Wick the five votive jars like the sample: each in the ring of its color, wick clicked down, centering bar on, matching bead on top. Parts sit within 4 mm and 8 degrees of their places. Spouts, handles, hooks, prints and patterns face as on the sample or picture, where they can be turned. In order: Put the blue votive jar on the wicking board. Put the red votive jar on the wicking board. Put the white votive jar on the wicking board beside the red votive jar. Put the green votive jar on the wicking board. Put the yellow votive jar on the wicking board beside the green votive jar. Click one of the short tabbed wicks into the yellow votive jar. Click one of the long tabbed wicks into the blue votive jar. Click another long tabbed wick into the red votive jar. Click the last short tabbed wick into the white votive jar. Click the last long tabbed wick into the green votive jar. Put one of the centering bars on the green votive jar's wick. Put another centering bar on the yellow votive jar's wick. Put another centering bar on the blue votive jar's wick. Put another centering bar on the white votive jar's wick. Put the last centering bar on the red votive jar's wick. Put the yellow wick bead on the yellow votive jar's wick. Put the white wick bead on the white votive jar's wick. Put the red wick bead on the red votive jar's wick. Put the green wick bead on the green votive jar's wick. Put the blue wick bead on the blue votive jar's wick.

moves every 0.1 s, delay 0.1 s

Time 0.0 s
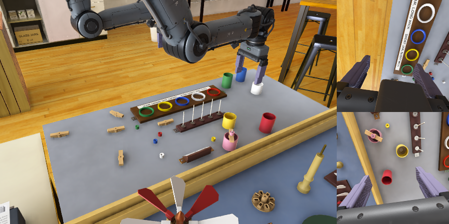C535 R575609462500600500452500588094e509552400 L496612537500600500548500412094e423565484

hold
B500500502
B501501507
B502501515
B503502523
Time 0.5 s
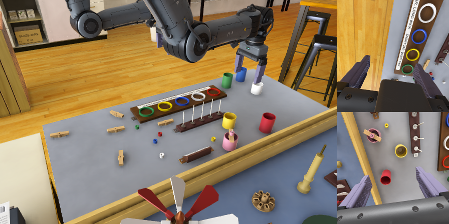C535 R574609465500600500451500587094e509552401 L494612538500600500549500413094e423565484

B503503530
B504503536
B505503542
B505504549
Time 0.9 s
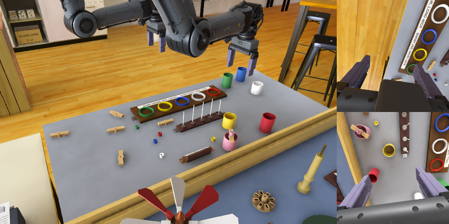C535 R570609480500600500443500582094e511552409 L483612545500600500558500418094e418565484

B506505555
B507505560
B507506565
B507506569
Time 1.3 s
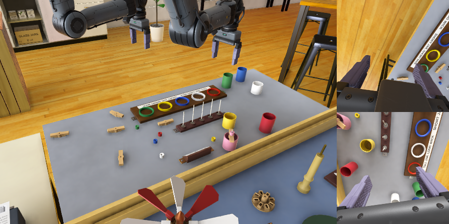C535 R560609502500600500431500572094e513552425 L464612554500600500569500428094e408565483

B508506573
B507507576
B505509578
B505510580
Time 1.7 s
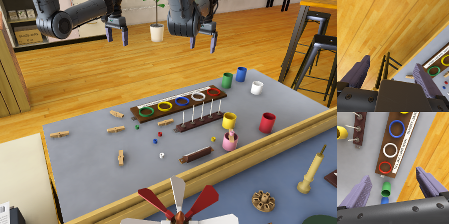C535 R536609536500600500415500552094e510552446 L430612561500600500585500448094e396565479

B505509581
B506509581
B507509581
B508508581
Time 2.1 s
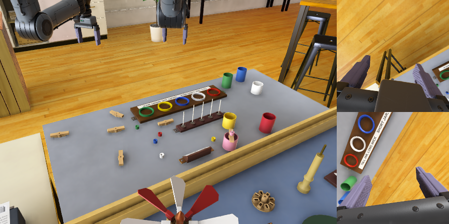C535 R503609561500600500404500529094e501552468 L394612559500600500596500471094e381565471

B508507579
B508507576
B508507573
B508506570
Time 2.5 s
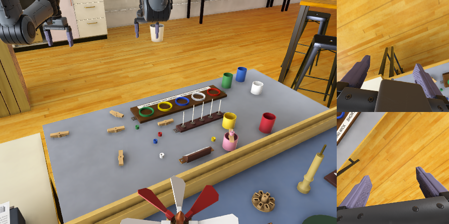C535 R467609577500600500400500505094e487552487 L362612549500600500600500495094e371565461

B507506566
B507505561
B506505555
B506504550
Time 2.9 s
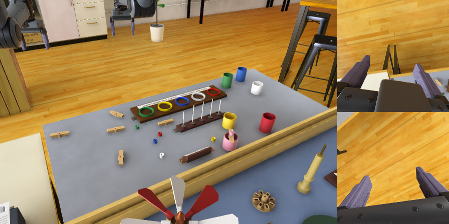C535 R436609585500600500401500485094e473552500 L338612536500600500599500515094e364565451

B505504544
B504503538
B503503531
B503502524
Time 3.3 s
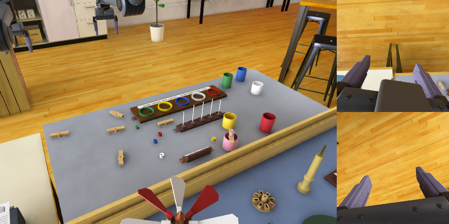C535 R415609586500600500404500472094e462552507 L325612525500600500596500528094e361565443

B502501517
B501501509
hold
hold
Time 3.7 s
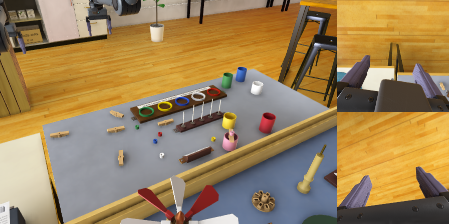C535 R408609585500600500405500468094e457552510 L320612521500600500595500532094e360565440

hold
hold
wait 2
R503501502501499500500
R507502506502498499500
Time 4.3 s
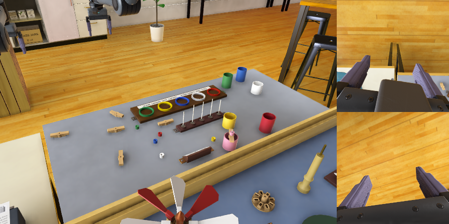C535 R408609586500600500405500468094e457552510 L320612521500600500595500532094e360565440

R513504511504496497500
R518506516506494496500
R524507519507492495500
R530508523508490494500
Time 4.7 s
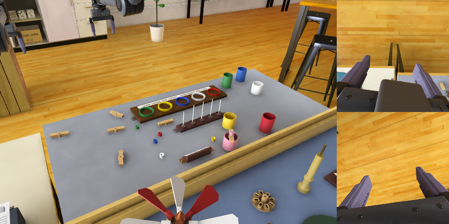C535 R413611590504600506407506463094e461552511 L320612521500600500595500532094e360565440

R535508527510488493500
R540508529511486491500
R546508530510484489500
R551508531510482488500e535498508
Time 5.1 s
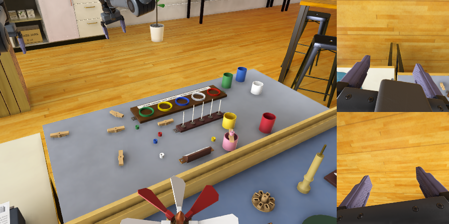C535 R429614602512597522417522448094e473552516 L320612521500600500595500532094e360565440

R556507531510480487500e538497506
R560507529509479485500
R564505528507477483500
R568504525505476482500
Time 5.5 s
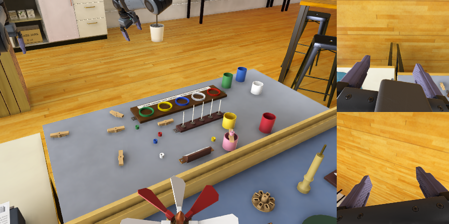C535 R453618615522588541443546432094e490550519 L320612521500600500595500532094e360565440

R572503522504476481500
R576502518502476480500
R579500513500476479500
R581499507498477479500
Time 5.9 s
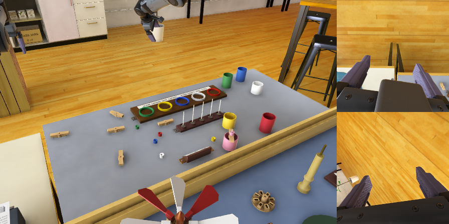C535 R485619625529578555488561421094e511543522 L320612521500600500595500532094e360565440

R584499500496478480500
R588501491493480482500
R591502482492483485500
R590500475491486487500e539469487
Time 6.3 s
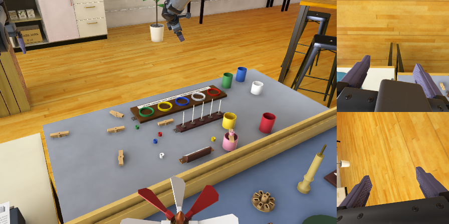C535 R523619626532572561533552421094e531531520 L320612521500600500595500532094e360565440

R588496471490487488500e536467488
R584491470490488490500e531467487
R578488467489489491500
R572484467489491491500
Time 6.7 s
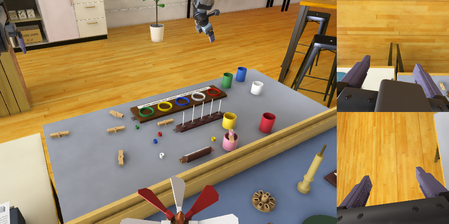C535 R562617613533575558557532425094e547517514 L320612521500600500595500532094e360565440

R565482467490492492500
R558480469491493494500
R551480471491495495500
R542481474492496495500
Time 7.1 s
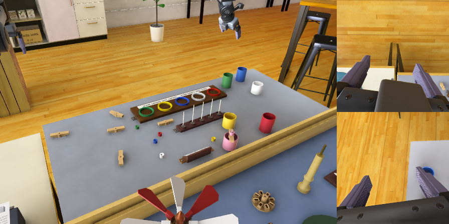C535 R592609599535579550570513430094e556504508 L320612521500600500595500532094e360565440

R534483478494497496500
R527485482495498497500
R520488487496498498500
R512493492
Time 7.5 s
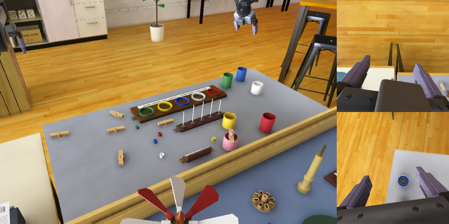C535 R608601589538581544574502433094e560495505 L320612521500600500595500532094e360565440

R505497496
R501500499
hold
hold
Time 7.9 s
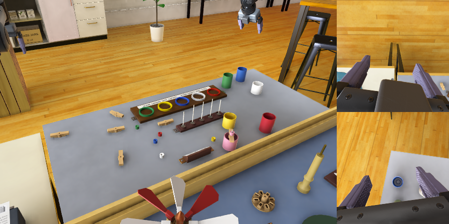C535 R611599586538582543575500434094e560493504 L320612521500600500595500532094e360565440

R500500500500500500484
hold
R499500500499500499500
hold
R500500501
hold
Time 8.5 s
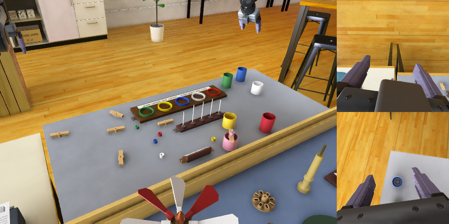C535 R611600586539582543575499434078e560494504 L320612521500600500595500532094e360565440

hold
R499500500
hold
hold
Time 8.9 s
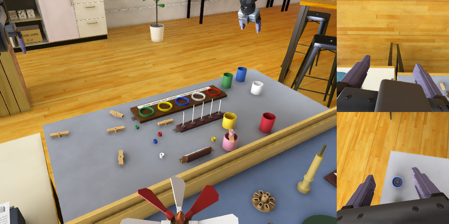C535 R611600587539582543575499434078e560494504 L320612521500600500595500532094e360565440

hold
R500501500 L500501500
R500505500e500504501 L500505500e500506500
R500510500e500509501 L500511500e500512500
R500515500e500515500 L500515500e500517500
R501520500e500520500 L500519500e500519500
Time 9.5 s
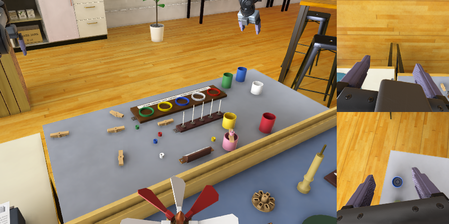C535 R611602587538582542575499434078e560496505 L320615521500600500595500532094e360568440

R500525500e499524500 L500524500e500520500
R500525500e499524501 L500525500e501520500
R500522500e500521500 L500522500e501520500
R500519500e500519499 L500520500e500520500
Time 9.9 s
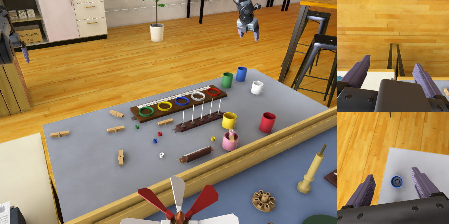C535 R611612586539582542575499434078e560506505 L320625521500600500595500532094e360577440

R500519500e500519499 L500520500e500520500
R500520500e500520500 L500520500e500520500
R500521500e500520500 L500520500e500520500
R500519500e500519500 L500519500e499520500
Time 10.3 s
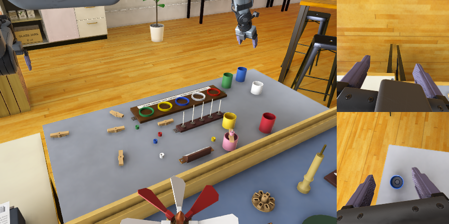C535 R611621586539582542575499434078e560515505 L320634521500600500595500532094e361586440

R500519500e500519500 L500520500e500520500
R500520500e500520500 L500520500e500520500
R500521500e500521500 L500520500e500520500
R500520500e500520500 L499520500e500520500
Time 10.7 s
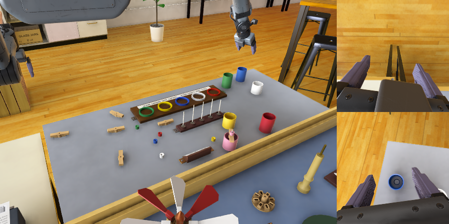C535 R611630586539582543575499434078e560524505 L320643521500600500595500532094e360595440

R500519501e500519500 L500519500e500520500
R500519500e500519499 L500519500e500520500
R500519500e501519499 L500519500e500520500
R500520500e500520500 L500520500e500520500
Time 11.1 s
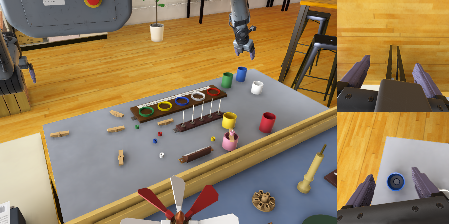C535 R611639587539582543575499434078e560533505 L320652521500600500595500532094e360604440

R500520500e500519500 L500519500e500520500
R500517500e501517499 L500517500e499520500
R500512500e502512498 L500512500e499519500
R500507500e501507499 L500507500e499511500
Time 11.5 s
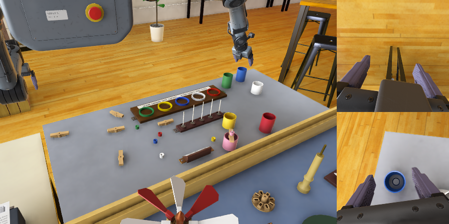C535 R611648587539582543575499434078e560542505 L320661521500600500595500532094e360613440

hold
hold
hold
hold
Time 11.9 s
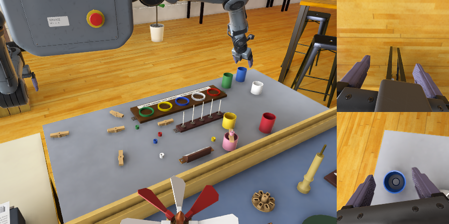C535 R611649587539582543575499434078e560543505 L320662521500600500595500532094e360615440

R500500500
R500504500
R500512501501500501500
R499519500 L500500500
R499523500
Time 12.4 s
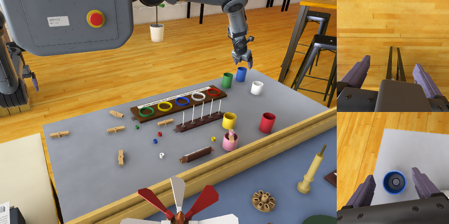C535 R611653587538582543575501434078e559546505 L320662521500600500595500532094e360615440

R500522500
R500517500
R500511500
R500505500
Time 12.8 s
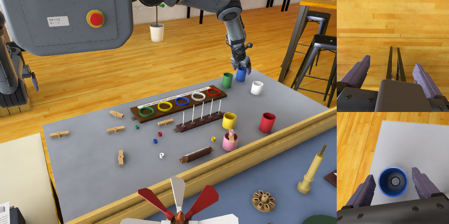C535 R611661587538582543575501434078e556554507 L320662521500600500595500532094e360615440

hold
hold
R501500500500500500466
hold
hold
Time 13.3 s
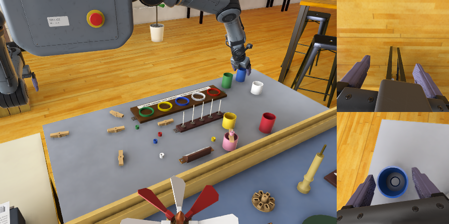C535 R611662587538582543575501434078e556555507 L320662521500600500595500532094e360615440

hold
hold
hold
hold
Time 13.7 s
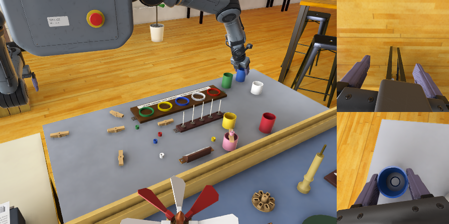C535 R611662587538582543575501434055e556555507 L320662521500600500595500532094e360615440

hold
R500495500
R500487500
R499476499500499500500
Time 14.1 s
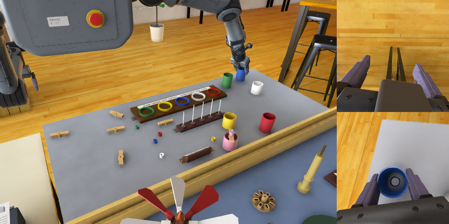C535 R611661587538582543575500434055e556555507 L320662521500600500595500532094e360615440

R495465496500497500500
R488459490500495500500
R478460484500492500500
R468467478500488500500
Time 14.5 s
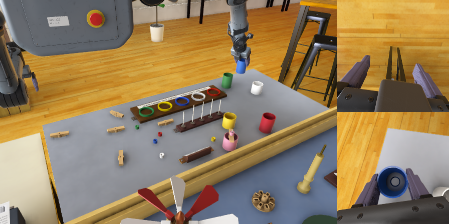C535 R607645584536582546579500438055e562538503 L320662521500600500595500532094e360615440

R462476472500485501500
R459483469500484501500
R457489469500484500500
R457493470500484500500
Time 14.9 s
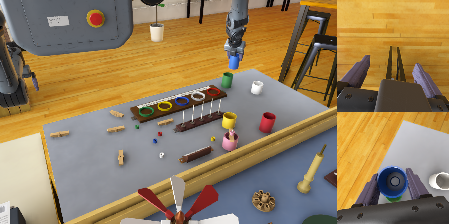C535 R593635573526582552589500454055e563515496 L320662521500600500595500532094e360615440

R457497470499484501500
R457499470500484501500
R457502469500484500500
R457504469500484500500
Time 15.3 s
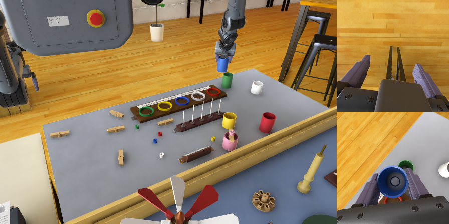C535 R571633558512582556598500480055e561505494 L320662521500600500595500532094e360615440

R458505469500484501500e500499498
R458507469500484501500e502503497
R457508469500484500500e502507501
R457510469500484500500
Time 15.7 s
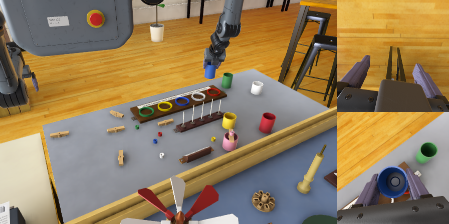C535 R552636544497582557600500504055e560504493 L320662521500600500595500532094e360615440

R458512469500484501500
R458513469500484501500
R458515468500484500500
R460518469500485500500
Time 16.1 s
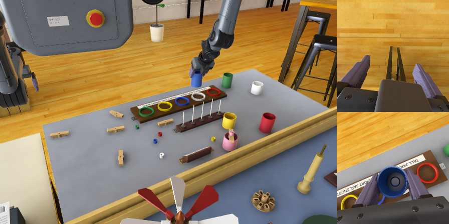C535 R533642530483582555596500529055e562510495 L320662521500600500595500532094e360615440

R463519473500486500500
R471518478500489500500
R482516486500493500500
R491512493
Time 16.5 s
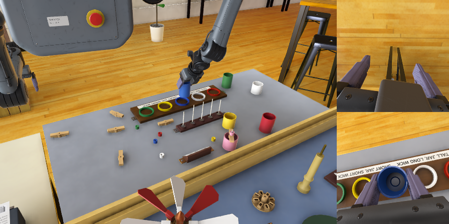C535 R518650519473582551589500546055e564523497 L320662521500600500595500532094e360615440

R497506498500499500500
R500501499
hold
hold
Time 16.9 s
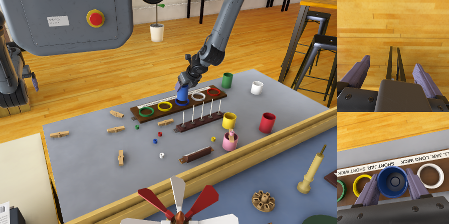C535 R517652517473582551588500548055e564527497 L320662521500600500595500532094e360615440

R500508501
R500515502
R500515501
R500511500500500500523
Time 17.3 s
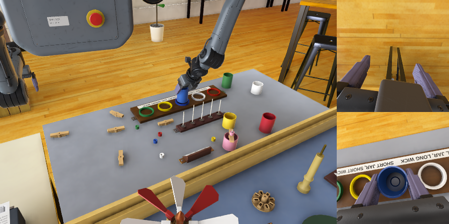C535 R517656518472582551588500548055e564531497 L320662521500600500595500532094e360615440

R500506500
hold
hold
hold
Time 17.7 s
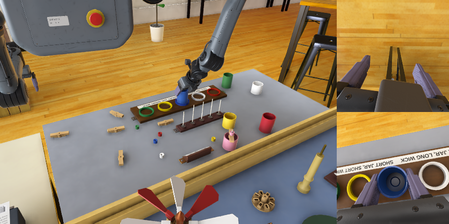C535 R517659518472582551588500548062e564534497 L320662521500600500595500532094e360615440

hold
R500498500
R500490500
R500482500
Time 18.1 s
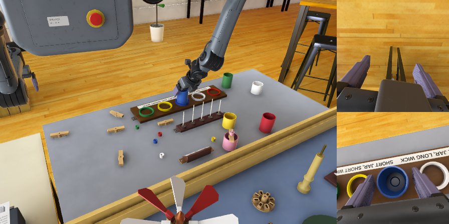C535 R517658518472582551588500548078e564533497 L320662521500600500595500532094e360615440

R502475500
R504472498
R513473493498500499500
R523477487496500498500
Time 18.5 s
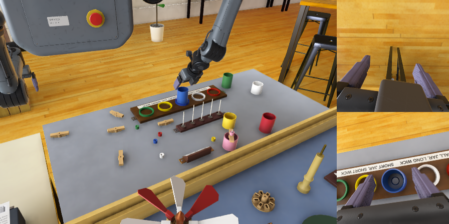C535 R518647517473582550588500548078e564523497 L320662521500600500595500532094e360615440

R534484481494500497500
R542489476493500496500
R547493473492500496500e494477497
R548497473492500496500e495484499
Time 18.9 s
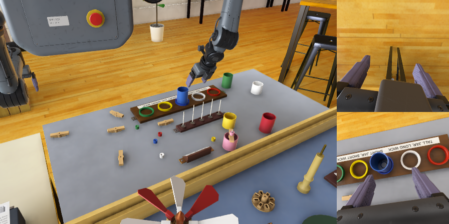C535 R534640508477588542588500548078e561508497 L320662521500600500595500532094e360615440

R548500473492500496500e497492500
R548502473492500496500e498496502
R548503473492500495500
R548504472492500495500
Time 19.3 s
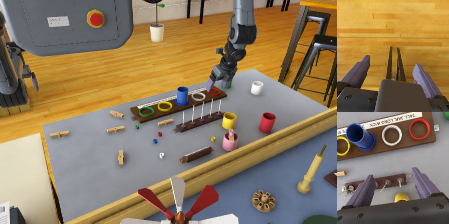C535 R556640496483594531588500548078e559504497 L320662521500600500595500532094e360616440

R548505472491500495500
R548506472491500495500
R548507473492500495500
R547509473492500496500
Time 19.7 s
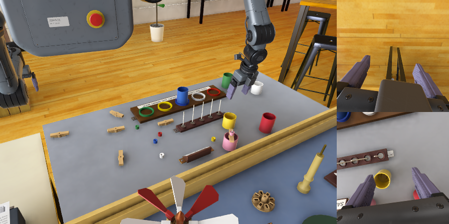C535 R578642483490598518588500548078e560507497 L320662521500600500595500532094e360616440

R547510473492500496500
R546510474492500495500
R543511476493500495500
R537512479494500496500
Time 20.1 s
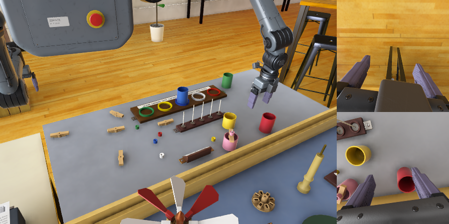C535 R599647472496600506588501548078e563517496 L320662521500600500595500532094e360616440

R526513485495500497500
R516511491497500498500
R508506496
R502502498
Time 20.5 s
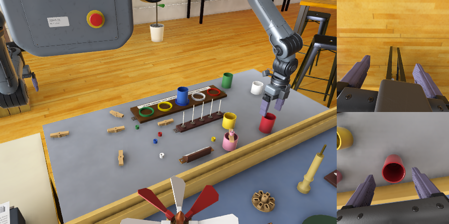C535 R609652466499600500588501548078e565528495 L320662521500600500595500532094e360616440

hold
hold
R500508502
R500516502
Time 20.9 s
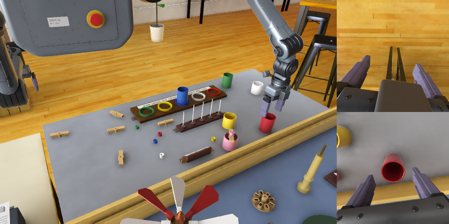C535 R609652465499600500588500548078e565528494 L320662521500600500595500532094e360616440

R499521501
R500522500500500499500
R500519500
R499514500
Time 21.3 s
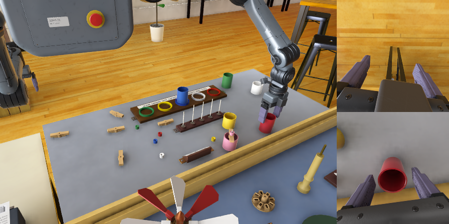C535 R609660466500600500588500548078e565536493 L320662521500600500595500532094e360616440

R500507500
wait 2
R500499500500500500466
R500500500
hold
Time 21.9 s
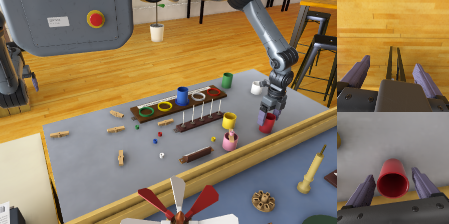C535 R609664466500600500588500548078e565539493 L320662521500600500595500532094e360616440

hold
hold
hold
R500498500
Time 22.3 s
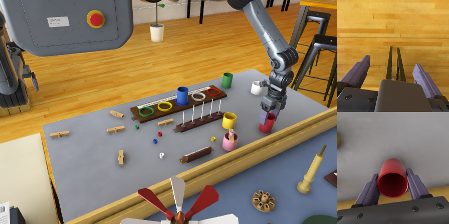C535 R609664466500600500588500548055e565539493 L320662521500600500595500532094e360616440

R500491500
R500483502
R495481510
R488482519
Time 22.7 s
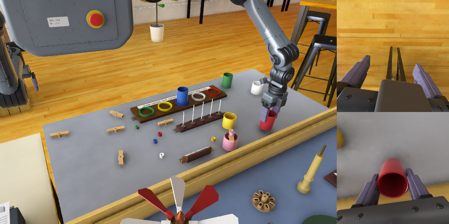C535 R609659467500600500588500548055e565535493 L320662521500600500595500532094e360616440

R481484529
R476487538
R473490543
R472492544
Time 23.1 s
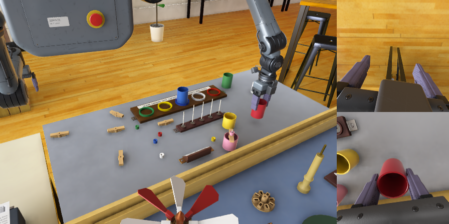C535 R601654478500600500588500548055e563520496 L320662521500600500595500532094e360616440

R472494544e495478501
R472495544
R472496544
R472498544
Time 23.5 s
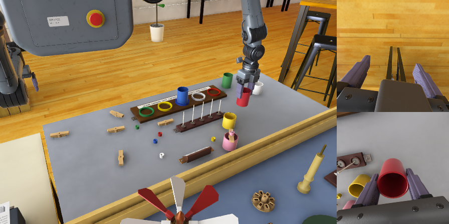C535 R587650501500600500588500548055e561509498 L320662521500600500595500532094e360615440

R472499544
R472499544
R472501545
R472502544
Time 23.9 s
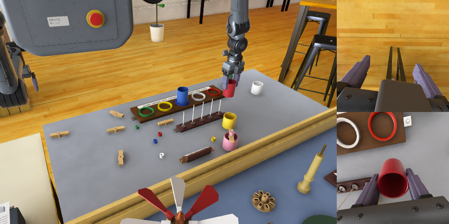C535 R574650520500600500588500548055e560508499 L320662521500600500595500532094e360615440

R474504540
R478506535
R484508525
R491508515
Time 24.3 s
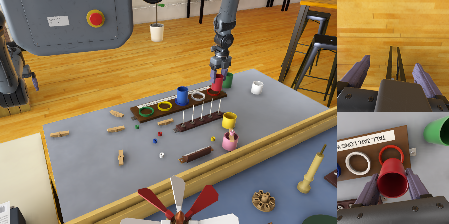C535 R563652537500600500588500548055e561515501 L320662521500600500595500532094e360615440

R496505507
hold
hold
hold
R500500500
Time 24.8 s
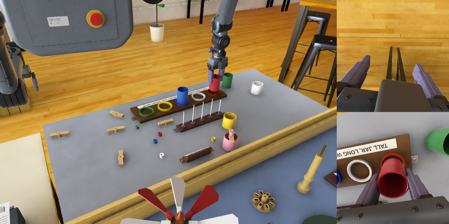C535 R562654540500600500588500548055e561519502 L320662521500600500595500532094e360615440

R500501500
R500508500
R501515501
R500515500
R500511500500500500523
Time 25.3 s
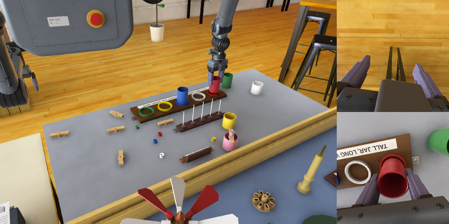C535 R562658540500600500588500548055e562523502 L320662521500600500595500532094e360615440

hold
hold
hold
hold
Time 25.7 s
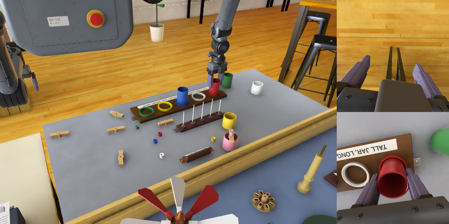C535 R562660540500600500588500548055e562525502 L320662521500600500595500532094e360615440

R500501500
R500499500
R500491500
R501481501
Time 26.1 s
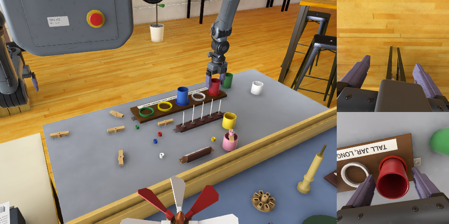C535 R562661540500600500588500548078e562526502 L320662521500600500595500532094e360615440

R502475501
R504474501501502500500
R511479501502506501500
R520487503503510502500
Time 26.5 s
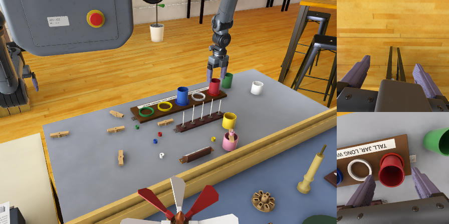C535 R563651540500600501588499547078e561516501 L320662521500600500595500532094e360615440

R528493505504514502500
R533496506506517502500
R534499506507517502500
R535501506506517502500
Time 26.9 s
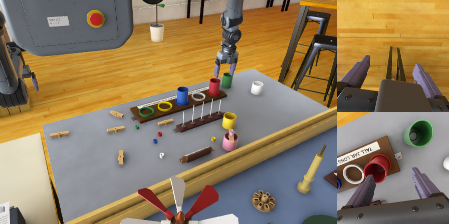C535 R572647542498600506595500531078e561512500 L320662521500600500595500532094e360615440

R535503506506517501500
R535503506506517500500
R535504506507517499500
R535505506507517499500
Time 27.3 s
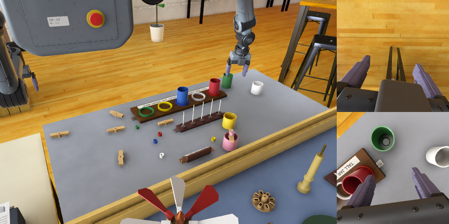C535 R590647545499599517600500501078e562516498 L320662521500600500595500532094e360615440

R535505506506517499500
R535506505506517498500
R535507505506517498500
R535507505506516498500
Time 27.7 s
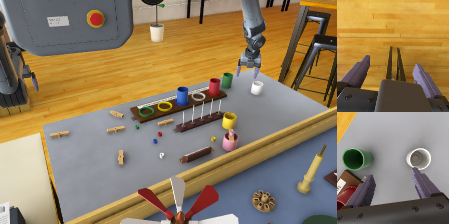C535 R606650547507596526597500475078e563523498 L320662521500600500595500532094e360615440

R532507505506515497500
R528508504505513497500
R521508503503510498500
R514507502502507499500
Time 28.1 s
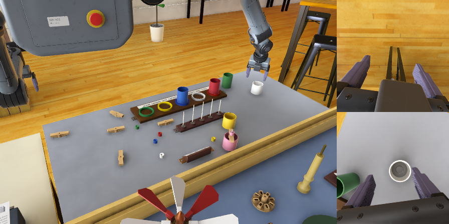C535 R620653550516594531588500453078e563533499 L320662521500600500595500532094e360615440

R507504501
R502501500500501499500
hold
R500500500
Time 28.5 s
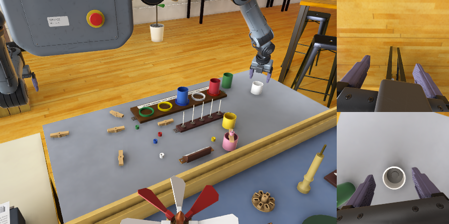C535 R624655550519593532585500448078e563537499 L320662521500600500595500532094e360615440

hold
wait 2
R501500499
hold
hold
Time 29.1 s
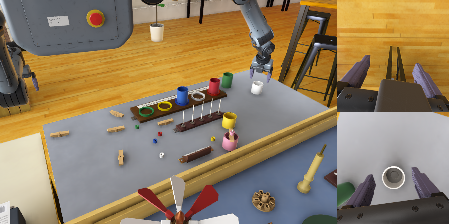C535 R624655550520593532585500448078e563537499 L320662521500600500595500532094e360615440

hold
R499509501
R498517501
R498522500
R499522500
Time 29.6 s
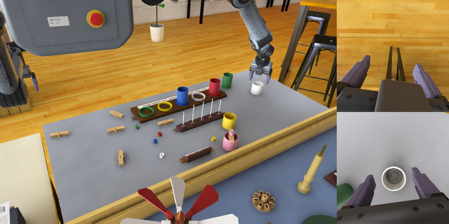C535 R624659550519593532585500448078e563540499 L320662521500600500595500532094e360615440

R500519500
R500513500
R500507500
hold
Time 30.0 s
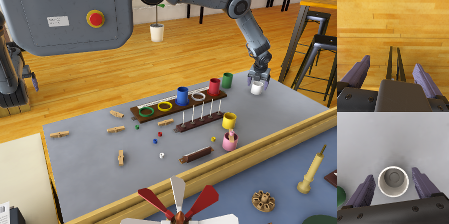C535 R624667550519593532585500448078e561550500 L320662521500600500595500532094e360615440

hold
R500499500500500500466
hold
hold
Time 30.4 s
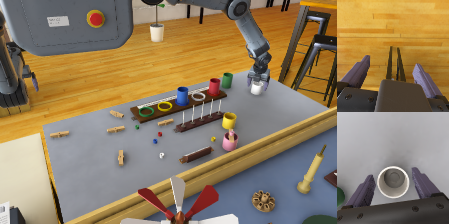C535 R624668550519593532585500448078e561550500 L320662521500600500595500532094e360615440

hold
hold
hold
hold
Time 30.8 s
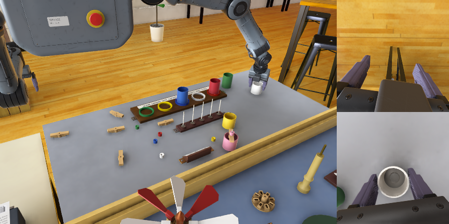C535 R624668550519593532585500448062e561550500 L320662521500600500595500532094e360615440

hold
R500499500
R500491500
R499481500
R494470498
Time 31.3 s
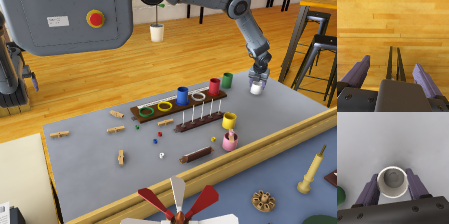C535 R623666550519593532585500448054e561548500 L320662521500600500595500532094e360615440

R485464496500499500500
R472464493500498500500
R462467491500497501500e501447489
R456472489500497501500
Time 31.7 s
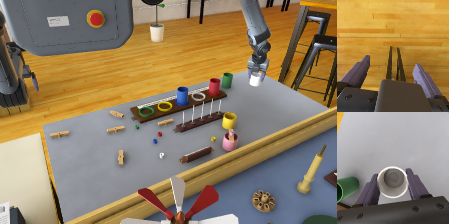C535 R617652548520593532586499449054e564527498 L320662521500600500595500532094e360615440

R453477488500497501500
R451481488500497501500
R450485488500497500500
R449489488500497500500
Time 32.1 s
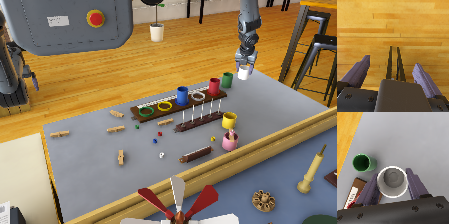C535 R596641543518593533588500453054e562508493 L320662521500600500595500532094e360615440

R448492488500497501500
R448495487500497501500
R448499487500496500500
R449505488500496500500
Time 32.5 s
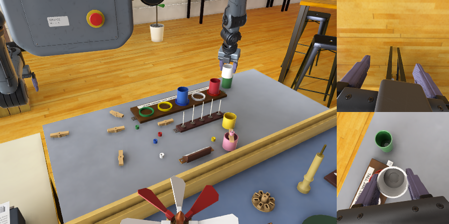C535 R573637537516593534590500457054e559500491 L320662521500600500595500532094e360615440

R450510488500497501500
R453518488500497501500
R458525490
R468532492500498500500
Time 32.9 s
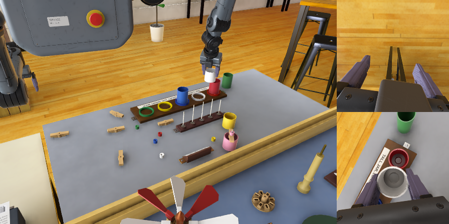C535 R551641532514593535592500462054e560504493 L320662521500600500595500532094e360615440

R479534494
R489529496
R496520499
R499510501
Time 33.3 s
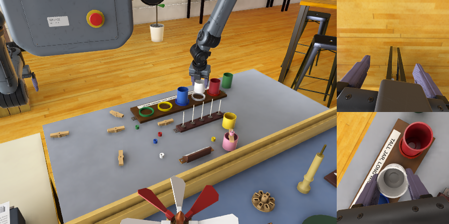C535 R541655529514593535593500463054e563520497 L320662521500600500595500532094e360615440

hold
hold
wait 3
R500499501
hold
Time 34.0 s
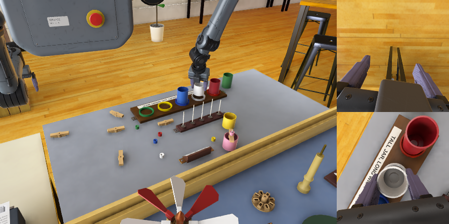C535 R540658529514593535593500463054e563523497 L320662521500600500595500532094e360615440

R500499500
hold
hold
R501508500
R501515500
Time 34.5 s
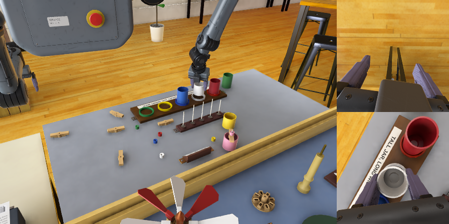C535 R540658529514593535593500463054e563522497 L320662521500600500595500532094e360615440

R500515499
R500511499499500500523
R500506500
hold
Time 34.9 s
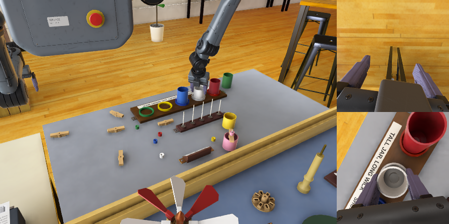C535 R540664529514593535593500463054e563528498 L320662521500600500595500532094e360615440

hold
hold
hold
R500498500
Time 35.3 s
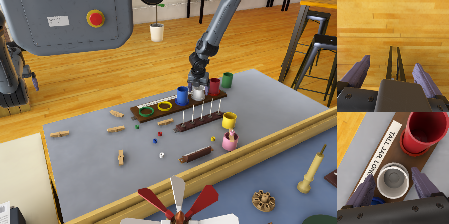C535 R540664529514593534593500463077e563529498 L320662521500600500595500532094e360615440

R500491500
R501484500
R501477500
R502473501
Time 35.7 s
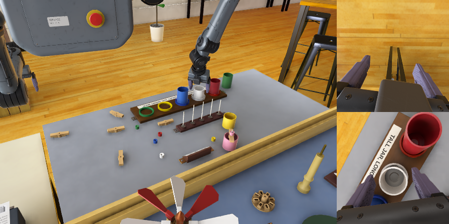C535 R541659529514593534593500463077e563525498 L320662521500600500595500532094e360615440

R507474506498500501500
R515478512497500501500
R524483520495500502500
R532487525492500503500
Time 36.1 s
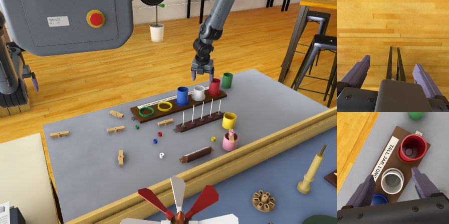C535 R545648533513594531593500463077e562513496 L320662521500600500595500532094e360615440

R536491529491500503500
R537495530492500503500
R536499529491500504500
R537501529491500504500
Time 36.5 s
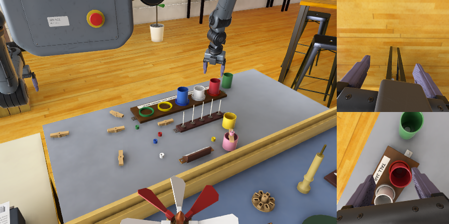C535 R561645546508598519593500463077e562510495 L320662521500600500595500532094e360615440

R537503530492500503500
R536506530492500502500
R533508527492500502500
R528510522493500502500
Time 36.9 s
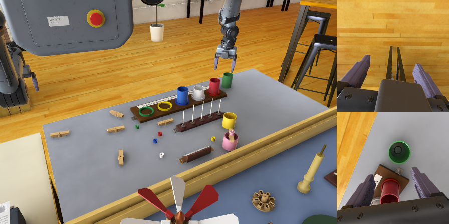C535 R576646558503600508593500463077e562523500 L320662521500600500595500532094e360615440

R519511514496500501500
R511511507498500501500
R506507504499500500500
hold
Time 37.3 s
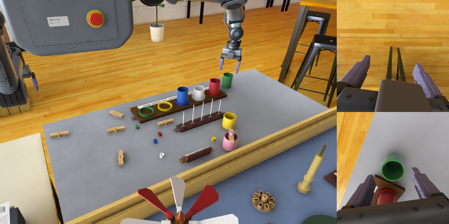C535 R584651564499600500593501463077e560543505 L320662521500600500595500532094e360615440

hold
hold
R500508499
R500517499
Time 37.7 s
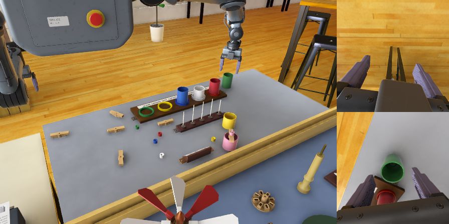C535 R585652565500600500593500463077e559544506 L320662521500600500595500532094e360615440

R499522500
R500522500
R500519500
R500514501
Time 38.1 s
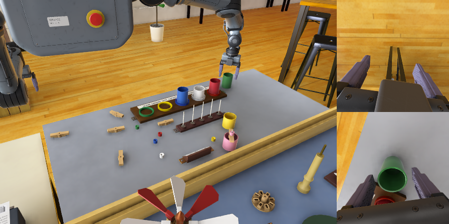C535 R585661564500600500593500463077e557552508 L320662521500600500595500532094e360615440

R500507501
hold
hold
R500500500500500500466
hold
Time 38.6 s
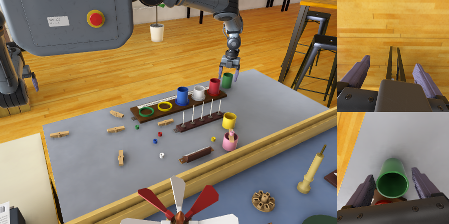C535 R585664565500600500593500463077e555555509 L320662521500600500595500532094e360615440

hold
hold
hold
hold
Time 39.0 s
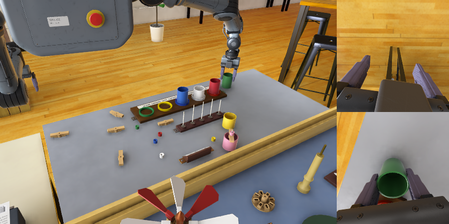C535 R585664565500600500593500463055e555555509 L320662521500600500595500532094e360615440

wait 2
R500498500 L500498500
R500494500e500492501 L500494500e501494500
R500488500e500485501 L500488500e501487500
R501481500e500481500 L500483501e500482500
R501476500e501477499 L500478500e499480500
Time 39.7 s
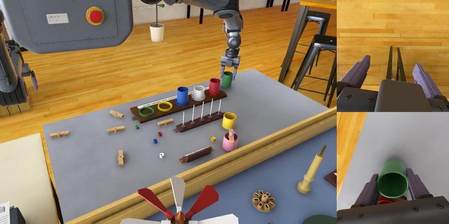C535 R584661565500600500593500463055e555552509 L320659521500600500595500532094e360613440

R501474500e502475499 L500475500e499479500
R500475500e502476499 L500476500e500479500
R500478500e500478500 L500479500e500479500
R500480500e499480501 L500480500e500479500
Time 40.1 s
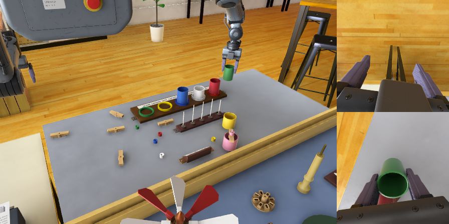C535 R585650565500600500593500463055e556541509 L320648521500600500595500532094e360603440

R500479500e500479500 L500478500e500479500
R500478500e501478500 L500478500e500479500
R500479500e500479500 L501480500e500480500
R500480500e500481500 L501481500e500480500
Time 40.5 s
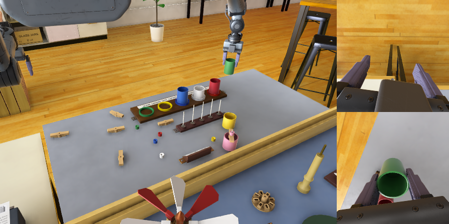C535 R585641565500600500593500463055e556531509 L320639521500600500595500532094e360594440

R500480500e500480500 L500480500e500480500
R500480500e500480500 L500480500e500480500
R500480500e500480500 L500481500e500480500
R500480500e499481500 L500481500e500480500
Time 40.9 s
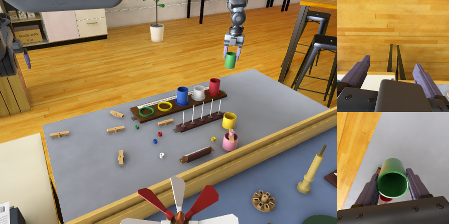C535 R585632565500600500593500463055e556522509 L320630521500600500595500532094e360585440

R500482500e499482501 L500483500e501480500
R500487500e497486502 L500488501e501481500
R500493500e498493502 L500494500e501489500
R500498500
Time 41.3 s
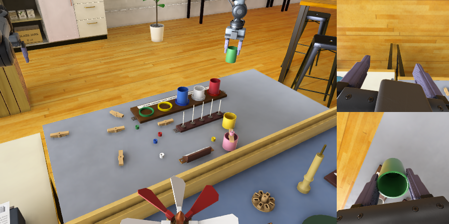C535 R585624565500600500593500463055e555515509 L320623521500600500595500532094e360576440

hold
hold
hold
R500498499
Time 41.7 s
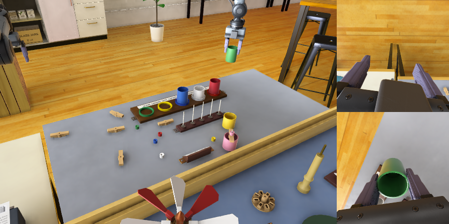C535 R585624565500600500593500463055e555514509 L320622521500600500595500532094e360575440

R495495496
R489491493
R479492486
R469495480500500500500
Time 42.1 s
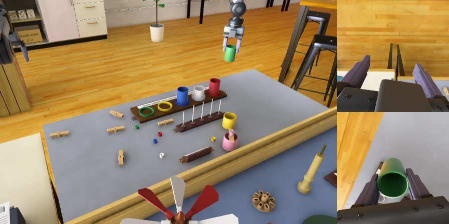C535 R581622562500600500593500463055e558510507 L320622521500600500595500532094e360575440

R461499474
R457501472
R457503471
R457504471
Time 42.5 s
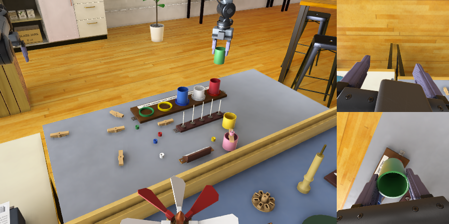C535 R564622551501600500593499463055e562496502 L320622521500600500595500532094e360575440

R457505472
R457506473
R458507472
R458508472
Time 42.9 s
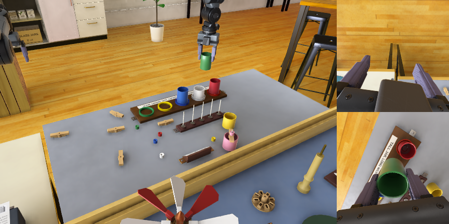C535 R544624538500600500593500463055e562491502 L320622521500600500595500532094e360575440

R458508473
R458509472
R459510472
R459510472
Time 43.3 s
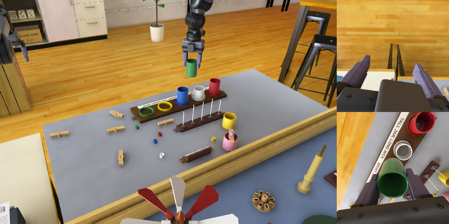C535 R526628526500600500593500463055e562496502 L320622521500600500595500532094e360575440

R458511473
R458512473
R459513473
R459513473
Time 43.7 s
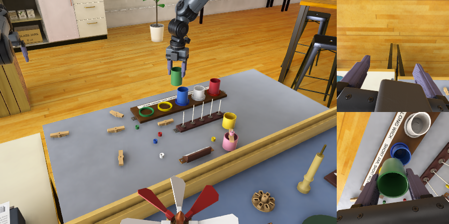C535 R507634513500600500593500463055e561508500 L320622521500600500595500532094e360575440

R459515473
R460516473e485540495
R461518474
R462520476
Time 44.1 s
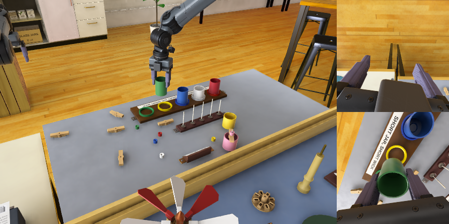C535 R489641501500600500593500463055e556526498 L320622521500600500595500532094e360576440

R467523478
R474523482
R484520489
R492515494
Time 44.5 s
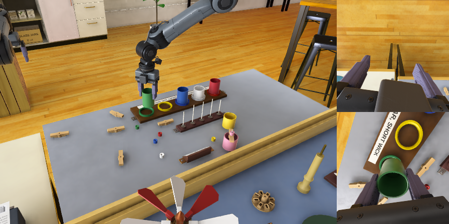C535 R476651492500600500593500463055e547542493 L320622521500600500595500532094e360576440

R497508498
hold
hold
hold
R500507502
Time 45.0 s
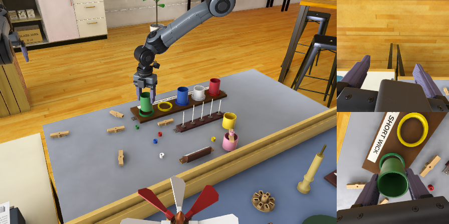C535 R474654491500600500593500463055e545546492 L320622521500600500595500532094e360576440

R499514502
R499514501
R500511501500500500522
R500506500
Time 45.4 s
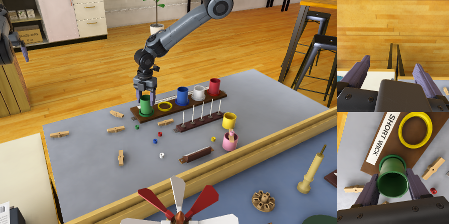C535 R474659492500600500593500463055e543548492 L320622521500600500595500532094e360576440

hold
hold
hold
hold
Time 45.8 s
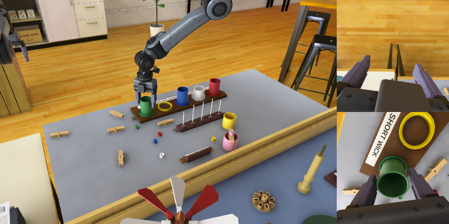C535 R474661492500600500593500463074e542548492 L320622521500600500595500532094e360576440

R500498500
R500491500
R501482500
R502476500
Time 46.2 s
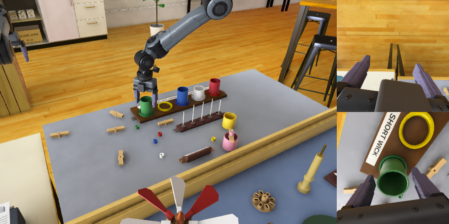C535 R474659492500600500593500463077e543548492 L320622521500600500595500532094e360576440

R504473500
R516476497
R529480494
R541483491
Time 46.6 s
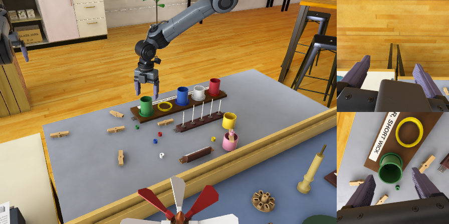C535 R477648491500600500593500463077e549541493 L320622521500600500595500532094e360576440

R547484490
R551487490
R552490490
R551492489
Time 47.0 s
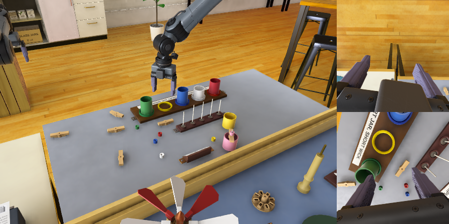C535 R497641487500600500593500463077e559521494 L320622521500600500595500532094e360576440

R552494489
R553496489
R552497489
R552499489
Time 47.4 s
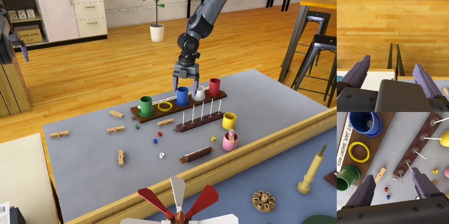C535 R521638482500600500593500463077e563504496 L320622521500600500595500532094e360576440

R553502489
R553506489
R551509489
R550514489
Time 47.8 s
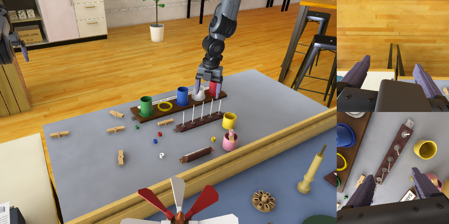C535 R541638478500600500593500463077e564498497 L320622521500600500595500532094e360576440

R547519490
R538526491
R527530494
R515526497
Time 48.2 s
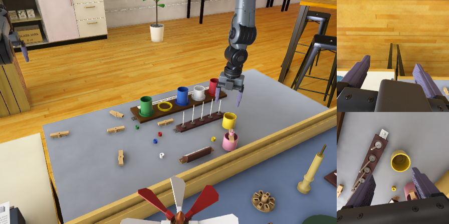C535 R563646474500600500593500464077e564505493 L320622521500600500595500532094e360576440

R506519499
R502511500
hold
hold
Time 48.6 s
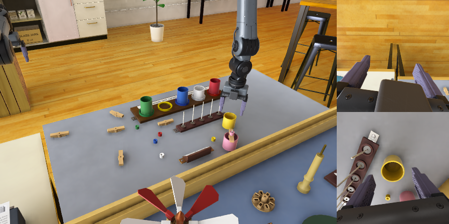C535 R569656472500600500593500463077e563513489 L320622521500600500595500532094e360576440

hold
R499508500
R499517500
R499522500
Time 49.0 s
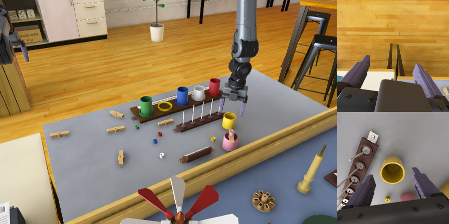C535 R569659472500600500593500463077e563514488 L320622521500600500595500532094e360576440

R500522500
R500519500
R500514500
R500507500
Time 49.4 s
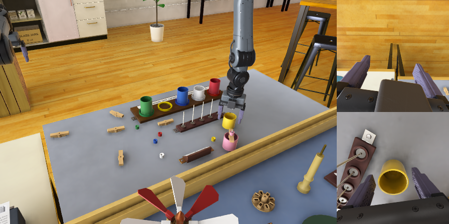C535 R569667472500600500593500463077e561523485 L320622521500600500595500532094e360576440

R500502500
hold
R500500500500500500466
hold
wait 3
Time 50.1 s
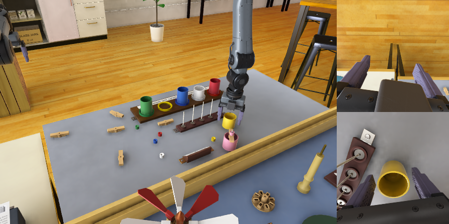C535 R568669472500600500593500463077e560525484 L320622521500600500595500532094e360576440

hold
hold
hold
R500498500
R500491500
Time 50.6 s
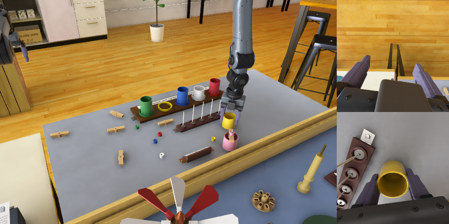C535 R569669472500600500593500463055e560525484 L320622521500600500595500532094e360576440

R501480500
R500467501
R497457502
R491452504
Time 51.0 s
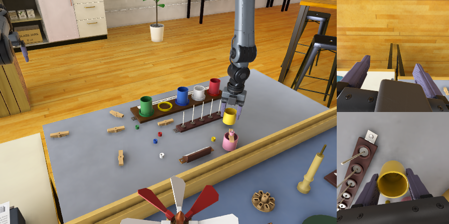C535 R568660473500600500593500463055e563517487 L320622521500600500595500532094e360576440

R485451506
R477455510
R469463514
R460476518
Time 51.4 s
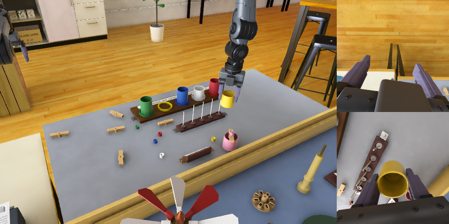C535 R562639475500600500593500463055e564497497 L320622521500600500595500532094e360576440

R455487519
R452498520
R451506521
R451513521
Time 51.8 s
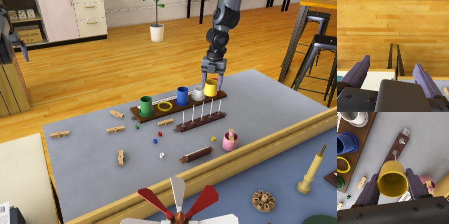C535 R543632484500600500593500463055e563491500 L320622521500600500595500532094e360576440

R453518520
R454522520
R456524519
R457526519
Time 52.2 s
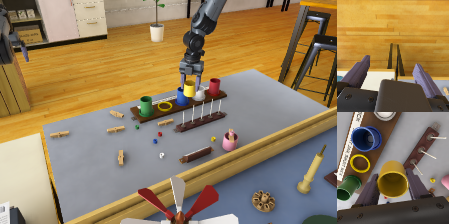C535 R521640493500600500593500463055e563505497 L320622521500600500595500532094e360576440

R458528518
R462528516e482546499
R468526514
R477521510
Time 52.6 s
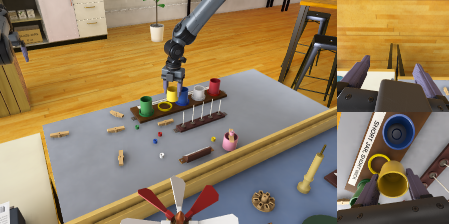C535 R503652501500600500593500463055e557526495 L320622521500600500595500532094e360576440

R486515506
R494508503
hold
hold
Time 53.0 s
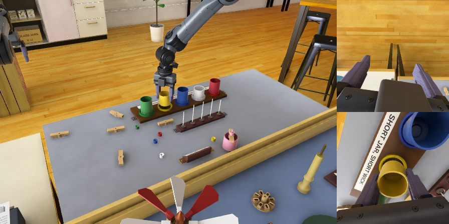C535 R496660504500600500593500463055e551536495 L320622521500600500595500532094e360576440

hold
R500506500
R501513500
R500513499
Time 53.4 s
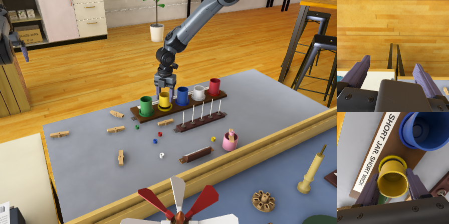C535 R496662504500600500593500463054e551536494 L320622521500600500595500532094e360576440

R501509500500500500523
R500505500
hold
hold
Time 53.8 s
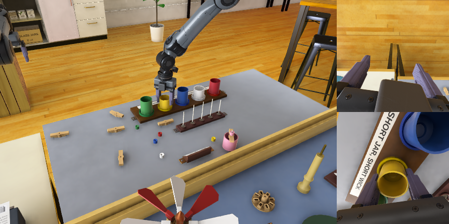C535 R496665504500600500593500463055e549539494 L320622521500600500595500532094e360576440

hold
hold
R501499500
R501491500
R500482499
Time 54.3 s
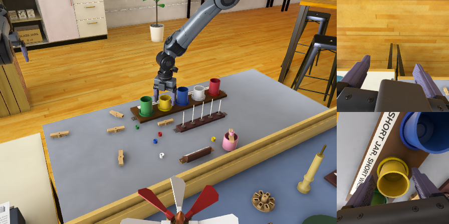C535 R496665504500600500593500463077e549539494 L320622521500600500595500532094e360576440

R501476499
R503473496500500500460
R508474485500500500460
R514478474500500500460
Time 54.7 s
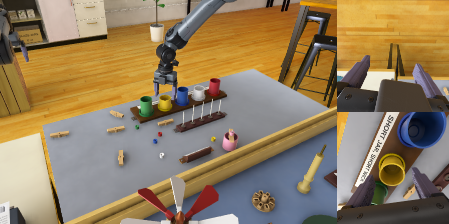C535 R497655503500600500593500463077e554532495 L320622521500600500595500532094e360576440

R520481464
R523483458
R524486455500500500460
R524491455500500500465
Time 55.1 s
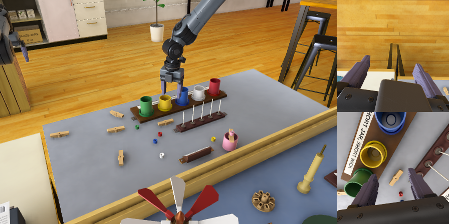C535 R505646488500600500593500463056e560520493 L320622521500600500595500532094e360576440

R523498458
R520504464
R513509477
R506512488
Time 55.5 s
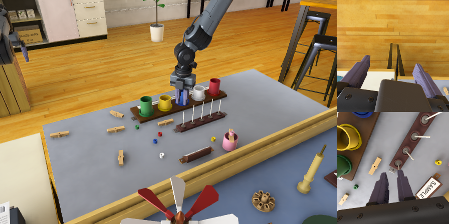C535 R514644471500600500593500463021e562515489 L320622521500600500595500532094e360576440

R502509495
hold
R500500500
hold
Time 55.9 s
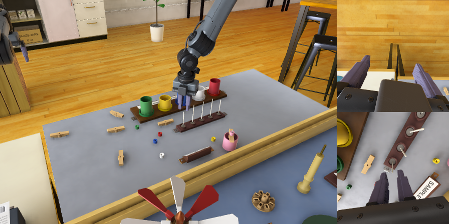C535 R517648466500600500593500463021e562518487 L320622521500600500595500532094e360576440

hold
hold
R500506501
R500513501
R500517501
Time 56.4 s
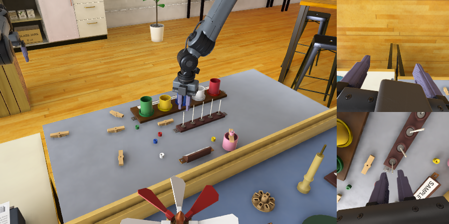C535 R517649467500600500593500463021e562519487 L320622521500600500595500532094e360576440

R500518501
R499515500
R499510500
R501505500
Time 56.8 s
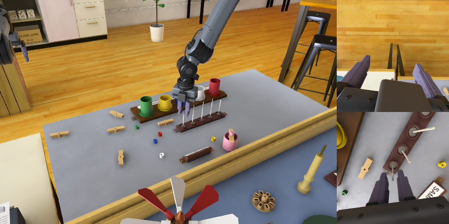C535 R516656467500600500593500463021e560524485 L320622521500600500595500532094e360576440

hold
hold
R500500500500500500478
hold
hold
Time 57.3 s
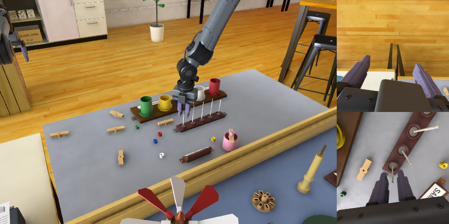C535 R517658467500600500593500463021e560525485 L320622521500600500595500532094e360576440

hold
hold
hold
R500499500
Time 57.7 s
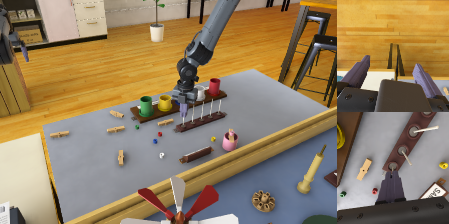C535 R517658467500600500593500463001e560525485 L320622521500600500595500532094e360576440

R500492500
R499484501
R497478505
R494474511
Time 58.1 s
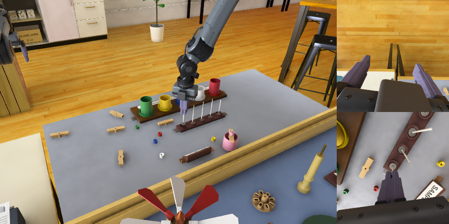C535 R516653467500600500593500463001e561522486 L320622521500600500595500532094e360576440

R488473522
R483476532
R480481536
R479485539
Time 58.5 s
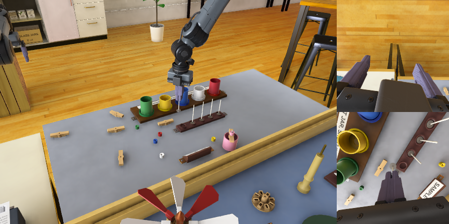C535 R510642478500600500593500463001e562514491 L320622521500600500595500532094e360576440

R478489540
R478494540
R480499536
R483503530
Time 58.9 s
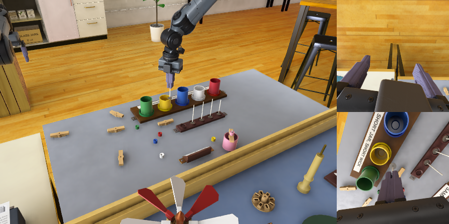C535 R500637496500600500593500463001e561515496 L320622521500600500595500532094e360576440

R488507521
R493509512
hold
R500502501
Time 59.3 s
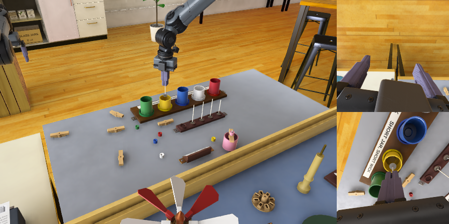C535 R496640504500600500593500463001e558522497 L320622521500600500595500532094e360576440

hold
hold
hold
hold
R500508500
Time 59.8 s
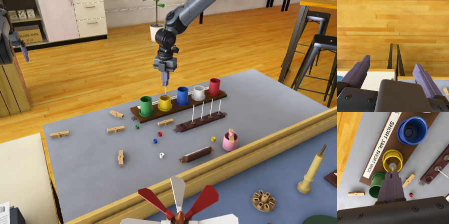C535 R496641504500600500593500463001e557523497 L320622521500600500595500532094e360576440

R500516500
R499522499
R499525500
R500521500
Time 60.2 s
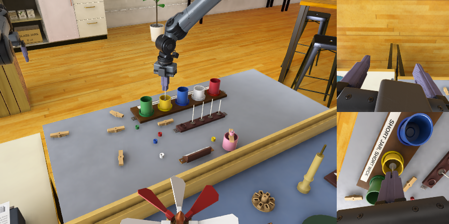C535 R496648504500600500593500463001e556527496 L320622521500600500595500532094e360576440

R500515500
R501512500
R500511500
R500509500
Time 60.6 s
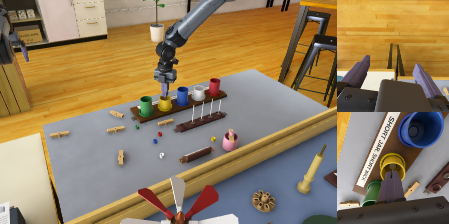C535 R496655504500600500593500463001e553532495 L320622521500600500595500532094e360576440

R500510500
hold
hold
R500504499
R500501499
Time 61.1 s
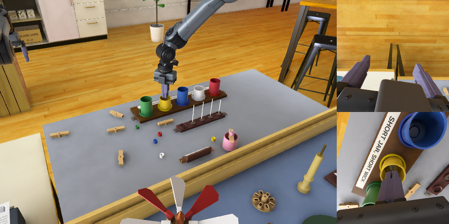C535 R496656504500600500593500464001e553534494 L321622521500600500595500532094e360576440

R499498499
R499496499
R500496500
hold
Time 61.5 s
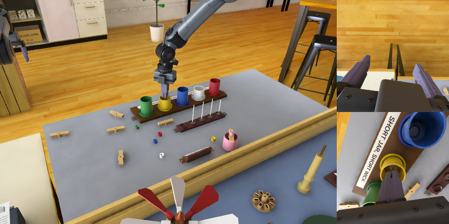C535 R496656504500600500593500463001e553533495 L320622521500600500595500532094e360576440

R500499500
hold
hold
R500502500
R500504500500500500512
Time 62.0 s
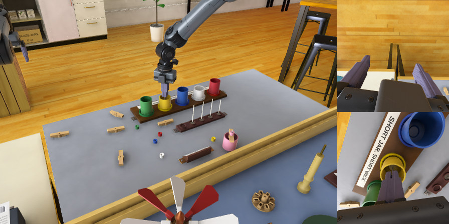C535 R496655504500600500593500463001e553533495 L320622521500600500595500532094e360576440

hold
hold
hold
hold
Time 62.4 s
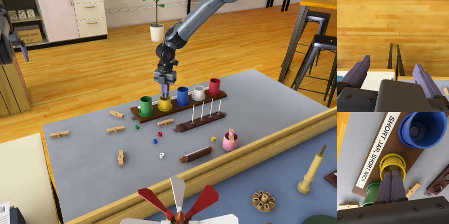C535 R496656504500600500593500463012e553534494 L320622521500600500595500532094e360576440

hold
R500499500
R500491500
R501483500
R502477499
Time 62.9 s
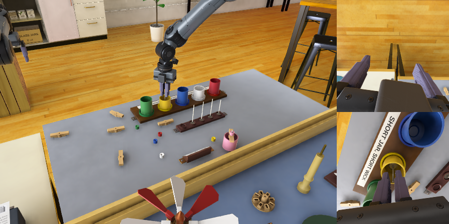C535 R496653504500600500593500463013e553532495 L320622521500600500595500532094e360576440

R503475496500500500509
R511479489
R520485480
R529490471
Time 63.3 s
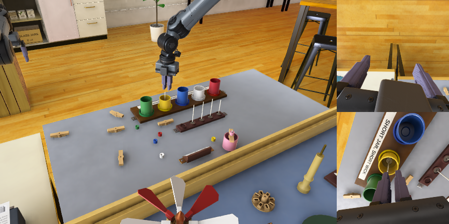C535 R500644500500600500593500463013e558524496 L320622521500600500595500532094e360576440

R534493466
R537495463
R536498463
R534501466
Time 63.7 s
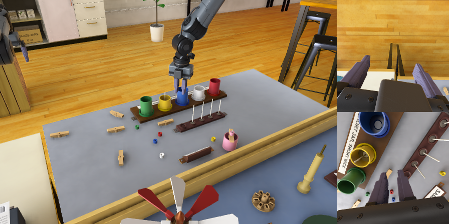C535 R515641485500600500593500463022e562511495 L320622521500600500595500532094e360576440

R530503470
R522505478
R514506486
R506504494
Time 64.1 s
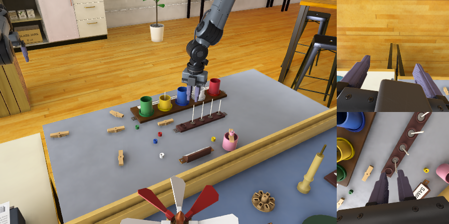C535 R526642473500600500593500464022e564507493 L320622521500600500595500532094e360576440

hold
R500500500
hold
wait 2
R500507500
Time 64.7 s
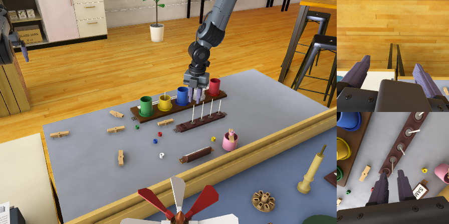C535 R527643472500600500593500463022e564508492 L320622521500600500595500532094e360576440

R500513500
R499517500
R499518501
R500515501
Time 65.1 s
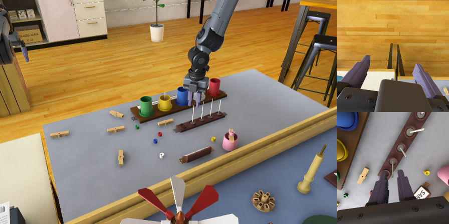C535 R527649473500600500593500463022e563512491 L320622521500600500595500532094e360576440

R501510500
R501505500
hold
R499500500
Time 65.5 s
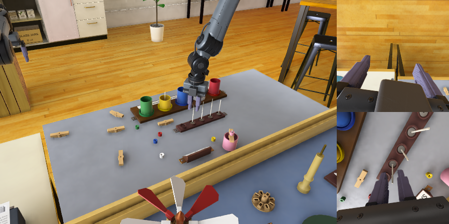C535 R528653473500600500593500463022e562516489 L320622521500600500595500532094e360576440

R499500500500500500478
hold
hold
hold
hold
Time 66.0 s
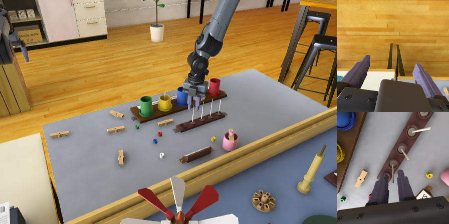C535 R527653473500600500593500463018e562516489 L320622521500600500595500532094e360576440

hold
R500498500
R500491500
R500484501
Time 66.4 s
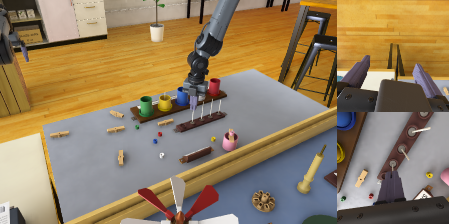C535 R527652473500600500593500463001e562516489 L320622521500600500595500532094e360576440

R500477509
R497472518
R494471529
R492472536
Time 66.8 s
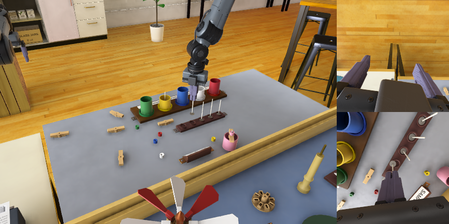C535 R526641478500600500593500464001e564507493 L320622521500600500595500532094e360576440

R490475542
R490478544
R490482545
R490487545
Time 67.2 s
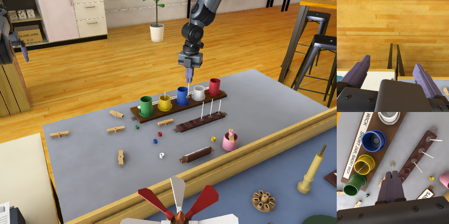C535 R522631495500600500593500464001e563496500 L320622521500600500595500532094e360576440

R491493541
R493499534
R495506523
R497511512
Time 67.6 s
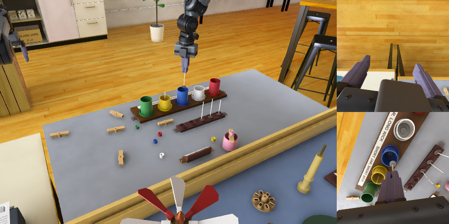C535 R518628514500600500593500463001e562496501 L320622521500600500595500532094e360576440

R499508504
hold
R500500500
hold
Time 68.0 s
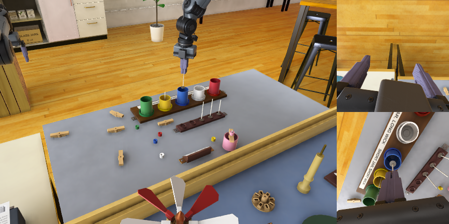C535 R518630516500600500593500463001e562500501 L320622521500600500595500532094e360576440

hold
R500500500
R500504500
R500511500
R500518500
R500523500
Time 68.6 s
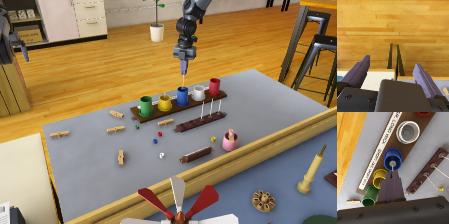C535 R518633516500600500593500464001e562503500 L320622521500600500595500532094e360576440

R500526500
R500527500
R500523500
R500516500
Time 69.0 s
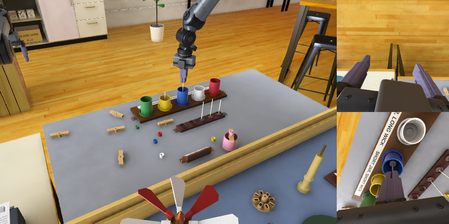C535 R518644516500600500593500463001e560513498 L320622521500600500595500532094e360576440

R500512500
R500510500
R500509500
R500509500
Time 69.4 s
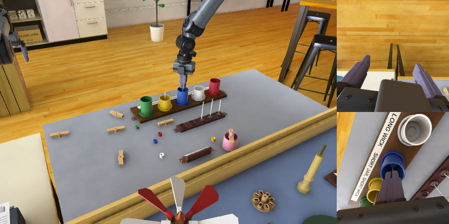C535 R518650516500600500593500463001e559519497 L320622521500600500595500532094e360576440

R500510499
R499509499
R499506499
R499503499
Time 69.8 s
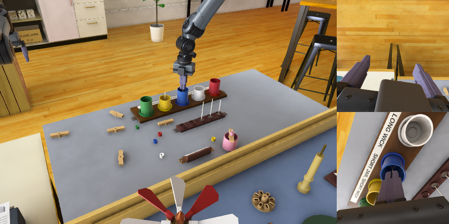C535 R518651516500600500593500464001e559520497 L321622521500600500595500532094e360575440

R500500499
R500497499
R500496499
hold
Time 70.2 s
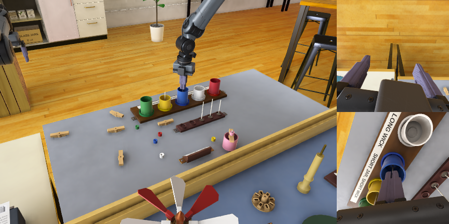C535 R518651516500600500593500463001e559519497 L320622521500600500595500532094e360576440

hold
hold
R499501500
R499503500499500500512
hold
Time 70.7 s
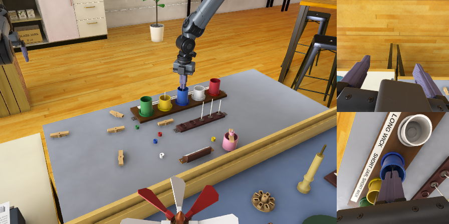C535 R518650516500600500593500463001e559519497 L320622521500600500595500532094e360576440

R500501499500500500500
hold
R501498500
R501490501
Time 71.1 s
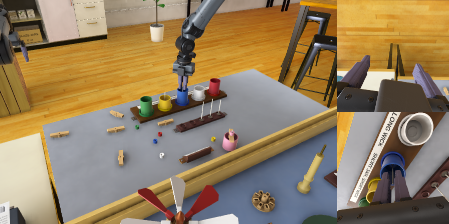C535 R518651516500600500593500463013e559520497 L320622521500600500595500532094e360576440

R500483500
R501478499
R503476496500500500509
R511481489
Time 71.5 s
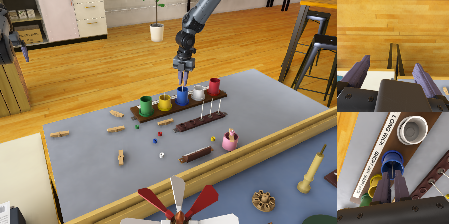C535 R518644516500600500593500463013e560514498 L320622521500600500595500532094e360576440

R520488480
R529494471
R535498466
R537502463
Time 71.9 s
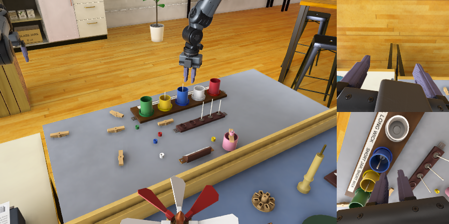C535 R526638507501600500593500463022e563502499 L320622521500600500595500532094e360576440

R537504463
R534506466
R530507471
R522509478
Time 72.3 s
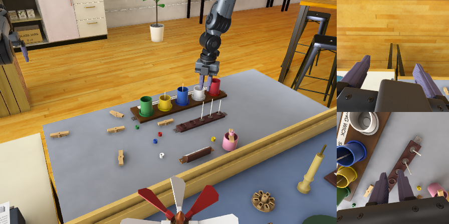C535 R542640491500600500593500464022e563497498 L320622521500600500595500532094e360576440

R514508486
R506505494
R501502498
hold
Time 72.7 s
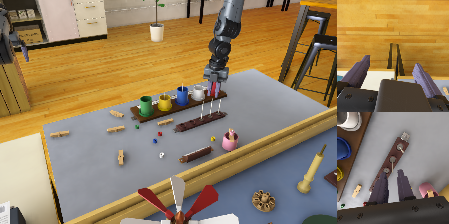C535 R549643485500600500593500464022e564499497 L320622521500600500595500532094e360576440

hold
R500506500
R500513501
R500517501
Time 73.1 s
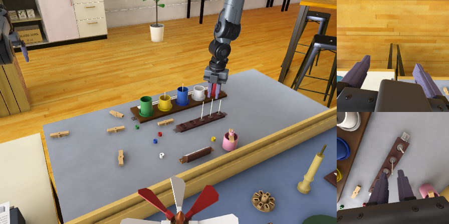C535 R549644484500600500593500464022e564501496 L320622521500600500595500532094e360576440

R500517500
R500514500
R500510501
R500505501
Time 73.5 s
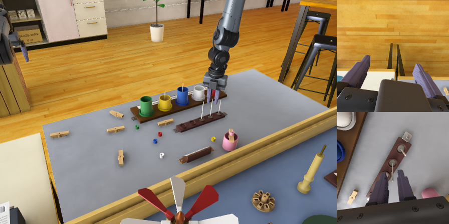C535 R549652485500600500593500464022e563507493 L320622521500600500595500532094e360576440

hold
hold
R500500500500500500478
hold
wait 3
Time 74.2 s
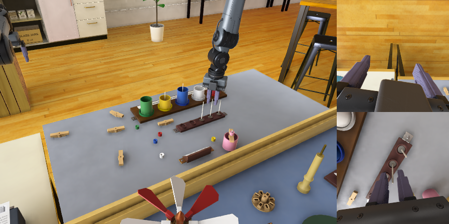C535 R549653485500600500593500464015e563508493 L320622521500600500595500532094e360576440

hold
R500496500
R500488500
R502480504
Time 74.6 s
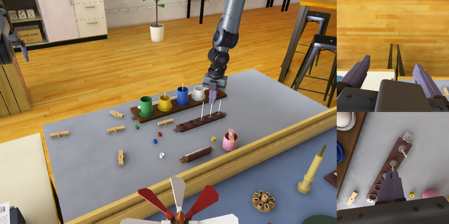C535 R549652485500600500593500464001e563508493 L320622521500600500595500532094e360576440

R503474511
R505473522
R508474533
R509477541
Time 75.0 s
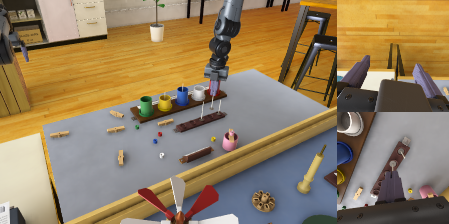C535 R551641490501600500593500464001e563497498 L320622521500600500595500532094e360576440

R510480544
R510484545
R510487546
R511489547
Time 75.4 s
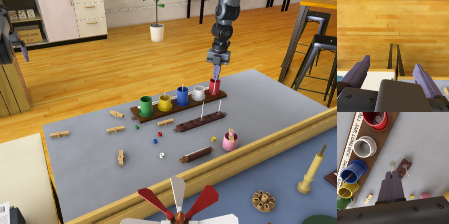C535 R555632509500600500593500464001e562487502 L320622521500600500595500532094e360576440

R511491548
R510495545
R509499540
R507503531
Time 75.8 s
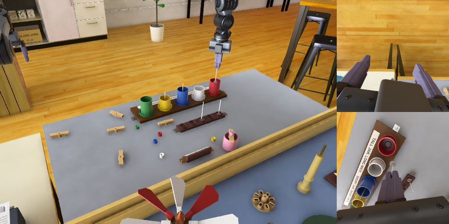C535 R560628530500600500593500464001e562488503 L320622521500600500595500532094e360576440

R504506520
R502507510
hold
hold
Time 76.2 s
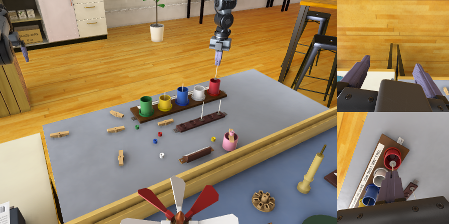C535 R562630539500600500593500463001e562495502 L320622521500600500595500532094e360576440

hold
R500507500
R500515501
R499522500
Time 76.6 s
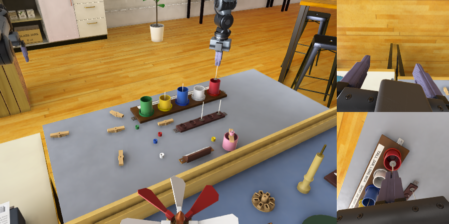C535 R562632540500600500593500464001e562497502 L320622521500600500595500532094e360576440

R499526500
R499527500
R500525500
R501519500
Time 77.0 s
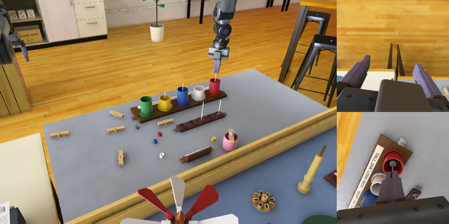C535 R562642540500600500593500464001e561509500 L320622521500600500595500532094e360576440

R500514500
R500511500
R500510499
R500509500
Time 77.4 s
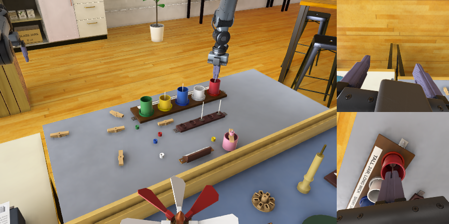C535 R562650540500600500593500463001e559517499 L320622521500600500595500532094e360576440

R500510500
R499511498
R499508498
R499505498
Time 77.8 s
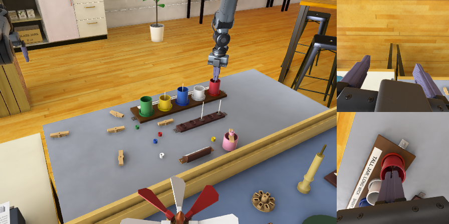C535 R562651540500600500593500464001e558519499 L321622521500600500595500532094e360575440

R499501498
R499499498
R499496499
hold
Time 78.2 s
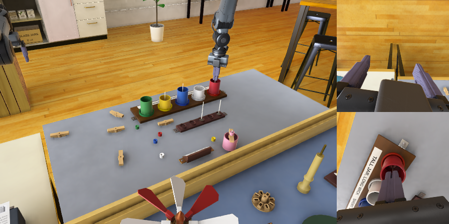C535 R562651540500600501593500464001e559518499 L320622521500600500595500532094e360576440

hold
L500500500
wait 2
R500501499
R500503499500500500512
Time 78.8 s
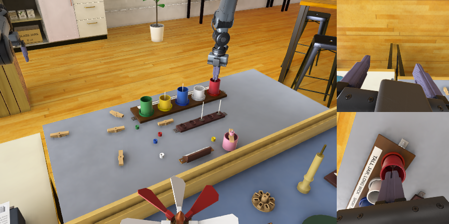C535 R562650540500600500593500463001e559518499 L320622521500600500595500532094e360576440

hold
hold
hold
R500500500
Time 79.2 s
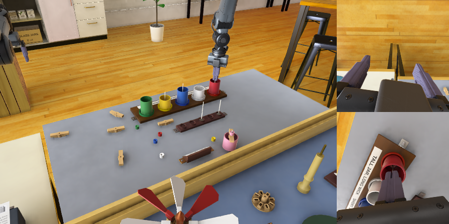C535 R562651540501600501593500464004e559518498 L320622521500600500595500532094e360576440

hold
R500499501
R500492500
R500484500
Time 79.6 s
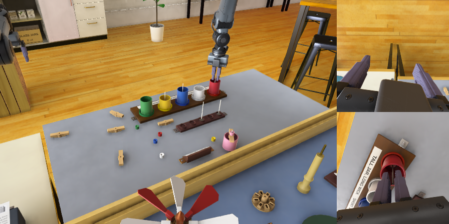C535 R562650540500600500593500463013e559518499 L320622521500600500595500532094e360576440

R501478499
R500477497499500500509
R500482488
R500490477
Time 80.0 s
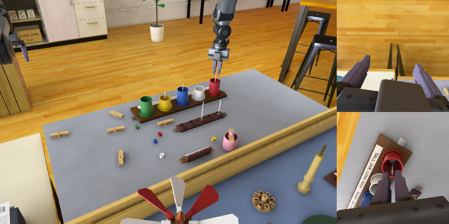C535 R562641539501600500593499464013e561509500 L320622521500600500595500532094e360576440

R499497465
R498500458
R498503453
R499506451
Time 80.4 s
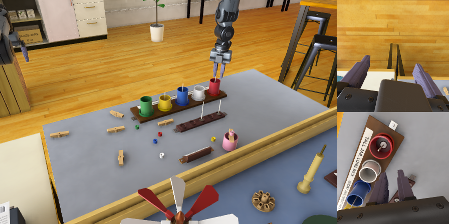C535 R561640523501600500593499464022e562499500 L320622521500600500595500532094e360576440

R499509451
R499510452
R498511456
R499511463
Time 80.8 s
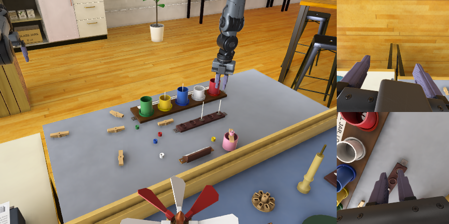C535 R561644501501600499593499464022e563498499 L320622521500600500595500532094e360576440

R499510474
R499508484
R500505492
hold
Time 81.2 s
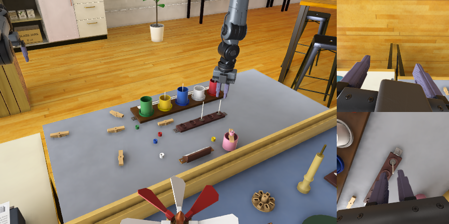C535 R560648491500600500593499464022e564502496 L320622521500600500595500532094e360576440

hold
hold
R500506501
R500513502
R500517501
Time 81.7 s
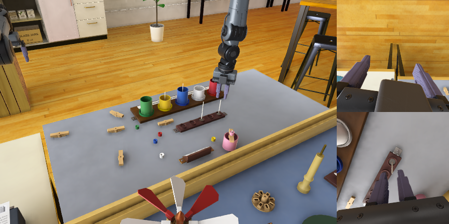C535 R560649491501600500593499464022e564504495 L320622521500600500595500532094e360576440

R500517500
R499514500
R499510501
R501505500
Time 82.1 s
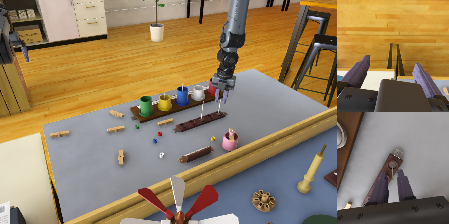C535 R560656491500600499593500464022e563511492 L320622521500600500595500532094e360576440

R500502500
hold
R500500501501500500478
hold
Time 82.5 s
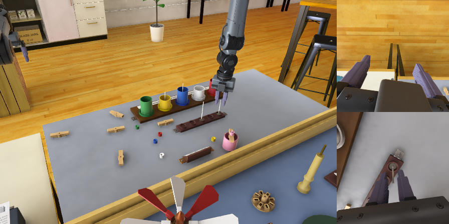C535 R560658491500600499593499464022e563512491 L320622521500600500595500532094e360576440

hold
hold
hold
hold
hold
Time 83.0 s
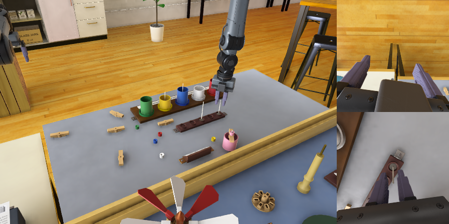C535 R560658491500600500593500464021e563512491 L320622521500600500595500532094e360576440

hold
R500498500
R500492500
R500485500
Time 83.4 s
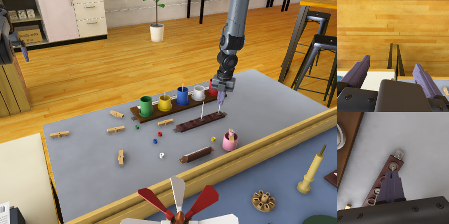C535 R560657491500600500593500464001e563512491 L320622521500600500595500532094e360576440

R498478505
R494474512
R488473522
R483476530
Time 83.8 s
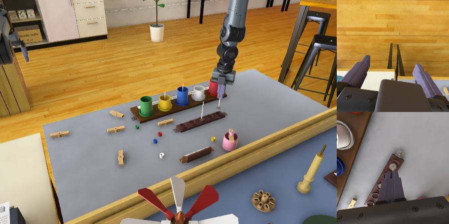C535 R559648493501600500593500464001e564503496 L320622521500600500595500532094e360576440

R480480537
R479485539
R478490540
R478494540
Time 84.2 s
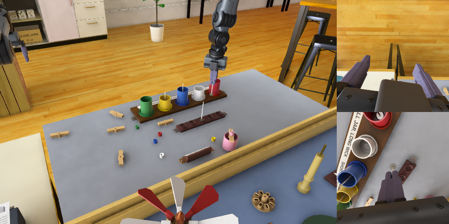C535 R551639509501600500593500464001e563495501 L320622521500600500595500532094e360576440

R480498536
R483502530
R488507520
R493509512
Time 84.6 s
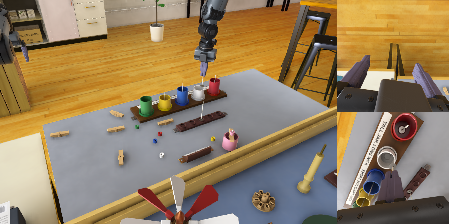C535 R542638525500600500593500464001e562499500 L320622521500600500595500532094e360576440

R497506505
R500502502
hold
R500500500
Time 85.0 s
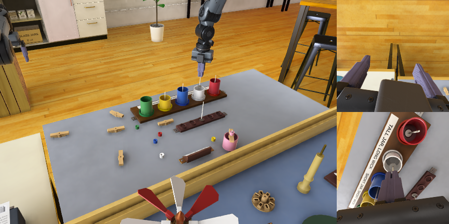C535 R540640528500600500593500464001e562504500 L320622521500600500595500532094e360576440

R499502500
R499508500
R499516500
R499523499
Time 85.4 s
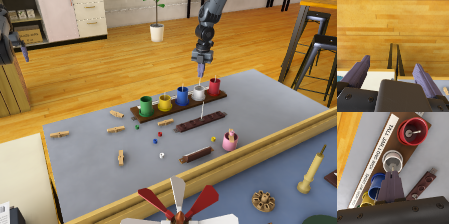C535 R540642528500600500593500464001e562506499 L320622521500600500595500532094e360576440

R499526499
R500522500
R500516500e495514500
R500511500
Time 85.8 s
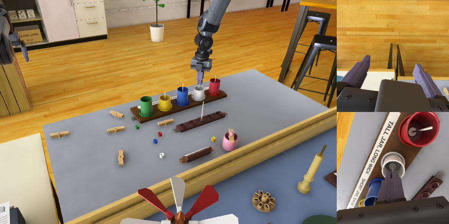C535 R540652528500600500593500464001e560517497 L320622521500600500595500532094e360576440

R501510500
R500510499
R500510499
R499510498
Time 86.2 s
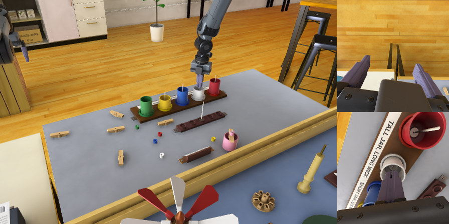C535 R540655528500600500593500464001e559520497 L321622521500600500595500532094e360575440

hold
R499505498
R499502498
R500499498
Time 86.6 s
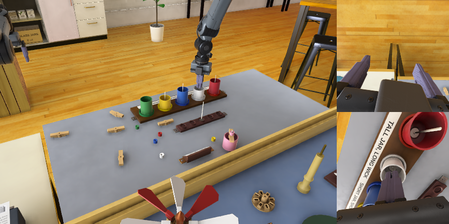C535 R540656528500600501593500464001e558520497 L321622521500600500595500532094e360575440

R500497498499500501500
R500496499
hold
hold
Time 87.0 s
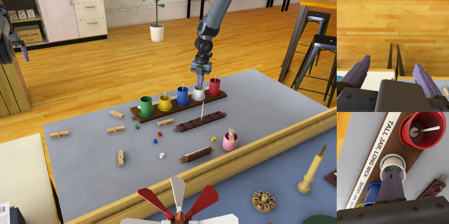C535 R540655528500600500593500464001e559519497 L320622521500600500595500532094e360575440

hold
R500502500
R500504500500500500511
hold
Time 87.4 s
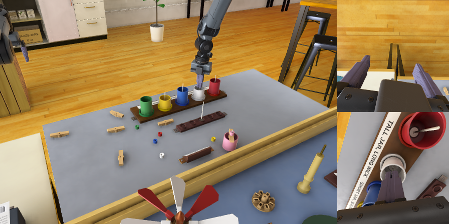C535 R540656528500600500593500464001e559520497 L320622521500600500595500532094e360575440

hold
R499501500
R499499500
R500492500
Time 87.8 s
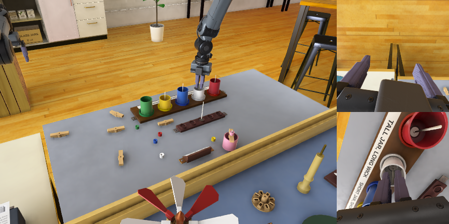C535 R540656528500600500593500464012e558520497 L320622521500600500595500532094e360575440

R501484500
R501478500
R500476497499501500509
R500480488
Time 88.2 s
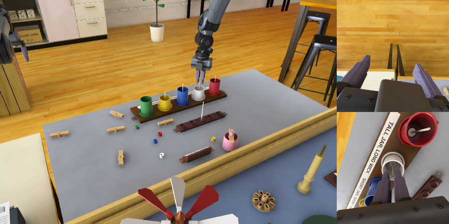C535 R540649528500600500593500463012e560514498 L320622521500600500595500532094e360575440

R499485478500500500500
R499490466
R499492458
R498494453
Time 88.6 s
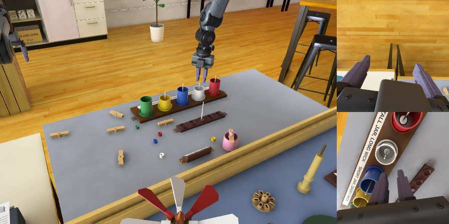C535 R539642516500600500593500463021e562504499 L320622521500600500595500532094e360575440

R499496451
R499499451
R498500452
R498502456
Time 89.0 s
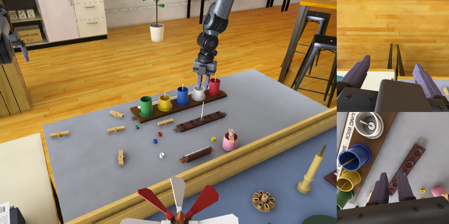C535 R539641495500600500593500463021e563499498 L320622521500600500595500532094e360575440

R499504462
R499505473
R499505483
R499504492
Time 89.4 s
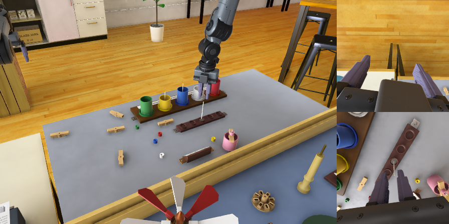C535 R538643480500600500593500463021e564502495 L320622521500600500595500532094e360575440

hold
hold
hold
R501506501
R501513501
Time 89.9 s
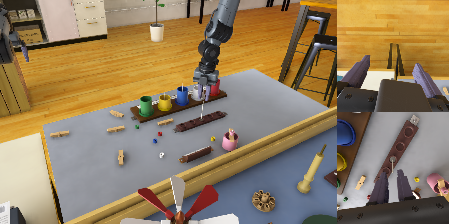C535 R538643478500600500593500463021e564503494 L320622521500600500595500532094e360575440

R500516500
R500517500
R500514500
R500510500
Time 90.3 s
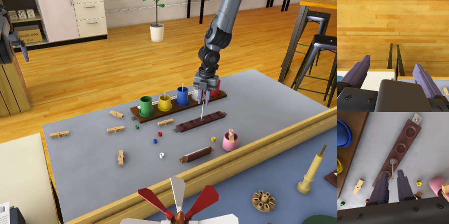C535 R538650479500600500593500463021e564509491 L320622521500600500595500532094e360575440

R500505500
hold
hold
R501500501500500500478
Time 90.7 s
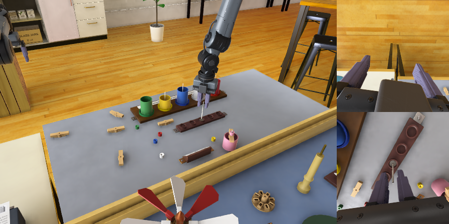C535 R538653479500600500593500463021e563511490 L320622521500600500595500532094e360575440

hold
R500500500
hold
hold
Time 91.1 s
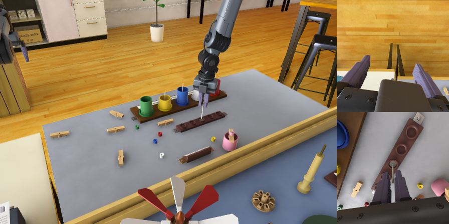C535 R538653479500600500593500463006e563511490 L320622521500600500595500532094e360575440

hold
R500498500
R500490500
R498482501500499500500
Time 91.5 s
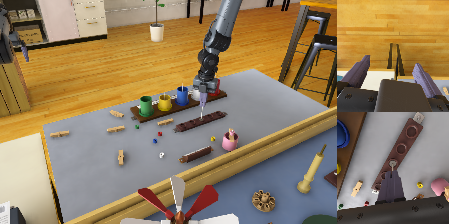C535 R538652479500600500593500463001e563511490 L320622521500600500595500532094e360575440

R489475502500497500500
R478472504500495500500
R466474507500492500500
R456477509500490500500
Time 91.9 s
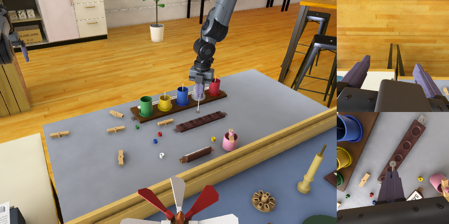C535 R531640480500600500595500469001e564503495 L320622521500600500595500532094e360575440

R451480510500489500500
R450483510500488501500
R448486511500488501500
R448489511500488500500
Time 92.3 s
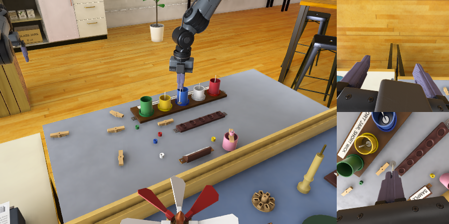C535 R510632484500600500599500486001e563504496 L320622521500600500595500532094e360575440

R447491510500488500500
R448493510500488500500
R451497510500488500500
R457500510499490500500
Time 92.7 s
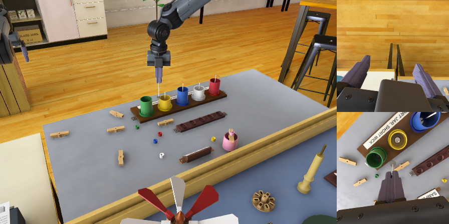C535 R486628489499600501600501505001e560520493 L320622521500600500595500532094e360575440

R469504507499493499500
R482507504500495499500
R492506500
hold
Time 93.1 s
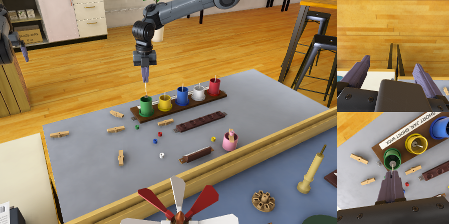C535 R474630492500600500599500514001e550539493 L320622521500600500595500532094e360575440

hold
hold
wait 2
R501501499
hold
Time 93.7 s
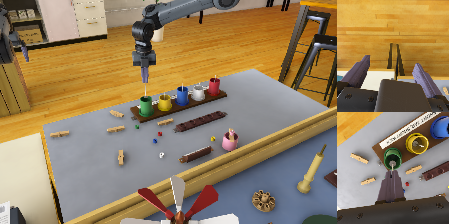C535 R474630492500600500599500514001e549540493 L320622521500600500595500532094e360575440

hold
hold
R500507501
R500514502
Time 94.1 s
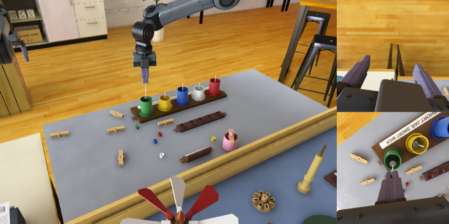C535 R474631492500600500599500514001e549539493 L320622521500600500595500532094e360575440

R499521502
R499525501
R500526500
R500525500
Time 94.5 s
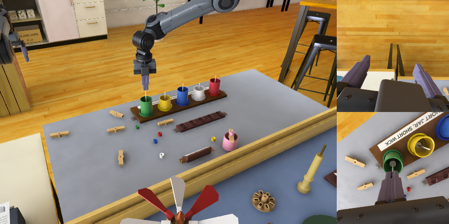C535 R474641492500600500599500514001e548541491 L320622521500600500595500532094e360575440

R500519500
R500513500
R500511501
R500510500
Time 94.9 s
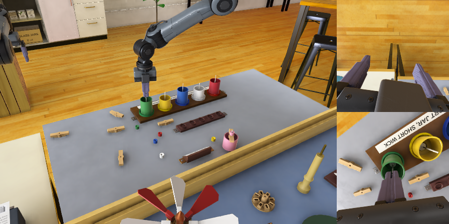C535 R474649492500600500599500514001e547544490 L320622521500600500595500532094e360575440

R499509500
R500510500
R500510499
R500507499
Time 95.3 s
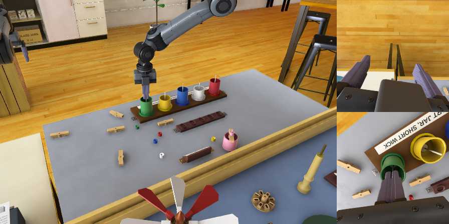C535 R474651492500600500599500515002e546545490 L321622521500600500595500532094e360575440

R500504499
R500501499
R500498499
R500495499
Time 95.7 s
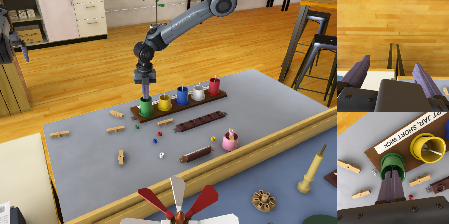C535 R474651492500600500599500514001e546545490 L320622521500600500595500532094e360575440

hold
hold
hold
R500502500
R500504500500500500511
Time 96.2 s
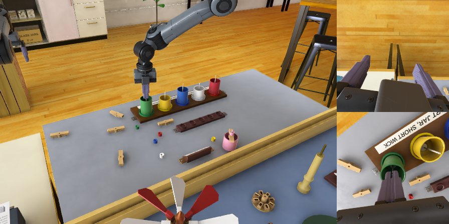C535 R474650492500600500599500514001e546544490 L320622521500600500595500532094e360575440

hold
hold
hold
hold
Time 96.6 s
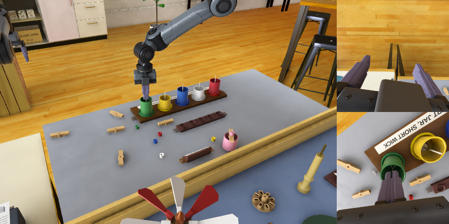C535 R474651492500600500599500514005e546545490 L320622521500600500595500532094e360575440

hold
R500499500
R500491500
R500483500
R500477500
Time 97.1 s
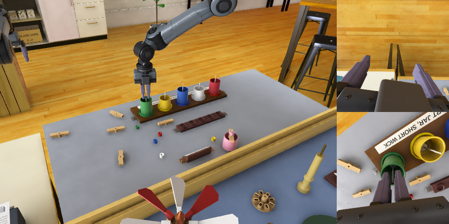C535 R474649492500600500599500514012e546544490 L320622521500600500595500532094e360575440

R499476499500502500525
R496483495500506500500
R492493491500510500500
R488500488500514500500
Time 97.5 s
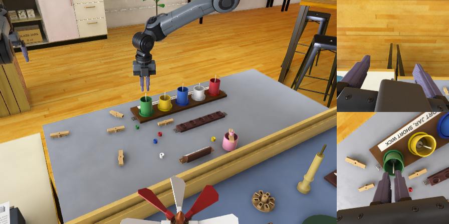C535 R473640491500600500599500510012e548542491 L320622521500600500595500532094e360575440

R486504487500517500500
R486506486500518500500
R486508486500518500500
R486509486500518500500
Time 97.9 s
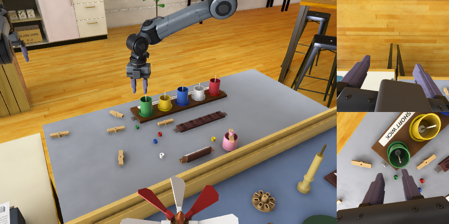C535 R468641487500600500599500489037e545547485 L320622521500600500595500532094e360575440

R485509486500518500500
R485510486500518500500
R486511486500518500500
R486512486500518500500
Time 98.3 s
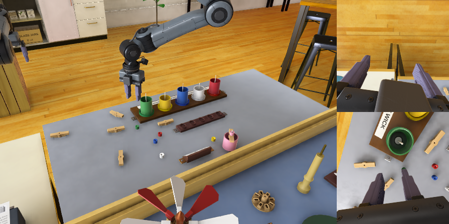C535 R461645479500600500591500459037e541552480 L320622521500600500595500532094e360575440

R486512486500517500500
R485512487500517500500
R485512486500518500500
R486513486500518500500
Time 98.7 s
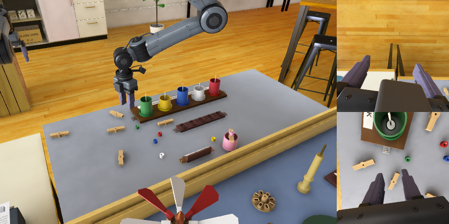C535 R455651473500600500576500435037e536557477 L320622521500600500595500532094e360575440

R486514487500518500500
R486514487500518500500
R486514486500517500500
R487515487500516501500
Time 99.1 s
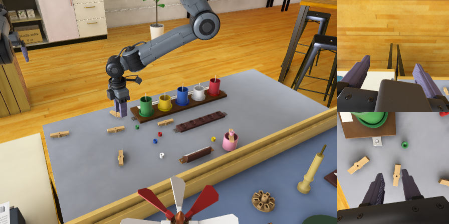C535 R448657467500600500555500417037e529562473 L320622521500600500595500532094e360575440

R488514489500514501500
R492512492500511500500
R494509494500507500500
R497505497500503500500
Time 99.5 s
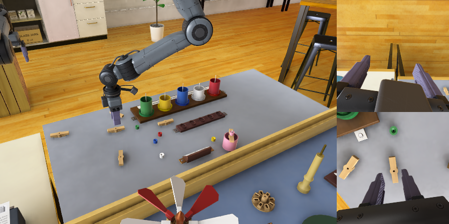C535 R443663462500600500536500407037e523566469 L320622521500600500595500532094e360575440

R499501499500501500500
hold
R501500500
R501501500
R501506500
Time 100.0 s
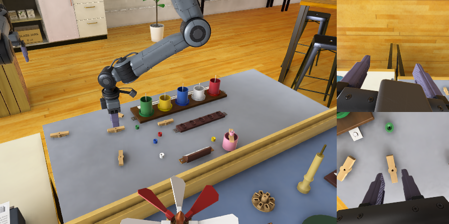C535 R443665461500600500533500406037e522567468 L320622521500600500595500532094e360575440

R500512501
R500516500
R500517500
R500514500
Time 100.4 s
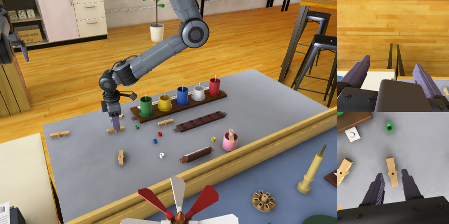C535 R443669461500600500533500406037e520568467 L320622521500600500595500532094e360575440

R500509501
R500505501
hold
hold
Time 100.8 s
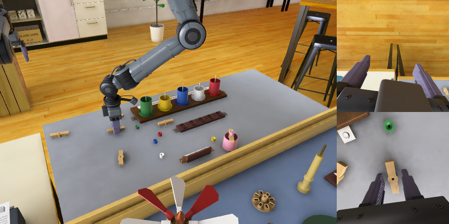C535 R443674462500600500533500406037e518569467 L320622521500600500595500532094e360575440

R500499499500499500471
hold
R500500500
hold
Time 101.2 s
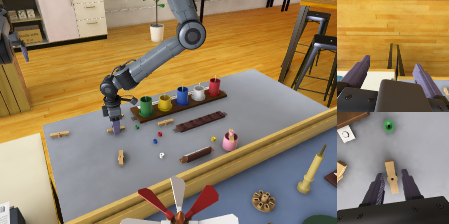C535 R443674461500600500534500406037e518569467 L320622521500600500595500532094e360575440

hold
hold
R500498500
R500491501
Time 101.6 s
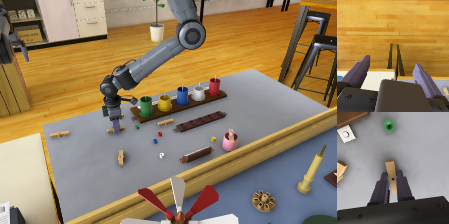C535 R443674461500600500534500406019e518569467 L320622521500600500595500532094e360575440

R501483501500498500500
R505477504500493500500
R509475508500487500500
R511478511500483500500
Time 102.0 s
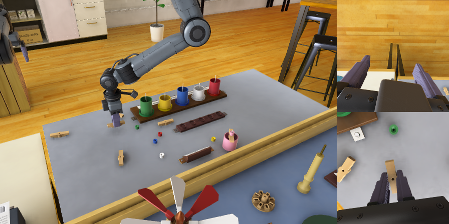C535 R444665463500600500541500409019e522567469 L320622521500600500595500532094e360575440

R512481511500482500500
R512483511500482500500
R512485511500482500500
R511486512500482500500
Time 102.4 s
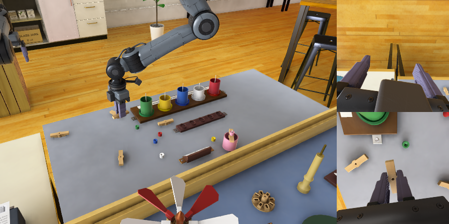C535 R449657468500600500564500424019e530562475 L320622521500600500595500532094e360575440

R511487512500482500500
R512488511500482500500
R512489511500482500500
R512489511500481499500
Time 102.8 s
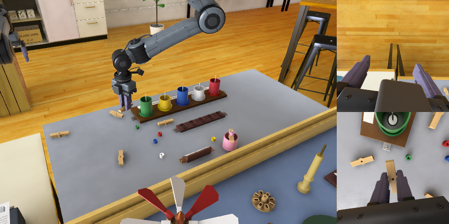C535 R455651473500600500583500445019e535558480 L320622521500600500595500532094e360575440

R511489511500481500500
R511490511500482500500
R512491511500482500500
R512491511500482500500
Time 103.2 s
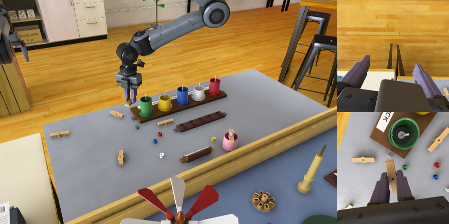C535 R460646478500600500596500471019e539553483 L320622521500600500595500532094e360575440

R512492512500482500500
R512492511500482500500
R511492511500482500500
R512493511500482500500
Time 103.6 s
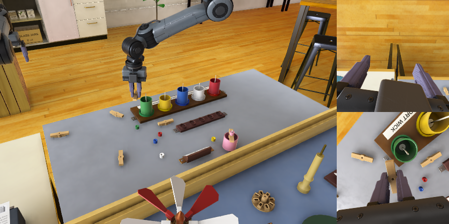C535 R465642483500600500600500499019e543549489 L320622521500600500595500532094e360575440

R512494511500482500500
R512495511500481500500
R511496511500482499500
R510497510500483499500
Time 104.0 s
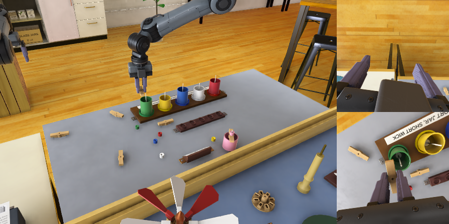C535 R470640488500600500596500528019e546543494 L320622521500600500595500532094e360575440

R509499509500485500500
R508502507500489500500
R505504505500493500500
R502503501
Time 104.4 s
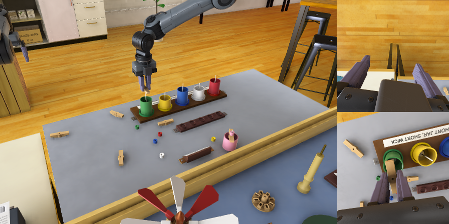C535 R474640492500600500589500546019e547540497 L320622521500600500595500532094e360575440

hold
R500501500500500500500
hold
R500501500
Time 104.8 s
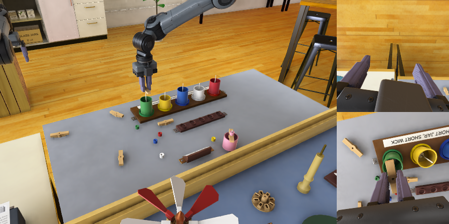C535 R474641492500600500588500548019e548540498 L320622521500600500595500532094e360575440

R500506501
R499511501
R499514500
R500515500
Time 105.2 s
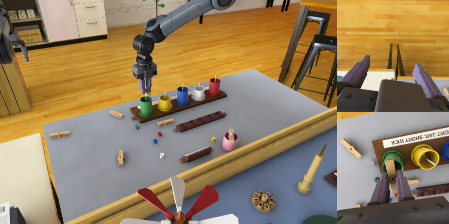C535 R474644492500600500588500548019e547541497 L320622521500600500595500532094e360575440

R500515500
R499515500
R499512500
R500509500500500500519
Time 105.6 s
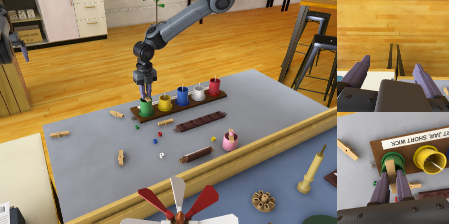C535 R474651492500600500588500548019e545543496 L320622521500600500595500532094e360575440

hold
hold
hold
R500499500
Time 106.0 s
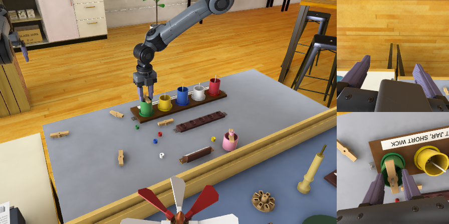C535 R474652492500600500588500548038e544544496 L320622521500600500595500532094e360575440

R500491500
R500483500
R500476500500501500500
R497474501500503500540
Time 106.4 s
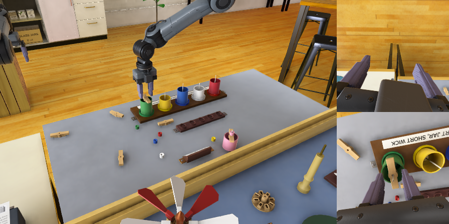C535 R474647492500600500588500548038e545543497 L320622521500600500595500532094e360575440

R492480500499507500540
R487488500498511499540
R482493499497514499540e484522495
R479496499497516499534e480525494
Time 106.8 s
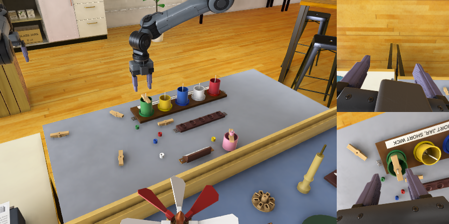C535 R470639492500600498593500536060e545543497 L320622521500600500595500532094e360575440

R480498499497518499500
R479500500497518499500
R479502500497518499500
R479504499497518499500
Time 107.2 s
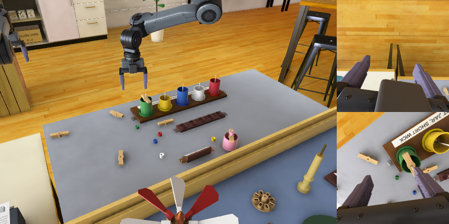C535 R460639492500600493600501510087e536553495 L320622521500600500595500532094e360576440

R479507499497518500500
R478509500497517500500
R479512500497517500500
R478515500497518501500
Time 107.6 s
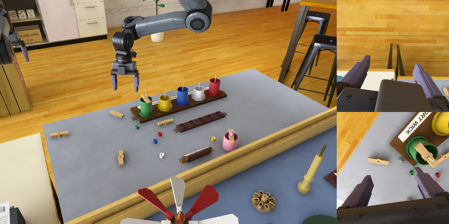C535 R451642491498599489598500482087e527560493 L320622521500600500595500532094e360576440

R480521499497517501500
R481527499497516501500
R483532499498513501500
R488535500499509501500
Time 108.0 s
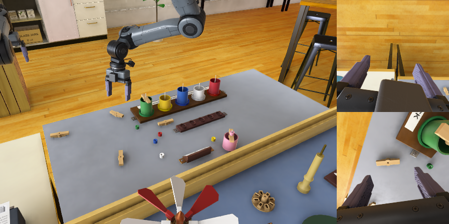C535 R442653491494599485591499458087e521565490 L320622521500600500595500532094e360576440

R494530501500505501500
R498520501500502501500
R500510501
hold
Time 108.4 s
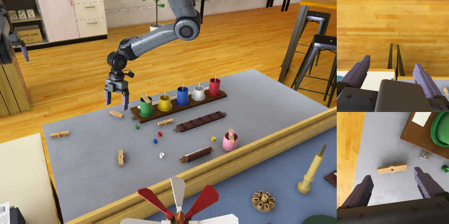C535 R439664491492598484588500452087e517567489 L320622521500600500595500532094e360576440

hold
hold
R500505499500501500500
R500512499
R499515499
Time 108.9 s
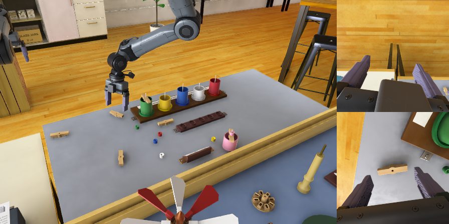C535 R439665491491598485587500451087e517567489 L320622521500600500595500532094e360576440

R499516501
R500513501
R501509500
R500505500
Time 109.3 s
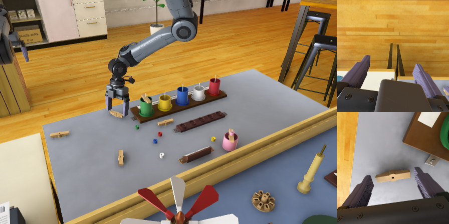C535 R439672491491598484587500451087e514568489 L320622521500600500595500532094e360576440

hold
hold
R500499500501500500475
hold
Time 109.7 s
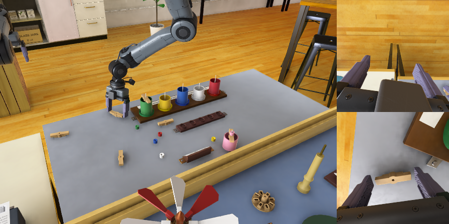C535 R439673491491598485587500451087e514568489 L320622521500600500595500532094e360576440

hold
hold
hold
hold
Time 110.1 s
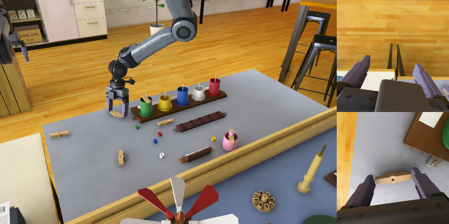C535 R439673491491599485587500451073e514568489 L320622521500600500595500532094e360576440

R500499500
R500492500
R501482500
R504470501499501500500
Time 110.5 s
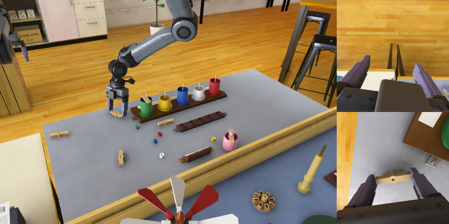C535 R439672491491599485587501451072e515568489 L320622521500600500595500532094e360576440

R507462502499502500500
R514457503500504499500
R521456504500506499500
R530460506499508500500
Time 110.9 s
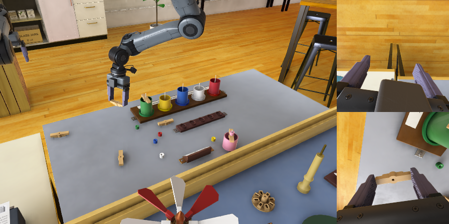C535 R442655492491599486585500448072e522565488 L320622521500600500595500532094e360576440

R537466508499510500500
R543473509500511500500e539470496
R546481510500512500500
R549488510500514500500
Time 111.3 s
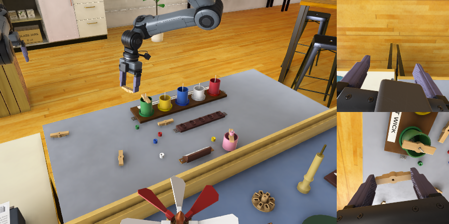C535 R458640495489599487577500436072e538554487 L320622521500600500595500532094e360575440

R550493511500514500500
R550500511500514500500
R548506511500514500500
R544511510500512500500
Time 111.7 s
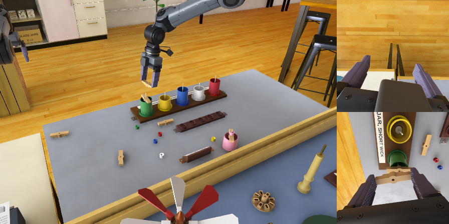C535 R480637500486599490562500421072e555534486 L320622521500600500595500532094e360575440

R537515509500510500500
R524516505500506500500
R512515502500503500500
R504509501
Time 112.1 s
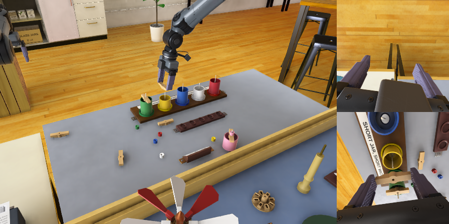C535 R496643504485598491549500413072e560525487 L320622521500600500595500532094e360575440

R501503500
hold
hold
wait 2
R499506500
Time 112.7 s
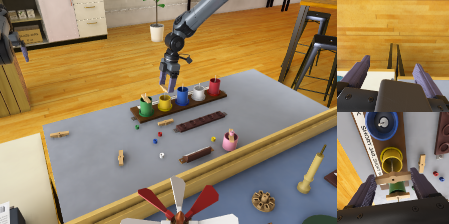C535 R497645504485598492548500412072e559526486 L320622521500600500595500532094e360575440

R498512500
R498514500
R499515500
R500516500
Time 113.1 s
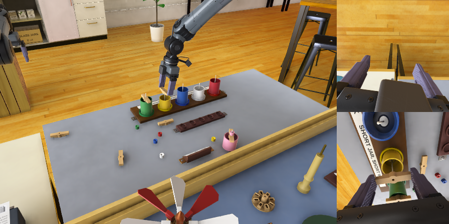C535 R496649504485598492548500412072e558530484 L320622521500600500595500532094e360575440

R500515500
R500512500
R500509499500500500515
hold
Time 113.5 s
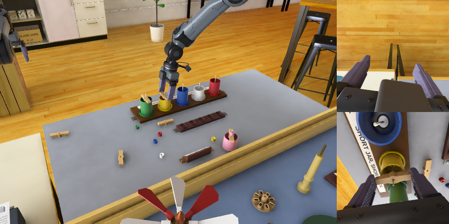C535 R496656504485598492548500412072e555535483 L320622521500600500595500532094e360575440

R500501500
hold
hold
hold
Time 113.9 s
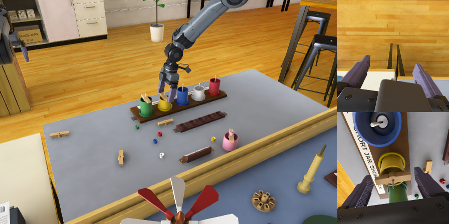C535 R497657504485598492548500412087e555535482 L320622521500600500595500532094e360575440

R500498500
R500491500
R500483500
R500476500
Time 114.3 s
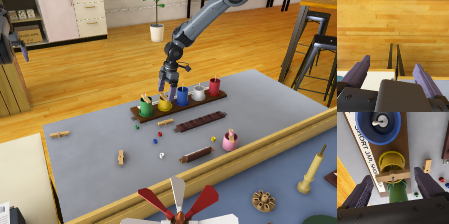C535 R496655504485598492548500412087e555534483 L320622521500600500595500532094e360575440

R499473498500502500460
R496476492500506499460
R492482485500510499460
R489489478500513499500
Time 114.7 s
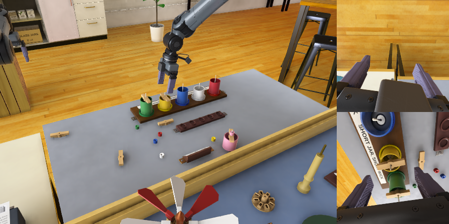C535 R495643502485599493543500409087e559526485 L320622521500600500595500532094e360575440

R488494475501516499500
R486497473501517499500
R486500472500517499500
R486502473500518498500
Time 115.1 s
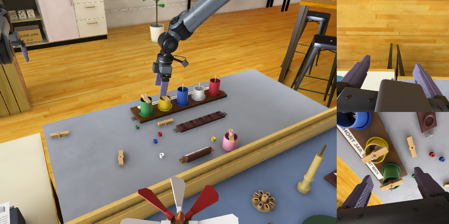C535 R490641490486599497519500402086e561524481 L320622521500600500595500532094e360575440

R486503473500518498460
R486503472500517499473
R487504473500517499500e493512467
R487505473500518498500e491513465
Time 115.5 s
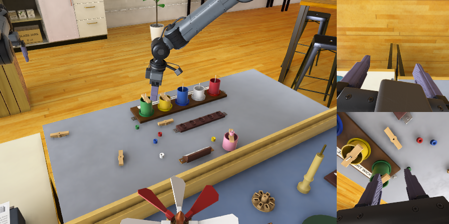C535 R483642478488599501492500400047e559529470 L320622521500600500595500532094e360575440

R486506472500518498500
R486506473500517498500
R486507473500517498500
R487508472500518499500
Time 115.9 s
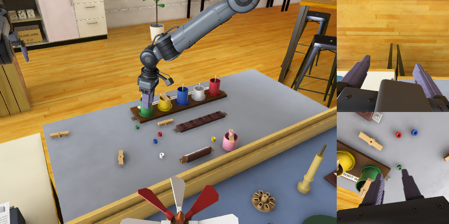C535 R477645466491600503465500406038e554535455 L320622521500600500595500532094e360576440

R487508472500518499500
R487508473499517498500
R486508473499517498500
R486509473499518499500
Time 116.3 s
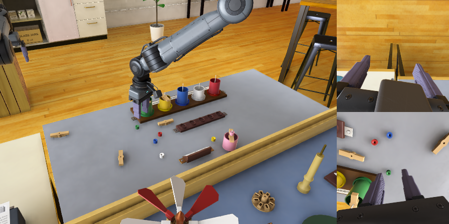C535 R471648453494600504441500419038e546540441 L320622521500600500595500532094e360576440

R486509472499518499500
R487510472499518499500
R486510472499518499500
R486511472499517499500
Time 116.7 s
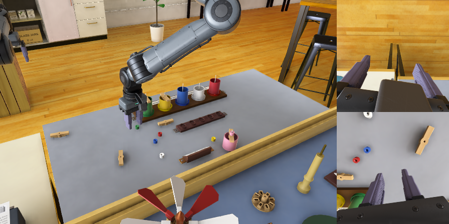C535 R465653441497600503421500439038e536543429 L320622521500600500595500532094e360576440

R486511472499517499500
R487512472498518499500
R487513472498518499500
R487513475499516500500
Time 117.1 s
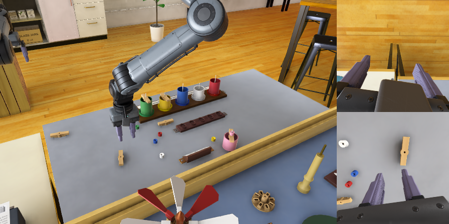C535 R459658428499600502407500463038e524545418 L320622521500600500595500532094e360576440

R488513477499514500500
R492512483499510500500
R495510489499506500500
R498506496499503500500
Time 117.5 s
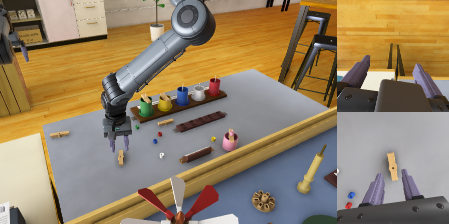C535 R455664419500600501402500481038e514545413 L320622521500600500595500532094e360576440

R499502499
hold
hold
R501506500
R502512500
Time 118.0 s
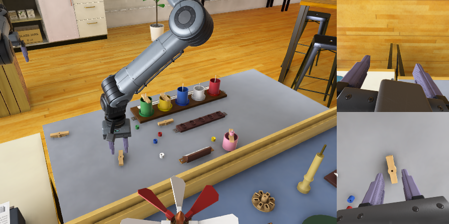C535 R454665418500600500401500483038e513546412 L320622521500600500595500532094e360576440

R501515500
R500516500
R500514500
R500510500
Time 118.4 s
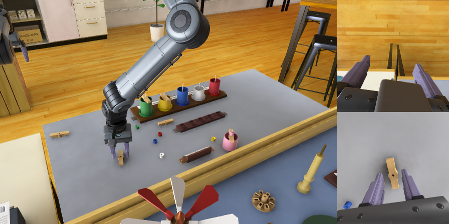C535 R455671418500600500402500483038e510548414 L320622521500600500595500532094e360576440

hold
R500501500
R500500500500501500471
hold
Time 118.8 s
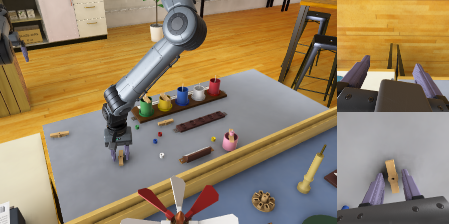C535 R455674418500600500402500483038e509550414 L320622521500600500595500532094e360576440

hold
hold
hold
hold
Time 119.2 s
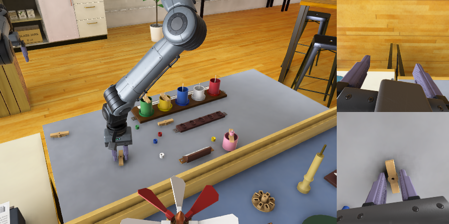C535 R455674418500600500401500483022e509550414 L320622521500600500595500532094e360576440

R500499500
R501492501
R502484503500499500500
R508480511
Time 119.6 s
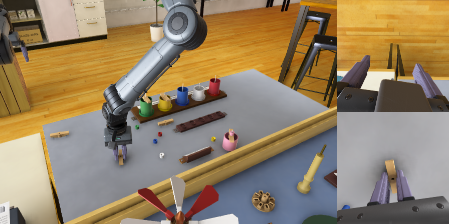C535 R455672419500600500401500484019e510549414 L320622521500600500595500532094e360576440

R513478520500498500500
R519478529500497500500e529491510
R523479535500497499500e532492514
R525481539500496500500
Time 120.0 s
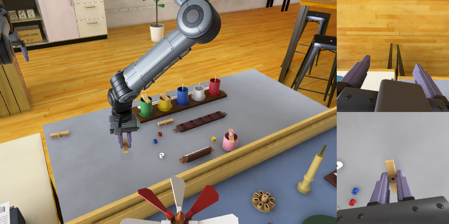C535 R460663427500600500402500480019e520544415 L320622521500600500595500532094e360575440

R526483539500496500500
R527485540501496500500
R526486540501496500500
R526486540500496500500
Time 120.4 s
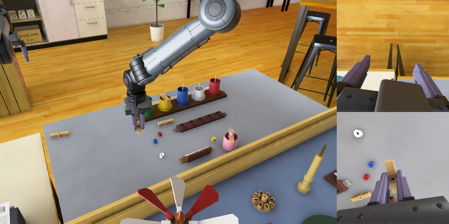C535 R472655444500600500403500474019e534540423 L320622521500600500595500532094e360575440

R526487541500496500500
R527488541500496500500
R527489540500496500500
R527489541500496500500
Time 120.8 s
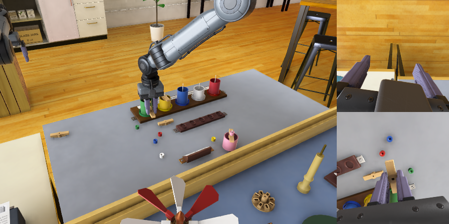C535 R484649463500600500405500468019e544535430 L320622521500600500595500532094e360575440

R526490541500496500500
R526490541499496500500
R526491541499496500500
R527492540500496500500
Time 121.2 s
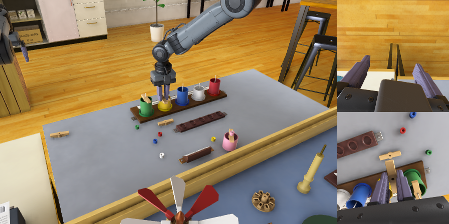C535 R496644481500600501407500463019e549533436 L320622521500600500595500532094e360575440

R527492540500496500500
R527493541499496500500
R527494541499496500500
R525496537500496500500
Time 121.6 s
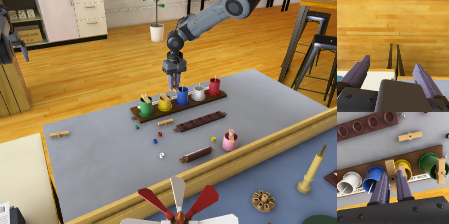C535 R508640500500600500410500457019e552535446 L320622521500600500595500532094e360575440

R522499532500496500500
R515503523
R509504515500499499500
R504503507
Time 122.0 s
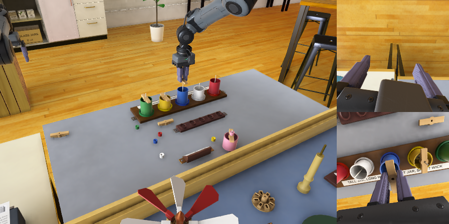C535 R517640514500600500412500453019e554536456 L320622521500600500595500532094e360575440

hold
hold
R500501499
hold
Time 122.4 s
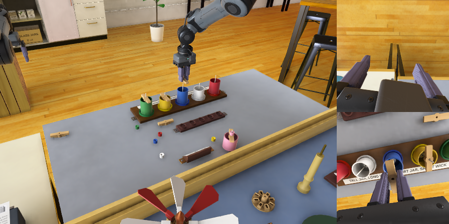C535 R518640516500600500412500453019e554537458 L320622521500600500595500532094e360575440

R500506499
R500512499
R499515500
R499516501
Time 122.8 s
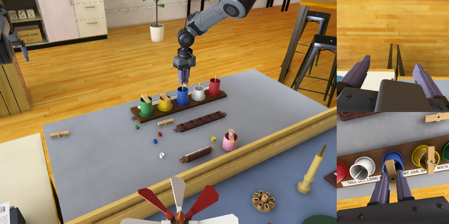C535 R518644515500600500412500453019e553538458 L320622521500600500595500532094e360575440

R500516500
R500515500
R500512500
R500509500500499501519
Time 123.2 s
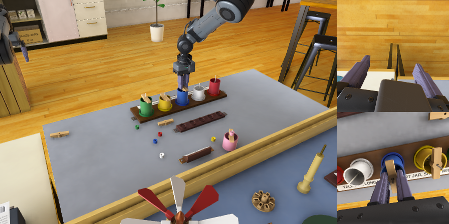C535 R518651515500600500412500453019e550542458 L320622521500600500595500532094e360575440

hold
R501502500500500500500
R500502500
hold
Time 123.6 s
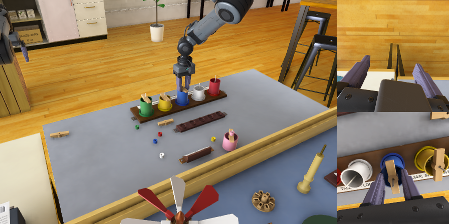C535 R518653516500600500412500452038e550543459 L320622521500600500595500532094e360575440

hold
R500498500
R500490500
R500482500
R499476500
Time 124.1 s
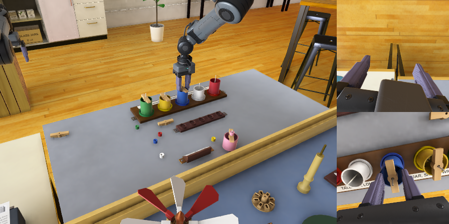C535 R518651515500600500412500452038e550542458 L320622521500600500595500532094e360575440

R496473497500500500540
R487476493500501500540
R476482488500501500540
R463488483500502500540
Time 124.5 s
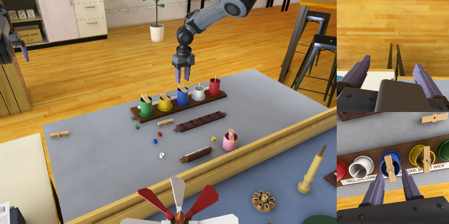C535 R515640514500600500412500453038e553537457 L321622521500600500595500532094e360575440

R456493479499502500540
R452497477499502500540
R451500476500502500527
R451502476500502500500
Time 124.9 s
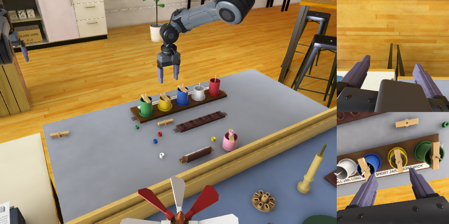C535 R497636505500600500411500455075e548543454 L320622521500600500595500532094e360575440

R452503477500502500500
R452504477500502500500
R452505476500502501500
R451506477500502501500
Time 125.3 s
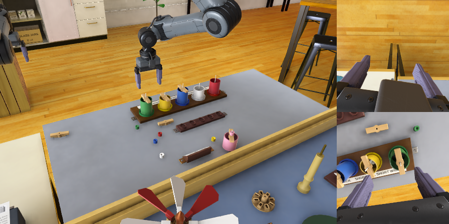C535 R478637496500600500409500458087e539552449 L320622521500600500595500532094e360575440

R453507477500502500500
R453508477500503500500
R453509476
R453509476500502501500
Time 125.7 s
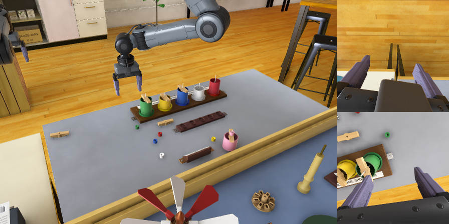C535 R454641484501600500408501462087e534558458 L320622521500600500595500532094e360575440

R452509476500502501500
R453510475500502501500
R452511475499502501500
R453512476499502500500
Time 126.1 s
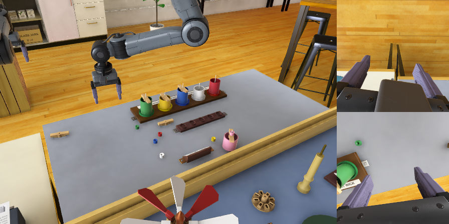C535 R433645474500600501406500465087e520568472 L320622521500600500595500532094e360575440

R453512476
R453513477500502501500
R454514477
R454515477500502500500e449506498
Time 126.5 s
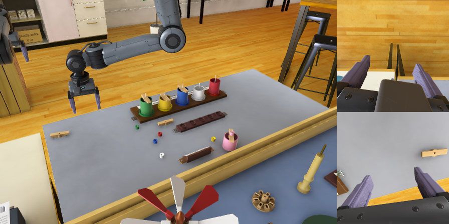C535 R412651464500600500405500468087e499575474 L320622521500600500595500532094e360575440

R455517478500502500500e448503495
R459518481e453499492
R466519483499502501500e458496491
R477518489e469496493
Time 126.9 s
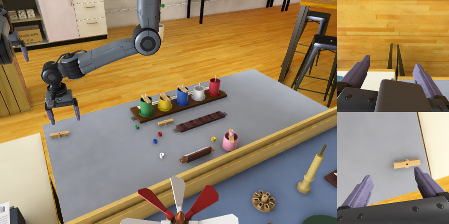C535 R392659454500600501405501470087e476576472 L320622521500600500595500532094e360576440

R488515493
R496509497500500500500
hold
hold
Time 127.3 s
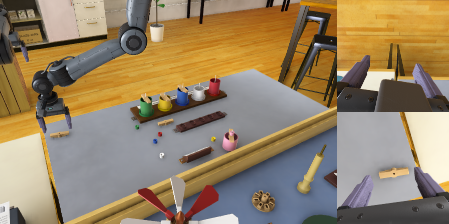C535 R385665450500600500404500472087e466574469 L320622521500600500595500532094e360575440

hold
hold
R500504500e500505500 L500505500e500505500
R500511500e500511500 L500511500e500511500
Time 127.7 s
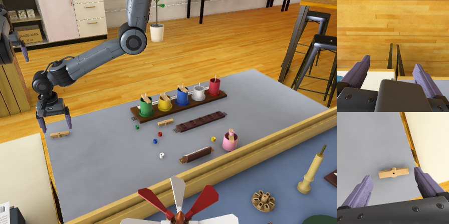C535 R385665451500600500404500472087e466574469 L320622521500600500595500532094e360575440

R500514500e500514500 L500513500e500514500
R500510500e501511500 L500509500e499511500
hold
hold
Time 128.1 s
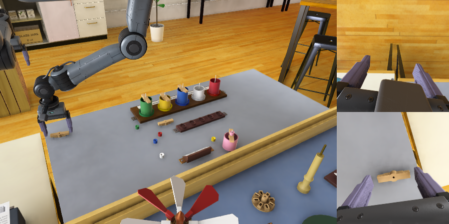C535 R385670451500600500404500472087e466579469 L320627521500600500595500532094e360580440

hold
L500501500
hold
R500501500
R499505500
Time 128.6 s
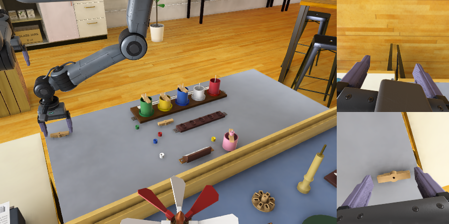C535 R385670451500600500404500472087e466579469 L320627521500600500595500532094e360580440

R499509500500501500500
R499509500
R500506500
R500503500
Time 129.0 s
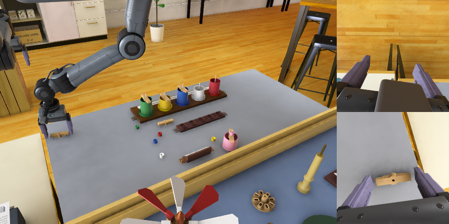C535 R385673451500600500404500473087e464579469 L320627521500600500595500532094e360580440

hold
hold
R500499500500500500475
hold
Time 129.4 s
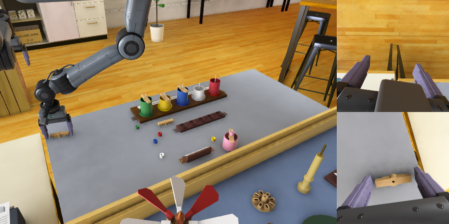C535 R385674451500600500404500473087e464579469 L320627521500600500595500532094e360580440

hold
hold
hold
hold
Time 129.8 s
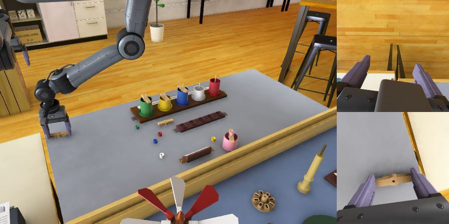C535 R385674451500600500404500473073e464579469 L320627521500600500595500532094e360580440

R500497500
R501489501
R505480502500498500500
R513473506500495500500
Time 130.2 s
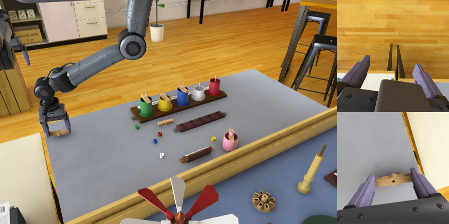C535 R385670451500600500404500472072e466579469 L320627521500600500595500532094e360580440

R523469511500493500500
R533470516500490499500
R539474520500487499500
R542477521500486500500
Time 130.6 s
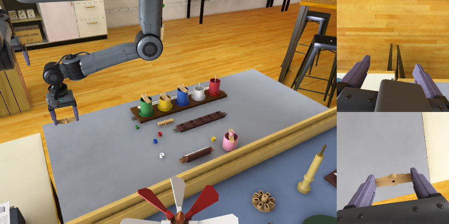C535 R396657456500600500408500460072e480581472 L320627521500600500595500532094e360580440

R544480522500486500500
R545483522500485499500
R545485522500485499500
R545486522500485500500
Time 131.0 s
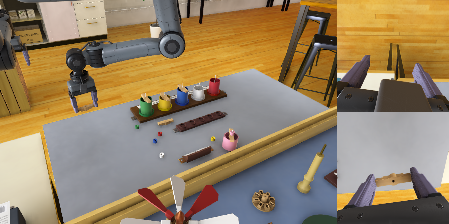C535 R416648466500600499420499440072e502579473 L320627521500600500595500532094e360580440

R546487523500485500500
R546489523501485500500
R545490523501485500500
R545490524500485499500
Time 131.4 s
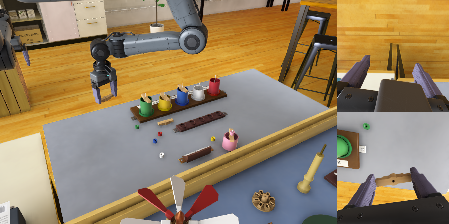C535 R436642476499600500436499423072e521572466 L320627521500600500595500532094e360580440

R545491522500485499500e517483462
R545492522501486500500e510484465
R546492526501485500500e499488460
R546493523500485499500e484494456
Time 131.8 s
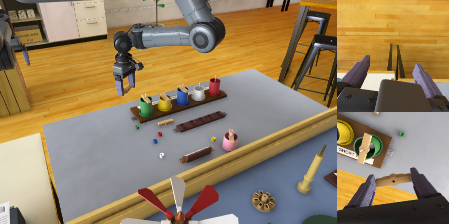C535 R457638487499600500455500410072e530564450 L320627521500600500595500532094e360581440

R546494523500485499500e472500463
R546495523500486499500e471506478
R545497521500486499500e506502510
R545498522500485499500e547487535
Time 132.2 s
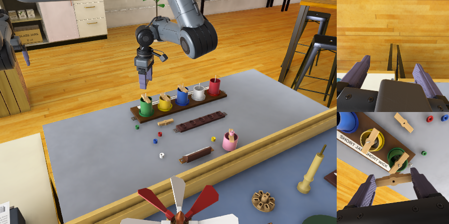C535 R477635497499600500477500403072e521563435 L320627521500600500595500532094e360580440

R548497524500485500500e561470542
R547498523499485501500e560459540
R546499523500485500500e553453538
R546499524500485500500e539459528
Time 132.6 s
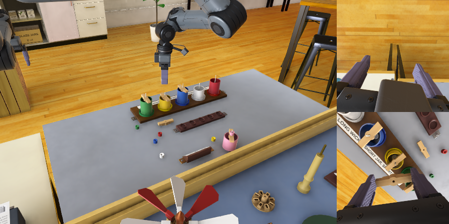C535 R498634507500600499501499400072e544552451 L320627521500600500595500532094e360580440

R547501524500485501500
R546503523500485500500e512483505
R546504523501485500500e507489504
R546507523501485500500e507489508
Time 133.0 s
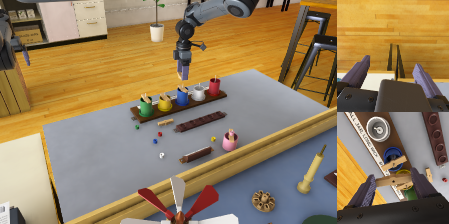C535 R519635518500600499524500403072e556538460 L320627521500600500595500532094e360580440

R545510522500485500500e506491513
R539515520500487499500
R530518515500490499500
R518518508501494500500
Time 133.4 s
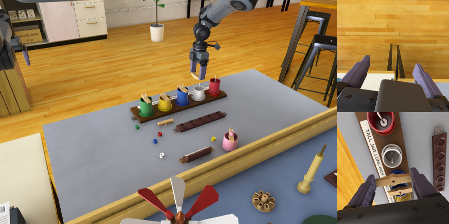C535 R537641527500600499544499410072e559535465 L320627521500600500595500532094e360580440

R509514504501497500500
R503508501
hold
hold
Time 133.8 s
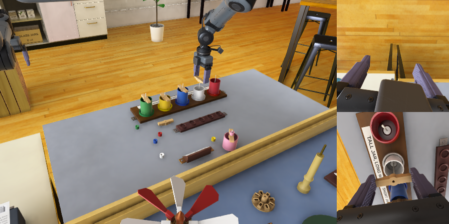C535 R541646529500600500548500412072e558536468 L320627521500600500595500532094e360580440

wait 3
R499500500
hold
hold
R501506500
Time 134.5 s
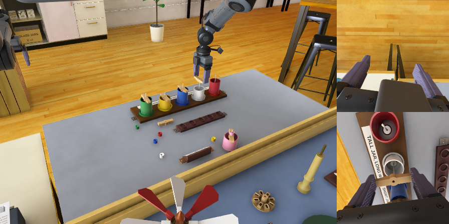C535 R541646529500600500548500412072e558536468 L320627521500600500595500532094e360580440

R501512500
R500514500
R500515499
R500515500
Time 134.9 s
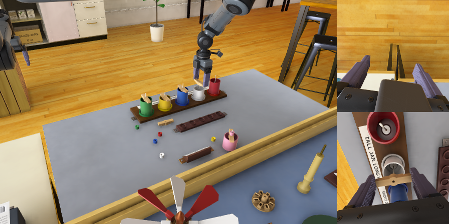C535 R541651529500600500548500412072e557539469 L320627521500600500595500532094e360580440

R500514500
R500512500
R500509500500500500515
hold
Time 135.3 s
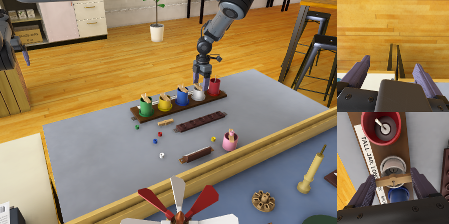C535 R541657528500600500548500412072e555542470 L320627521500600500595500532094e360580440

R500501500
hold
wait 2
R500499500
R500491500
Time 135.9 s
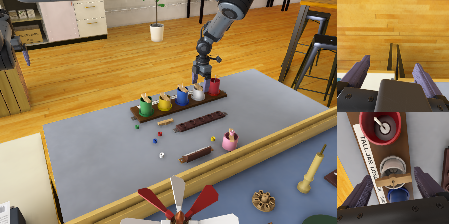C535 R541657528500600500548500412087e554543470 L320627521500600500595500532094e360580440

R500482500
R500475499500501500500
R498472498500502500500
R494476493500506500500
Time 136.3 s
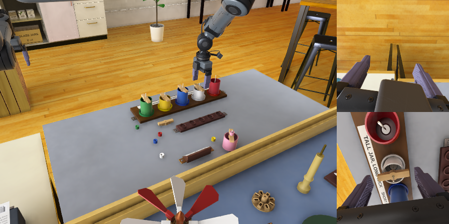C535 R541650528500600500547500412087e557538469 L320627521500600500595500532094e360580440

R489481487499512500500e501496483
R485486482499515500500
R483490481500517500500
R483493480500518500500
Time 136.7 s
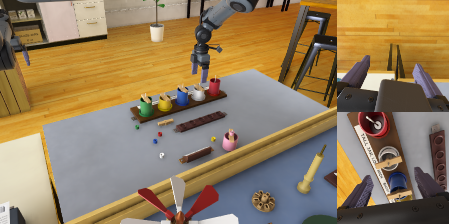C535 R537641523500600500533500406087e558535462 L320627521500600500595500532094e360580440

R483496480500518500500
R483497480500518500500
R483498479500518500500
R482499479500518500500
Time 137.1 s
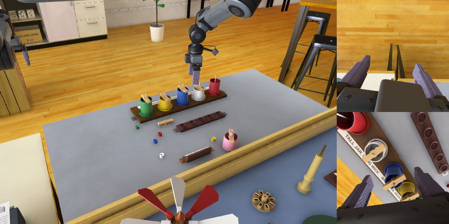C535 R529639514500600500505500400087e555537452 L320627521500600500595500532094e360580440

R482501480500518500500
R482502480500518500500
R483502479500518501500
R483503480500518501500
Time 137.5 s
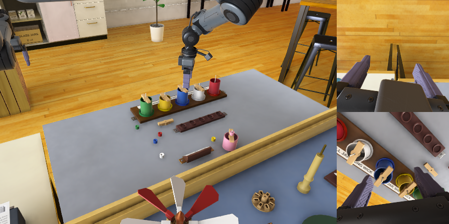C535 R521639505501600500477500403087e550540442 L320627521500600500595500532094e360580440

R483504481500518500500
R482506480499518500500
R482507479500518500500
R483508480500518500500
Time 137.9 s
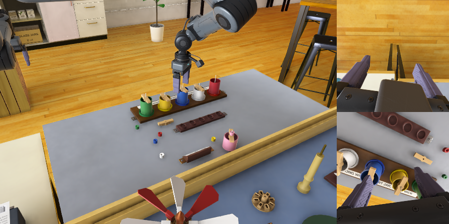C535 R513641496500600500451500413087e544542432 L320627521500600500595500532094e360580440

R483510479500518500500
R483512481500517500500
R482514480500518500500
R483518480500518500500
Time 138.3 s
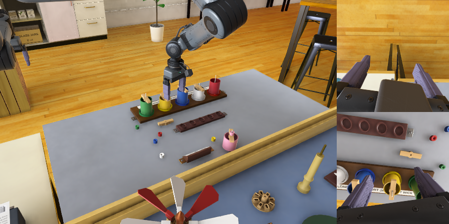C535 R506645487500600500429500430087e534543421 L320627521500600500595500532094e360580440

R483523480500517500500
R486529483500515500500
R489532487501512500500
R493528493501507500500
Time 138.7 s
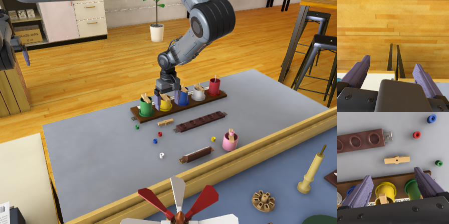C535 R499655478500600499413499451087e525544415 L320627521500600500595500532094e360580440

R497520497500503500500
R500510500
hold
hold
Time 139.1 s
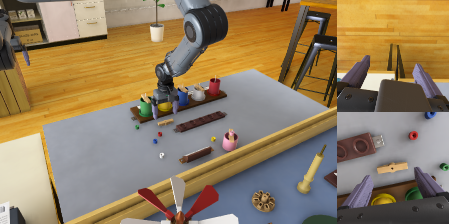C535 R497665476500600500409500457087e522548416 L320627521500600500595500532094e360580440

hold
R500506500
R500512500
R499515500
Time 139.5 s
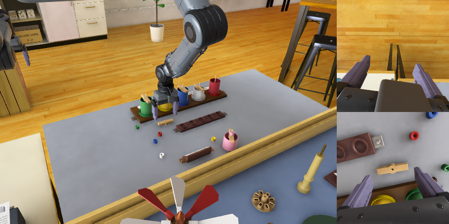C535 R497667476500600500410500457087e522549416 L320627521500600500595500532094e360580440

R500516500
R500514500
R500510500
R500505500
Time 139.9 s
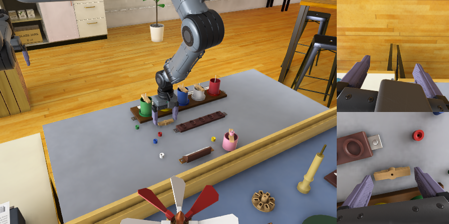C535 R497673476500600500410500457087e521552419 L320627521500600500595500532094e360580440

hold
hold
R500500500500500500474
R500500500
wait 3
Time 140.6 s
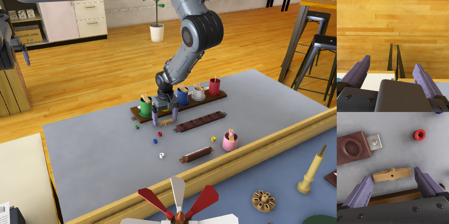C535 R497674476500600500410500457087e521553420 L320627521500600500595500532094e360580440

hold
hold
hold
R500495500
R500486500
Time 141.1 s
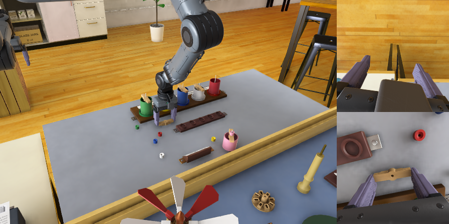C535 R497674476500600500410500457072e521553420 L320627521500600500595500532094e360580440

R503476502500498500500
R507466507500495500500
R513461513500490500500
R520462519500486500500
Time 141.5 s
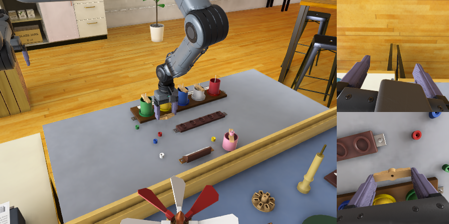C535 R498663478500600500411500454072e524548417 L320627521500600500595500532094e360580440

R524468523500483500500
R525474525500482500500
R525480525500482500500
R525484525500482500500
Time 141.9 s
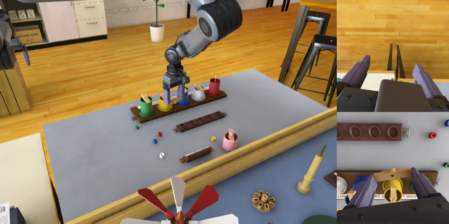C535 R508649487500600500425500434072e533544421 L320627521500600500595500532094e360580440

R525486524499482500500
R525488524499482500500
R524490525500482500500
R524492525500482500500e518495525
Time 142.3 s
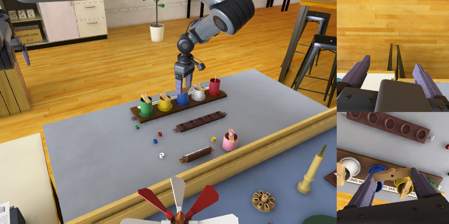C535 R519642498500600500447500415072e544542433 L320627521500600500595500532094e360580440

R525493524500482500500e516495524
R525493524500482500500
R525494524500482500500
R525496524500482500500
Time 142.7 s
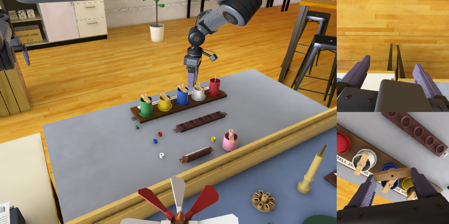C535 R530639509500600500472500404072e552539444 L320627521500600500595500532094e360581440

R525497525500482499500
R525497525501482499500
R525498524500482500500
R525499524500482500500
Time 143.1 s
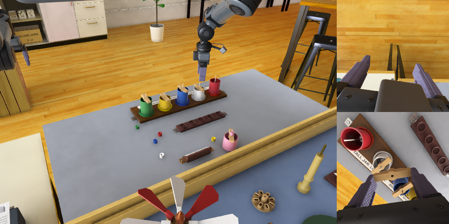C535 R541637520500600500501500400072e557535455 L320627521500600500595500532094e360581440

R524500525500482500500
R524501524500482500500
R524502523500483500500
R522504521500485500500
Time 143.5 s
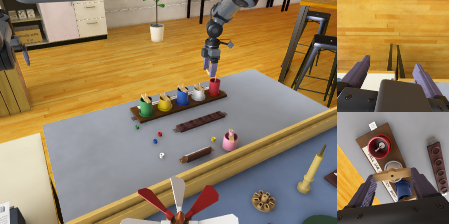C535 R552637531500600500529500404072e560532467 L320627521500600500595500532094e360581440

R517506517501488500500
R512508512501491500500
R507507506500494500500
hold
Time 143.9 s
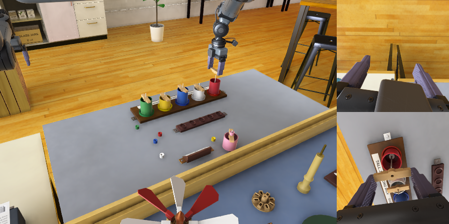C535 R560640539500600500547500411072e561530476 L320627521500600500595500532094e360581440

hold
R500500500
hold
hold
R499506499
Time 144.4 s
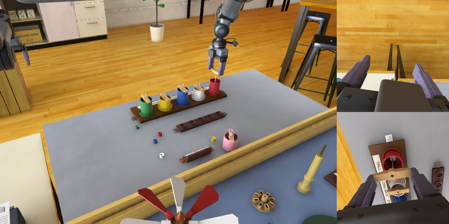C535 R560640539500600500548500412072e561531477 L320627521500600500595500532094e360581440

R499512499
R499515499
R500516500
R500516500
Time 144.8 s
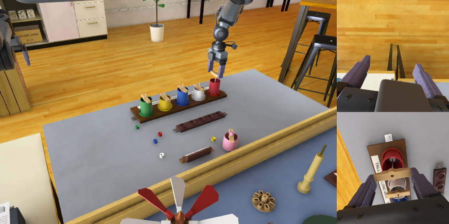C535 R560645539500600500548500412072e559533478 L320627521500600500595500532094e360581440

R500515500
R500512500
R500509500500500500515
hold
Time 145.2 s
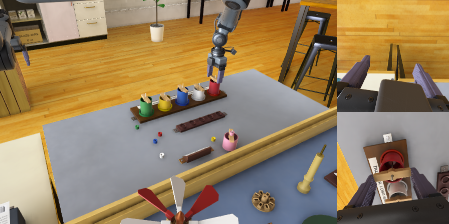C535 R560651539500600500548500412072e557537480 L320627521500600500595500532094e360581440

R500501500
hold
hold
hold
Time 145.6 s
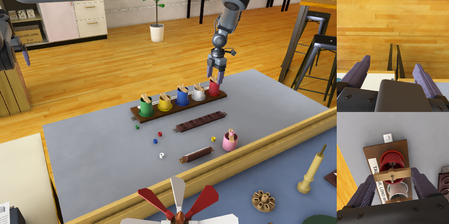C535 R560652539500600500548500412082e557538480 L320627521500600500595500532094e360581440

R500498501
R500491500
R500483500
R501477499
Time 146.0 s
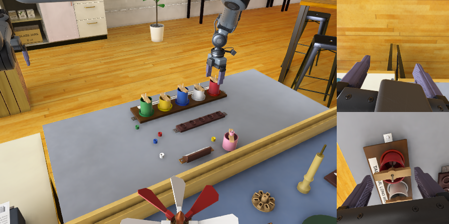C535 R560651539500600500548500412087e557537480 L320627521500600500595500532094e360581440

R500475496500501500460e508485490
R499478487500503500460
R496486476500505500460
R494493464500508500500
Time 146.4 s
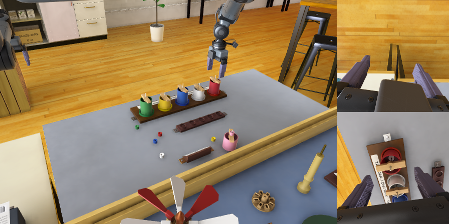C535 R560640536500600500546500411087e561530475 L320627521500600500595500532094e360580440

R493498455500510500460e495504452
R494502450500511500463e484517441
R493505449500511500500e473525438
R492508449500511500500e465527441
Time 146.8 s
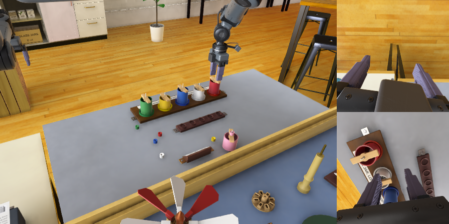C535 R557639518500600500533500406047e559532454 L320627521500600500595500532094e360580440

R492510450500511500500e458526445
R493511451500511500500e453524450
R492513451500511500500e453518456
R493514450500511500500e450515461
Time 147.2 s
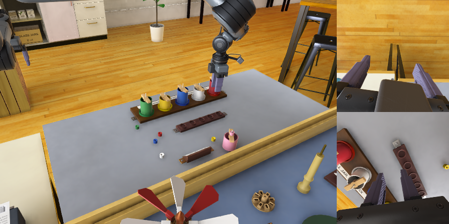C535 R554643495500600500517500401034e540543429 L320627521500600500595500532094e360580440

R494515450500510500500e447514467
R492517452500510500500e453507472
R493518453500511500500e455505478
R494519453500511500500e461503482
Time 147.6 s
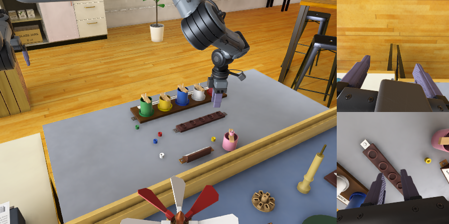C535 R551649473500600500500500400034e519548413 L320627521500600500595500532094e360580440

R493522455500510500500e470498485
R495523460500508499500e479497490
R496523467500507499500e486499495
R497520479500505500500e492503500
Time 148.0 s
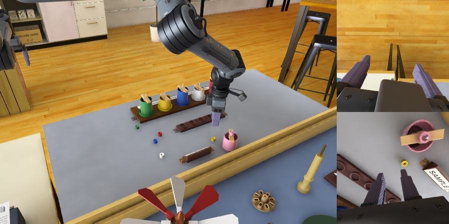C535 R549659453500600500485500401034e505548407 L320627521500600500595500532094e360580440

R498516490
R499509497
hold
hold
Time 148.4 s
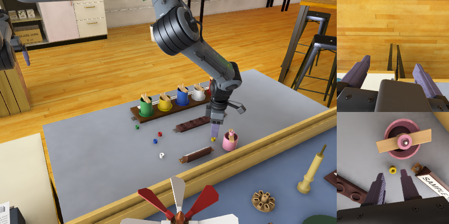C535 R547666447500600500481500402034e503549407 L320627521500600500595500532094e360580440

R501505500
R502512500
R501515501
R501516500
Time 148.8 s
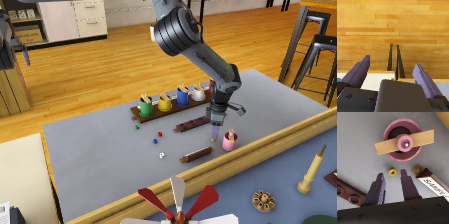C535 R548669447500600500481500402034e504550409 L320627521500600500595500532094e360580440

R500514499
R500509500
R500504500
hold
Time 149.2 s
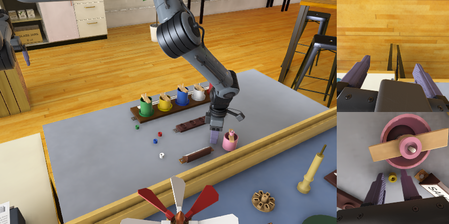C535 R548674447500600500481500402034e505553411 L320627521500600500595500532094e360580440

hold
R500500500500500500473
hold
hold
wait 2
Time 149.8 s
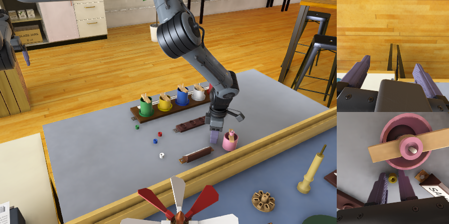C535 R548675447500600500481500402018e505553411 L320627521500600500595500532094e360580440

hold
R500499501
R499492501
R497483503
R490478511500497500500
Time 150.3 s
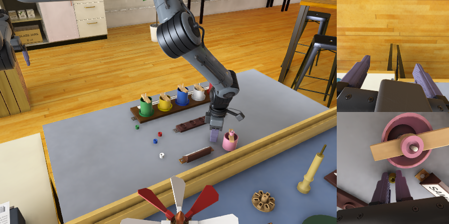C535 R548673447500600500481500402015e505552411 L320627521500600500595500532094e360580440

R481476520500494500500e489494491
R474476528500493500500e487497493
R469478533500492500500e490499496
R467480537500490500500e493501499
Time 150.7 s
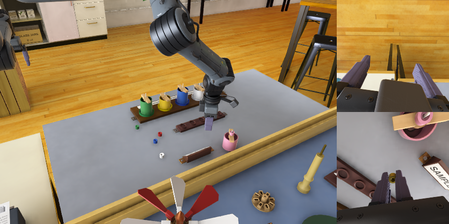C535 R540663455500600500488500401015e500549406 L320627521500600500595500532094e360580440

R467481537500490500500e495504503
R466482537500491501500e496508506
R466484537500490501500e498511509
R466485538500490500500e499513511
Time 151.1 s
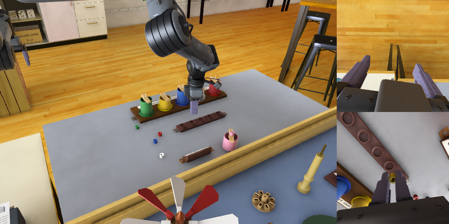C535 R525654472500600500503500400015e497551407 L320627521500600500595500532094e360580440

R466486538500490500500e499516515
R465488538500490500500e498519519
R466490538500490500500e495521523
R468492535500491500500
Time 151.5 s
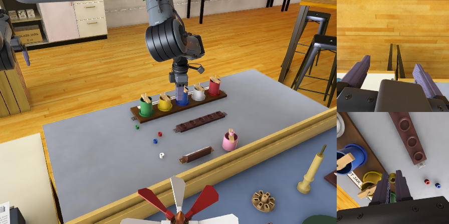C535 R510648489501600500519500402015e497558413 L320627521500600500595500532094e360581440

R471495531500492501500
R479501523500494501500
R487505515500496500500
R495504506
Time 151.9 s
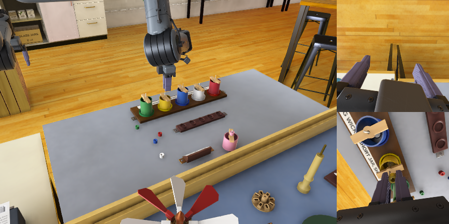C535 R498646502500600500530500405015e495566423 L320627521500600500595500532094e360580440

hold
hold
R499506499
R499512498
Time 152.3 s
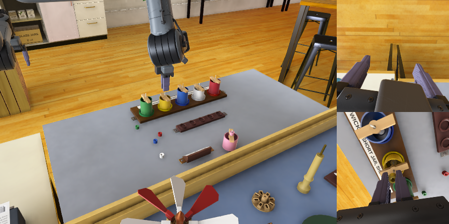C535 R496647504500600500532500405015e497566424 L320627521500600500595500532094e360580440

R501514497
R500514498
R500512499
R500508500500500500518
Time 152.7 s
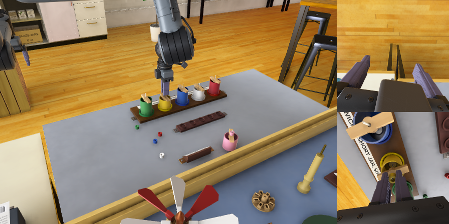C535 R496653503500600500532500405015e505564425 L320627521500600500595500532094e360580440

R500504500
hold
hold
hold
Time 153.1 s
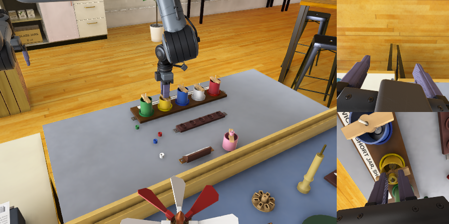C535 R496655503500600500532500405031e507564425 L320627521500600500595500532094e360580440

R500500500
R500499500
R499491500
R499482500500500500495
R499480496
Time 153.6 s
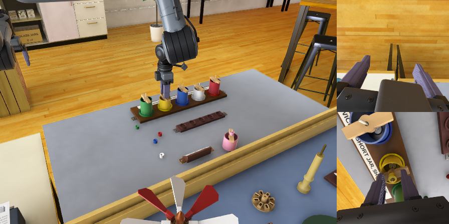C535 R496653503500600500532500405033e506564425 L320627521500600500595500532094e360580440

R500482489500501499500
R500488476500502498500
R499495464501502497500e537461469
R498500455502502497500e556449474
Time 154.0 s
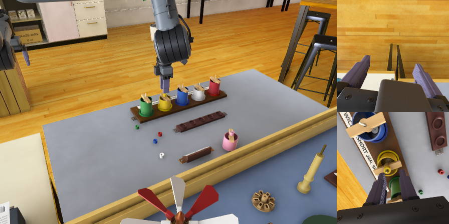C535 R496646500501600500531500405029e503560418 L320627521500600500595500532094e360580440

R497504451502503496500e559448486
R497507449501503496500
R497509447501504496500
R498511447502504495500e532481512
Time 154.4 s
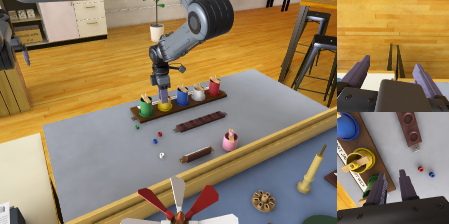C535 R494647477508600502527500404028e526540411 L320627521500600500595500532094e360580440

R499511448502503495500e523491513
R500512449501503495500e505497502
R498514448500504495500e496502497
R496515449501504496500e498508504
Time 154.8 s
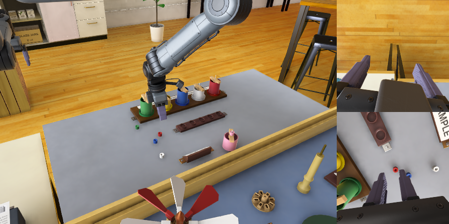C535 R494652453515599503522500402028e534534414 L320627521500600500595500532094e360580440

R497516451501503496500e500513510
R499517455501503496500e498518512
R498518460500503496500e495520512
R499516471500502497500e494518510
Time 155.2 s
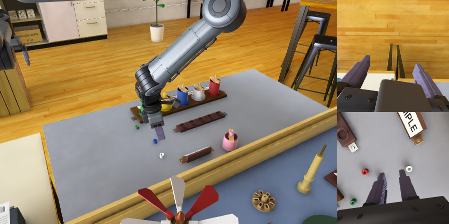C535 R493659431521598504517500401028e534539417 L320627521500600500595500532094e360580440

R499513483e494512505
R499508492
hold
hold
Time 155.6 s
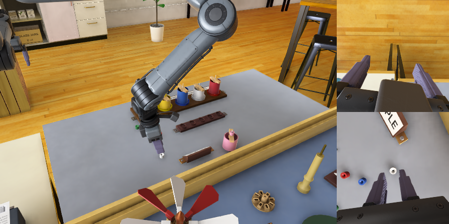C535 R492665422524597504515500401028e531545420 L320627521500600500595500532094e360581440

hold
R502506501
R503512501
R501516501
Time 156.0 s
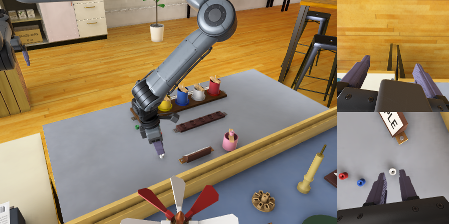C535 R493667422524597504515500401028e531545420 L320627521500600500595500532094e360581440

R500516500
R499514500
R500510500
hold
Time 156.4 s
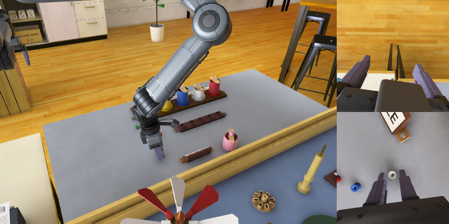C535 R493673422524597504515500401028e528549421 L320627521500600500595500532094e360581440

R500501500
R500500500500500500479
hold
hold
hold
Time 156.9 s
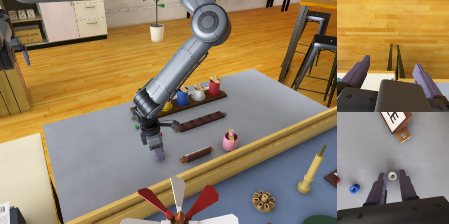C535 R493674422524597504515500401023e527549421 L320627521500600500595500532094e360581440

hold
hold
R500498500
R500491501
R502483504
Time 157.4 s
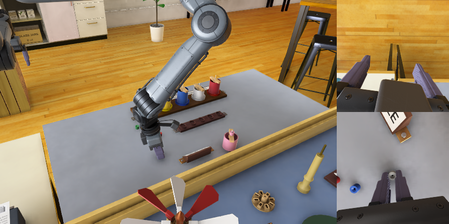C535 R493674422524597504515500401015e528549421 L320627521500600500595500532094e360581440

R507478514500498499500
R512477525500496500500
R516478537500495500500e533491529
R520479543500494500500e534492537
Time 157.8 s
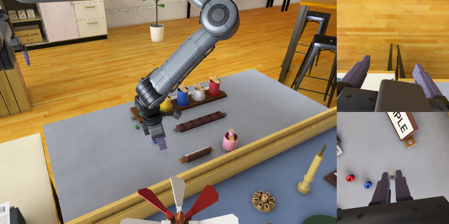C535 R495665429524597504518500402015e535544423 L320627521500600500595500532094e360581440

R521481546500493500500e532488536
R521483546500493500500e531487542
R521485548500494500500e529485544
R521486548500493500500e526481542
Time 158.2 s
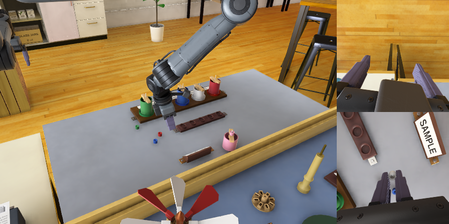C535 R504656448523597507528500404015e550540441 L320627521500600500595500532094e360580440

R521487547500493500500e524478548
R522488548500493500500e521475549
R522489549500493500500e517474551
R522490547500493500500e513473548
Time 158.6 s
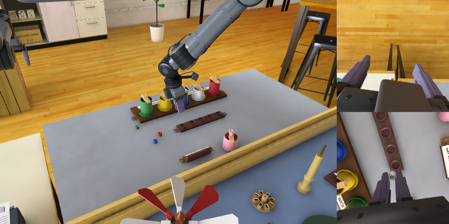C535 R514650470523597509538500408015e560530461 L320627521500600500595500532094e360580440

R521490548500493500500
R522491547499494500500
R522493548499494500500
R522494548499493500500
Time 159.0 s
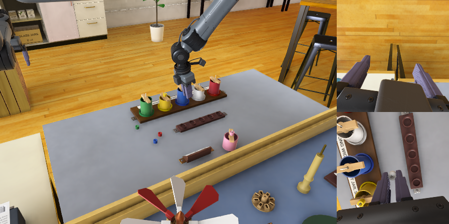C535 R523646492522597512548500412015e564519480 L320627521500600500595500532094e360580440

R522495548500493500500
R522496548500493500500
R520499545500493500500
R517502540500494500500
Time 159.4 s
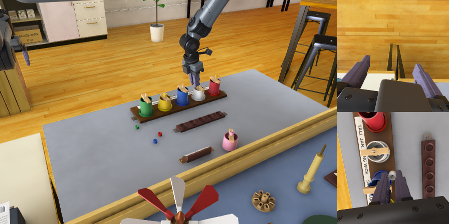C535 R533643513520597514557500418015e564512492 L320627521500600500595500532094e360580440

R512506527500496500500
R507509516500498500500
R503507507500499500500
hold
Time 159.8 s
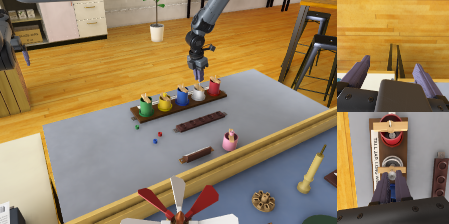C535 R539646526519597515562500422015e563515491 L320627521500600500595500532094e360580440

hold
hold
R500506499
R499511499
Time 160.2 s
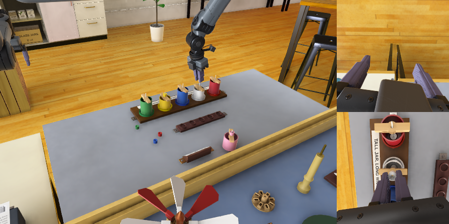C535 R539646527519597515562500422015e563515491 L320627521500600500595500532094e360580440

R498514499
R499514500
R500512500
R500509500500500500513
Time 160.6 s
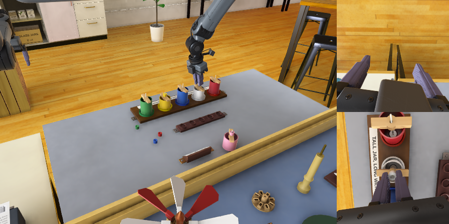C535 R539652527519597515562500422015e562522487 L320627521500600500595500532094e360580440

hold
hold
R500501500
R500499500
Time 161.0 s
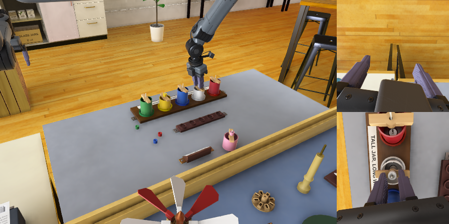C535 R539654527519597515562500422028e562525485 L320627521500600500595500532094e360580440

R500491500
R500482500
R499477498
R496475493500500501505
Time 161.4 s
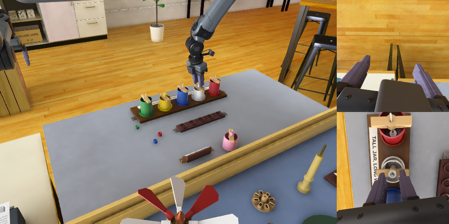C535 R539650527519597515562500422028e563520488 L320627521500600500595500532094e360580440

R488479482499500502500
R481485472498500502500
R475492462497500502500
R473498458497500503500
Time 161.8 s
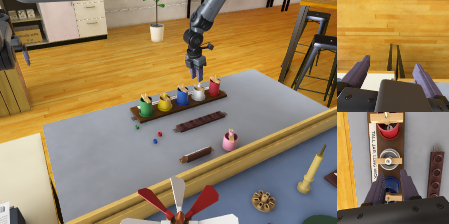C535 R534641519517598514562500422033e563508496 L320627521500600500595500532094e360580440

R471503456497500504500
R471506456497500504500
R471508457498500503500
R471510457498500503500e501525464
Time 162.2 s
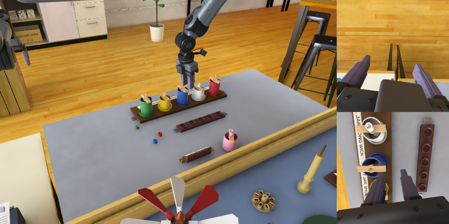C535 R521642500512599509562500422033e564512490 L320627521500600500595500532094e360580440

R471513457497500503500
R472514457497500504500
R472516459498500504500
R473518459498500503500
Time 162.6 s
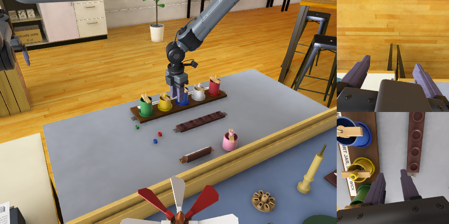C535 R508647481507600505562500422033e564523474 L320627521500600500595500532094e360581440

R473520460498500503500
R474522462498500503500
R477523467498500503500
R481524472498500502500
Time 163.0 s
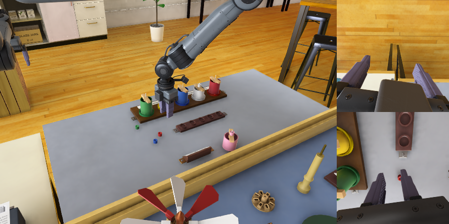C535 R497656463503600502562500422033e558536459 L320627521500600500595500532094e360581440

R489521483499500501500
R495516491
R498509497500500501500
hold
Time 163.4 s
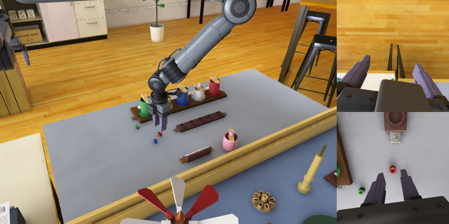C535 R491665454501600500562500422033e551544452 L320627521500600500595500532094e360581440

hold
hold
R501506501
R502512502
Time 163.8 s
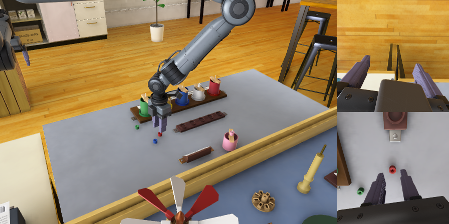C535 R491666454500600500562500422033e551544452 L320627521500600500595500532094e360581440

R501515502
R500516501
R500514500
R500510499
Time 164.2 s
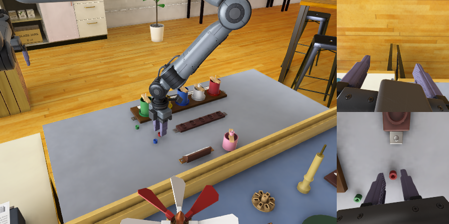C535 R491672455500600500562500422033e548547451 L320627521500600500595500532094e360581440

hold
R500501500
R500500500500500500474
hold
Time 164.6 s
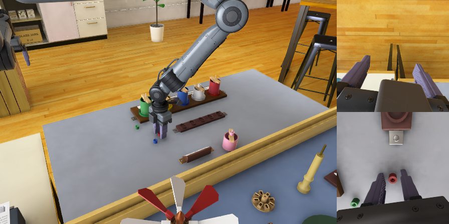C535 R491675455500600500562500422033e547549451 L320627521500600500595500532094e360581440

hold
hold
hold
hold
R500498500
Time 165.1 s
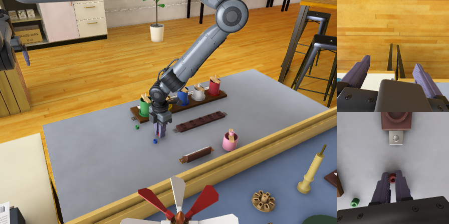C535 R491675455500600500562500422015e547549451 L320627521500600500595500532094e360581440

R500491501
R503484504500499500500
R510478512500498500500
R517475520500497500500
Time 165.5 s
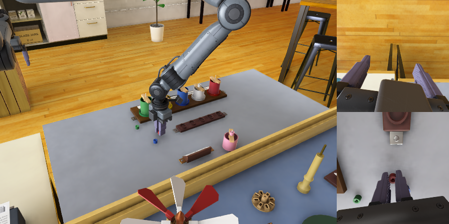C535 R492671455500600500563500422015e549546452 L320627521500600500595500532094e360581440

R525475529500495500500
R529477535500494500500
R531479537500493500500
R531481537499493500500
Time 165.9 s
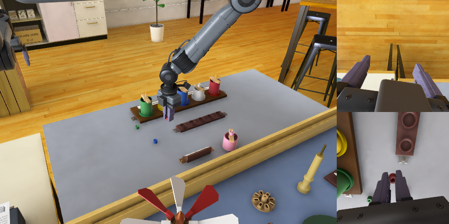C535 R502660467500600500568500427015e559535463 L320627521500600500595500532094e360581440

R531483538499493500500
R532484539500493500500
R532485539500493500500
R533485538500494500500
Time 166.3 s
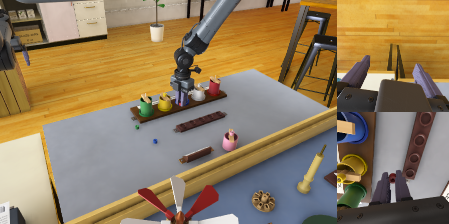C535 R516652485500600500576500435015e564521481 L320627521500600500595500532094e360581440

R533486539500494500500
R533487539500493500500
R533488540500493500500
R533489540500493500500
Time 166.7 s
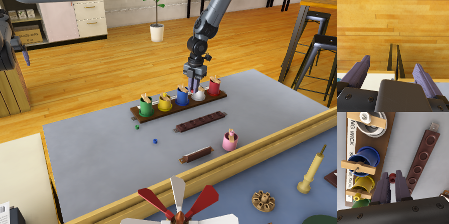C535 R531646502500600500582500443015e563507496 L320627521500600500595500532094e360581440

R533490540500493499500
R533491540500493499500
R533492540500493500500
R533494540500493500500
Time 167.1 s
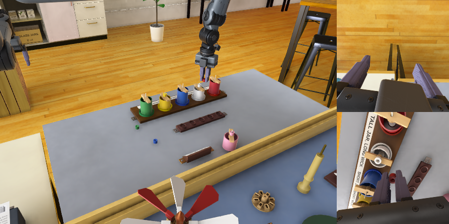C535 R545641520500600500588500452015e561499504 L320627521500600500595500532094e360581440

R531497537500493500500
R527500532500494500500
R520505522500496499500e505528479
R511509513501498499500e503529480
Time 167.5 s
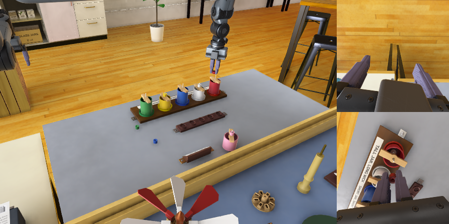C535 R559639536500600500592500462015e562503501 L320627521500600500595500532094e360581440

R504507505500499500500e501519488
Re500507496
hold
R500500500
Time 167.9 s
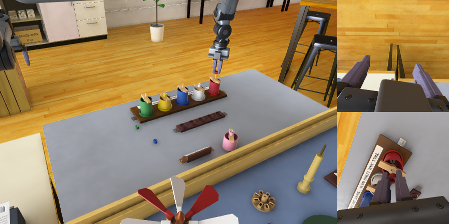C535 R562642540500600500593500464015e563512496 L320627521500600500595500532094e360581440

R500501500
R500506500
R500511500
R499515500
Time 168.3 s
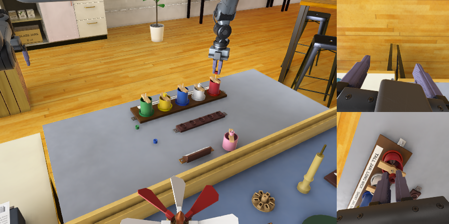C535 R562643540500600500593500464015e563513495 L320627521500600500595500532094e360580440

R499515501501500500500
R500512500
R500508500500500500519
R500504500
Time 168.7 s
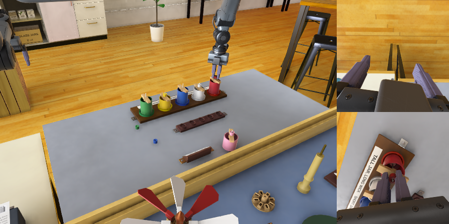C535 R562649540500600500593500464015e561521492 L320627521500600500595500532094e360580440

hold
hold
hold
hold
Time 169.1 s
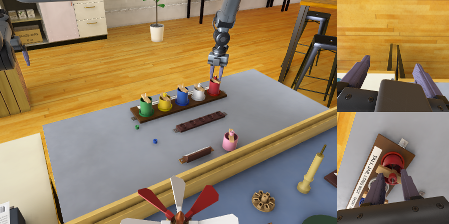C535 R562650540500600500593500464034e561523492 L320627521500600500595500532094e360580440

R500499500
R500492500
R500483500
R499478499500502500500
R494479495500505500500
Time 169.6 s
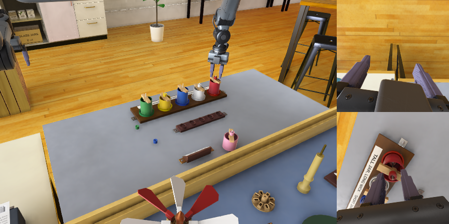C535 R562646540500600500593500464034e562518493 L320627521500600500595500532094e360580440

R486484490500510500500
R480488486500514500500
R477491483500516500500e492469528
R476492481500517500500e493478518
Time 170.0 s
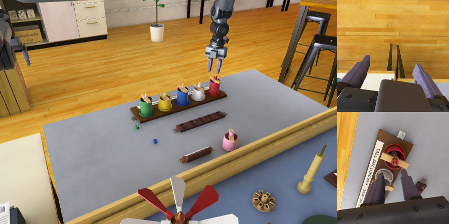C535 R556639536500600500587500451034e562501503 L320627521500600500595500532094e360580440

R476493481500518500500e495485510 Le501498500
R476494481500518500500
R476496482500518501500
R476496482500518501500
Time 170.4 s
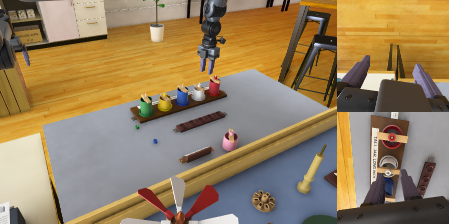C535 R547636528501600500573500432034e559494509 L320627521500600500595500532094e360580440

R476497481500518500500
R475497481500517500500
R475498482500517500500
R476499482500518500500
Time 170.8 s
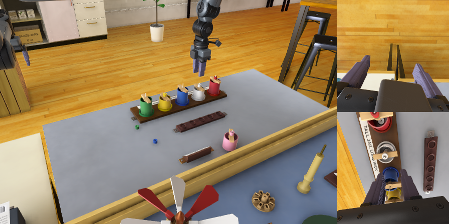C535 R534634519500600500549500413034e559493508 L320627521500600500595500532094e360580440

R476499481500518500500
R476499481499517500500
R475500482499517500500
R475500482500518500500
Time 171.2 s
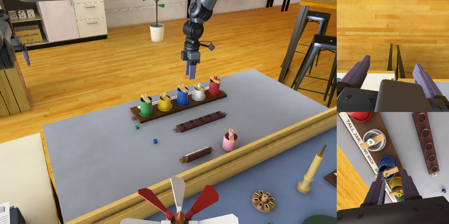C535 R524633511500600500523500403034e561497505 L320627521500600500595500532094e360580440

R476501481500518500500
R476501481500517500500
R476502482500517500500
R475503482500518500500
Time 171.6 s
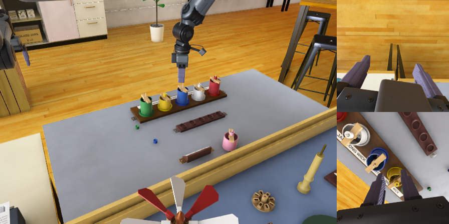C535 R513634502500600500496500400034e563505498 L320627521500600500595500532094e360580440

R475503481500518500500
R476503481500517500500
R476504482500517500500
R475505482500518500500
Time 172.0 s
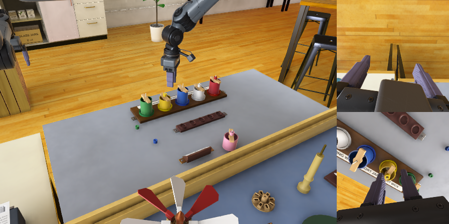C535 R502635494500600500469500405034e563517489 L320627521500600500595500532094e360580440

R475506481500518500500
R476507481500517500500
R476508482500517500500
R476509482500518500500e490527469
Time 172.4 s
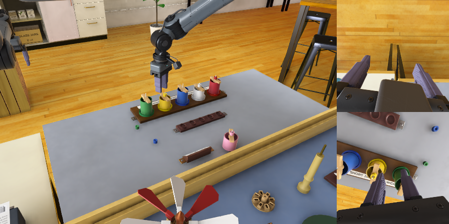C535 R492637487500600500447500415034e561529477 L320627521500600500595500532094e360580440

R476511481500518500500
R476513480500517500500
R475515482500517500500
R475518483501518500500
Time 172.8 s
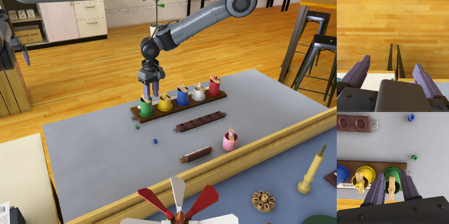C535 R480643477500600500423500436034e555541464 L320627521500600500595500532094e360581440

R476523482501518500500
R478528483500517500500
R481533486500513501500
R486534490501509501500
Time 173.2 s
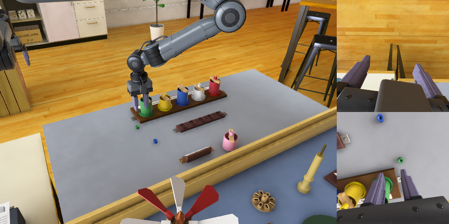C535 R469653469501600500409501459034e546552457 L320627521500600500595500532094e360581440

R493528495500505500500
R497519498500502500500
R500510499
hold
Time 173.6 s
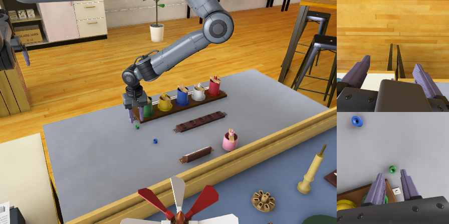C535 R465665466500600500405500467034e538559454 L320627521500600500595500532094e360581440

hold
hold
R500505501
R500512501
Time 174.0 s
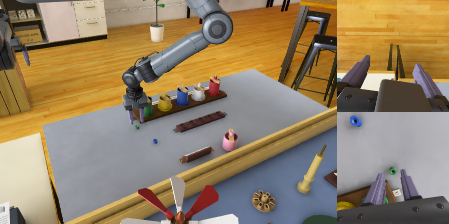C535 R465666466500600500405500467034e538559454 L320627521500600500595500532094e360581440

R499515501
R500515501
R500513501
R500510500
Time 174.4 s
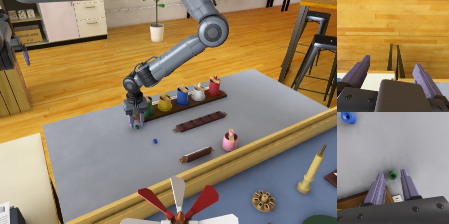C535 R465673467500600500405500467034e535561453 L320627521500600500595500532094e360581440

hold
hold
R500500500500500500473
hold
hold
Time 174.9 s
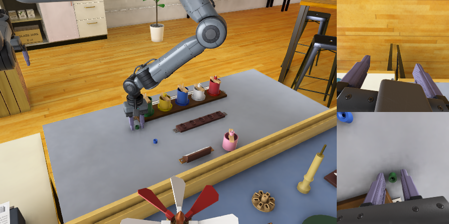C535 R465675467500600500405500467034e534562453 L320627521500600500595500532094e360581440

hold
hold
hold
R500498500
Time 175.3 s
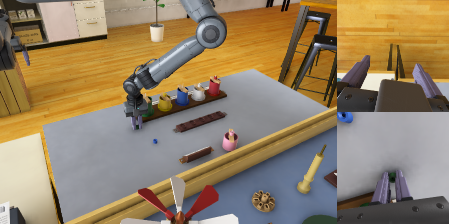C535 R465675467500600500405500467016e534562453 L320627521500600500595500532094e360581440

R500491500
R501482501
R502471503500497500500
R503463506500493500500e520485512
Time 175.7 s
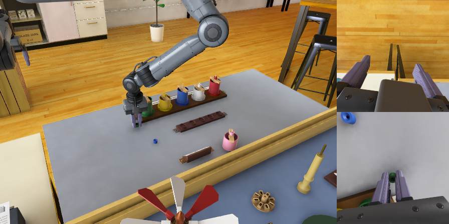C535 R465671467500600500405500468015e536561453 L320627521500600500595500532094e360581440

R504462510500488500500
R505466514500484500500
R505473515500482500500
R505478515500482500500
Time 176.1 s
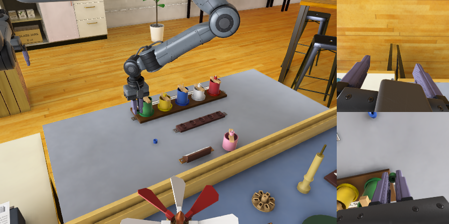C535 R467654471500600500412500452015e544554459 L320627521500600500595500532094e360580440

R504481515500482500500
R505484515500482500500
R505487515500482500500
R505488514500483499500
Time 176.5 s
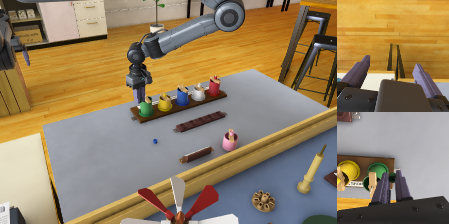C535 R469646478499600500429500429015e548550462 L320627521500600500595500532094e360580440

R505490515500483499500
R505492515499482500500
R505493515499482500500
R506495514500483500500
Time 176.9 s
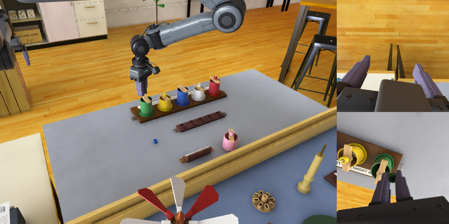C535 R471641485500600500451500413015e547551460 L320627521500600500595500532094e360580440

R505498513500484500500
R505501512500486500500
R503505508500489500500
R502507505500493499500
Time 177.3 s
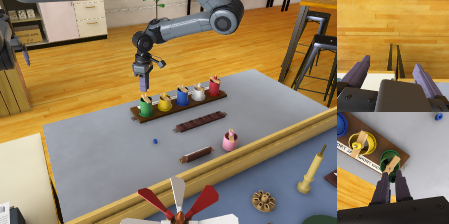C535 R474640491500600500474500403015e546552463 L320627521500600500595500532094e360580440

R501504502500497500500
R500501501
hold
hold
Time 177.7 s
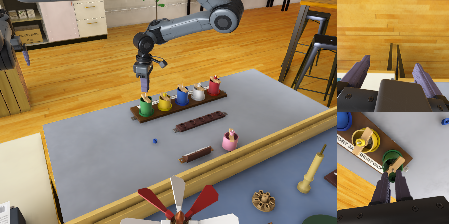C535 R474642492500600500480500402015e547552465 L320627521500600500595500532094e360580440

R499506500
R499512499
R499514500
R500514500
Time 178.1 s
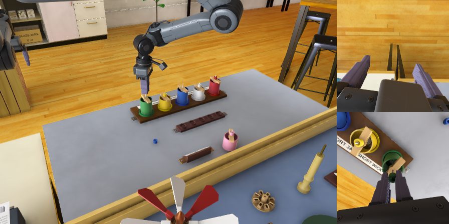C535 R474644492500600500480500402015e547552466 L320627521500600500595500532094e360580440

R500512500
R500508500500500500518
R500504500
hold
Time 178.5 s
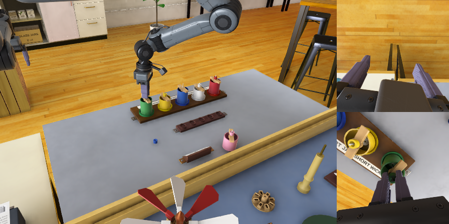C535 R474649492500600500480500402015e546553467 L320627521500600500595500532094e360580440

hold
hold
hold
R500499500
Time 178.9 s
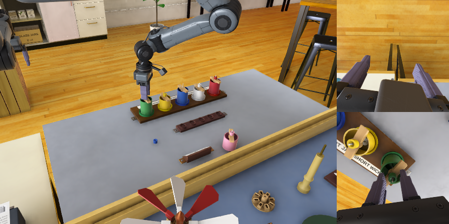C535 R474650492500600500480500402033e546553467 L320627521500600500595500532094e360580440

R500491500
R500483500
R501480497
R502481491
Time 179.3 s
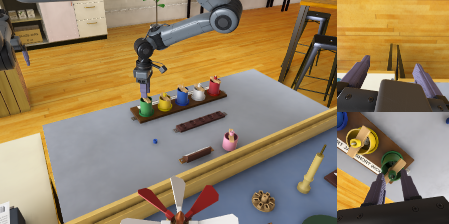C535 R474646492500600500480500402033e547552466 L320627521500600500595500532094e360580440

R505489479
R507498469
R509506464
R510511462
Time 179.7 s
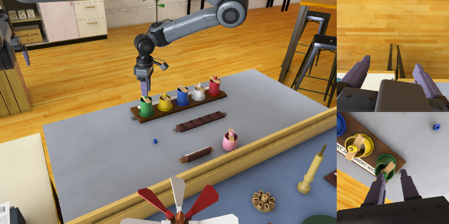C535 R476641483500600500480500402033e552546465 L320627521500600500595500532094e360580440

R511515460
R512519457
R512523456
R512525457
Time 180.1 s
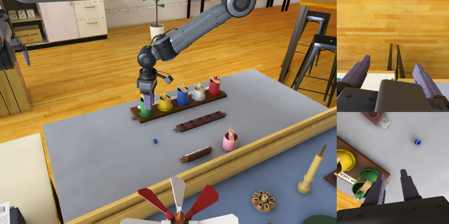C535 R481648465500600499481499402033e555541468 L320627521500600500595500532094e360580440

R510527460
R508528466
R506526475
R504521486
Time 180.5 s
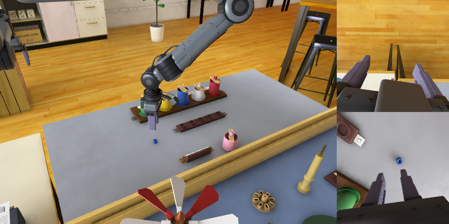C535 R485660447500600500481500402033e551546459 L320627521500600500595500532094e360580440

R502513494
R500505498
hold
hold
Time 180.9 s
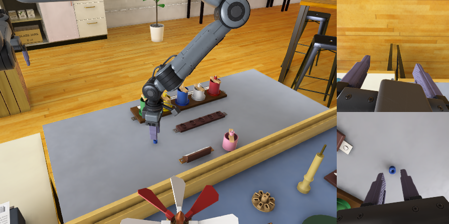C535 R486666443500600500480500402033e548549457 L320627521500600500595500532094e360580440

R501506501
R501512501
R500515501
R500516500
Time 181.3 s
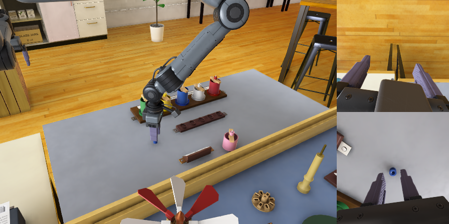C535 R487669443500600500480500402033e547550456 L320627521500600500595500532094e360580440

R500514500
R500510500
R500505500
hold
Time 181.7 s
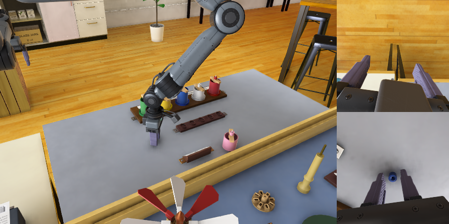C535 R486675443500600500480500402033e545553455 L320627521500600500595500532094e360580440

hold
R500500500500500500474
hold
hold
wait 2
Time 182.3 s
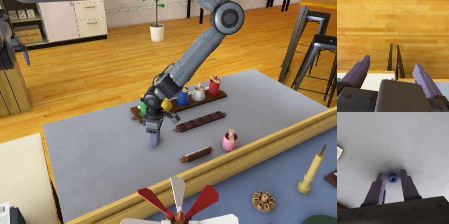C535 R486675443500600500480500402030e545553455 L320627521500600500595500532094e360580440

hold
hold
hold
R500498501
R501492501
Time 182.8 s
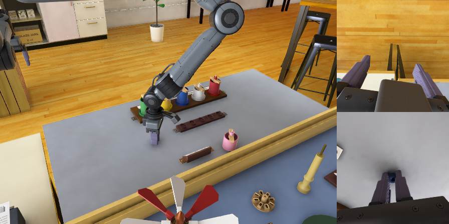C535 R486675443500600500480500402015e545553455 L320627521500600500595500532094e360580440

R502485503
R506480511
R509477521
R513476531
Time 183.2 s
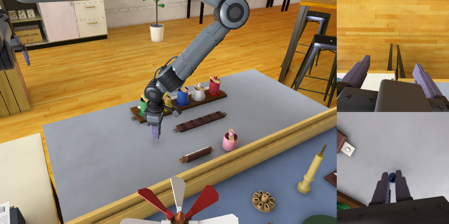C535 R488668447500600500480500402015e548549457 L320627521500600500595500532094e360580440

R516476537
R517478540
R518480541
R518481541
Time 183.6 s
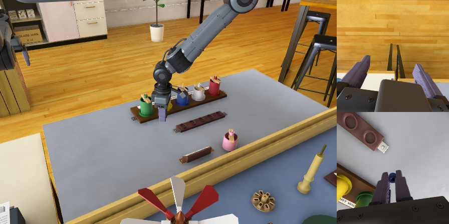C535 R495657463500600500480500402015e557539469 L320627521500600500595500532094e360580440

R518481542
R518483542
R518484543
R519485543
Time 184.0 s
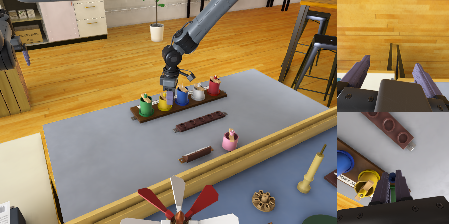C535 R503649482500600500480500402015e562527482 L320627521500600500595500532094e360580440

R519485543
R519486543
R518488543
R517492540
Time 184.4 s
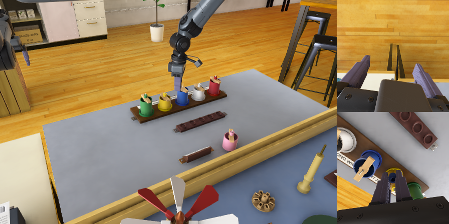C535 R512642502500600500480500402015e563516493 L320627521500600500595500532094e360580440

R515495534
R511500524
R506504515
R503503507
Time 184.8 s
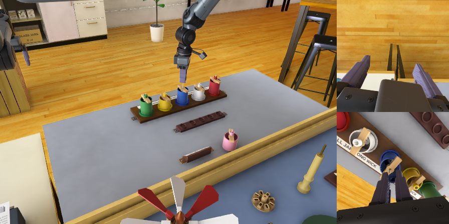C535 R518641515500600500480500402015e562512497 L320627521500600500595500532094e360580440

R501501502
hold
hold
hold
hold
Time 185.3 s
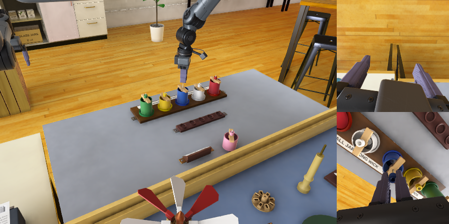C535 R518642516500600500480500402015e562513497 L320627521500600500595500532094e360580440

R499506500
R499512500
R499514499
R500514500
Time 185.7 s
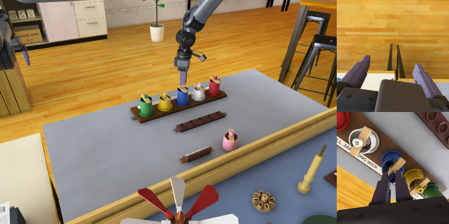C535 R518645516500600500480500402015e562516495 L320627521500600500595500532094e360580440

R500512501
R500509500500500500518
hold
R500501500
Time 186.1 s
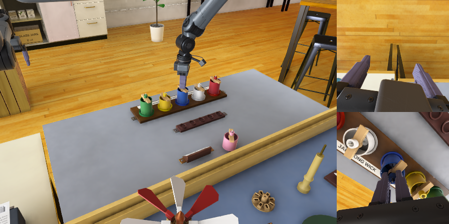C535 R518650516500600500480500402015e561521493 L320627521500600500595500532094e360580440

hold
hold
hold
R500498500
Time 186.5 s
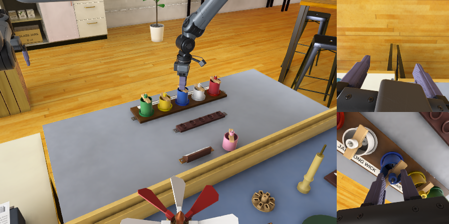C535 R518650516500600500480500402033e561522493 L320627521500600500595500532094e360580440

R500493500
R500486501500500500540
R500478501500500500540
R500472500500500500540
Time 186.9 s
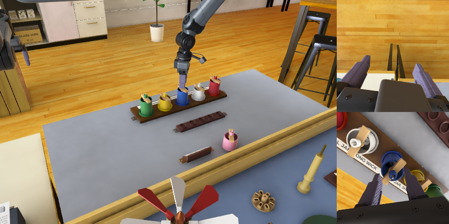C535 R517645516500600500480500402054e562518494 L320627521500600500595500532094e360580440

R501466499500500500532
R500463500
R500464501
R500469500
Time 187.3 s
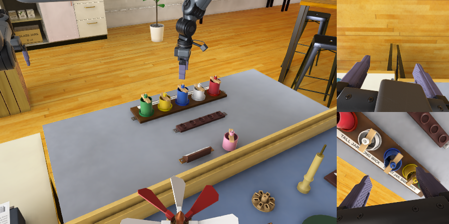C535 R518630516500600500480500402094e562502501 L320627521500600500595500532094e360580440

R500477499
R500485499
R500492500
hold
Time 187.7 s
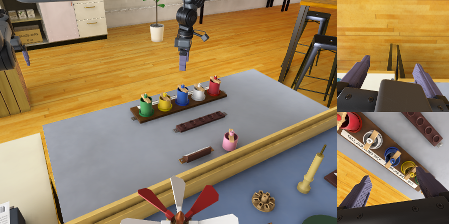C535 R518621516500600500480500402094e560488507 L320627521500600500595500532094e360580440

hold
hold
hold
hold
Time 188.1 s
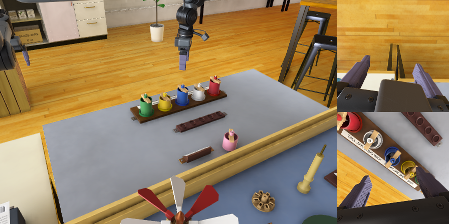C535 R518621516500600500480500402094e559488507 L320627521500600500595500532094e360580440

hold
hold
hold
hold
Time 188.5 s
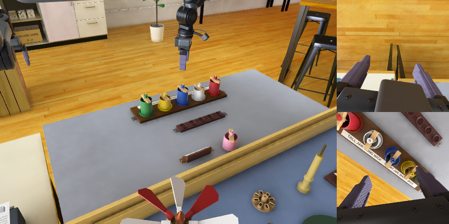C535 R518621516500600500480500402094e559488507 L320627521500600500595500532094e360580440

done
